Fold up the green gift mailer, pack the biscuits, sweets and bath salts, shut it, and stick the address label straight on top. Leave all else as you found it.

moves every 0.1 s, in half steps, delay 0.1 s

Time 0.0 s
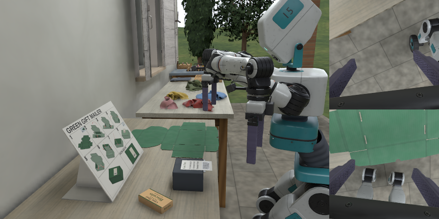C514 R554583574500600500547500588128e610527624 L566587435500600500547500588128e552523509

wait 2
R498502499499498502500
R498504499496496502500
R497506501494494503500e506500513
R495508501491490504500
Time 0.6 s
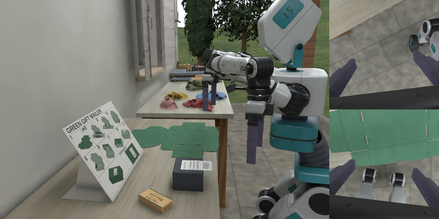C514 R554584574499600498545502589128e610527625 L566587435500600500547500588128e552523509

R494512499490488506500e511502520
R494514499487486506500e515502525
R494514499485482510500e519504532
R495516497481480512500e523506539
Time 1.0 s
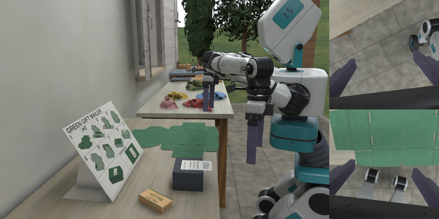C514 R553586574495599489535512593128e612528629 L566587435500600500547500588128e552523509

R495516497480480514500e525508540
R495516497479478516500e529510542
R496514495477476519500e532510544
R496512495476476521500e537514547
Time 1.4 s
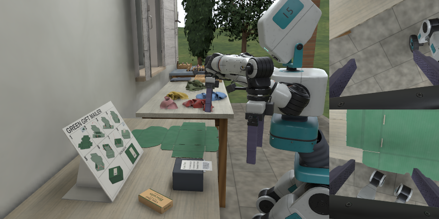C514 R552590573486595473517529594128e618529638 L566587435500600500547500588128e552523509

R495510497476478525500e542514548
R494506499477478531500e546514548
R490498501478478538500e550514545
R481490505483478545500e551516544
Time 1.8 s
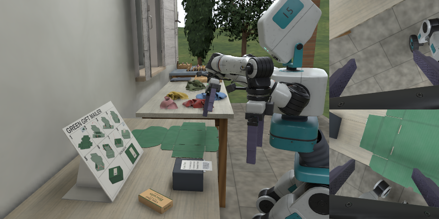C514 R550591572473585454493546588128e627532648 L566587435500600500547500588128e552523509

R470478512489480554500e549516538
R458466520498480563500e548512533
R446448529508478577500e546512529
R435426536519478590500e541510524
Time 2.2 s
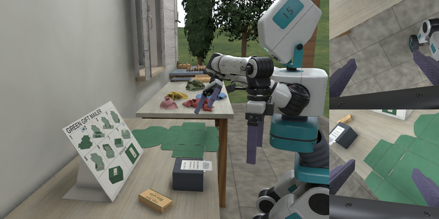C514 R543586576449565444459539582128e638536656 L566587435500600500547500588128e552523509

R431402539533478603500e534506517
R436378534548478612500e526500511
R451362525558478615500e518498506
R471360511563478613500e511496504
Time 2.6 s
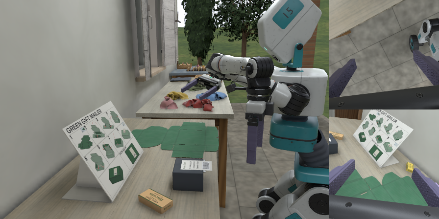C514 R529563583421528445439471574128e645537660 L566587435500600500547500588128e552523509

R493364496565480610500e506494501
R515372483567480607500e504496500
R533388471568480605500e500500500
R549410457569478603500e497498498
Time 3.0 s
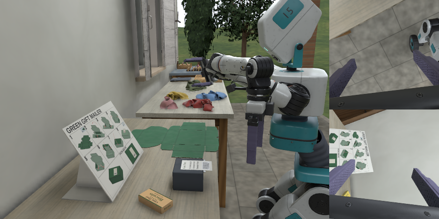C514 R529534581423492437483407532128e647535660 L566587435500600500547500588128e552523509

R560434449569478600500e495496497
R568460447567478595500
R574484448567476592500
R574508453568474590500
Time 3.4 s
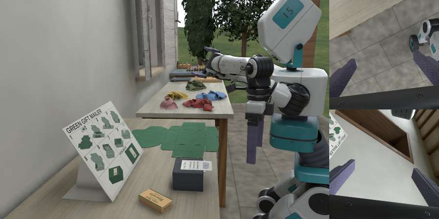C514 R543522570446482418553416484128e646534660 L566587435500600500547500588128e552523509

R570532460566472585500
R566552471566470581500
R560568484567468576500
R553578501565466571500
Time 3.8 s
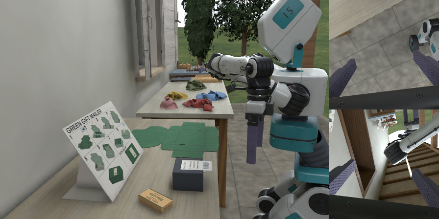C514 R558530562472502404594478472128e645532659 L566587435500600500547500588128e552523509

R545584517564464565500
R538588534562462560500
R531588550562462552500
R526582566563462546500e499488495
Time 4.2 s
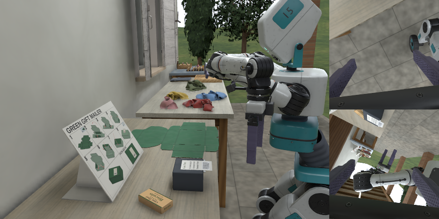C514 R567549567489539409595532502128e645530657 L566587435500600500547500588128e552523509

R521574579562464541500e500490496
R517566589560466533500e503486495
R513554596557466526500e503484495
R513542600555468521500e503484495
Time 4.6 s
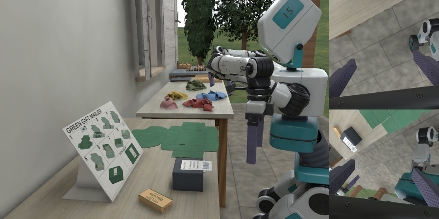C514 R572564585494573432576547545128e645527657 L566587435500600500547500588128e552523509

R512530602552472514500e505488496
R512518602550476510500
R511510597544478507500
R512502590539482504500
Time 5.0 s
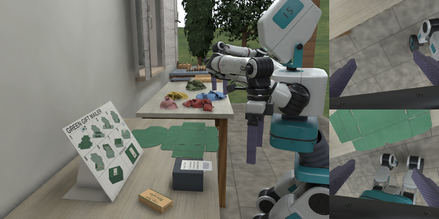C514 R575570608496593463559532574128e646525656 L566587435500600500547500588128e552523509

R513496581536486502500
R513492573532488500500
R512490563527490497500e501496498
R512490551523494497500
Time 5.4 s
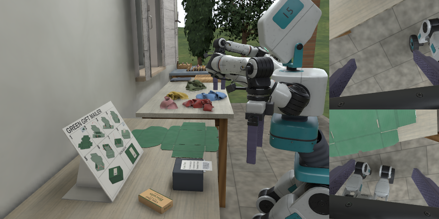C514 R578569625498599487550512586128e648522655 L566587435500600500547500588128e552523509

R509492540517496498500
R508492530513496498500
R505494519508498498500
R502498508
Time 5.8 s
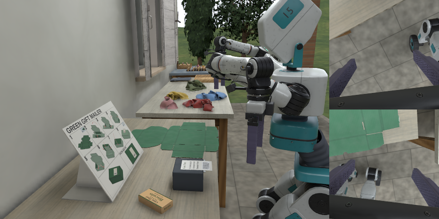C514 R580567633500600499547501588128e649521655 L566587435500600500547500588128e552523509

hold
R500500500
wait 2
L519456507498506476500
L540412514496510451500
L547396518495512441500
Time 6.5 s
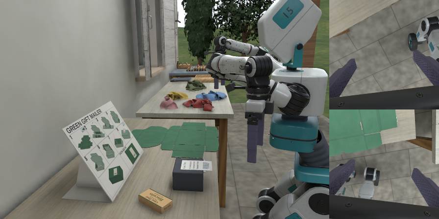C514 R580567634500600500547500588128e649521655 L568584436507600499548497588128e552524510

L547396518498512441500
L548396517498510441500
L548394517496510440500e501514514
L549394519496512440500e503512518
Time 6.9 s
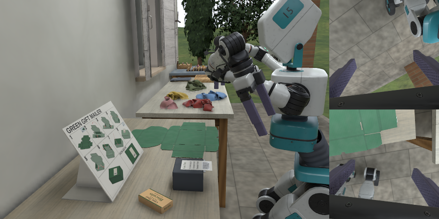C514 R580567634500600500547500588128e649521655 L578561439547588493551479584128e552528514

L549394519496512440500e504516521
L545396522496512440500
L539398525497512438500
L529404533497512438500
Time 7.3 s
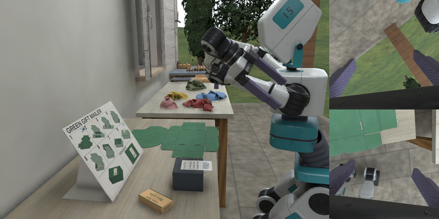C514 R580567634500600500547500588128e649521655 L588538444579559485545461580128e553531519

L519412543496508440500e514548548
L507418555499492451500e504530521
L496428562500472468500e487510486
L486446559500462484500
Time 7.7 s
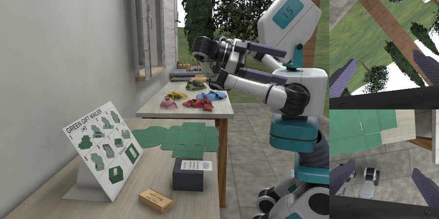C514 R580567634500600500547500588128e649521655 L592519453596522481528447580128e555539527

L481458556501460494500e469504447
L478464557502458497500e444560409
L475470559501458498500e428618354
Re499504502 L466476561499460497500e445628317
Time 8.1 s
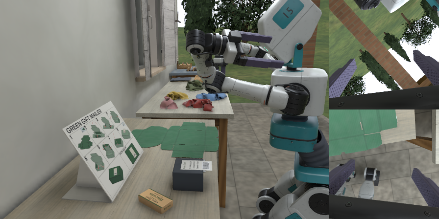C514 R580567634500600500547500588128e649521655 L589509466599515509500445583128e547544514

L463480567500460496500e476592315
L457476581500454496500e499548347
L449470591500448496500e508510391
L446472596500442496500e513500410
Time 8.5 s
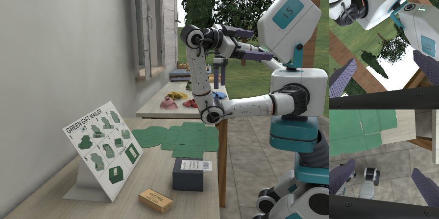C514 R580567634500600500547500588128e649521655 L581503481591513539474445580128e540563479

L443476597500440496500e520502407
L443486594500438496500e525508410
L441498588501438498500
L444516581496452507500
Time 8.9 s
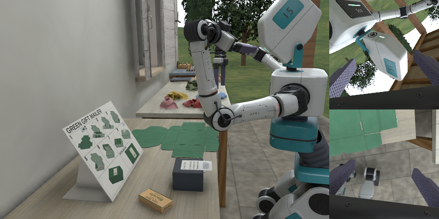C514 R580567634500600500547500588128e649521655 L569499502567511573442447562128e543563460

L447530571490472517500
L449544560483498529500e494470510
L452556551475518539500e492444509
Re500500500 L460562537473524538500e496446511
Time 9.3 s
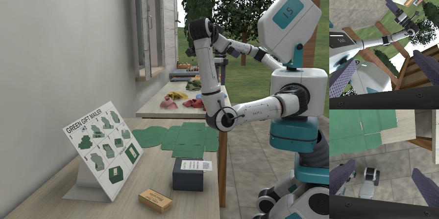C514 R580567634500600500547500588128e648521655 L558505517549524584438442553128e544562458

L467562525476520533500e501456503
L469562521479518532500e511450477
L468564519479520532500e520444465
L469568517479520532500e519438472
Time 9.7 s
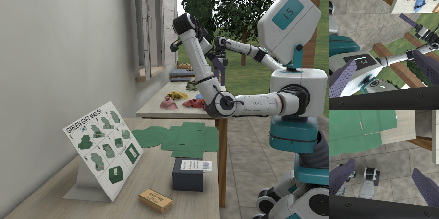C514 R580567634500600500547500588128e648522655 L549519524552551568464441572128e544550458

L467576518479520532500e516442484
L462588522476524537500e514444499
L455600522470526543500e504456521
L454604524469528545500e497466533
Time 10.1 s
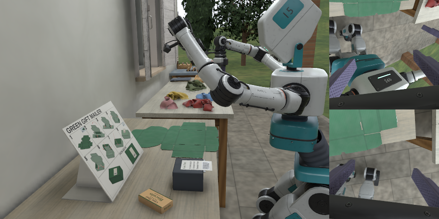C514 R580567634500600500547500588128e648521655 L542536528547574549492448585128e547537455

L455604525469530545500e497472533
L455602525468530546500e500470532
L454602527470528547500e502468532
L454602527471528546500e498482536
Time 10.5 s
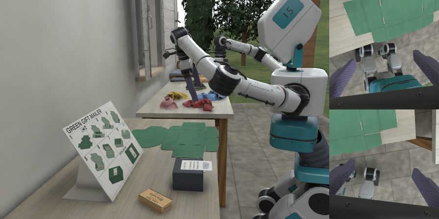C514 R580567634500600500547500588128e648521655 L532558534526594520526473593128e547531462

L459592522474526540500e490500536
L476554514483516525500e494502522
L493518505
hold
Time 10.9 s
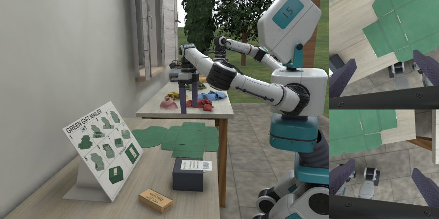C514 R580567634500600500547500588128e648521655 L524576538501600499547500588128e546529469

hold
hold
B500500495
B500500487
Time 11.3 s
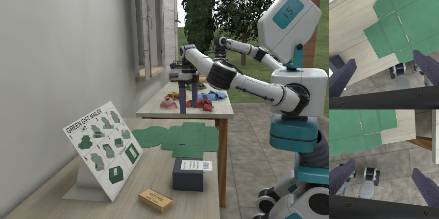C514 R580567634500600500547500588128e648521655 L524576539500600500547500588128e546529470

B500500478
B500500470
R502500501 B500500462
L501500503 B500500454
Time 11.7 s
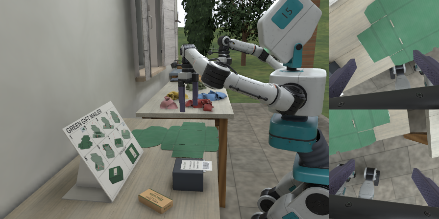C514 R588567639500600500554500584128e656521655 L525576548500600500553500585128e542529476

B500500447
B500500441
R502500501 B500500435
B500500430
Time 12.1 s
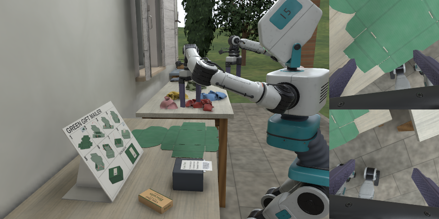C514 R607567649500600500567500574128e676521654 L530577570500600499567500575128e535529495

B500500426
B500500422
L500498500502502501500 B500500420
B500500419
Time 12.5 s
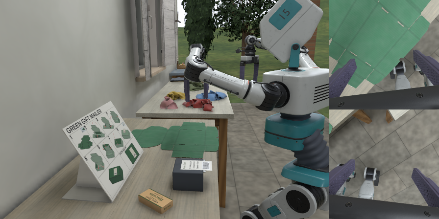C514 R636567657500600500582500557128e703522646 L542577598500600499582500557128e530529523

B500500418
L502500501 B500500418
B500500420
B500500422
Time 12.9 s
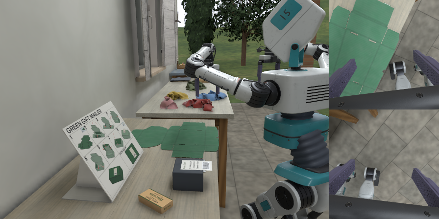C514 R667567658500600500594500535128e730522631 L563576624500600500594500535128e532529554

R500500500 B500500425
B500500429
L498500499 B500500434
B500500440
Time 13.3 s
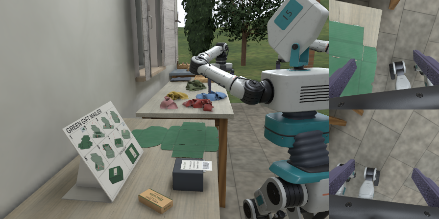C514 R696567653500600500599500513128e751522612 L586576643500600500599500513128e541529582

B500500446
B500500453
B500500460
R497500501 B500500468
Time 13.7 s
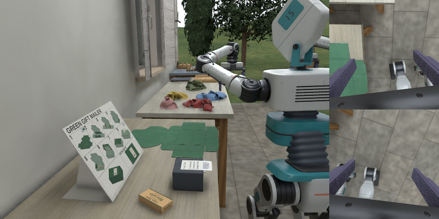C514 R714567645500600500600500497128e763522595 L604576652500600500600500497128e551529601

L498500499 B500500477
L498500499500498500500 B500500486
R497500501 L496500500 B501500494
B508500499
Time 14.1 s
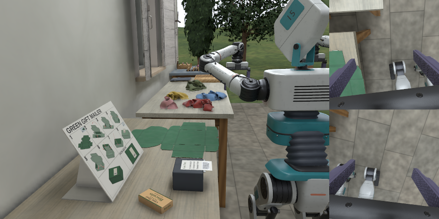C514 R721567641500600500600500491128e767522587 L611576655500600500600500492128e556529608

B521500500
B536500500
B548500499
B554500499
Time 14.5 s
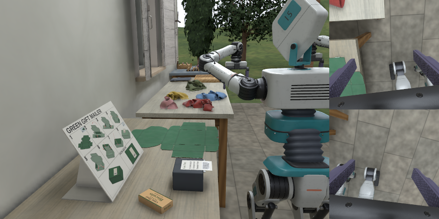C514 R721567652500600500600500491128e768521595 L612576666500600500600500492128e557529616

L502502501 B554500500
B547500500
B535500500
B520500500
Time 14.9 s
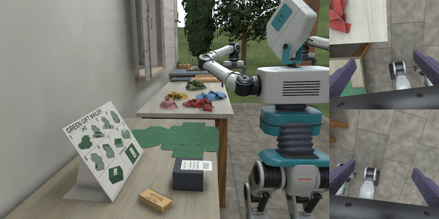C514 R724567675500600499600500491128e770521617 L614577689500600500600500492128e559529639

B506500501
B499500505
B498500513
B499500521
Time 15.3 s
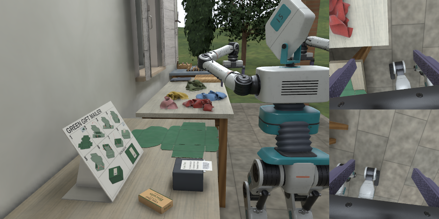C514 R723567678500600500600500492128e770521623 L613576691500600500600500493128e559529644

L497502501 B500500527
B501500534
R500500500500498500500 B501500541
R499500502 B500500547
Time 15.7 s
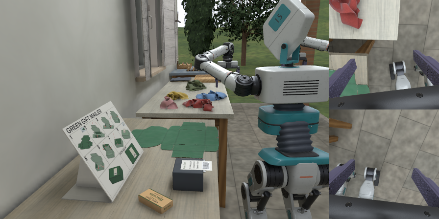C514 R712567683500600500600500501128e765521632 L602576686500600500600500502128e553529635

L498500499 B500500553
R498500499 B500500558
R497500501 B500500563
B500500568
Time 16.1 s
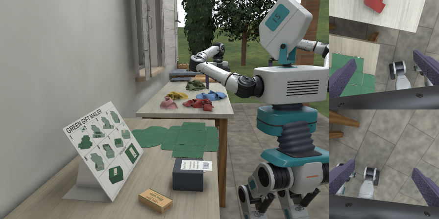C514 R692567690500600499598500519128e753521648 L583576675500600500598500518128e543529618

B500500572
B500500575
L498500499 B500500578
B500500581
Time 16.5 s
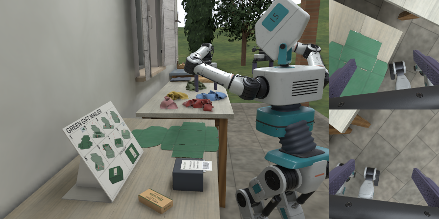C514 R664567695500600499592500540128e733521666 L561576655500600500592500540128e535529591

B500500582
B500500583
B500500584
B500500584
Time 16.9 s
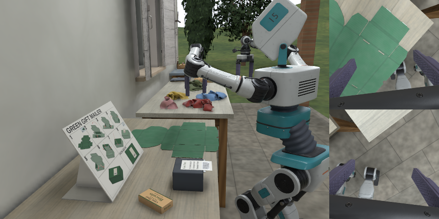C514 R632567692500600499579500562128e706521681 L542576628500600500579500561128e533529560

B500500582
R500500500502500501500 B500500581
B500500579
B500500576
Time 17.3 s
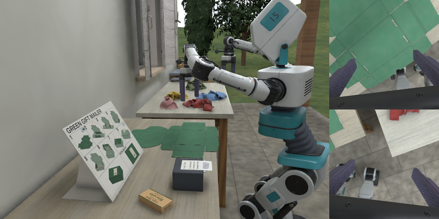C514 R601567681500600500561500579128e676521690 L530576597500600500561500579128e539529528

B500500573
B500500569
B500500565
B500500560
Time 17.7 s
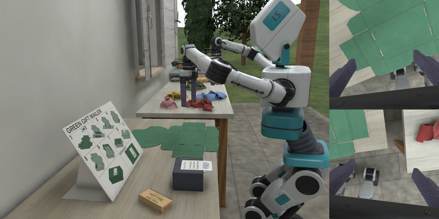C514 R578567666500600500542500591128e649521690 L527576568500600500543500590128e550529502

B500500554
R502500501 L501500503 B500500548
B500500543
B500500536
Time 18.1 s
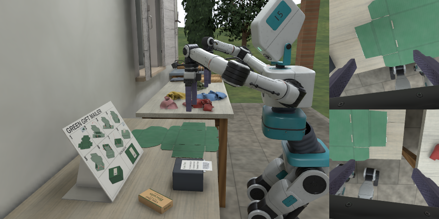C514 R563567652500600500527500596128e628521687 L529576547500600500528500596128e563529485

B500500529
B500500522
B500500516
R501500503 L499498502 B500500508
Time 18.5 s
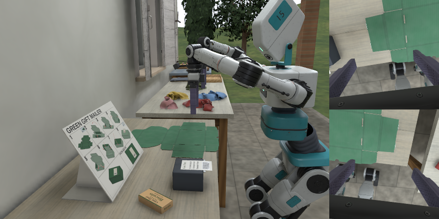C514 R557567644500600500519500598128e617521684 L531576536500600500520500598128e571529477

hold
hold
hold
hold
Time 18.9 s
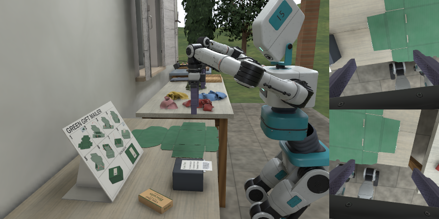C514 R556567643500600500518500598128e616521683 L531576536500600500519500598128e572529476

R473536503500500500460 L476530505500500500460
R445570507500500500460 L452562511500500500460
R432588509500500500460 L439578513500500500460
R434584510500500500500 L442574512500498500460
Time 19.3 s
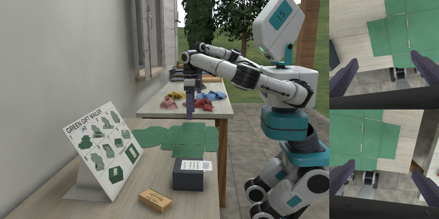C514 R549576644500600500518500598127e612525682 L524585537500600500519500598108e569532478

R437582509499498502460 L445570512502498501460
R435584508499498502460e464532479 L442572512501500503460
R435586508501500503460 L442574512499500502460
R435584508501500503460 L444574513499500502460
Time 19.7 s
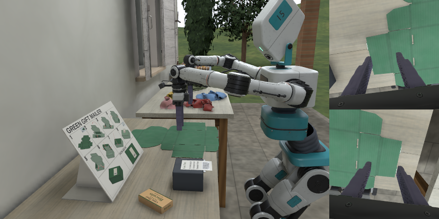C514 R535595646501600500518500598047e603533678 L512601540501600500518500598044e564539485

R434584510501500503462 L442572512501500503464
R433582507 L442572512
R435584508 L449572512
R440584507 L458570512
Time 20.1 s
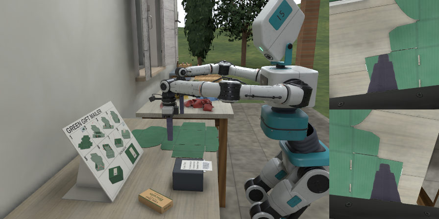C514 R521613648500600500518500598000e594542670 L500617542501600500518500598000e560547496

R460576502 L473562510
R480566495 L489552507
R493548496 L498538503
R498530499 L501526503500498500500
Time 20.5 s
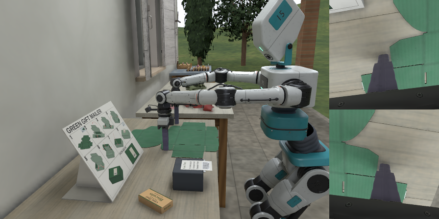C514 R514629648500600500518500598000e587553661 L495629544500600500518500598000e558555504

R497514501500500500500 L500512500
L500510500
L500510500500500500500
hold
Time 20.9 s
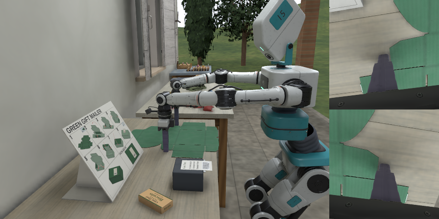C514 R514631648500600500518500598000e587555660 L495631545500600500517500598000e558556504

hold
R499506497 L501506505
R502502492 L504504509
R500502488 L504502514
R499500486 L504500516
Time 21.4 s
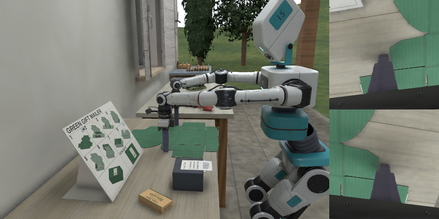C514 R514631648500600500518500598000e587554660 L495631545500600499517501599000e558556504

R497490489 L502490513
R498476487 L502476513503502499500
R498460480492500502500 L504460521508502498500
R497452470485500503500 L507452532515502497500
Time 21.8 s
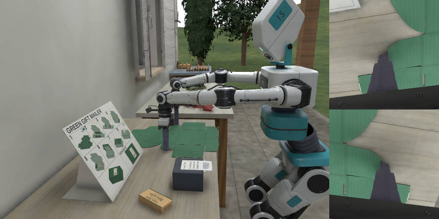C514 R514629647500600501518499598000e587553660 L495629546500600499517501598000e558555505

R492452454475498504500 L509452547525500496500
R491458437464498507500 L512458563536502493500
R486472425458498508500 L514474575542502492500
R486490425459498506500 L515492578542502492500
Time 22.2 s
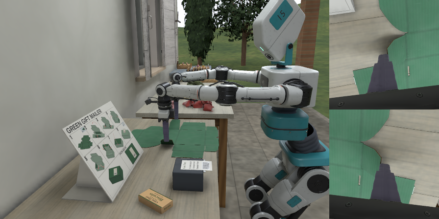C514 R513617640497599485518515597000e588550662 L497617552502599515517485597000e558552502

R488494430462500506500 L511494572541500494500
R489504428464500507500 L514502571536500493500
R489524428472500504500 L511522572528500496500e498528508
R489540436482500503500e492528486 L512538567518500497500
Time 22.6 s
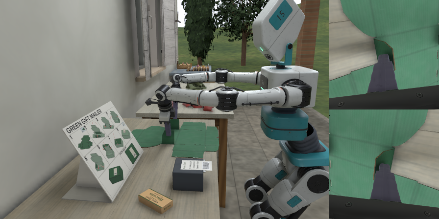C514 R510617624492591458516542589000e589556664 L500617568508590542516457589000e558558501

R491544448490500501500 L508544549
R493538468 L505540531
R497528485 L503530515
R502510497502500501500 L504510505
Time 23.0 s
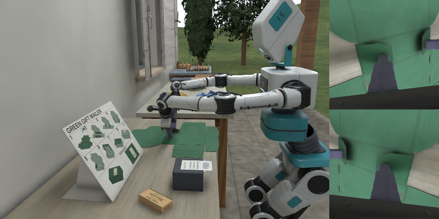C514 R508625613492587451515550585000e587561660 L502626580509587549515450585000e558563505

R517466507510500499500 L513466489492500502500
R535428516518500497500 L528428472482500503500
R561430531523500497500 L545430450479500504500
R581460543523500497500 L563460432477500503500
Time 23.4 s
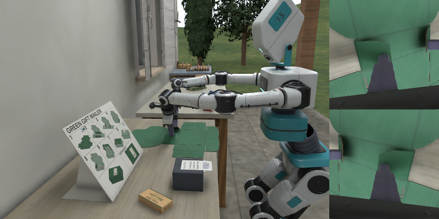C514 R511619614492590457516544588000e589556664 L505619578508590543516456588000e558558501

R593484552522500494500 L570484423477500503500
R596494554520500493500 L572492420477500503500
R597498552519500495500 L573498418478500501500
R598500550519500495500 L575500419479500500500
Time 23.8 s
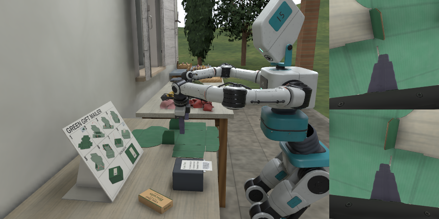C514 R530614624494596472517528594000e600547679 L519614562504596528517472594000e563551484

R597506548522500494500 L576506422478502501500e533478440
R599516544523500493500 L578516425478502501500
R598528539520498493500 L580528431478500501500
R593540531520498493500 L576540440478500501500
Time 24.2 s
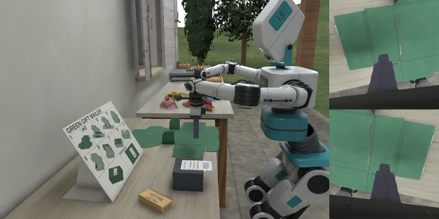C514 R552615634496599488518513598000e612543689 L536615545501599513518487598000e570547470

R572552519516500496500 L560552456483500502500
R548560509511500497500e507514508 L540560475488500500500
R521554503e496512500 L522554490
R505540499 L507540500
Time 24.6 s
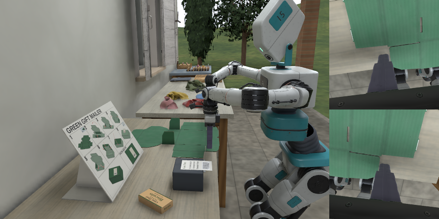C514 R567625638499600500518501598000e618545694 L549626535499600501518499598000e573549464

R501520498 L502522501
R500506500
hold
R500502500501500498500
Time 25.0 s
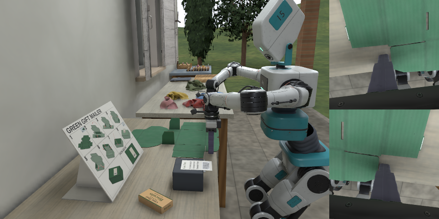C514 R568631638499600500518500598000e617547694 L550631535500600500518500598000e573551464

hold
hold
R502502497 L503502506
R504502493 L505502512
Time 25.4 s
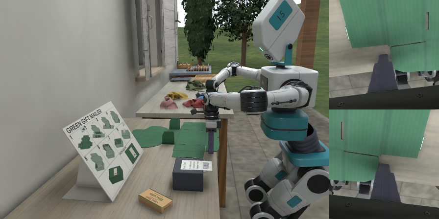C514 R568631638500600500518500598000e616547693 L550631535500600500518500598000e573551464

R503502490 L505502515
R502500489 L504500514
R499490490 L503490511
R498476487497500501500 L503476511
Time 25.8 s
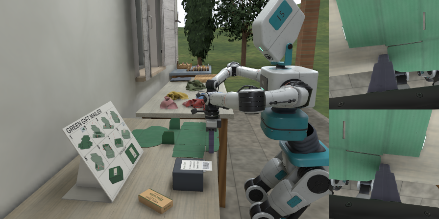C514 R569631637500600501518499598000e616547693 L550631537500600499517501598000e572551466

R497460482492500502500 L503462518508502498500
R496452472485500503500 L506454529515502497500
R491454456474500505500 L508452546527500497500
R489460440464500507500 L510458562538500494500
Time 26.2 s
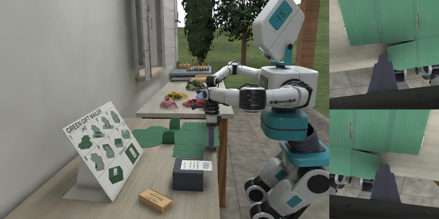C514 R568623636500600498518502598000e617545693 L551624538501600502518498598000e572549465

R485472426458498508500 L512472574542502492500
R485490426459500506500e515516511 L511490572540502491500
R486492429458500508500 L510492571541500494500
R489502428461500507500 L512504570538498494500e507526488
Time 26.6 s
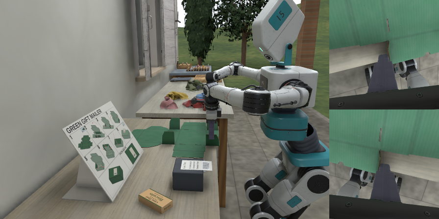C514 R566617622495596471517529594000e621547696 L553617552506596529517471594000e575551462

R488524430472500504500 L512524570528500496500e492522509
R487540435484500504500 L512540567518500497500
R492544451492500502500 L508544549
R495538469 L505538531504500500500
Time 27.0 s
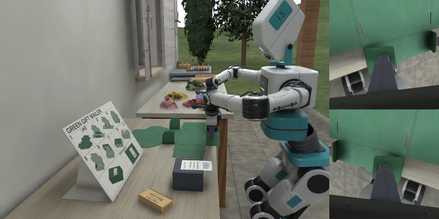C514 R563621607492587452515548586000e618553695 L556622567509587548516451586000e574557463

R497528485 L503528515
R499510495 L499510506500500500500
R488466512507500500500 L485466494492502502500
R475430527517498498500 L468430484482502503500
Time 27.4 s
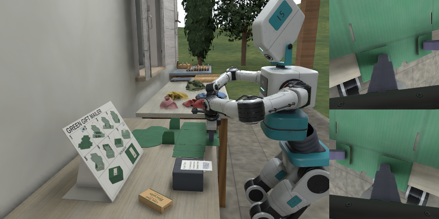C514 R562627603491587451515550585000e615555693 L557627571509587549516450585000e572559466

R464432551523496497500 L449432464478502506500
R457458574523496497500e489462487 L436458444478504506500
R453480588523496497500 L426482432477504503500
R454492594523496497500 L426492429479504504500e498476508
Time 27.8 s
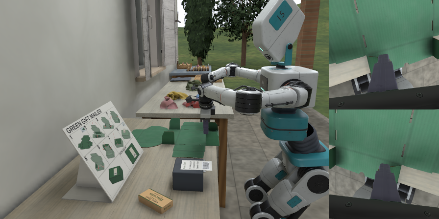C514 R555615614494593464514537592000e613547691 L546615563507593536519463591000e570552469

R461504598523496497500 L432504423478504506500
R472510599522496499500 L438510415478504506500
R483518601522498499500 L449518410478502506500
R489524602522498499500 L455524407478502506500
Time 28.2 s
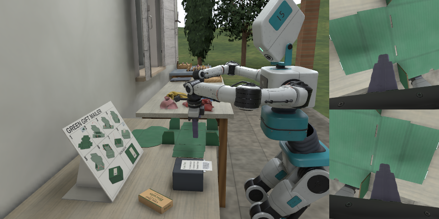C514 R547615635497598479512521597000e612545690 L531615547505598521523479595000e570548470

R492526602523498497500e509496505 L458526406478504506500
R494528598521496496500 L460530410479504504500
R492538577517496498500 L468538428484502504500
R495550553513498498500 L477550452489502503500
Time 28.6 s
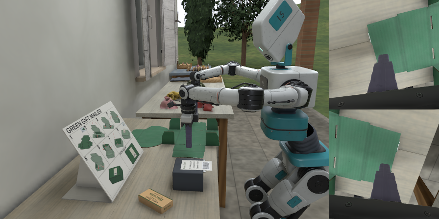C514 R545620657499600494510506599000e614545691 L522620527501600506526494596000e571550467

R497550526507500500500 L489548480494500503500
R497540505 L498540496
R501522498 L501522503
R501506498 L502508501500500500500
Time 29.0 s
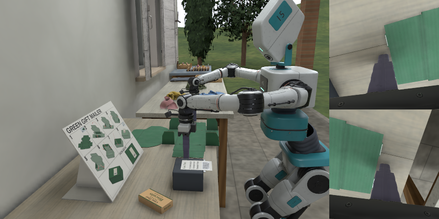C514 R545630664500600500509500600000e613549691 L519630520500600500526500596000e571553467

hold
R501502498
hold
R500502493 L500502507
R500502488 L503502511e496490507
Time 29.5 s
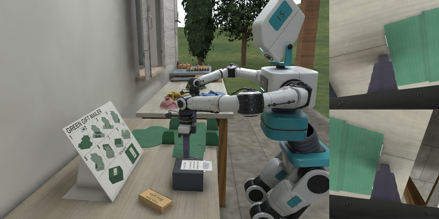C514 R545631664500600500509500600000e613550691 L519631520500600500526500596000e571553467

R498502487 L503502515e496490507
R496502491498500503500 L502502513502500501500
R496496491493500519500 L503496511512500516500
R496490491488502537500 L502490513524498530500
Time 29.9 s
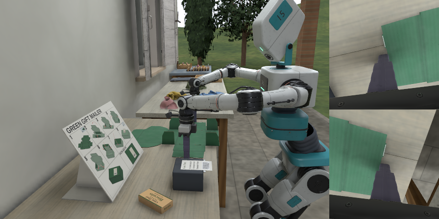C514 R545630662498600500509500600000e613549691 L519631522498600500526500597000e570552468

R496486491485502549500 L500486512532498540500
R496484491482506550500 L500484512534496541500
R499484490476520530500 L506486510535480520500
R502488492467534509500 L508488507533466496500
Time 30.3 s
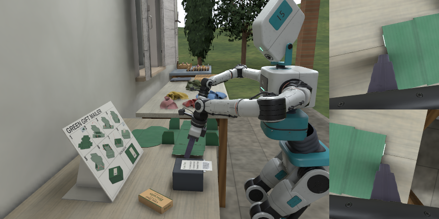C514 R545628662466594491513514598000e631552701 L519628522471594520523486596000e584554452

R503492495464540498500 L505492503531460486500
R502488497464538495500 L505490503532460484500
R501470491462524498500 L504472509536476486500
R497454485463510504500 L504452516537492489500
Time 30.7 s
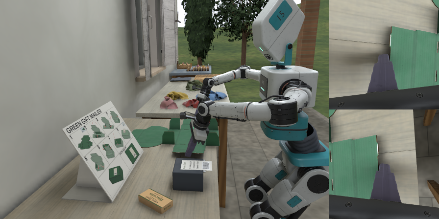C514 R545626661463590477538537585000e639554704 L520626522472590534494463593000e590556447

R495440476471502506500 L504438525531498495500
R493434468482500503500e504488500 L504434533520500498500
R491432456495500501500e482476494 L506432545504500500500
R489432443507500500500 L509434556492500502500
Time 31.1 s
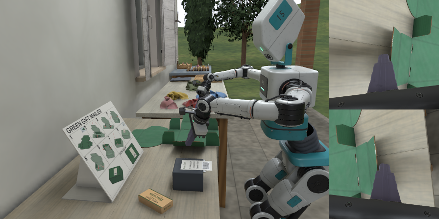C514 R544613656460583462538553576000e643554705 L521613528475583550491447584000e594556444

R488442433521500496500 L513442568479500504500
R486450425531500495500 L513450577469500505500e428448564
R485462419536500493500 L513462581464500507500
R484474416538500494500e394432431 L513474584462500506500
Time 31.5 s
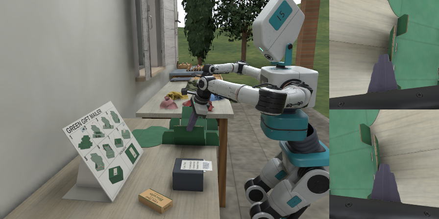C514 R542601641462590477540538584000e631545701 L524601543472590534492462592000e583548453

R484486416535500495500 L515486585465500505500
R487494427531500495500 L513494573469500505500
R497500485 L503500515486500504500
R508500546497500501500 L491502453502500501500
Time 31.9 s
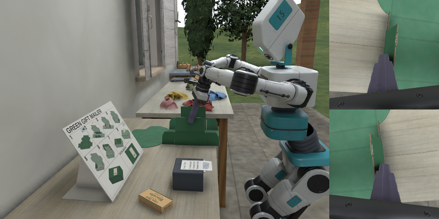C514 R539598625467594500541514590000e610533684 L527598559469594512494486599000e568537477

R514506575486500504500 L487506423513500498500
R513514577484500504500 L487514423515500497500
R511522572490500501500 L487522427511500497500
R511518564 L489518436503500499500
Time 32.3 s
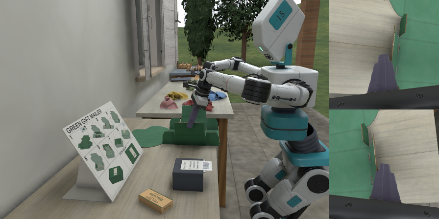C514 R542600640464593492541523588000e620538694 L524600543470593519493478597000e575541464

R509492552510500499500e521492508 L492490451490500501500
R504464533519504495511 L500464468479500504500
R493462489512522488500 L539464509483504502500
R480478447499542486521 L582480546490506497500e488466525
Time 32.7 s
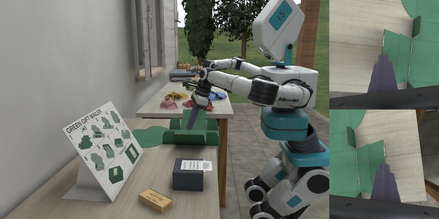C514 R543597649467594500544515589000e625538696 L524597535468594512494485599000e579542459

R474488429493554484500 L602488564493506496500
R474490429491556483512 L604490568495508497500
R475500432491554483500 L598498574496508495500
R473510435490554485513 L590504580497508494500
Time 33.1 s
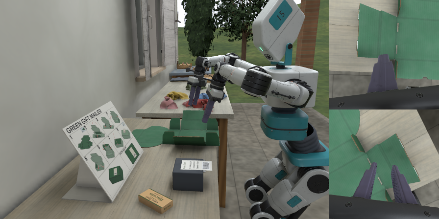C514 R537594634481598505576512564033e609531683 L546594548471595509499490600000e575535466

R472524442490554485500 L581512591495508493500e461468595
R473538447490554485514 L571520600497508494500e462472608
R476550454489554487500 L565526603497508494500e466482617
R480558463491550488500 L562528604497510494500
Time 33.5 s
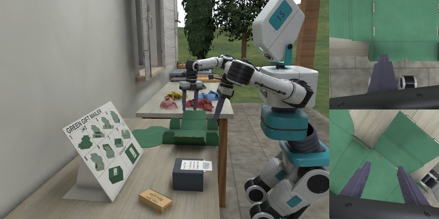C514 R532600622495600503596504527060e595532667 L563597568475597507504494600000e567529486

R486568473493538492500 L560532604496510495500
R488578481497528498500 L558534603498508496500
R493582489499522502500 L555538604498508496500
R499580495501518503500 L551544604499508495500
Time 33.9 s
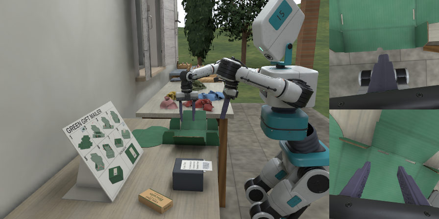C514 R529616616501600500600499499060e589540660 L576604590479598505511498599000e563528514

R499566497501512503500e497522501 L539550597499508495500
R498548499499506502500 L523552588498508496500
R499534497 L499550569499506497500
R500530500 L479546548501504498500
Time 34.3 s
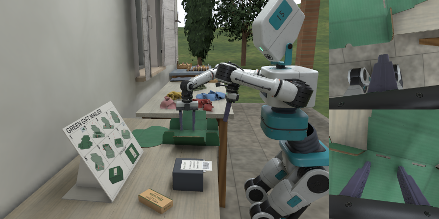C514 R528629616500600500600500491060e588546660 L584615610482598502516501599000e567535539

R500518500500500500500 L479528525503504499500
L488510509
hold
L496500500
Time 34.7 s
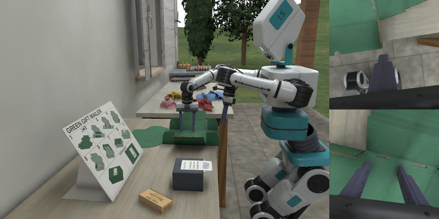C514 R528630616500600500600500491060e587547659 L581620615483598503518500598000e567539543

hold
hold
L496500502
L495500501
hold
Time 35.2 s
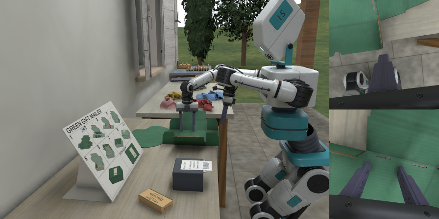C514 R528630616500600500600500491060e587547659 L580620615482598504518500598000e567539543

L497502501
hold
hold
L490500501
L482500503
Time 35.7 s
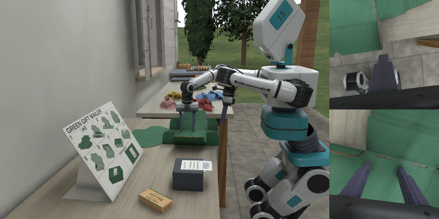C514 R528630616500600500600500491060e587547659 L580620615482598504518500598000e567539543

L479502504
L479500504
L479490504500500504500
L475480504501498510500
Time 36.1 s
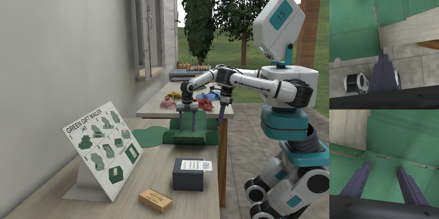C514 R528630616500600500600500491060e587547659 L576620616483598503518500598000e567540543

L470478503502498513500
L465480505502500513500
L455480506503500515500
L445480507502498520500
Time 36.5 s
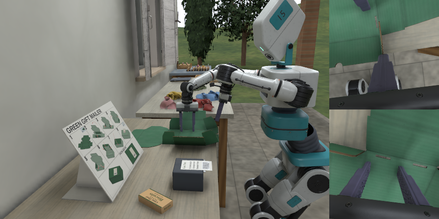C514 R528630616500600500600500491060e587547659 L572615617475597505518500598000e568537543

L439486506504498521500
L440494504504500521500
L439500501504500521500
L441502502502500520500
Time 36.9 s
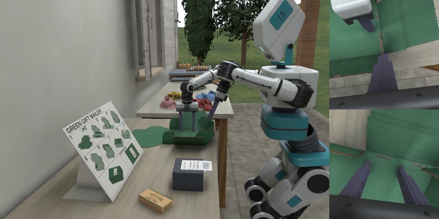C514 R528630616500600500600500491060e587547659 L561611618461592507518500598000e569533542

L441504505502500520500e506492506
L444512504502500520500
L464520502502500513500
R501510498500504500491 L487526499
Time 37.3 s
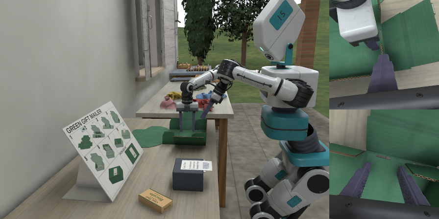C514 R528630616500600500600500491060e587547659 L550611619449585510518500598000e569532542

R499472497500516504500 L498526499
R494426494498528511490 L501526498498500499500
R474398501498536515500
R454404508498538515500
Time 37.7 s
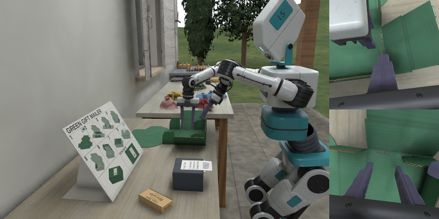C514 R527619615494600500597506477050e589543661 L549612619447584510518499598000e569532543

R432428518497538512500
R416456529497538512500
R410490540499536513500
R416520541499532513500
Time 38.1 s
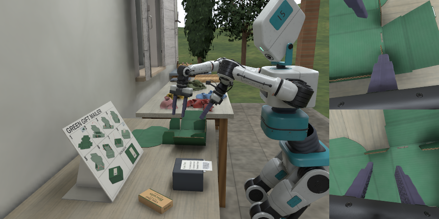C514 R512605620484599501585514450050e589537657 L549612619446584510518500598000e569532543

R445546530499520509500
R478560515
R495566504
R500562504e500516507
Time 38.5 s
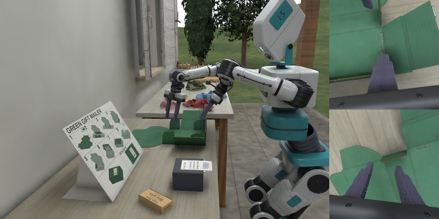C514 R503615625480598503578518440050e585543652 L549612619446584510518500598000e569532543

R502540504e500506504
R499514502e501502503
Re501504503
hold
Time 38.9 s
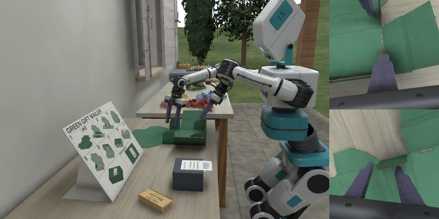C514 R504621625480598504578518440050e585545653 L549612619446584510518500598000e570532543

hold
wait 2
R496504502
R496506502
hold
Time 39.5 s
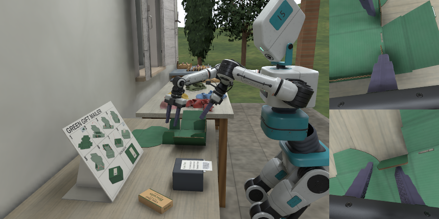C514 R503621626480598504578518440050e585546653 L549612619446584510518500598000e570532543

hold
hold
R507502500
R518502497
R522502499
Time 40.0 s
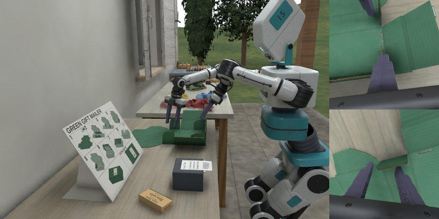C514 R504622625480598503578518440050e585546654 L549612619447584510518500598000e570532543

R521502496
R524494495499500495500
R527486493498500487500
R532482493497500485500
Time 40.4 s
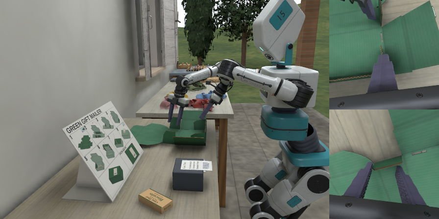C514 R508620625479598504578519440052e587543658 L549612619447584510518500598000e569532543

R535480492497500485500
R545480494497494482500
R552480494498488480500
R554486495499478481500
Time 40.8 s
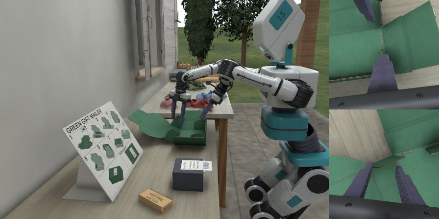C514 R514614624487599502580512442051e588540658 L549612619447584510518500598000e569532543

R549492496498468483500
R544498500499464486500
R541502501500464488500
R539506500501462491500
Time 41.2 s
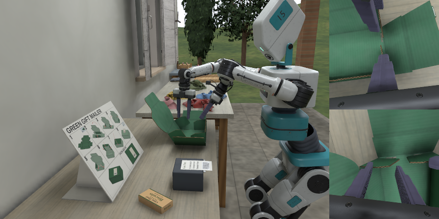C514 R524611623496600500591504460050e590538662 L549612619447584510518500598000e570532543

R539510500499464495500
R546520497498478496500
R547528495499492497497e515498525
R531528495501498498500
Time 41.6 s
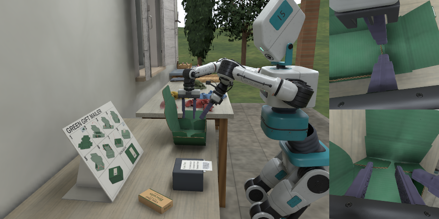C514 R533612622498600500598502482050e594538667 L549612619446584510518500598000e569532543

R514524496500500500500 L503518495499500495500
L521486475501500487500
R507520500499500497500 L536452449505498480500
L517442420508498479500
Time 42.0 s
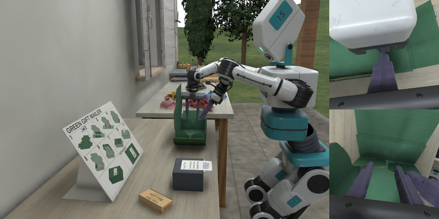C514 R536614622496600500598503482048e595537670 L551611617450586510518499598000e569531540

L487464395505498480500
L470480385505498480500
L466486383505498480510
L464490387505498480507
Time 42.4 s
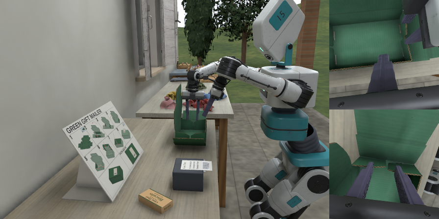C514 R536614622497600500598503482047e595537670 L550601597462591514516491598000e564528514

L460494391505498480512
L456500398504498481500e520524391
L455504402503498483510e525522406
L453506406505498484500
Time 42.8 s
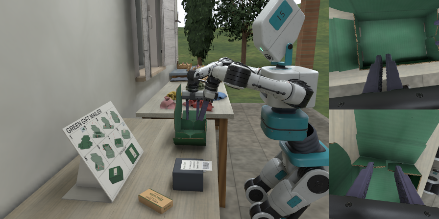C514 R536614622497600500598503482047e595537670 L541600573475595518513485598004e566533486

L453506406505498484508
L453506406503498483500
L456506405503498483504
L459508400505498484500
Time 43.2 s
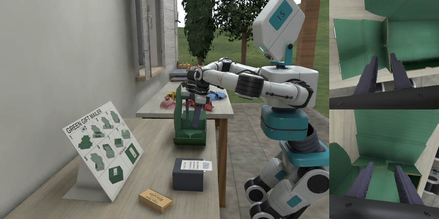C514 R536614622497600500598503482047e595537670 L531601553487597522510479597028e571539470

L464506395505498484500e526518460
L469508394506498482500e525512466
L473512399506498482505
L485532431515492483500
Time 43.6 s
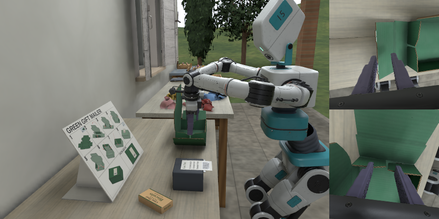C514 R536614622497600500598503482047e595537670 L523602530499597526505474596032e577544460

L496550472528486484503
L503564499534484485500
L505564512533484487500
L503540511521490492500
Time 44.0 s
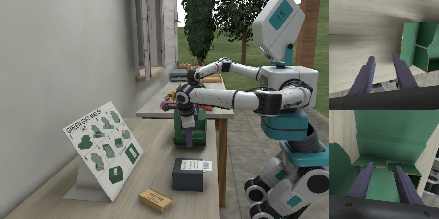C514 R536614622497600500598503482047e595537670 L522611521508590544493457590040e581552455

L500514504
L499502502500498500500
hold
L499500502
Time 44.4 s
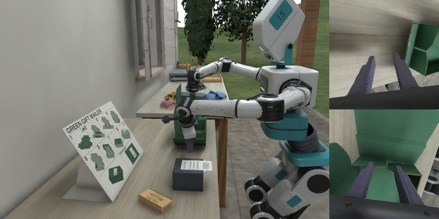C514 R536614622497600500598503482047e595537670 L522617522509585552487449585040e583555453

L500498504501500498510
L505490519509496496500
L512482535517492491521
L514478543520492489500
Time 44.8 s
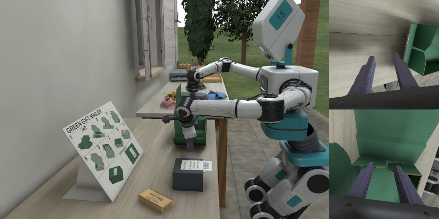C514 R536614622497600500598503482047e595537670 L523616524510583555485447583040e583556453

L514476548519492491521
L515480557513494494500
Re499508502 L514486566e487492511
L512496570e479488520
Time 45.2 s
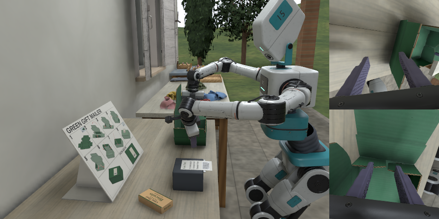C514 R536614622497600500598503482047e595537670 L526611535511575565477438575066e583557453

L511504569
L509508563
L510510559500500500495
L508510553
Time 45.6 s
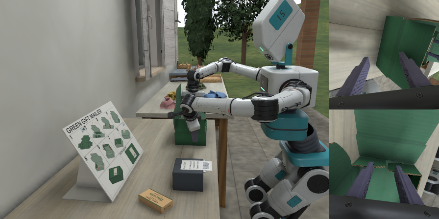C514 R536614622497600500598503482047e595537670 L529610549512574566477438575066e579556457

R504518500 L506512550500502500480
R504516500 L504512549
R504514500 L505516547
L503508534500500500500
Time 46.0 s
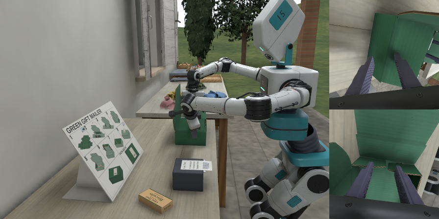C514 R536614622497600500598503482048e595537670 L530612560512574566477437575045e575556462

R500514500 L503506518
hold
hold
L499510506484508507497
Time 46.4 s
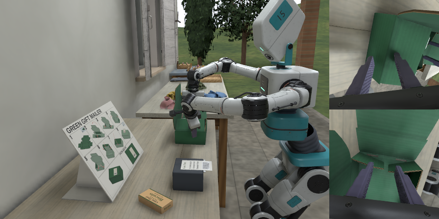C514 R537614622497600500598503482048e595537670 L531613563511574566477437574046e573556463

L496512507469516514495
L494516506461518515500e470454552
L493520505461518515500e467460560
L495530501460518513500e470466563
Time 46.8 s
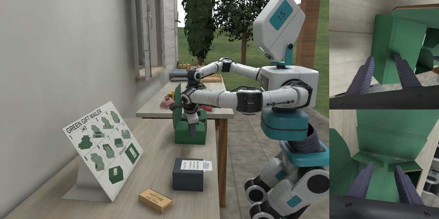C514 R537614622497600500598503482047e595537670 L530613564509585552488450586044e569550470

L495542501460520513500
L494556503459520511500
L493570505457518507500
L493586505456518504500
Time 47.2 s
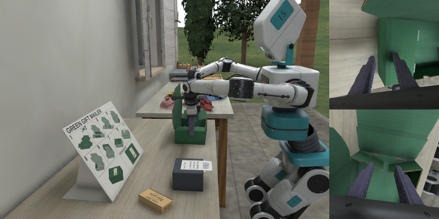C514 R537613621497600500598503482047e595537670 L529613564502596527505473596040e565542482

R494508503 L493496500504498498500
hold
R498508499
R497510498500500500500 L500504500
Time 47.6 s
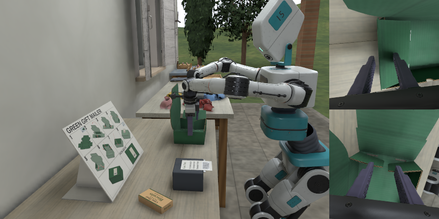C514 R537613622497600500598503482048e595537670 L528613564501597523508477597041e564542484

R496510502
hold
hold
hold
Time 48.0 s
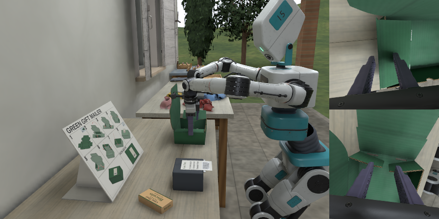C514 R537613621497600500598503482047e595537670 L528613564502597522508478597041e564541484

R497512505 L499504502500500500460
R498514508 L498504503500500500477
R498516511 L499504509493506500500
L498504515486512501495
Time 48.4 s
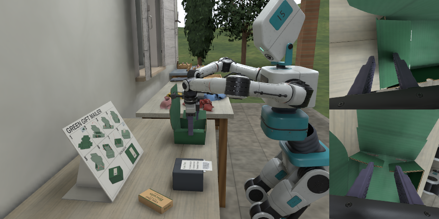C514 R537613622496600500598504483047e596537670 L528613565502597522508478597034e564541484

R499516509 L498506520481514501500
R502516508 L498506520481514501500
L500504512487508502500
L500502504
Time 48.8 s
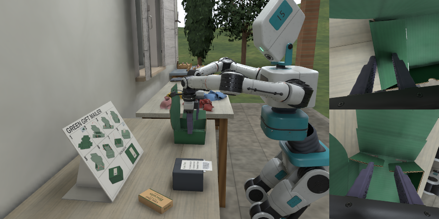C514 R536613623496600500598504483046e596537671 L528614568502600509519490598036e561540495

hold
R500514504
hold
hold
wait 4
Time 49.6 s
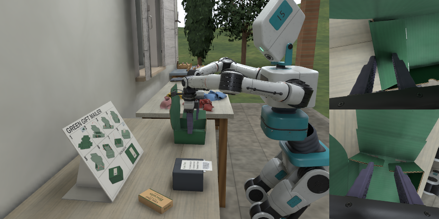C514 R536613623496600500598504483046e596537671 L528614568502600508519491598036e561539496

L498514503493500500500
L497526505486500501500
L497536505487500502500
L496542502492500502500
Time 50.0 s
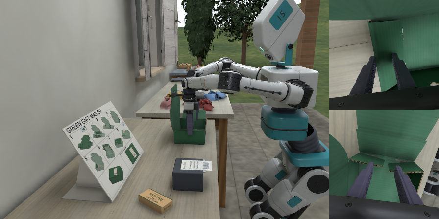C514 R536613623496600500598504483047e596537671 L528617569501600502519498598036e560539500

L496546500e496512511
L496544500
L497544498
L497540498500500500492
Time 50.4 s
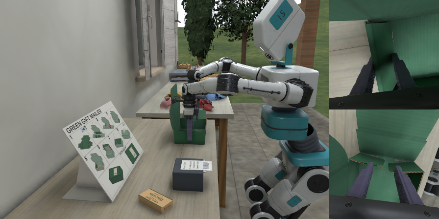C514 R536613623496600500598504483046e596537671 L528626569500600500519500598036e559542503

L496518495500500500494
L496502491500500500482
L496494486
R501516503 L495492485500500500469
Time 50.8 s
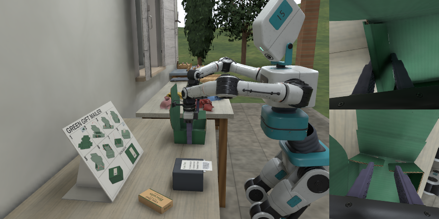C514 R536613623496600500598504483046e596537671 L527629568500600500519499598030e559544502

hold
L497498494
hold
L500494504500500500500
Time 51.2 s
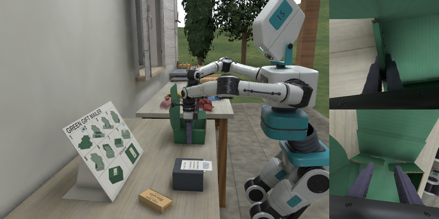C514 R536613623496600500598504482046e596537671 L527628565500600499519501598009e559544500

R502516504 L499496506
hold
hold
L498508503503500499505
L496516502
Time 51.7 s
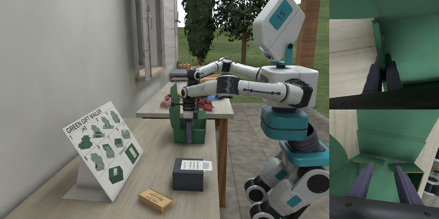C514 R536613623496600500598504482046e596537671 L527628565500600498519502598009e559544501

L496516502
L497514501
L497518501
R502516504 L497524501
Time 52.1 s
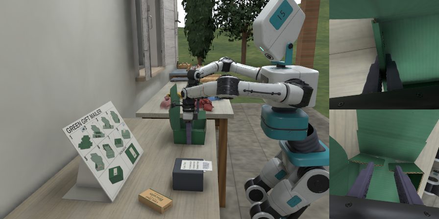C514 R536613623496600500598504482046e596537671 L526629566500600499519501598009e559545501

L497526501
L497530501
L499532502
L499536502
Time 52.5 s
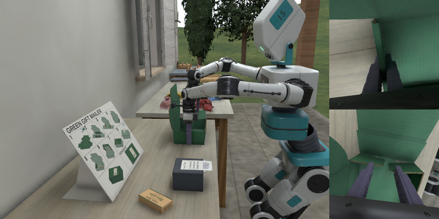C514 R536613623496600500598504482046e596537671 L526630566499600500519500598010e559545501

hold
L500534500
L500524500
L500512500
L498510499
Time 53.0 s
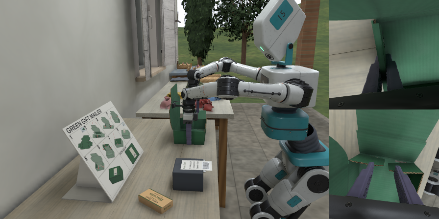C514 R536613623496600500598504482046e596537671 L526630566499600500519500598009e559545501

R501516503
hold
hold
R503480511496472502500
R507450523494442506493
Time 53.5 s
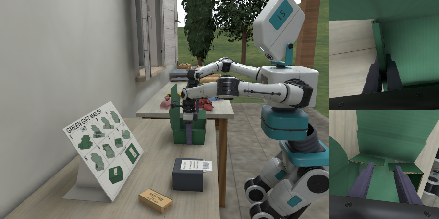C514 R536613623496600500599504485046e596537671 L526630566500600500519500598010e559545501

R514448548492432509500
R522470569491432511483
R525488584489432510500
R525494589490432508496
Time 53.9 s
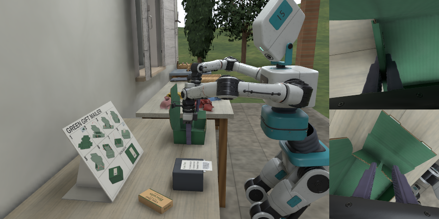C514 R541604635490599490593512534030e606537683 L526630566500600500519500598009e559545501

R521498591493432508500
R516502591492432509503e556518539
R514504591492432509500e541520529
R511508588492436509503e534524522
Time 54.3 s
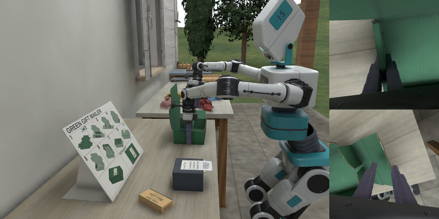C514 R545603655491597479564522574033e620543695 L526630566500600500519500598009e559545501

R510528566483454509500e528530519
R506548538473474507504
R505566507463496504500
R503570488460512502500
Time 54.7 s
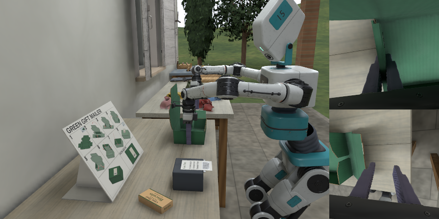C514 R547610667493592461539539584040e626549699 L526630566500600500519500598009e559545501

R500546488474512501500
R497514494491506499507
R496486479493504500500
R496474463487506499511
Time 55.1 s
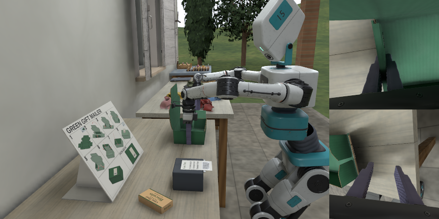C514 R548618664489584447544552573047e630556701 L526630566500600500519500598009e559545501

R497470457480508498500
R497472454477508496507
R496476444483506497500
R491484432491502499500e492494498
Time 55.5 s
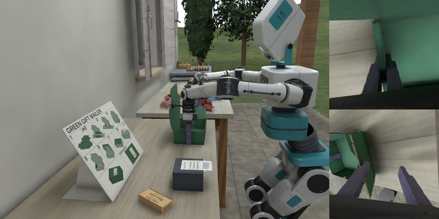C514 R547611655487576436549561562065e630557701 L526630566500600500519500598009e559545501

R487492427
R486502429
R487508432
R486508436500500500497
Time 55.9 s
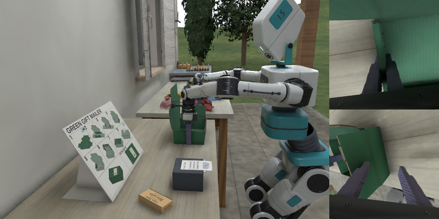C514 R544610639487574434549563561065e627556700 L526630566500600500519500598009e559545501

R487510444
R488510449500500500481
R485510450e475498488
R485512450e474498485
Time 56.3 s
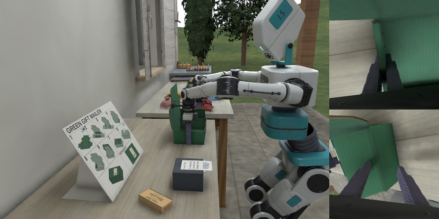C514 R541611627486574434549563560049e622557697 L526630566500600500519500598009e559545501

R491512467e480500491
Re491500495
L502510501
hold
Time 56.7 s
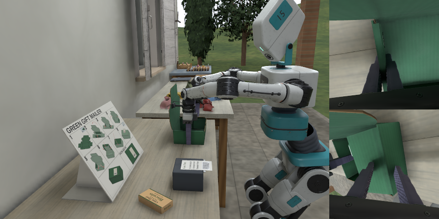C514 R540612622486574434549563561046e618556695 L526630565500600500519500598009e559545501

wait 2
R497506498516494500496
R494506499532486500492
R492506498538484502500
R493510500540484503494
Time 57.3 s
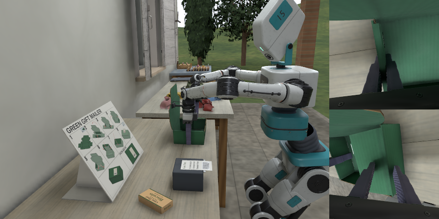C514 R539612622490583445544553572040e614553693 L526630565500600500519501598009e559545501

R491512499539484500500
R491514499538482499500
R491518499538482499500e454466448
R493522500539482497500
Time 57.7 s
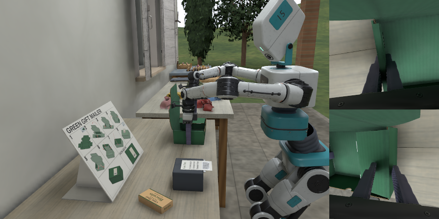C514 R538614622495595470533530589036e605546684 L526630565500600500519501598009e559545501

R493528500534484497500
R495536501527486497500
R496546502523490497500
R498552503518492497500
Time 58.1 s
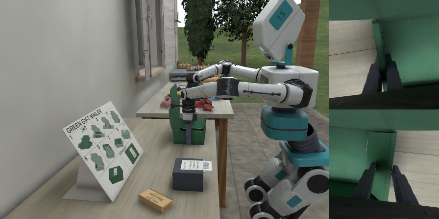C514 R537619621498600492523508597036e597542674 L526630565500600500519501598009e559545501

R498550503511494497500
R500540504505498499493
R501522510 L501510503
R503506515500500500481
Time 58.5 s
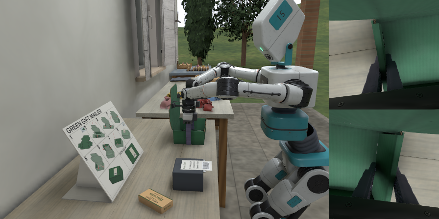C514 R537628621500600499520501598036e593544669 L526630565500600500519500598009e559545501

R502496517
R501496514501502498490
R500496507503502499490 L502510497
R500496504503500499490
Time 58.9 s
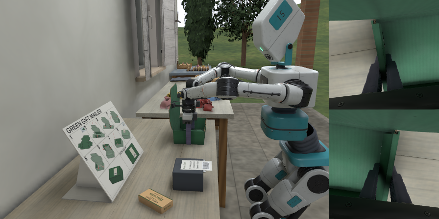C514 R537627624500600498520502598021e594545671 L526630566500600500519500598009e559545501

R500496504503500499490
R500498504503500499490
R499500502503500499492
R499500502501500498492
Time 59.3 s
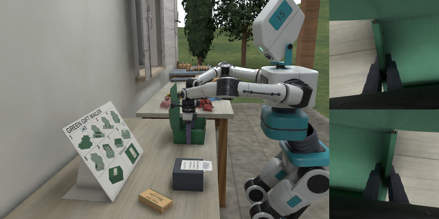C514 R537627625500600499520501598014e594544671 L526630566500600500519500598009e559545501

R499500497500500500494
R498498496500500500495
R498498496498500499495
hold
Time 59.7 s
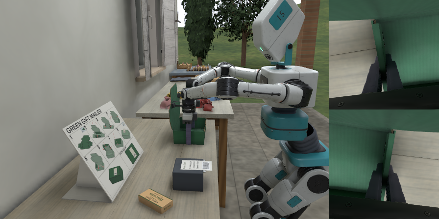C514 R537627625500600500520499598009e594544671 L526630566500600500519500598009e559545501

R499500495497500501505
R499508495
R499514495
R498516496
R498522496
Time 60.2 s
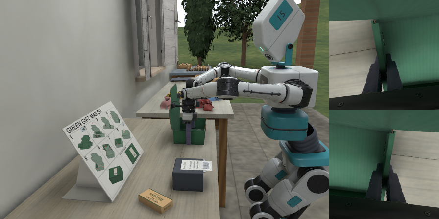C514 R537627625500600500520500598009e594545671 L526630566500600500519500598009e559545501

R498524496
R499528497
R499530497498502499500
R500532496
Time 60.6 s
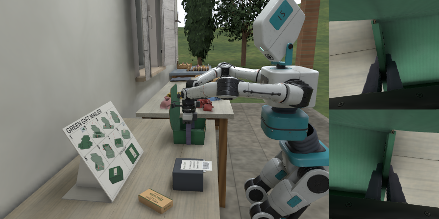C514 R537628625499600500520500598010e594545671 L526630566500600500519500598009e559546501

R500532496
R502532497
hold
R502526497
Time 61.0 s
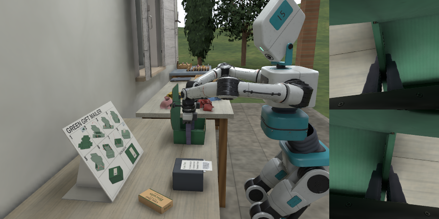C514 R537630625499600500520500598009e594546671 L526630566500600500519500598009e559546501

R502516497
R502504497
R502502497
hold
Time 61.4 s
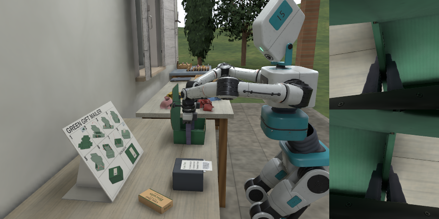C514 R537630625499600500520500598009e594546671 L526630566500600500519500598009e559545501

R501502498 L502510501
hold
L500500500500500500500
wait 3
R501502498501500498517 L500502500500500500517
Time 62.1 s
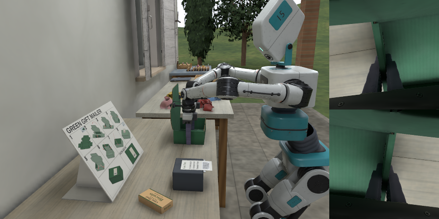C514 R537630625499600500520501598009e594546671 L526630566500600500519500598009e559545501

hold
hold
hold
hold
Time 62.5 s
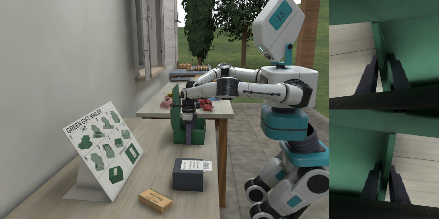C514 R537630624500600500520500598026e594546671 L526630566500600500519500598026e559545501

hold
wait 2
L500500500
R500488500 L500490500
R500468500 L501474498
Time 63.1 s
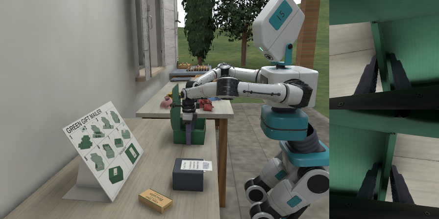C514 R537630624500600500520500598026e594546671 L526630566500600500519500598026e559545501

R500440500 L501444498
R500418500 L503416499
R506406501 L506402494
R513406505500500500509 L516404484500500500510
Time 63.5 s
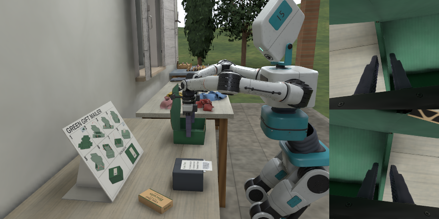C514 R537615624500600500520500598026e595541671 L526616565500600500519500598026e560540499

R544430516 L539432458
R584462531499500497517e556474558 L566466430499500497518e532472417
R604482540e575484574 L581486413
R610488541500500500522e579494571 L585490411498500499526
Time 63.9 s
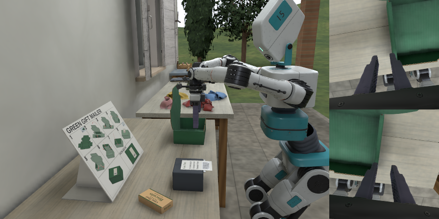C514 R550602629500600500520500598040e603533678 L536603554500600500519500598036e565532488

R610490541501498498500e582502566 L585492411
R612490542499498497509e586506559 L585492411499500497508
R612492542 L585492411
R609492540 L581492413
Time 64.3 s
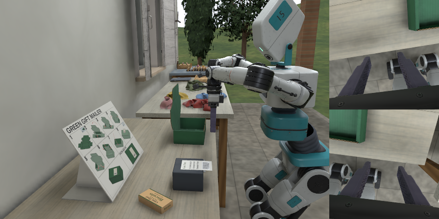C514 R574600638499600499519501598060e622533693 L554601535499600500519500598060e577532466

R574496527 L556496440
R529500510 L523500476
hold
hold
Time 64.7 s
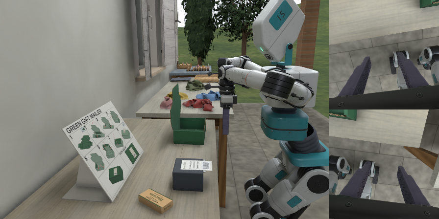C514 R586599642499600499519501598060e635537700 L564600525500600500519500598060e587536453

hold
hold
R500500500 L501500498
R503498499
L501498498
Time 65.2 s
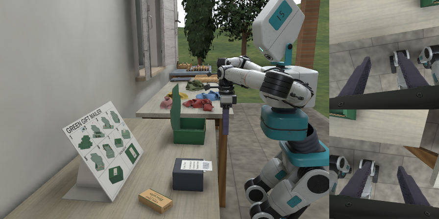C514 R586599642500600499519501598060e635537700 L564600524501600500519500598060e587536453

hold
hold
hold
B507500493
B521500479
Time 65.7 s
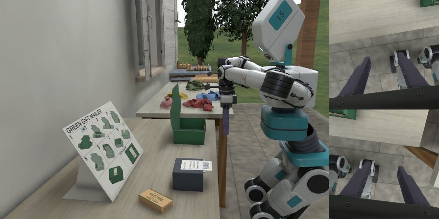C514 R587599642500600499519501598060e635537700 L564600524500600500519500598060e587536453

L496502502 B537499463
R496502502 B547498452
B550498449
B546498454
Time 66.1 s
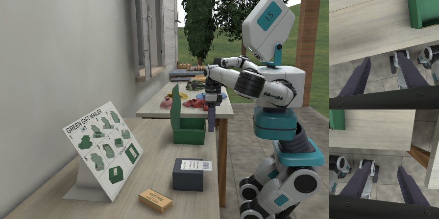C514 R581599652500600499529501596060e635537705 L547600537500600500529500596060e563536464

B535498465
B518499481
hold
R502498497 L505498496
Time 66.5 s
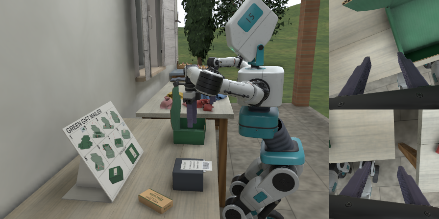C514 R575599665500600499539501592060e635537711 L529600554501600499539500592060e537536479

hold
hold
R500500500
hold
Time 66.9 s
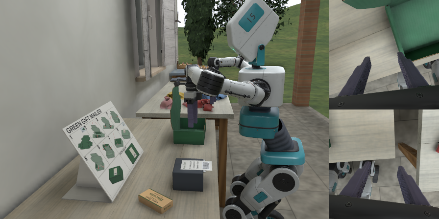C514 R576599664500600499539501592060e635537710 L530600553500600500539500592060e538536478

hold
L497500494500496500503
L485502459500472500500
L470504420500446500505
L464506403500434500500
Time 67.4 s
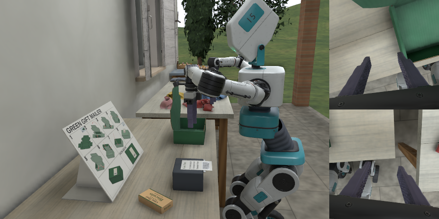C514 R576599664500600499539501592060e635537710 L528600549500600500531500595060e540537475

L463506402500434500505
L463504402499434502500
L463504402497432501503
L463504402497432501500
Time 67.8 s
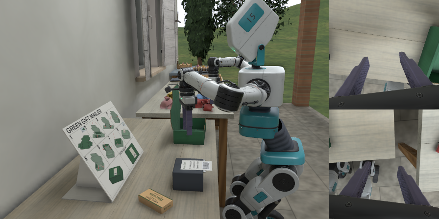C514 R576598664500600499539501592060e635537710 L520601528500600501481499598068e553548461

L463506402498432499503
L464506400497434501500
L464504400497434501503
L463504402497434501500
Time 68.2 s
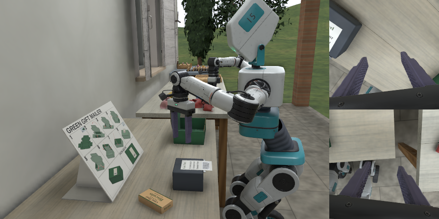C514 R576598664500600499539501592060e635537710 L512602507501600501436500577074e562555455

L463504402497432501500
L463504402499432502500
L461504401499434502505
L461506401497434501500e500506500
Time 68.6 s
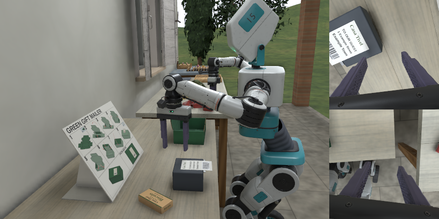C514 R576598664500600499539501592060e635537710 L504603485501600501406500535077e568558452

L460506402497434501503
L461504403497434501500
L461502403497432501503
L460506402496432502500
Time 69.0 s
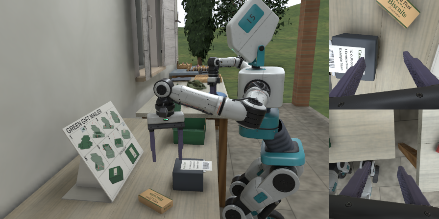C514 R576598664500600499539501592060e635537710 L496604464501600501401501486085e567559453

L460514405496434502500
L463534416497434501500e470480515
L470550429496438502500e472482516
L480536458496462502500e485492510
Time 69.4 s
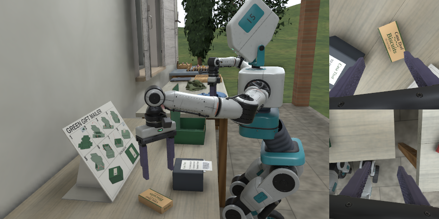C514 R576598664500600499539501592060e635537710 L488608444501600501421502439088e560555456

L490514485e495500504
Le502500501
hold
hold
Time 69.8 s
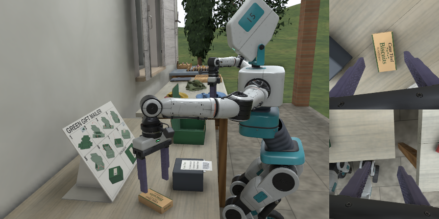C514 R576599664500600499539501592060e635536710 L486613438500600500432500426088e558554457

L495536501500500500492
L492570502
L495576501
L499562502
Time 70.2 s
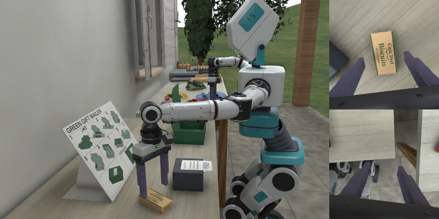C514 R576598664500600499539501592060e635536710 L485621438501600500432500426088e557555458

L500536500501500503469
hold
hold
L500500500
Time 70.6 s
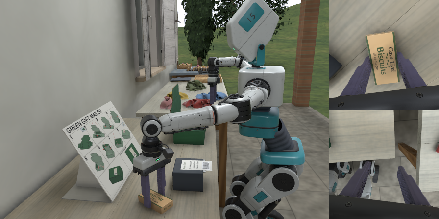C514 R576598664500600499539501592060e635536710 L485629438500600500432500426056e558556457

hold
L500500500500500500494
hold
L500496500500502500500
L500476500500508500500
L499448502500516500500
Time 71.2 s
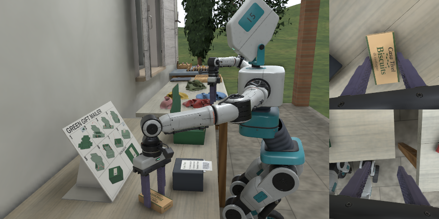C514 R576598664500600499539501592060e635536710 L485629438500600500431500427055e558556457

L502416508500532500500
L508400518500546500500
L519410546501556498500
L529434577499560497500
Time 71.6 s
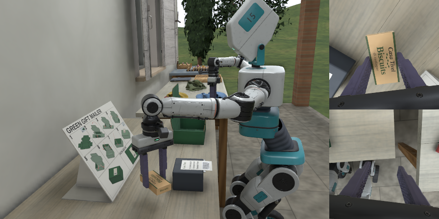C514 R576598664500600499539501592060e635536710 L486610442499600500414499449055e559554457

L539466599499560497500
L546490612501558498500
L549500619501556498500
L547502622502554497500
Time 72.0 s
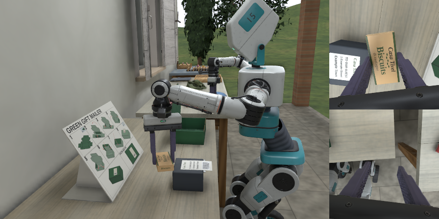C514 R576598664500600499539501592060e635536710 L495604463499600499400499490055e566557453

L547502622504554498500
L548502621504556498500
L548502621502556497500
L548502621502556497500
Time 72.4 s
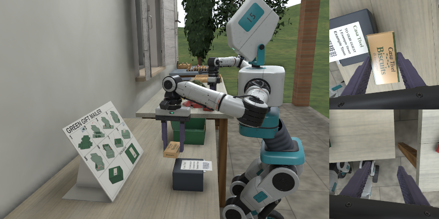C514 R576598664500600499539501592060e635536710 L505604489499600499405499531055e568557452

L549502622501556498500
L549500622503554499500
Re498500499 L547502622502554497500e448470530
L544504623502556497500e438460538
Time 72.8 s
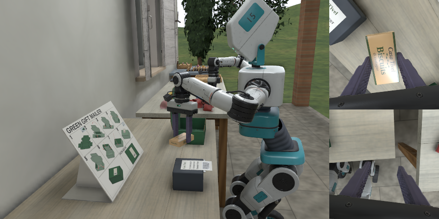C514 R576598664500600499539501592060e635536710 L515604514499600499425500567055e561555456

L539502623501556498500
L539504623501556498500
L536506625502556497500
L533506626502556497500e423458592
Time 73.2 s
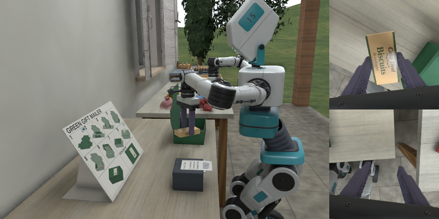C514 R576598664500600499539501592060e635536710 L523604540499600499459501591055e546546467

L532506628503554499500e430458605
L529506626503554499500e437468612
L511508624504556498500e445484614
L492510616502552497500e456492611
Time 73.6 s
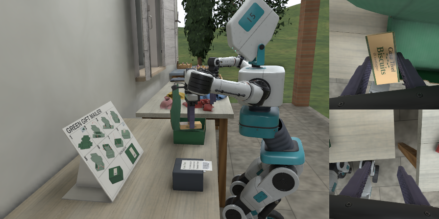C514 R576598664500600499539501592060e635536710 L529605567499600499500501600055e530537489

L492508574501532498500
L499504530502512501500
hold
hold
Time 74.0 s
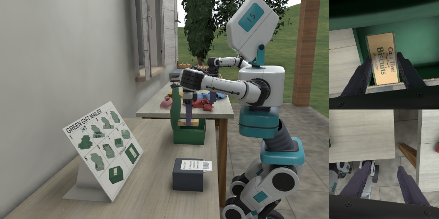C514 R576598664500600499539501592060e635536710 L528606580500600500520500598055e525536505

L500528500
L500554500
L498564499
L500560500
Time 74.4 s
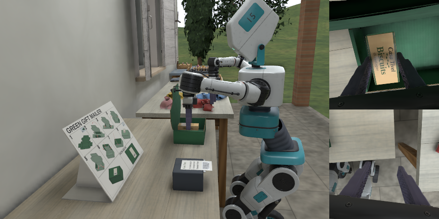C514 R576598664500600499539501592060e635536710 L527614580500600500519500598055e524539505

L501554498
L500546496
L499538495
L499530495500500500510
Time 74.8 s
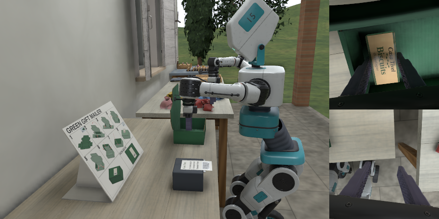C514 R576598664500600499539501592060e635536710 L527625579500600500519500598055e522545505

L499518497500500500507
hold
hold
hold
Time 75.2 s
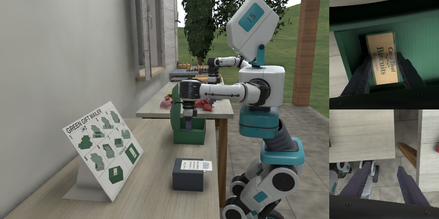C514 R576598664500600499539501592060e635536710 L527629579500600500519500598061e522547505

hold
L499496502e501488503
L501480503e502484501
L503460502e504480498
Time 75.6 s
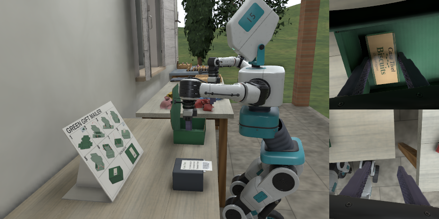C514 R576598664500600499539501592060e635536710 L527628579500600500519500598062e522546505

L512442500
L523428500
L543430502
L553440505
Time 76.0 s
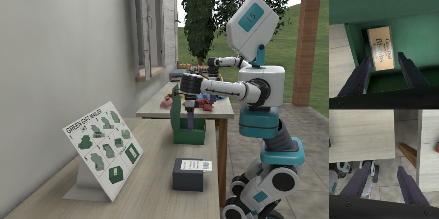C514 R576598664500600499539501592060e635536710 L531614579500600500519500598062e523540505

L536466505
L512488503
hold
hold
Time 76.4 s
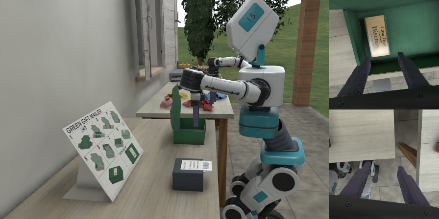C514 R576598664500600499539501592060e635536710 L537608580500600500519500598062e524536506

hold
R500492500e500492500 L500494500e501488498
R500480500e500480500 L500482500e501476498
R500468500e500466500 L500468500e501466498
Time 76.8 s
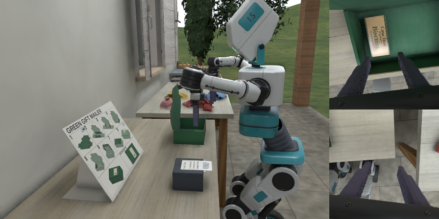C514 R576597664500600499539501592060e635536710 L537607580500600500519500598062e524535506

R500456500e500460500 L500456500e501460498
R500450500e500456500 L500450500e501456498
R500452500e500456500 L500452500e501456498
R500456500e500458500 L500456500e501458498
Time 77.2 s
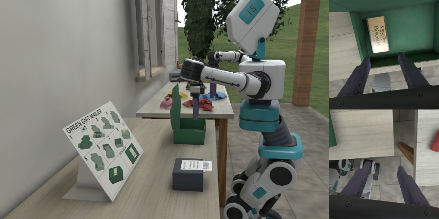C514 R576587664500600499539501592060e635528710 L537597580500600500520500598062e525527506

R500462500e500462500 L500462500e501462498
R500466500e500464500 L500466500e501466498
R500468500e500466500 L500468500e499466497
R500464500e499466502 L500464500e498464499
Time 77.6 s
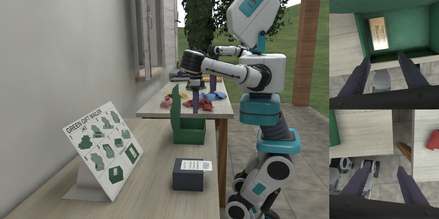C514 R576579664500600499539501592060e635519710 L537589580500600500519500598062e525518506

R500460500e500460500 L500460500e498460499
R500460500e500458500 L500460500e501458498
R500462500e500462500 L500462500e501462498
R500464500e500464500 L500464500e500464500
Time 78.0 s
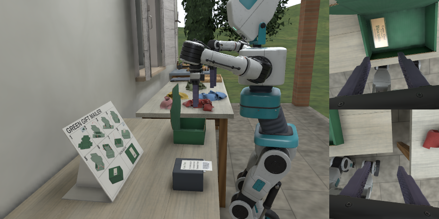C514 R576570664500600499539501592060e635510710 L537580580500600500519500598062e525509506

R500466500e500464500 L500466500e498464499
R500474500e499464502 L500474500e498466499
R500486500e501478503 L500488500e498480499
R500498500 L500498500
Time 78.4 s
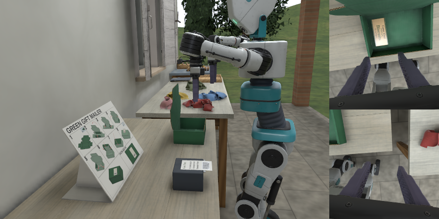C514 R576564664500600499539501592060e635503710 L537574580500600500519500598062e525502506

hold
hold
hold
R500498500
B500500496
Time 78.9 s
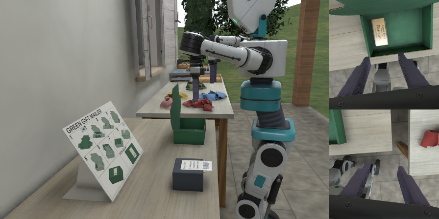C514 R576564664500600499539501592060e635502710 L537574580500600500519500598062e524501506

B500500485
B502500470
R502500501 L501498503 B503500457
B503500446
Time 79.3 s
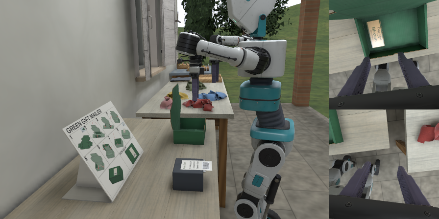C514 R581564667500600499544501590060e641502710 L537574586500600500526500597062e521501511

R502500501 B504500438
L502500501 B504500431
L500500500500502500500 B504499428
L500500500 B504499427
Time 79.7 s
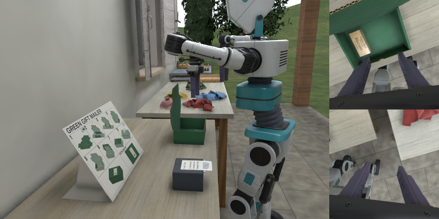C514 R598564676500600499561501579060e664502707 L540574605500600500544500590062e510501533

R502500501 B505500429
B504500433
B504500441
B503500451
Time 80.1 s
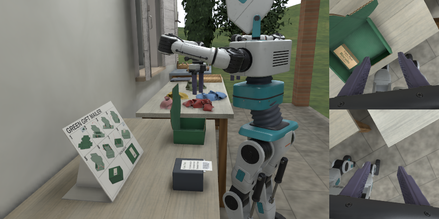C514 R619564682500600499576501565060e690502698 L546574624500600500562500578062e502501561

B502500463
B501500476
R498500499 B501500489
R496500500 L499500497
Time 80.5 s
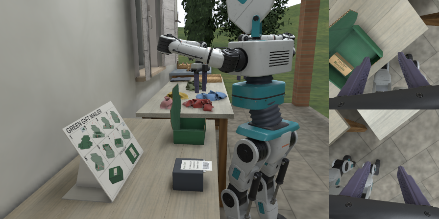C514 R629564683499600499582501557060e703502690 L551574633500600500570500572062e500501577

hold
hold
L500500500500498500500
hold
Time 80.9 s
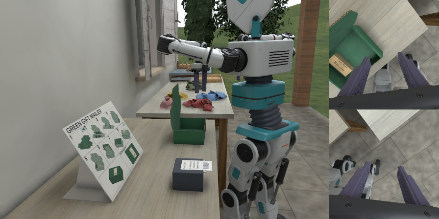C514 R628564683500600499582501557060e703502690 L551574633500600500570500572062e500501578

hold
L476508544501490503511
L451516587501480503522
L435522596500476504500
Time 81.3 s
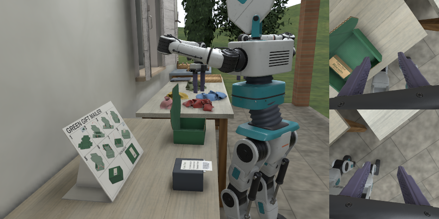C514 R628564683500600499582501557060e703502690 L547575639499600500565501576062e501501579

L423522585501474505500e512512535
L406520558501474505500e504510514
L389520535502474504500e493512492
L383520515504476505500
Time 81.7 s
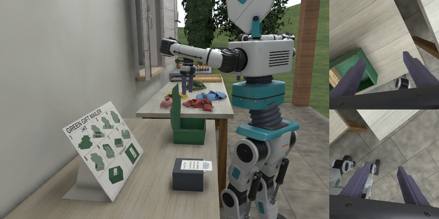C514 R628564683500600499582501557060e703502690 L529579655496600499550503587084e503505587

L382520500503476506500
L386520477500476507500
L394522456501474505500
L402522438501474505500
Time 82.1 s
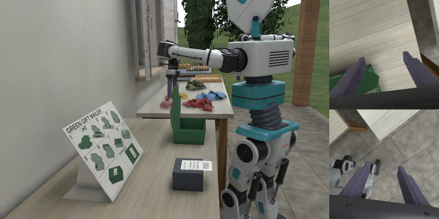C514 R628564683500600499582501557060e703502690 L504584653493600499533504594084e500508581

L409522426501476505500
L414522422501478505500e484508428
L415524420500476504500
L416524418500476504500
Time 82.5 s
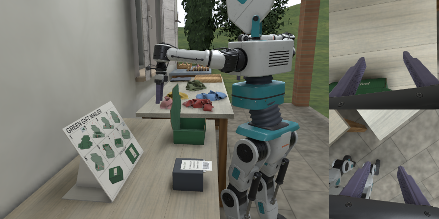C514 R628564683500600499582501557060e703502690 L484589637490599498515503599084e495511566

L416524418500476504500
L415522420500476504500
L415522420500476504500
L415524420500476504500
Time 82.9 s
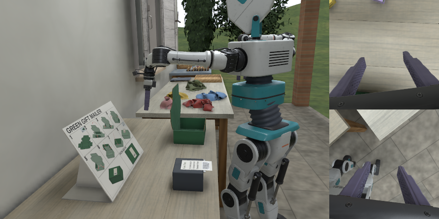C514 R628564683500600499582501557060e703502690 L465594619488599496496503600084e494515552

L415524420499476506500e504510461
L415522420499478506500e505506468
L415522420501476505500e502508476
L415524420501476505500
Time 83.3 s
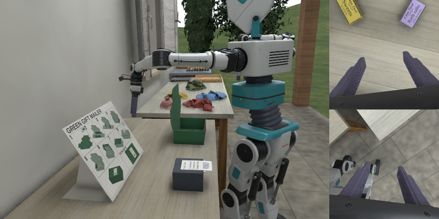C514 R628564683500600499582501557060e703502690 L446599602485599494479503598084e494517544

L416528421500476504500
L418534422500476504500
L419538425500476507500
L421542426500478507500
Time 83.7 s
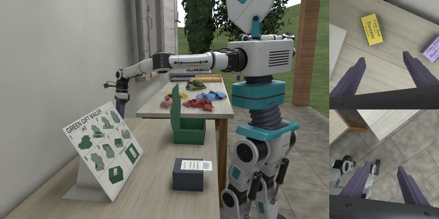C514 R628564683500600499582501557060e703502690 L428606585484598492461501592084e494521542

L425542433500480504500
L453528458500486504500
L484512488
hold
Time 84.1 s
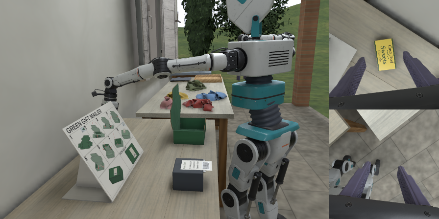C514 R628564683500600499582501557060e703502690 L416613573483598490449500586084e494527550

hold
L499500502
hold
L499514502500500500492
L497548505
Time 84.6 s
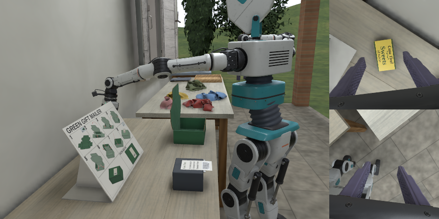C514 R628564683500600499582501557060e703502690 L416613573482598490450500586084e494527550

L497570505500502500500
L498570503501502503500
L499552502501500505500
L498524499501500503470
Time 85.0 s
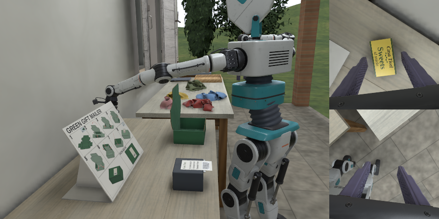C514 R628564683500600499582501557060e703502690 L415626574481598490450499587076e495535556

hold
L500500500
hold
hold
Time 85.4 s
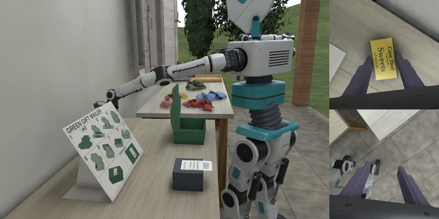C514 R628564683500600499582501557060e703502690 L415629574480598490450499587052e495537557

L500500500499500502493
L500500500499500502504
hold
hold
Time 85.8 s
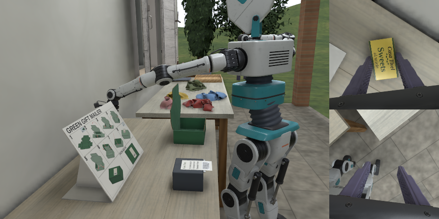C514 R628564683500600499582501557060e703502690 L415629574479597490450499587052e495536556

L500488500500502500500
L502460501500504500500
L513434514500506500500
L534420541501510498500
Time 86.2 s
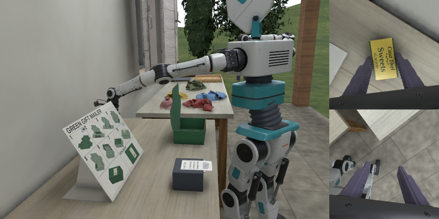C514 R628564683500600499582501557060e703502690 L415625574479597490452499588052e494533553

L554420562501512498500e499440453
L563426574500514500500
L571438581498514499500
L576456588499514497500
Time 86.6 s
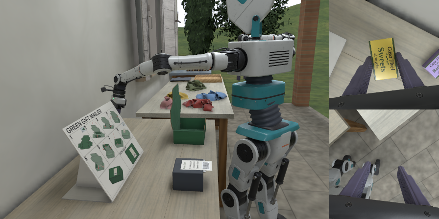C514 R628564683500600499582501557060e703502690 L425608586478597492460498591052e494521543

L580472593499514497500
L582482597500514500500
L582486597500514500500
L582490597499514497500e498484552
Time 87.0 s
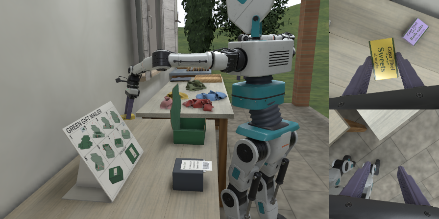C514 R628564683500600499582501557060e703502690 L442601605477597494469499595052e494518546

L582490597499514497500
L582488597500514500500
L582488594500514500500
L582488594501514498500
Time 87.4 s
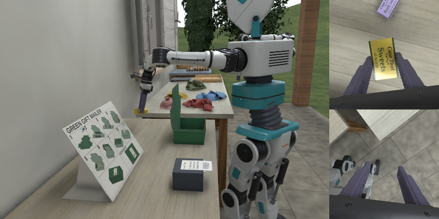C514 R628564683500600499582501557060e703502690 L461598626477597496480499598052e494515558

L582488594501514498500
L582488597500514500500e519488578
L582488597500514500500e525490584
L583488595500514500500e531492585
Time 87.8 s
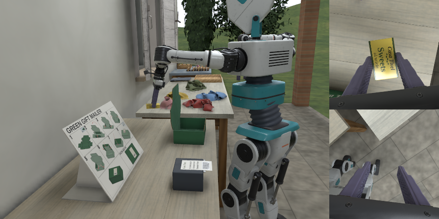C514 R628564683500600499582501557060e703502690 L479596647477597498490500600052e497513575

L590490583501514498500e532496576
L603494562501516498500e528496558
L613502533502516501500e522492538
L620508501502514501500
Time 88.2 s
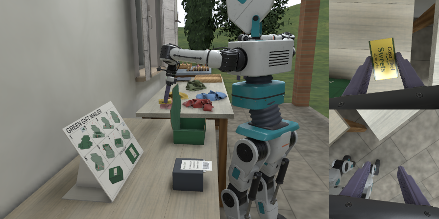C514 R628564683500600499582501557060e703502690 L499594664477597500501500600052e504512591

L622510478500514500500
L621512471499514497500
L616514464499514497500
L603518447498512499500
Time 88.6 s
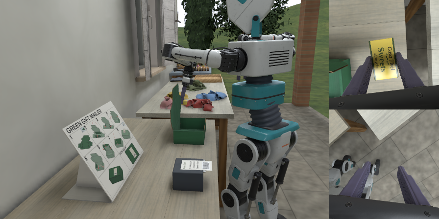C514 R628564683500600499582501557060e703502690 L525596662477597504512499599052e506511596

L577520424498510499500
L529522399
L491522381e460500426
L475522376e459500411
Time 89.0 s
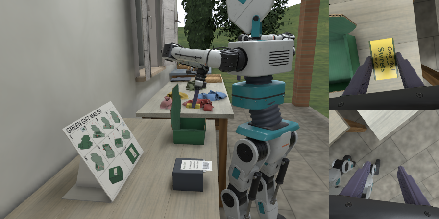C514 R628564683500600499582501557060e703502690 L541600646477597505519499598052e505511593

L474524378
L474524378
L478520395
L489510443
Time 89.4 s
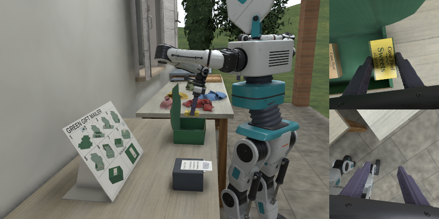C514 R628564683499600499582501557060e703502690 L536605619478597505519499598052e496513571

hold
hold
hold
hold
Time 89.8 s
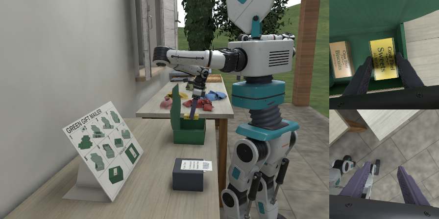C514 R628564683500600499582501557060e703502690 L534607612478597504519500598052e495514565

L501534498
L501568498
L503578499
Re500500500 L504572500e504538525
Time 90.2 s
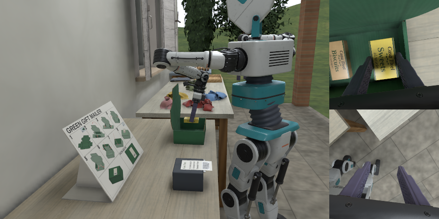C514 R628564683500600499582501557060e703502690 L534614612477597504519500598052e495518567

L503558502e506528525
L503542506500500500510
L502522504501500498506
hold
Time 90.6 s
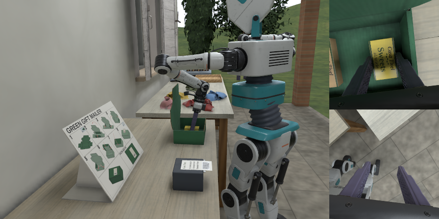C514 R628564683500600499582501557060e703502690 L535627612477597504519500598052e496525573

hold
hold
L498500499
L498496499
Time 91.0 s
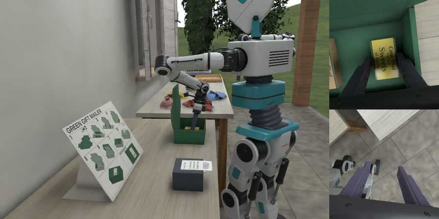C514 R628564683500600499582501557060e703502690 L535628612478597505519500598058e496526572

L499474497
L501448498
L500420500
L500406504499500502504
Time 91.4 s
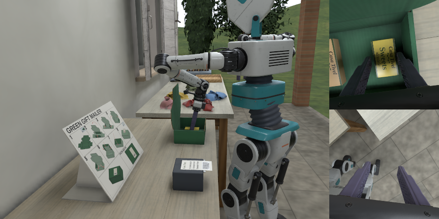C514 R628564683500600499582501557060e703502690 L535622612478597505519499598058e495523570

L503414534
L508434570499502502511
L510460601501504503500e526468582
L514478619501504503517
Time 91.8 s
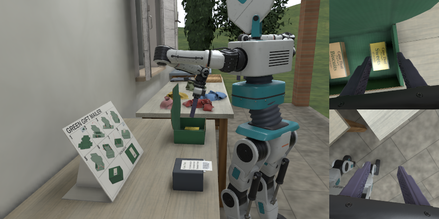C514 R628564683500600499582501557060e703502690 L536604619477597505519500598058e496513572

L515484625501504503500
L513486624501506503513
L502486624502506504500
L482486617503506502500
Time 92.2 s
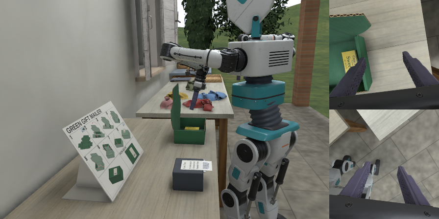C514 R628564683500600499582501557060e703502690 L539600646475597505523501597083e505510593

L441490588503506502500
L399492557504506505500
L379494533504506505500
L372494520502506504500
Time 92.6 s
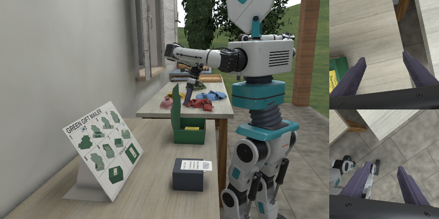C514 R628564683500600499582501557060e703502690 L528597665473596507527500596083e508511599

L373494516502506504500e480500467
L373496507502504504500
L375500487502504504500
L381506465502506504500
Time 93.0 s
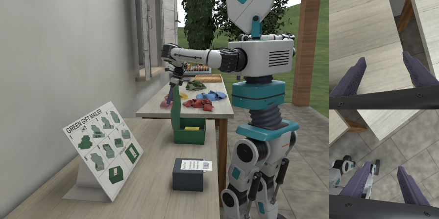C514 R628564683500600499582501557060e703502690 L501596669472596509531500595083e504512592

L387510448502506504500
L390512438501504503500
L393514433501504503500
L396514432501504505500
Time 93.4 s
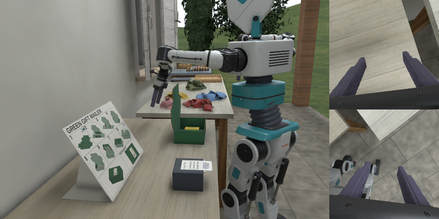C514 R628564683500600499582501557060e703502690 L475598659471595511534499594083e498515579

L396514432501504505500e487510444
L395514434501504503500e492510451
L393514433501504503500e494512459
L396518432501506503500
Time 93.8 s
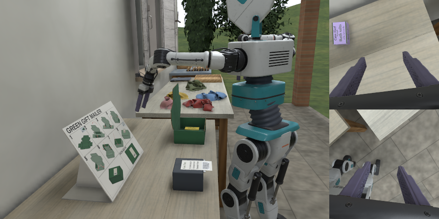C514 R628564683500600499582501557060e703502690 L452601645469594514538499593083e494517566

L397526435501506503500
L398536436500504504500
L402544438501504505500
L411544443501504505500
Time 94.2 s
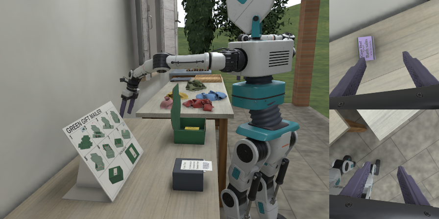C514 R628564683500600499582501557060e703502690 L429607630468594515541500591083e494523562

L444528465
L480510491
L499500502
hold
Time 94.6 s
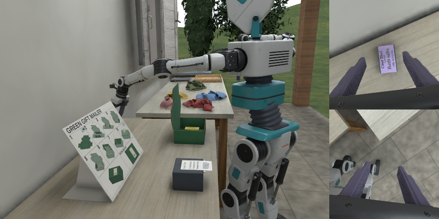C514 R628564683500600499582501557060e703502690 L417613622466593516543500590083e494529564

L501506503502500501491
L502534508503502506500
L505562512505504512500
L505570507504502509500
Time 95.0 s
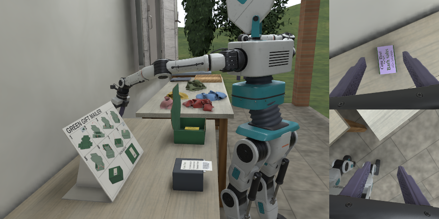C514 R628564683500600499582501557060e703502690 L417616623464592517544500590077e494530564

L502560504502500504470
L500534500
L500512500
hold
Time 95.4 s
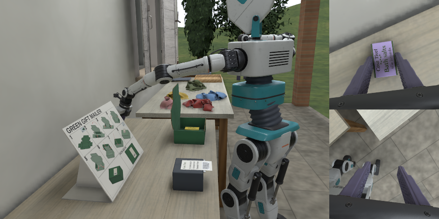C514 R628564683500600499582501557060e703502690 L417627624460590520544500590050e495536565

hold
L501508498500500500493
L501508498500500500504
hold
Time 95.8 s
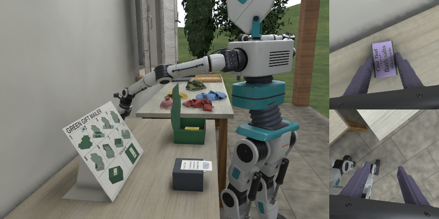C514 R628564683500600499582501557060e703502690 L417627624460590520544500590050e496536565

L503504499
L504480500498502499500
L510448503498506499500
L534420522500508500500e490440466
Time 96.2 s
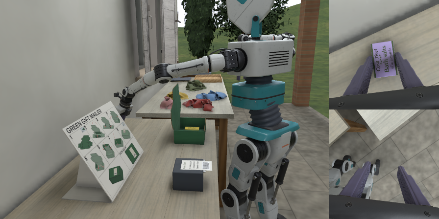C514 R628564683500600499582501557060e703502690 L418625624461590520545500589050e495535564

L565414540501510498500
L582420550501512498500
L587428553500512500500
L591436558498512499500
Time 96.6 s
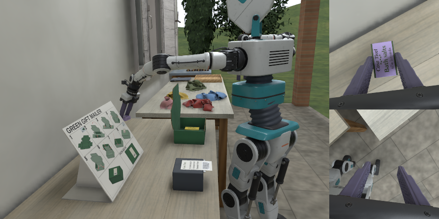C514 R628564683500600499582501557060e703501690 L432607633462590523552500585050e493523556

L596446561499512497500
L600454563501512498500
L602458564500510500500
L602460564500510500500e504474537
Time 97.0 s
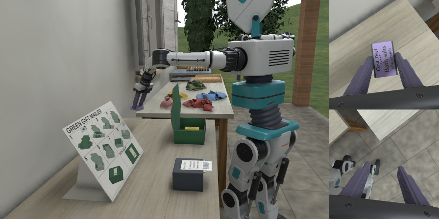C514 R628564683500600499582501557060e703501690 L453596646464590527559500580050e494517556

L601460566498512499500e506472541
L602460564499512497500e508476546
L603460562501512498500e510476550
L604462556500512500500
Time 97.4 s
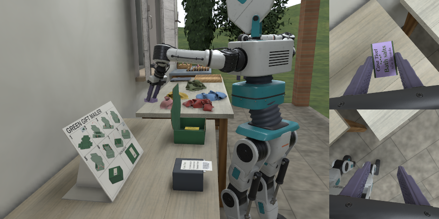C514 R628564683500600499582501557060e703502690 L475587659467590529566500575050e495512565

L609464547500512500500
L615470525500512500500
L620474505501512498500
L622478490501512498500
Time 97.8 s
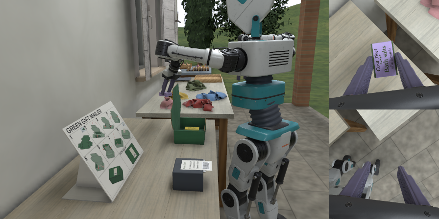C514 R628564683500600499582501557060e703502690 L500580667469590532572500569050e498507575

L622482481498512499500e514476524
L621484480498512499500e516472528
L623484479498512499500e520474537
L623484479500512500500e525476545
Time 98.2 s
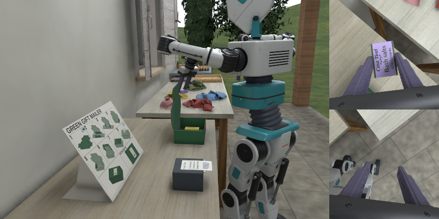C514 R628564683500600499582501557060e703502690 L526576663472590534578500562050e500502580

L613486481500510500500e528476547
L570492488499506497500
L524496495
hold
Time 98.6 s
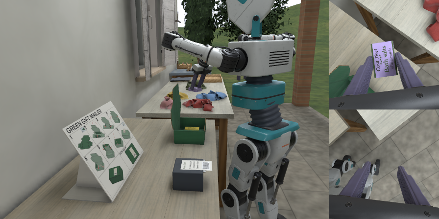C514 R629564683500600499582501557060e703502690 L546573660474590536582500558050e506497588

hold
hold
hold
B499500503
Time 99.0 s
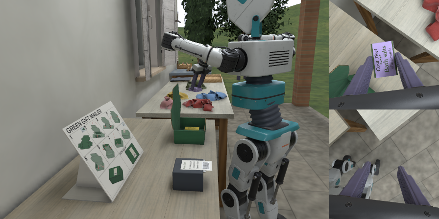C514 R628564683500600499582501557060e703502690 L545573660475590536582500558050e506497588

L500500500 B497500511
B494500522
B491500533
R498500499 B489500544
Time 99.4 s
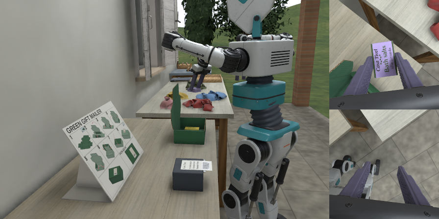C514 R625564682500600499580501560060e700502692 L543573655473590535579500561050e506497583

L498500499 B486499553
R498500499 L498500499 B484499561
B482499568
B481499573
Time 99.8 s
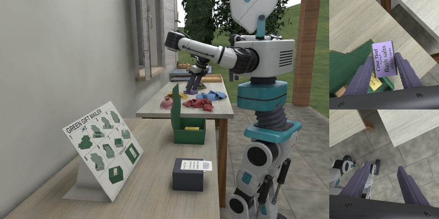C514 R611564675500600499568501573060e685502697 L535573634468590530568500574050e511497560

L499498497 B480498577
R500500500 B480498578
B480498577
B481499575
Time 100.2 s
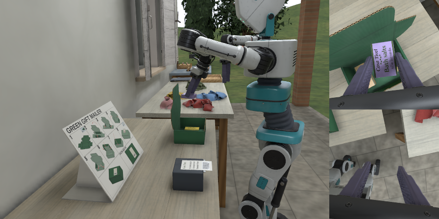C514 R595564661500600499550501587060e662502701 L530573604462590522549499587050e524497526

B482499572
B483499566
B485499559
L501500503 B487499550
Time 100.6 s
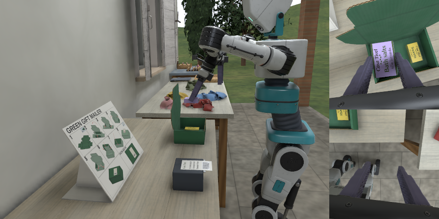C514 R583564647500600499530500595060e640502699 L532573577458590513529499596050e543497499

B489500541
B492500530
R502500501 B495500519
R501500503 L499500502
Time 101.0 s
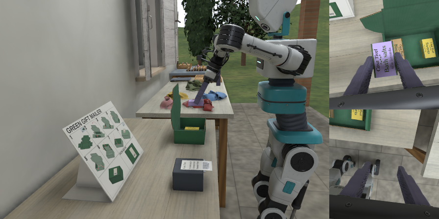C514 R578564638500600499519500598060e627502696 L536573563457590508518499598050e557497485

L500500504
hold
R500500500 L500500500
hold
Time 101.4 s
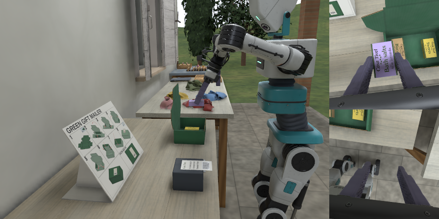C514 R578564638500600499519501598060e626502696 L536573563457590508518500598050e558497484

hold
hold
R500504500 L500502500
R500514500e500514500 L500512500e500514500
R500528500e500528500 L500528500e500528500
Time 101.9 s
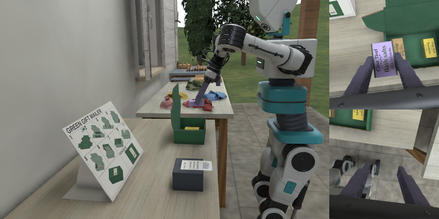C514 R578564638500600499519501598060e626502696 L536573563457590508517500598050e558497484

R500540500e500540500 L500540500e500538500
R500548500e500544500 L500550500e499544502
R500552500e500546500 L500552500e497548501
R500546500e500544500 L500544500e500544500
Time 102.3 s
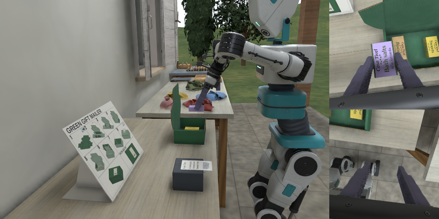C514 R578573638500600499519501598060e626510696 L536582563457590508517500598050e558505484

R500542500e500544500 L500540500e500542500
R500540500e500542500 L500540500e500542500
R500538500e500540500 L500538500e500540500
R500540500e500540500 L500538500e500540500
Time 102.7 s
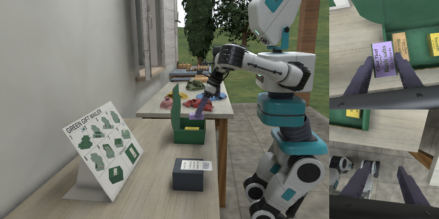C514 R578583638500600499519501598060e626519696 L536592563457590508517500598050e558515484

R500540500e500540500 L500538500e500540500
R500540500e500540500 L500540500e500540500
R500536500e500538500 L500536500e500538500
R500528500e501534498 L500528500e503532499
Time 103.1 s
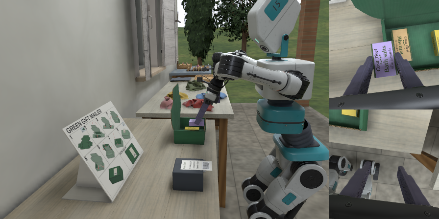C514 R578591638500600499519501598060e626528696 L536601563457590508517500598050e558524484

R500514500e501522498 L500514500e503520499
hold
hold
hold
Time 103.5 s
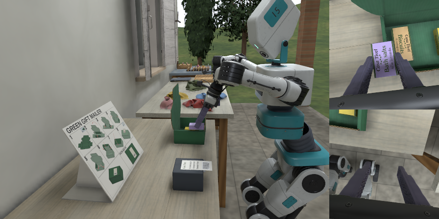C514 R578595638500600499519501598060e626533696 L536604563457590508517500598050e558528484

hold
R469480501496524502493 L495504541
R438458499492550502486 L487506582500502500500
R424452500489558503500 L485508600
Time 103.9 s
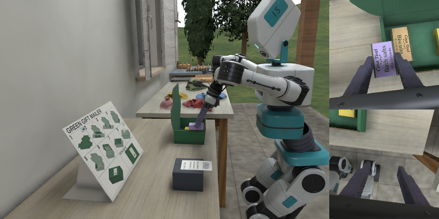C514 R576593637499600498525502597060e625532695 L535604566457590508517499598050e557529487

R427452499491558504485 L486508599
R428450497493558505500e477472480 L486510596501502503500
R427450499492558507493e476470477 L485520589
R425454498490558506500e475474476 L490540561502502501500
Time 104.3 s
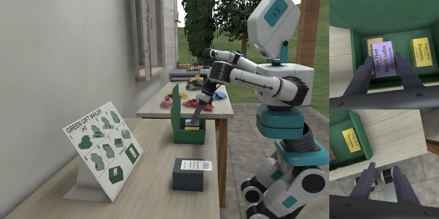C514 R560582637495600492564509576040e619527691 L532607587457590507518501598050e554531509

R425456498490558506497e471476474 L495560532
R421462496491558504500e469478470 L498570511502502501500
R420470495493558505500 L498570503
R417482495492558507500 L498556499
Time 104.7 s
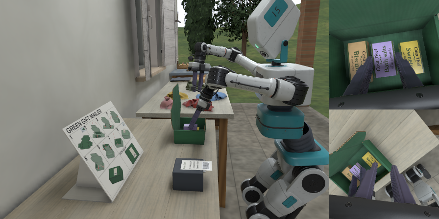C514 R543573637488599489590515540030e613522685 L531618596457590508519500598050e553538519

R415488494492558507500 L500540500500500500510
R412492495490560506500 L502522501500500500506
R417494495493554505500
R448498498495534504500
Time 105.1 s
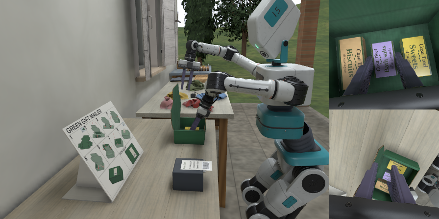C514 R525569636480597489598520496030e603519676 L531627596457590508519500598050e553542520

R482500499
hold
L500494500
L498474499
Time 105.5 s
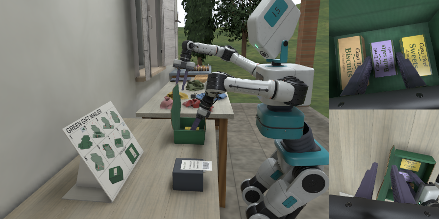C514 R518569636477597490596521481030e600519673 L531628596457590508519500598056e553543520

L500448500
L500422500
L500406496500498500497
L498404480502486497500
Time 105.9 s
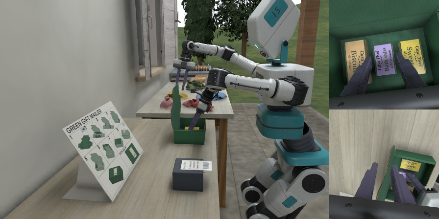C514 R518569636477597490596521481030e600519673 L531617596457590509520500598056e553537518

L495412460505470491500
L492422438508454486500
L490430422509444484492e510464448
L490432418510438483500
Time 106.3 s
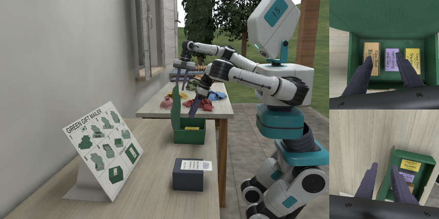C514 R518569636477597490596521481030e600519673 L530598588461592504499495600053e555528511

L491432416510436483495
L491434416510438483500
L487434419510438483496
L483440425510438483500
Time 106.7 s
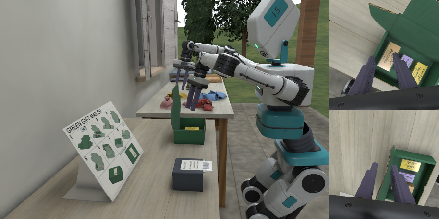C514 R518569636477597490596521481030e600519673 L528583570473596496453490588040e558522498

L474448438510438483500
L453466461510438483500
L433484484509440484500
L423500506508446486500
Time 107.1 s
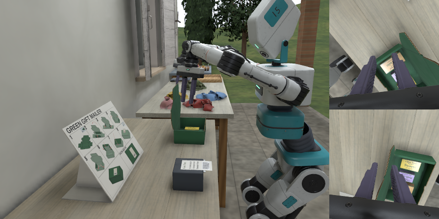C514 R518569636477597490596521481030e600519673 L521571557489599496417493556036e559520493

L418506517509450489500
L434510517507462492500
L466508510502482497500
hold
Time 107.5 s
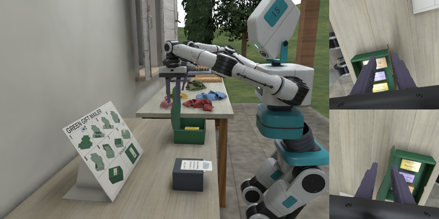C514 R518569636477597490596521481030e600519673 L506572559501600500402501521036e557524507

hold
L498500499501500503500
hold
hold
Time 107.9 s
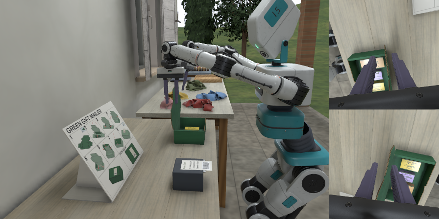C514 R518569636477597490596521481030e600519673 L504572559500600500402500519036e556524509

hold
L499500502
hold
L499500502
hold
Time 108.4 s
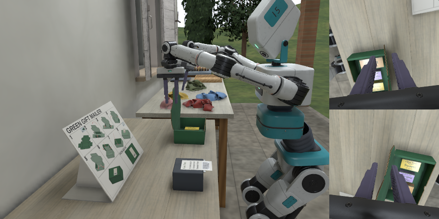C514 R518569636477597490596521481030e600519673 L504572560500600500402500519036e556524509

hold
R494500466 L502514501
R490500434502500501494e481484466 L502528501500500500497
R488500426502500501500 L499536497
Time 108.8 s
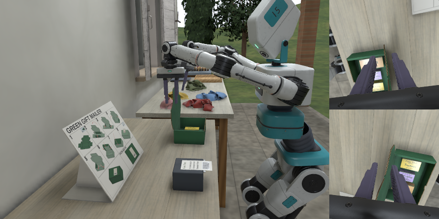C514 R518569633477597490596521481030e599519672 L504573560500600500402500520036e556524509

R490500434500500500489 L499534497
R490502441 L499534502
R488502445499500502494 L501534503499500502467
R489502447 L502534501
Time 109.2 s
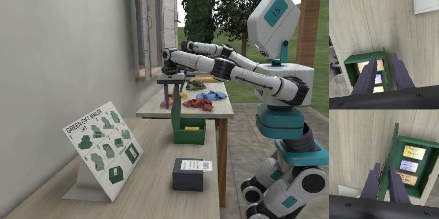C514 R515569618477597491596521481019e594516663 L504581560500600500402500520033e555528506

R492502451 L501530498
R493502468 L498528499
L497530501
R496502500499500502500
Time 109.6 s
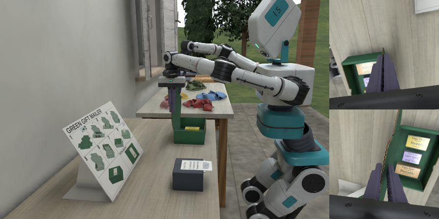C514 R514569608476597491596522481013e590516657 L505584560498600501402498519002e555529504

R497502501501500505500 L499530502
R499502502504500516500
R502502501504500528500
R502502501506500534500e541478538
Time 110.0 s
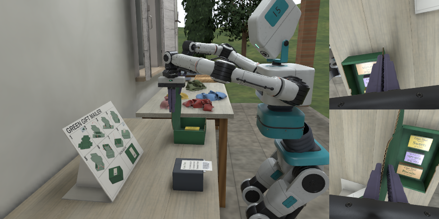C514 R514569608470595492594528481013e592515660 L505584560498600501402498519002e555529504

R502502501506500534500
R503502499506500534500
R502502501506500534500
R500504500507500532500
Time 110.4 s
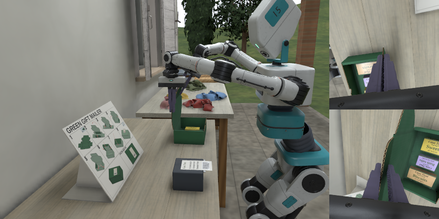C514 R515569608446584497583553483015e601511667 L505584560498600500402498520002e555529504

R500504500509500533500
R500506500508500535500
R502506501506500534500
R500508500507500532500
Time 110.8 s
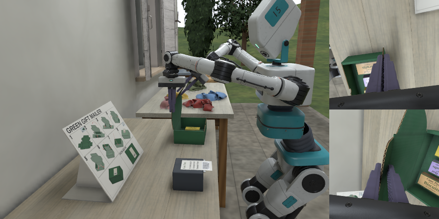C514 R516569608426567501567573486015e605509670 L505584560498600500402498520002e555529504

R499508502509500533500e493506496
R499508502509500533500e485510494 Le499508497
R499508502507500532500e477518491
R497508501506500534500
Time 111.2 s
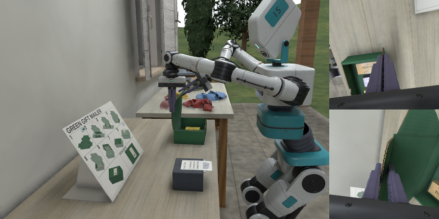C514 R517569608411546504546589491014e603511670 L505584560498600500402498520002e555529504

R497508501507500532500
R497508501507500527500
R498514492505500524500e470486448
R498512496503500518506e489414380
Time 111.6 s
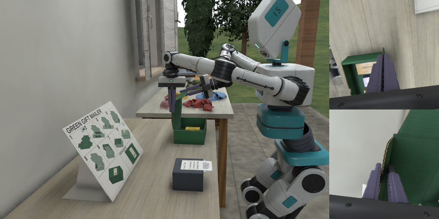C514 R518570607403523505523597495014e597517668 L505584560498600500402498520002e555528504

R495502513502502501500e525406417
R493496531499504478513e554454515
R496500539494504462500e563490579 L497530501499500497500
R497498537494502459515e562504585
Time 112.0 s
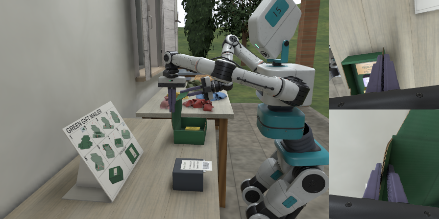C514 R518570609403522505522597496013e601503657 L505584560498600501402498520002e555529504

R499498541493500461500e561512578
R501500549492500463500e558522571 L498530499
R502502557492500463500e550528564
R502500557493500461503e539530553
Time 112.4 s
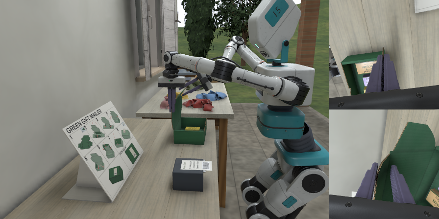C514 R519570618413549504549587490029e614505674 L505584560498600501402498520002e555529504

R502500557493500461500e529524538
R503502555493500461500e518512520
R500508544496500463500
R499514530501502463500
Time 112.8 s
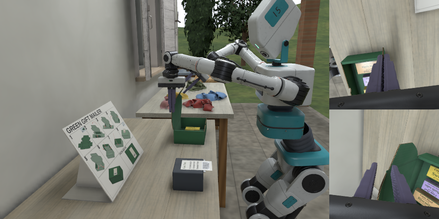C514 R521569631431572500571569485032e621510682 L505584560498600501402498520002e555529504

R499520522504504461500
R498520520504506461500
R497520521504506461500
R497520521503506463500
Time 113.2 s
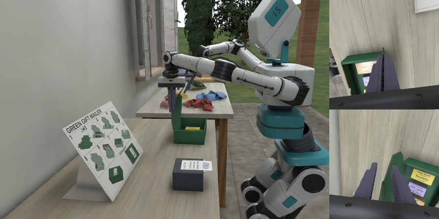C514 R521572636454589502587546483032e614509677 L505584560498600501402498520002e555529504

R498530515501504463500
R497544510499502462468
R495558504497502461500
R495564501494502462500
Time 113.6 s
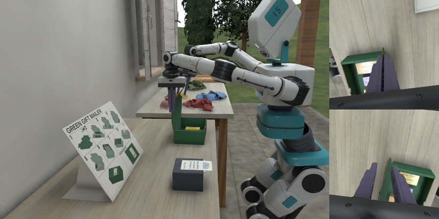C514 R521578640481598503596519481032e602512669 L505584560498600501402498519002e555529504

R496546502495500476500
R496520502
R497502501500500500500
hold
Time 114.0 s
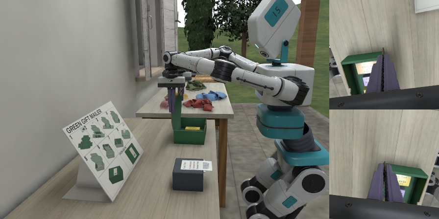C514 R521587640499600500598501481002e592519664 L504584560499600501402498519002e555529504

hold
hold
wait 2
R494502503
hold
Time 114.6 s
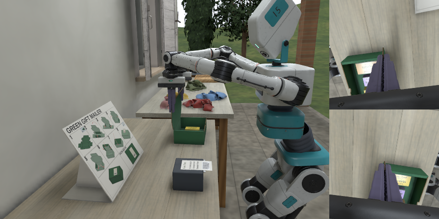C514 R521587640499600500598501481002e592519664 L504584560499600501402498519002e555529504

hold
R496502502
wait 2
R497504501 L500520500
R498504499500502500500 L499508497
R505504496500518500500 L506504497498486499500
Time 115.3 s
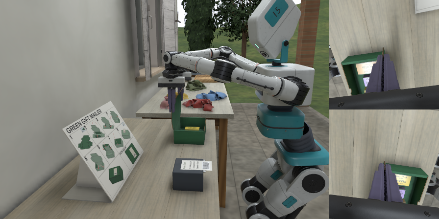C514 R521587640499600500598501480002e592519664 L505584560499600501402499519002e555529504

R516502493500538500500e511482502 L516504496498462499500
R523502488501550498500 L523504497500448500500
R522502485501554498500 L524504498500444500500
R521502484499556497500 L524504502499444497500
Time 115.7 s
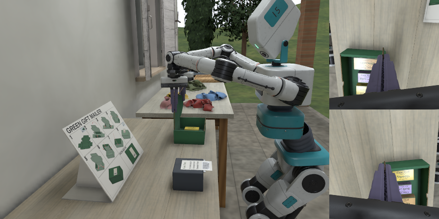C514 R524587639498600500588502453002e595516665 L508584559498600501400498491002e555528501

R521502484499556497500e505494503 L524504507499444497500
R518502481499554497500e504498505 L524504510499444497500
R517502480499554497500 L523504511499446497500
R515502479499554497500 L522504513501446498500
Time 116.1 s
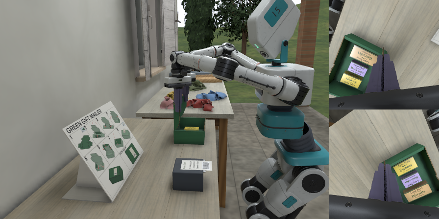C514 R528587635498600500562501421002e597514666 L513584561499600501413499451002e556526499

R513502478499554497500 L523504516500444500500e506484506
R510500478499554497500e496502495 L519504518501444498500
R509500477499556497500 L517504522501446498500
R504500477499556497500 L515504522501446498500
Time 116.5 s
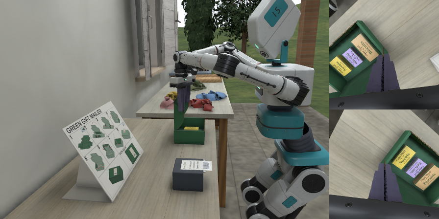C514 R530588630498600500526501403002e598513665 L517584564499600501440500420002e557523500

R502500476499554497500 L514504524501446498500
R502500476499552497500 L512504523502448501500
R501502478499550502500 L513506521502454504500
R510508483502534513500e512494512 L519512511505468515500
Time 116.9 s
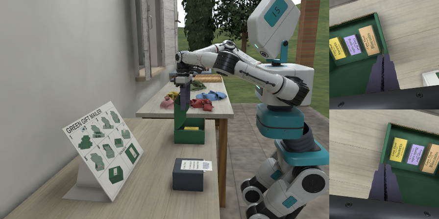C514 R531588625497600500486500401002e597511662 L520584569498600500476500403002e558521503

R521514492504514525500e535490535 L529520503506486529500
R529520494507504532500e546484536 L533526496507498536500
R531522495507502532500e540492535 L532530493508500537500
R528526496507500532500e530500532 L529532494508500537500
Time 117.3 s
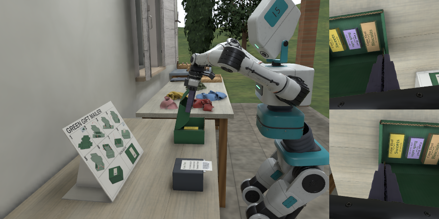C514 R535591623475597505475499403002e604508667 L526587569476597504485501401002e561517495

R527528497507500532500e519510527 L529534494507500536500
R525532496505500531500e508516521 L526536495506500534500
R521532496506500529500e493528519 L525538494506500534500
R518534497507502532500e481532509 L522540494506500534500
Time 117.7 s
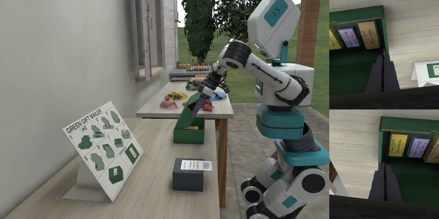C514 R540597622449585510476497403002e610508674 L532594568449585510485503401002e564512489

R517536498507502532500e468536502 L519542495506500534500
R514538499509502528500e450550487 L517544494506500534500
R511540497513506526520e430550469 L515544495506500534500
R506528497509508517500e445532463 L510534499504500521500
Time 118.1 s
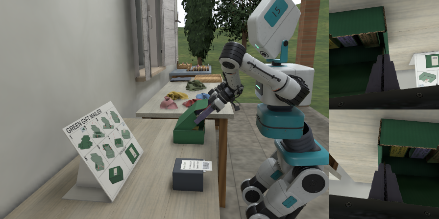C514 R544605621429569516476497403002e603517674 L535602567426566515483504402002e562513497

L507518500
hold
R499502502
R515500497505508491500
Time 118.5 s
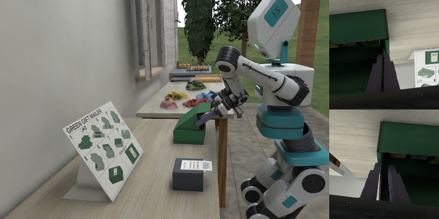C514 R545607621426564519474498404022e596522670 L536604567422560516483504402002e560517505

R541498494511514485500
R549490503512508475500
R541480524507496465500
R528468547502480464500e605460582
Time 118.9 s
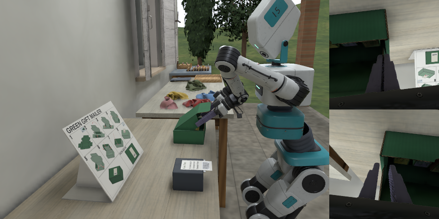C514 R553606621436572527469509405022e594519666 L536604567422560517482504402002e560517505

R517456558501464470500e640478605
R510444550505454480510e639504595
R502434524517448491500e599506556 L501506498
R495426501531444499519e557490517
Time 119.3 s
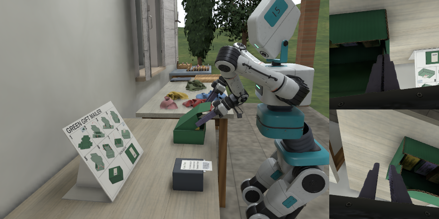C514 R556595632445583514498515401022e621515685 L536604567422560516483504402002e560517505

R490424485536444502500e533476496
R487430471536446502516e511466481
R482446455539446497500e484454463
R481466438540448491500e459448444
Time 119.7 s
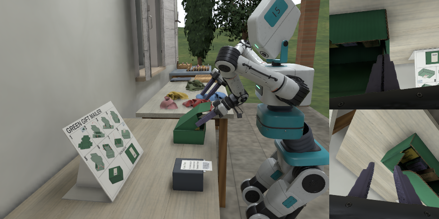C514 R554579627440579510537540416043e629511686 L536604567422560516483504402002e560517505

R477480424538448490500e445452431
R477490417538448490500e442458425
R476492414537448489500e442466420
R478496418535450488500
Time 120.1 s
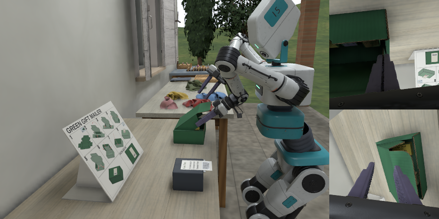C514 R549575611442581511568556452043e619500671 L536604567422560516483504402002e560517505

R484504433528458491500
R491516453521470496500
R500528477510486499500
R503530495 L501506498499498497520
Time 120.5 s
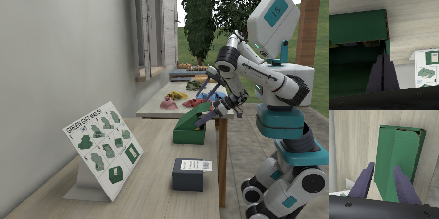C514 R547577598444582512580557483043e608496657 L536604567422560516482504402002e560517505

R502518501 L501504498
hold
hold
L506500497499500497500
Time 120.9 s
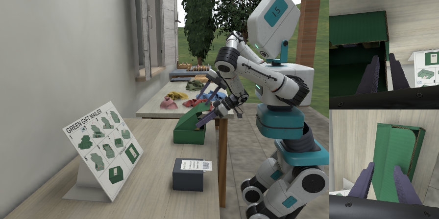C514 R547580598444582512580558484043e606497656 L537605567422561516483504401022e559517505

L528504491
L536504475497502494495
L513494443491502481500e523472414
L480484423489504468491e548464350
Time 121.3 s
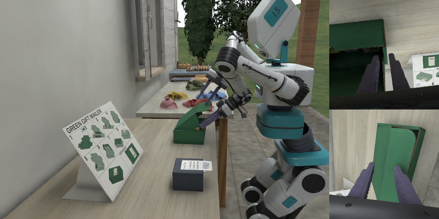C514 R547580598444582511580558483043e606497656 L542606562425565515482502402022e560517504

L452486435494508459500e558484337
L430494461502508457488e549508373
L409502489507508456500e521524429
L399506506512508456500
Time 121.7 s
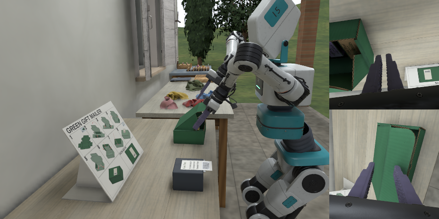C514 R547580597444582512580558483043e607497656 L530603551448584516479506402010e570514474

L401508514513508459500
L408510511511508462496e456566520
L420510511509508466500e453568533
L428510509508506467500
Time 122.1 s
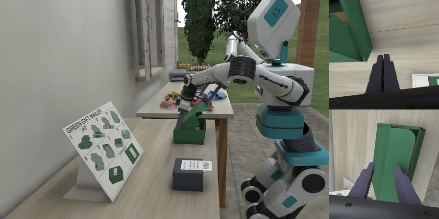C514 R547580598444582512580558483043e607497656 L508605553478594526478521405002e564524473

L433508512507506472495
L445510523507504476500
L456514535507502481500
L462516541505502484500
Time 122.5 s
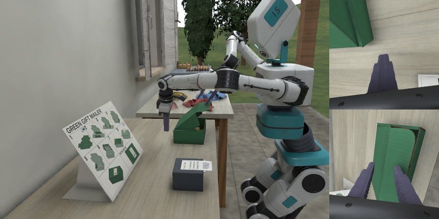C514 R547580598444582512580558483043e606497656 L496607557500595531480531407000e555536487

L478520557504502489500
L501526586
L517530602
L524530606
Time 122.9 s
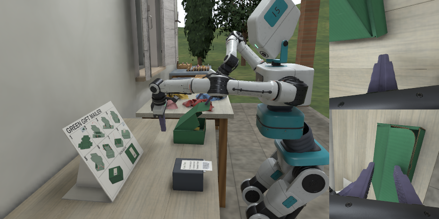C514 R547580598444582512580557483043e606497656 L494612573508594534481535408000e551544507

L529528598
L532524584
L527516557500500500500
L513508526
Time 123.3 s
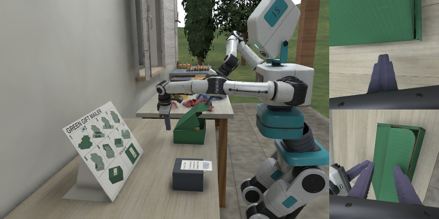C514 R547580598444582512580558483043e606497656 L500618592507594533481534408000e552547520

hold
hold
L500498500
hold
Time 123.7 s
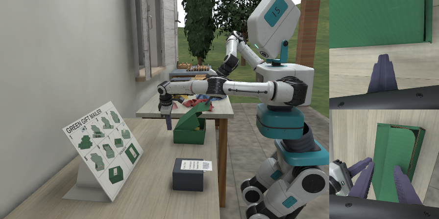C514 R547580598444582512580558483043e606497656 L501618594507594533481534408000e553548522

R503500499
hold
hold
hold
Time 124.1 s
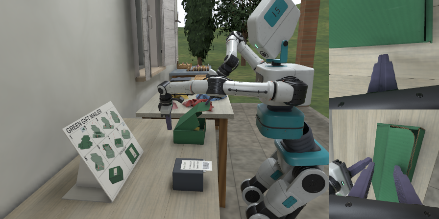C514 R547580598444582512580558483043e607497656 L501618594507594533481534408000e553548522

R503502499 L510500499
L523500497
R503504499 L528500496
R502508501 L528502496
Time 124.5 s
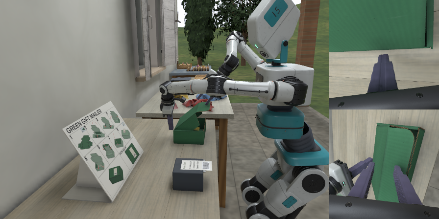C514 R547580597443582512580558483043e607497656 L504618594507594534481534408000e552546519

R502522501 L518500497
R499534502e487504490 L505500499
R489534503
R478532506
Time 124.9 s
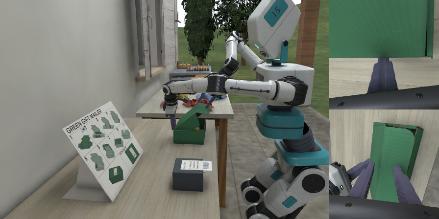C514 R548585598444582512580558483043e605498655 L507618593507594534481534408000e552544515

R471534506
R468538507
R471544506
R479548504
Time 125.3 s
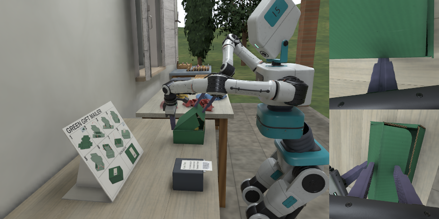C514 R543593599444582511581557483044e600501654 L507618593506594534481534408000e552544515

R495548501
R507546500500500500500e481514484
R514540496498500492500
R515532497497502482503
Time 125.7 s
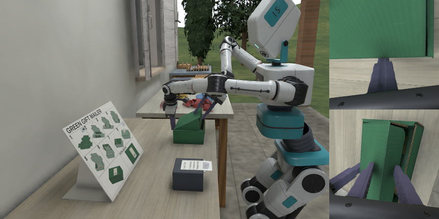C514 R543602599445582511581557484045e596505652 L507618593506594534481534408000e552544515

R517522498494502471500
R518514497492500465505
R514510496492500465500
R511514497494500466500
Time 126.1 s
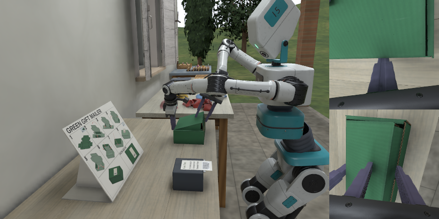C514 R546606598463593508591538481051e594509655 L507618593507594534481534408000e552545515

R509516496493500468500
R508516498492500470500
R508520498493500473500
R505522499495500476500
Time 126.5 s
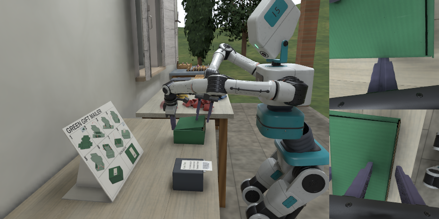C514 R548609598485599503597515480051e591515658 L507618593507594533481534408000e552545515

R503520499497500482500
R500516500497500489500
R500510500
hold
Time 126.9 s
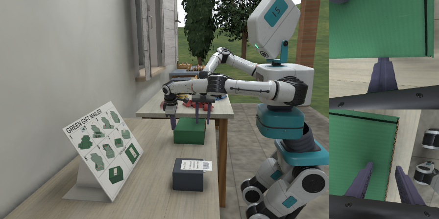C514 R548613597496600500598504479050e588521658 L507618593507594533481534408000e552545515

hold
R500494500 L481464482504496500510
R499484502 L468428460509492501515
R499476502 L474410438515486502500e505450420
R499474502 L491410428518482501525e513452390
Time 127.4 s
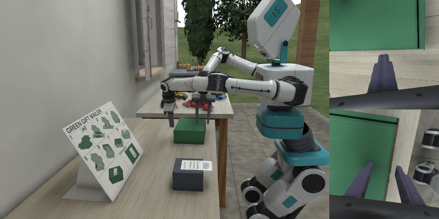C514 R548611598496600500598504479050e588520658 L504611589506593537484537409000e552542510

R499474502 L497410422521480500500e524460380
R495476504 L500412421523480500520e532472382
R493480508 L506422415523478500500
R492482509501500498494 L512436408522478501500
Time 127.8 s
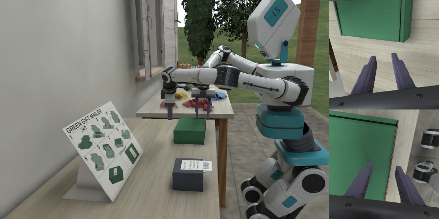C514 R548606598496600500598504479050e590518659 L502591573498586551496551414035e556532485

R490484513 L523462398522478501500
R488486516500500500489 L535486393523480500500
R487490518 L540502391522480499500
R485492517500500500495 L542508392521480500500
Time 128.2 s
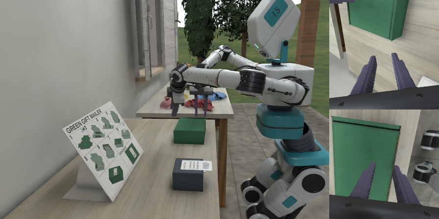C514 R546602601497600500598503479039e591518660 L507582551487576564509565425035e571535457

R485494517501500498500 L542510392521482500500
R487494518501500498495e503498502 L542512392521482500500
R487494518e505496503 L542512392521480500500
R484494519500500500495 L543510391522480499500
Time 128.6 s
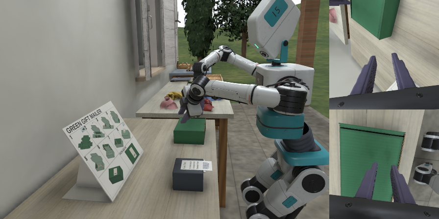C514 R543601605498600501598502480029e591518661 L516584527476564572519576438035e594546437

R486494520 L543510391522482499500
R486494520500500500495 L543512391519482499500
R485494517 L543510391521480500500e612548494
R485494517501500498495 L543510391521480500500e602550504
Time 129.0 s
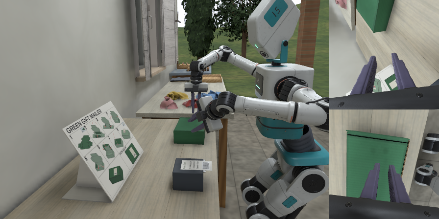C514 R540599609498600500598502480019e592518663 L525586504464552577527585455035e621557429

R485494517 L541510390521480500500e595544512
R487494518498500499496 L541510390521480500500e585538517
R486494520 L543510391521480500500e571536521
R484494519500500500497 L542514392521480500500e560530521
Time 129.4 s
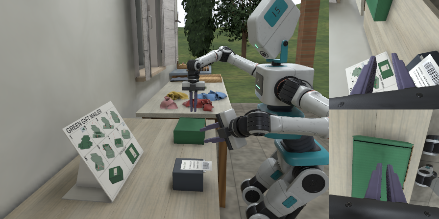C514 R537598613499600500598501480010e592519663 L534588479451539578532591474035e642567431

R485494517 L536534403521482500500e546528520
R487494518501500498495 L529556419518484501500e525534517
R487494518 L508584458512490500500e506534513
R485496517 L494600494e490528506
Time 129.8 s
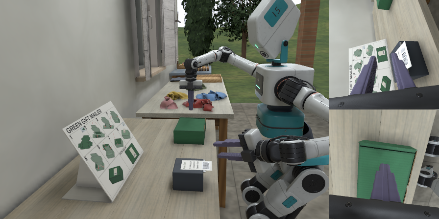C514 R534596617500600500598500480000e592520664 L542595458440527575533594493035e653574435

R491498511 L492570507498500499500e486518501
Le496506500
R500498500 L500502500
hold
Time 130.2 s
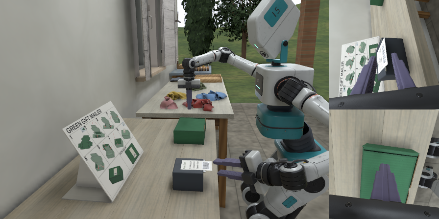C514 R532596619500600500598500480000e592520664 L541609458439525575533594495035e651579436

L498502503
L484506519
L471512534
L468512539
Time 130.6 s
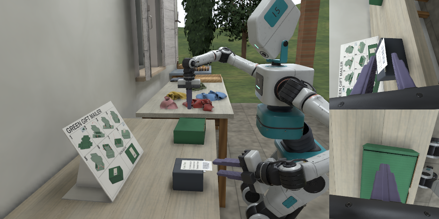C514 R532596619500600500598500480000e592520664 L540609459439526575534594495035e650578436

L472510532500500500486
L483498520
L493488508
L500490500
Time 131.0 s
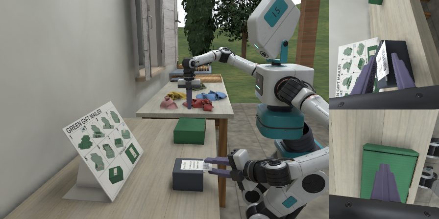C514 R532596619500600500598500480000e592520664 L534611466439526575534594495027e647578435

hold
hold
L500500500500500500480
hold
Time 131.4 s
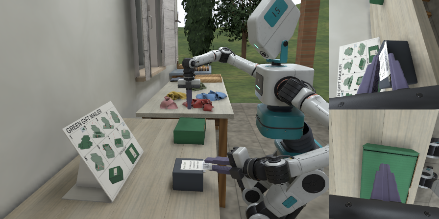C514 R532596619500600500598500480000e592520664 L534610466439526575534594495021e647578435

hold
hold
L500498500
L501488498
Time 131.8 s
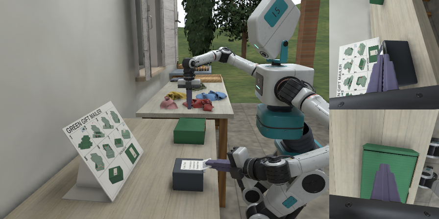C514 R532596619500600500598500480000e592520664 L534610466439526575534594495000e647578435

L505474499
L511460497
L515448497e520494505
L518440501
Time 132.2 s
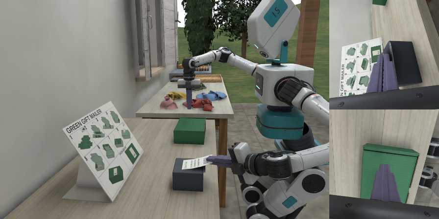C514 R532596619500600500598500480000e592520664 L535604466439526575534594495000e649576435

L518438508
L516452540
L509468575
L502484596e516498505
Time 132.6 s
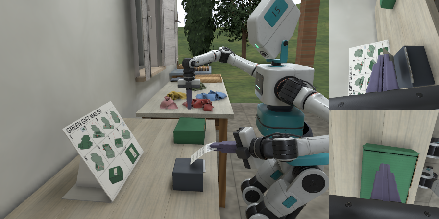C514 R532596619500600500598500480000e592520664 L539592469439527574534594494000e654573435

L499494604e505500503
L500498607e497492498
L500500607500502500500e486486492
L499502608e476482486
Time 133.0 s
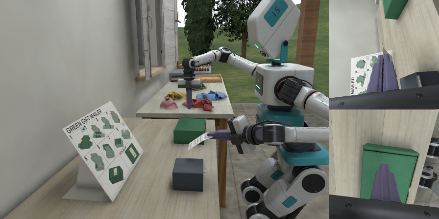C514 R532596619500600500598500480000e592520664 L540590491439526575534594494000e656572436

L499500608
L499500608500502500500
L498502606
L499502592502504501500
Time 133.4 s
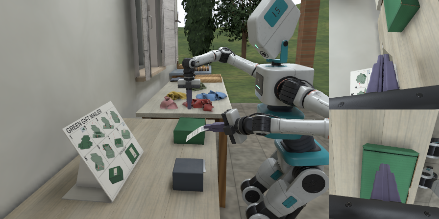C514 R532596619500600500598500480000e592520664 L540590515440527575534594494000e647565432

L499500581502504501500
L499500569501504498500
L501500558503506499500
L501500547503506499500
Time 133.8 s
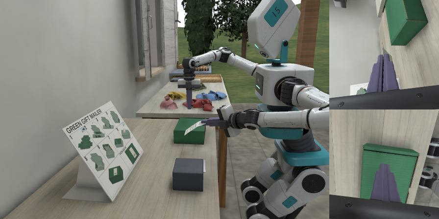C514 R532596619500600500598500480000e592520664 L540590533442526577534594494000e629554428

L500500539502506501500
L500500539502506501500
L498498538502506501500
L498500538501504498500
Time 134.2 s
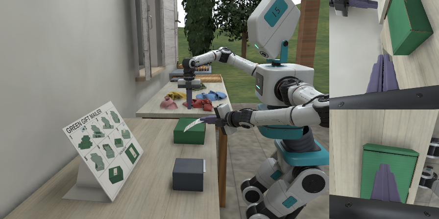C514 R532596619500600500598500480000e592520664 L540590543446524581533594494000e617552429

L499500541501502498500
L500500544500502500500
Re498500499 L500498544500504500500e461536512
L501500542500504500500e464540514
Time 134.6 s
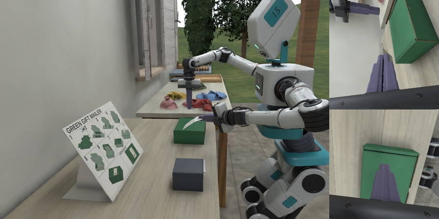C514 R532596619500600500598500480000e592520664 L539590552448523582533594495000e608556431

L499502557
L499498585
L499500604497496501500
L497502607493486500500
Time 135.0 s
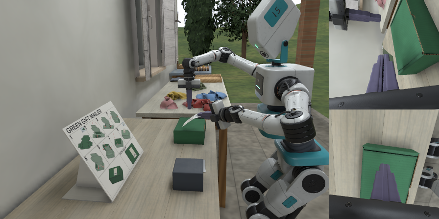C514 R532596619500600500598500480000e592520664 L539590565450523583533594494000e595568437

L498500606493484500500
L501498605496490500500
R500500493 L501510582
R498502483 L500536539500498500500
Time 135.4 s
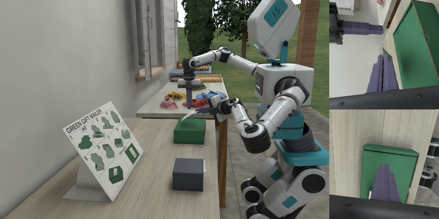C514 R532596619500600500598500480000e592520664 L539590589443526578534594493000e573585462

R497502473 L501550505
R497502470500498500500 L506548497
R496502472 L508542498
R496504472 L508536498
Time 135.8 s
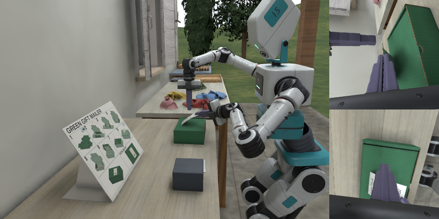C514 R531596614500600500598500480000e590520661 L540599594442526577534594493000e574592467

R497504470 L506532497
R496502472 L506528497
R496502479 L505520499
R499502490
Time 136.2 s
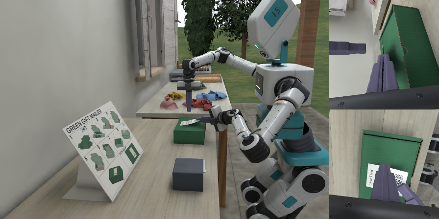C514 R530597608500600500598500480000e587521656 L542606593442526577534594493000e578596466

hold
hold
hold
R501526475
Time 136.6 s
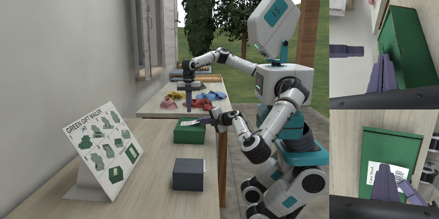C514 R530597607500600500598500480000e587521656 L542607593442526577534594493000e578597466

R501554450
R501560450e478518466 L500500500
R501550463
R502536480
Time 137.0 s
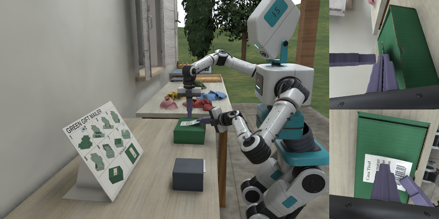C514 R530606599500600500598500481000e583524650 L542607593442526577534594493000e578597466

R501528494
R500522500
R500526500
R499524502
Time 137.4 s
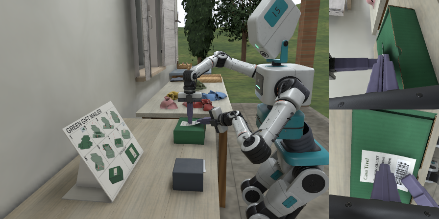C514 R531611596500600500598500480000e582526649 L542608593443527577535593493000e578597466

L499488502502500504510
R499522502500498500500 L499488502502500504509
hold
hold
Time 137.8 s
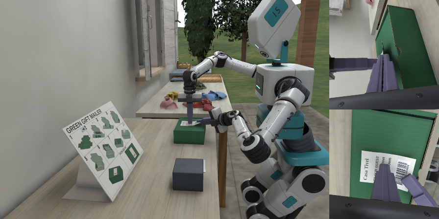C514 R531611596500600500598500481000e581526649 L542608593443528577536593492000e578597466

hold
hold
L499508495
L507500483500498500500
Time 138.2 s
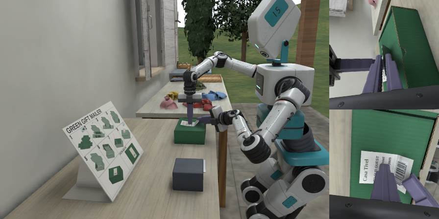C514 R531612596500600500598500481000e581527649 L542606593442526578534594493009e578597466

L519492472e511486474
L525488466e515482467
R496516502 L524486463500500500510
R491498504 L511482458506508501500
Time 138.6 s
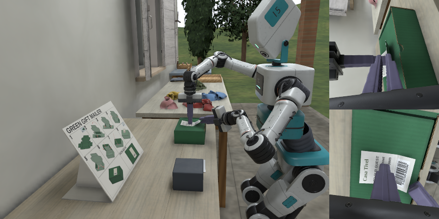C514 R531612596500600500598500481000e581527649 L546604588442526577533594494009e580594461

R481482505 L497478450511514504520
R464484507 L492472442511516504500
R454498508 L495468437507514500521
R466518506 L492468438504512498500
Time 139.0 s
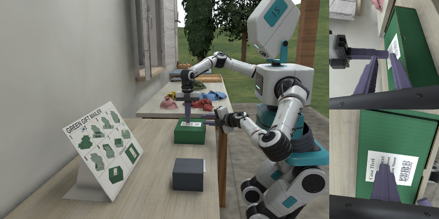C514 R526610597500600500598500481000e581527647 L547600577448520583531595497029e589584446

R486526504 L492470442501510498500
R499518502 L496482463500506500500
R502514501 L496494484500502500510
R513498498 L491494476
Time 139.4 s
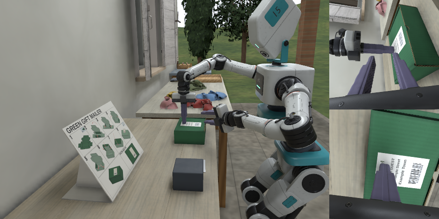C514 R522612598500600500598500481000e579530645 L546593565454519587532595496040e599569436

R525482496 L490488457500500500510
R533480496 L495488460
R531488495 L496492475
R526498495 L494494483
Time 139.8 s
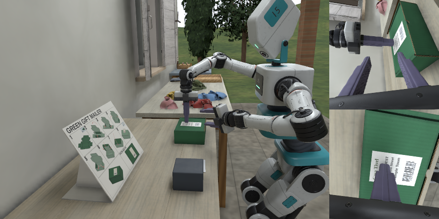C514 R527609597500600500598500481000e581527648 L545591558454519587532595496060e605563433

R526500495 L495494481
R528500496e509484508 L498494480
R525500496 L498496483
R515500497e504494505
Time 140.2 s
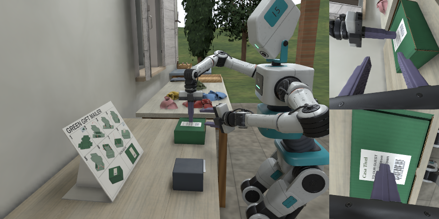C514 R533609596500600500598500481000e583524650 L544590554454519587532595496060e609560431

L499498497
hold
L500502500502500501510
R504502500 L501496498
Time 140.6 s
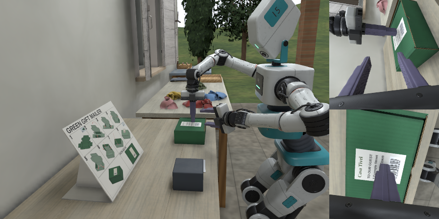C514 R535609596500600500598500481000e583524650 L544590553454519587532595496060e610559431

R510502499 L501494494503502499500
R511502497 L498498487501500498500
R511502497 L495500481498498499500e524516498
R511504497 L499498486e526522499
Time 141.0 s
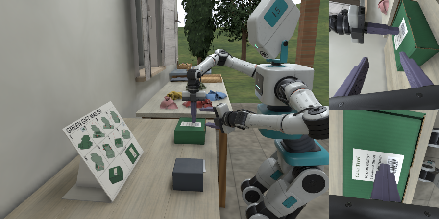C514 R536609595500600500598500481000e584523651 L544589552454519587532595497070e613561430

R512504500 L497498485
R512504500 L496496486
R511504497 L497496489
R511504497 L499498490
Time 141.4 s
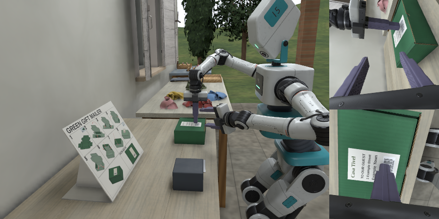C514 R539610595500600500598500481000e584523652 L543589549454519587532595496070e618567430

R510508499 L497494482500500500510
R505520499 L495488465
R503526499 L495488458
R501518498 L497494473
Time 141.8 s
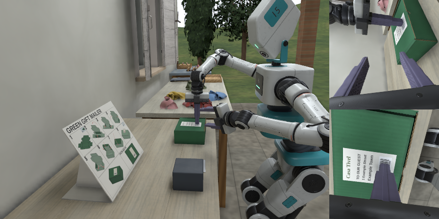C514 R541612595500600500598500481000e584523652 L542587544454519587532595496070e626575431

hold
hold
L497500501
hold
hold
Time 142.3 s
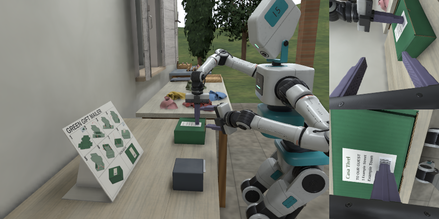C514 R541612595499600500598501481000e584523652 L542586541454519587532595496080e629579433

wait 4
L496502500
hold
hold
hold
R500482500
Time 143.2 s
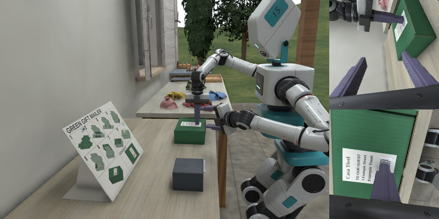C514 R540612595499600500598501481000e584523652 L542586541454519587532595496080e629579433

R501444503499500497524
R500416512
R502414524500500500540
R500418532500500500540e528464519
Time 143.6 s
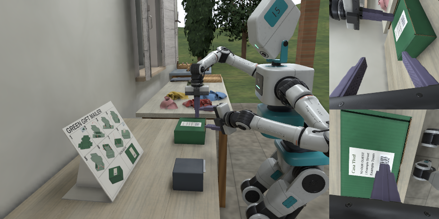C514 R541600597500600500598500481008e586520653 L542586540454519587532595496080e629579433

R500418535500500500540e529466517
R502420536500500500540e528472516
R501426533e524478514
R501454522
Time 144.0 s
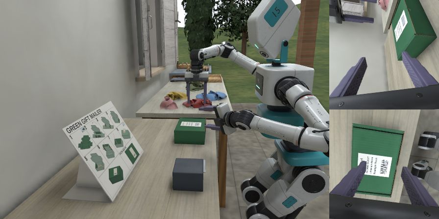C514 R541582604500600500598500481080e593513658 L542586541454519587532595496080e629579433

hold
hold
R498502499
hold
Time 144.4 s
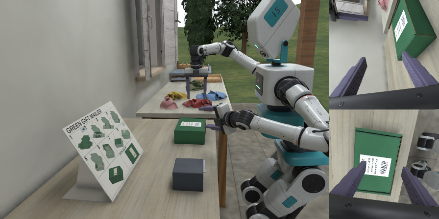C514 R541578606500600500598500481080e595511659 L542586541454519587532595496080e629579433

R500500500
hold
hold
hold
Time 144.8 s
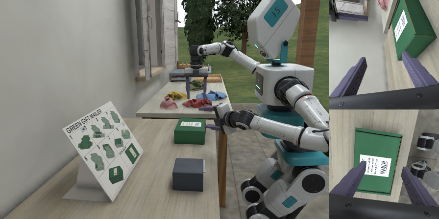C514 R541578606500600500598500481080e595511659 L542586541454519587532595496080e629579433

hold
hold
hold
hold
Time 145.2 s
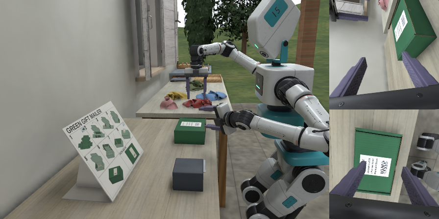C514 R541578606500600500598500481080e595511659 L542586541454519587532595496080e629579433

done
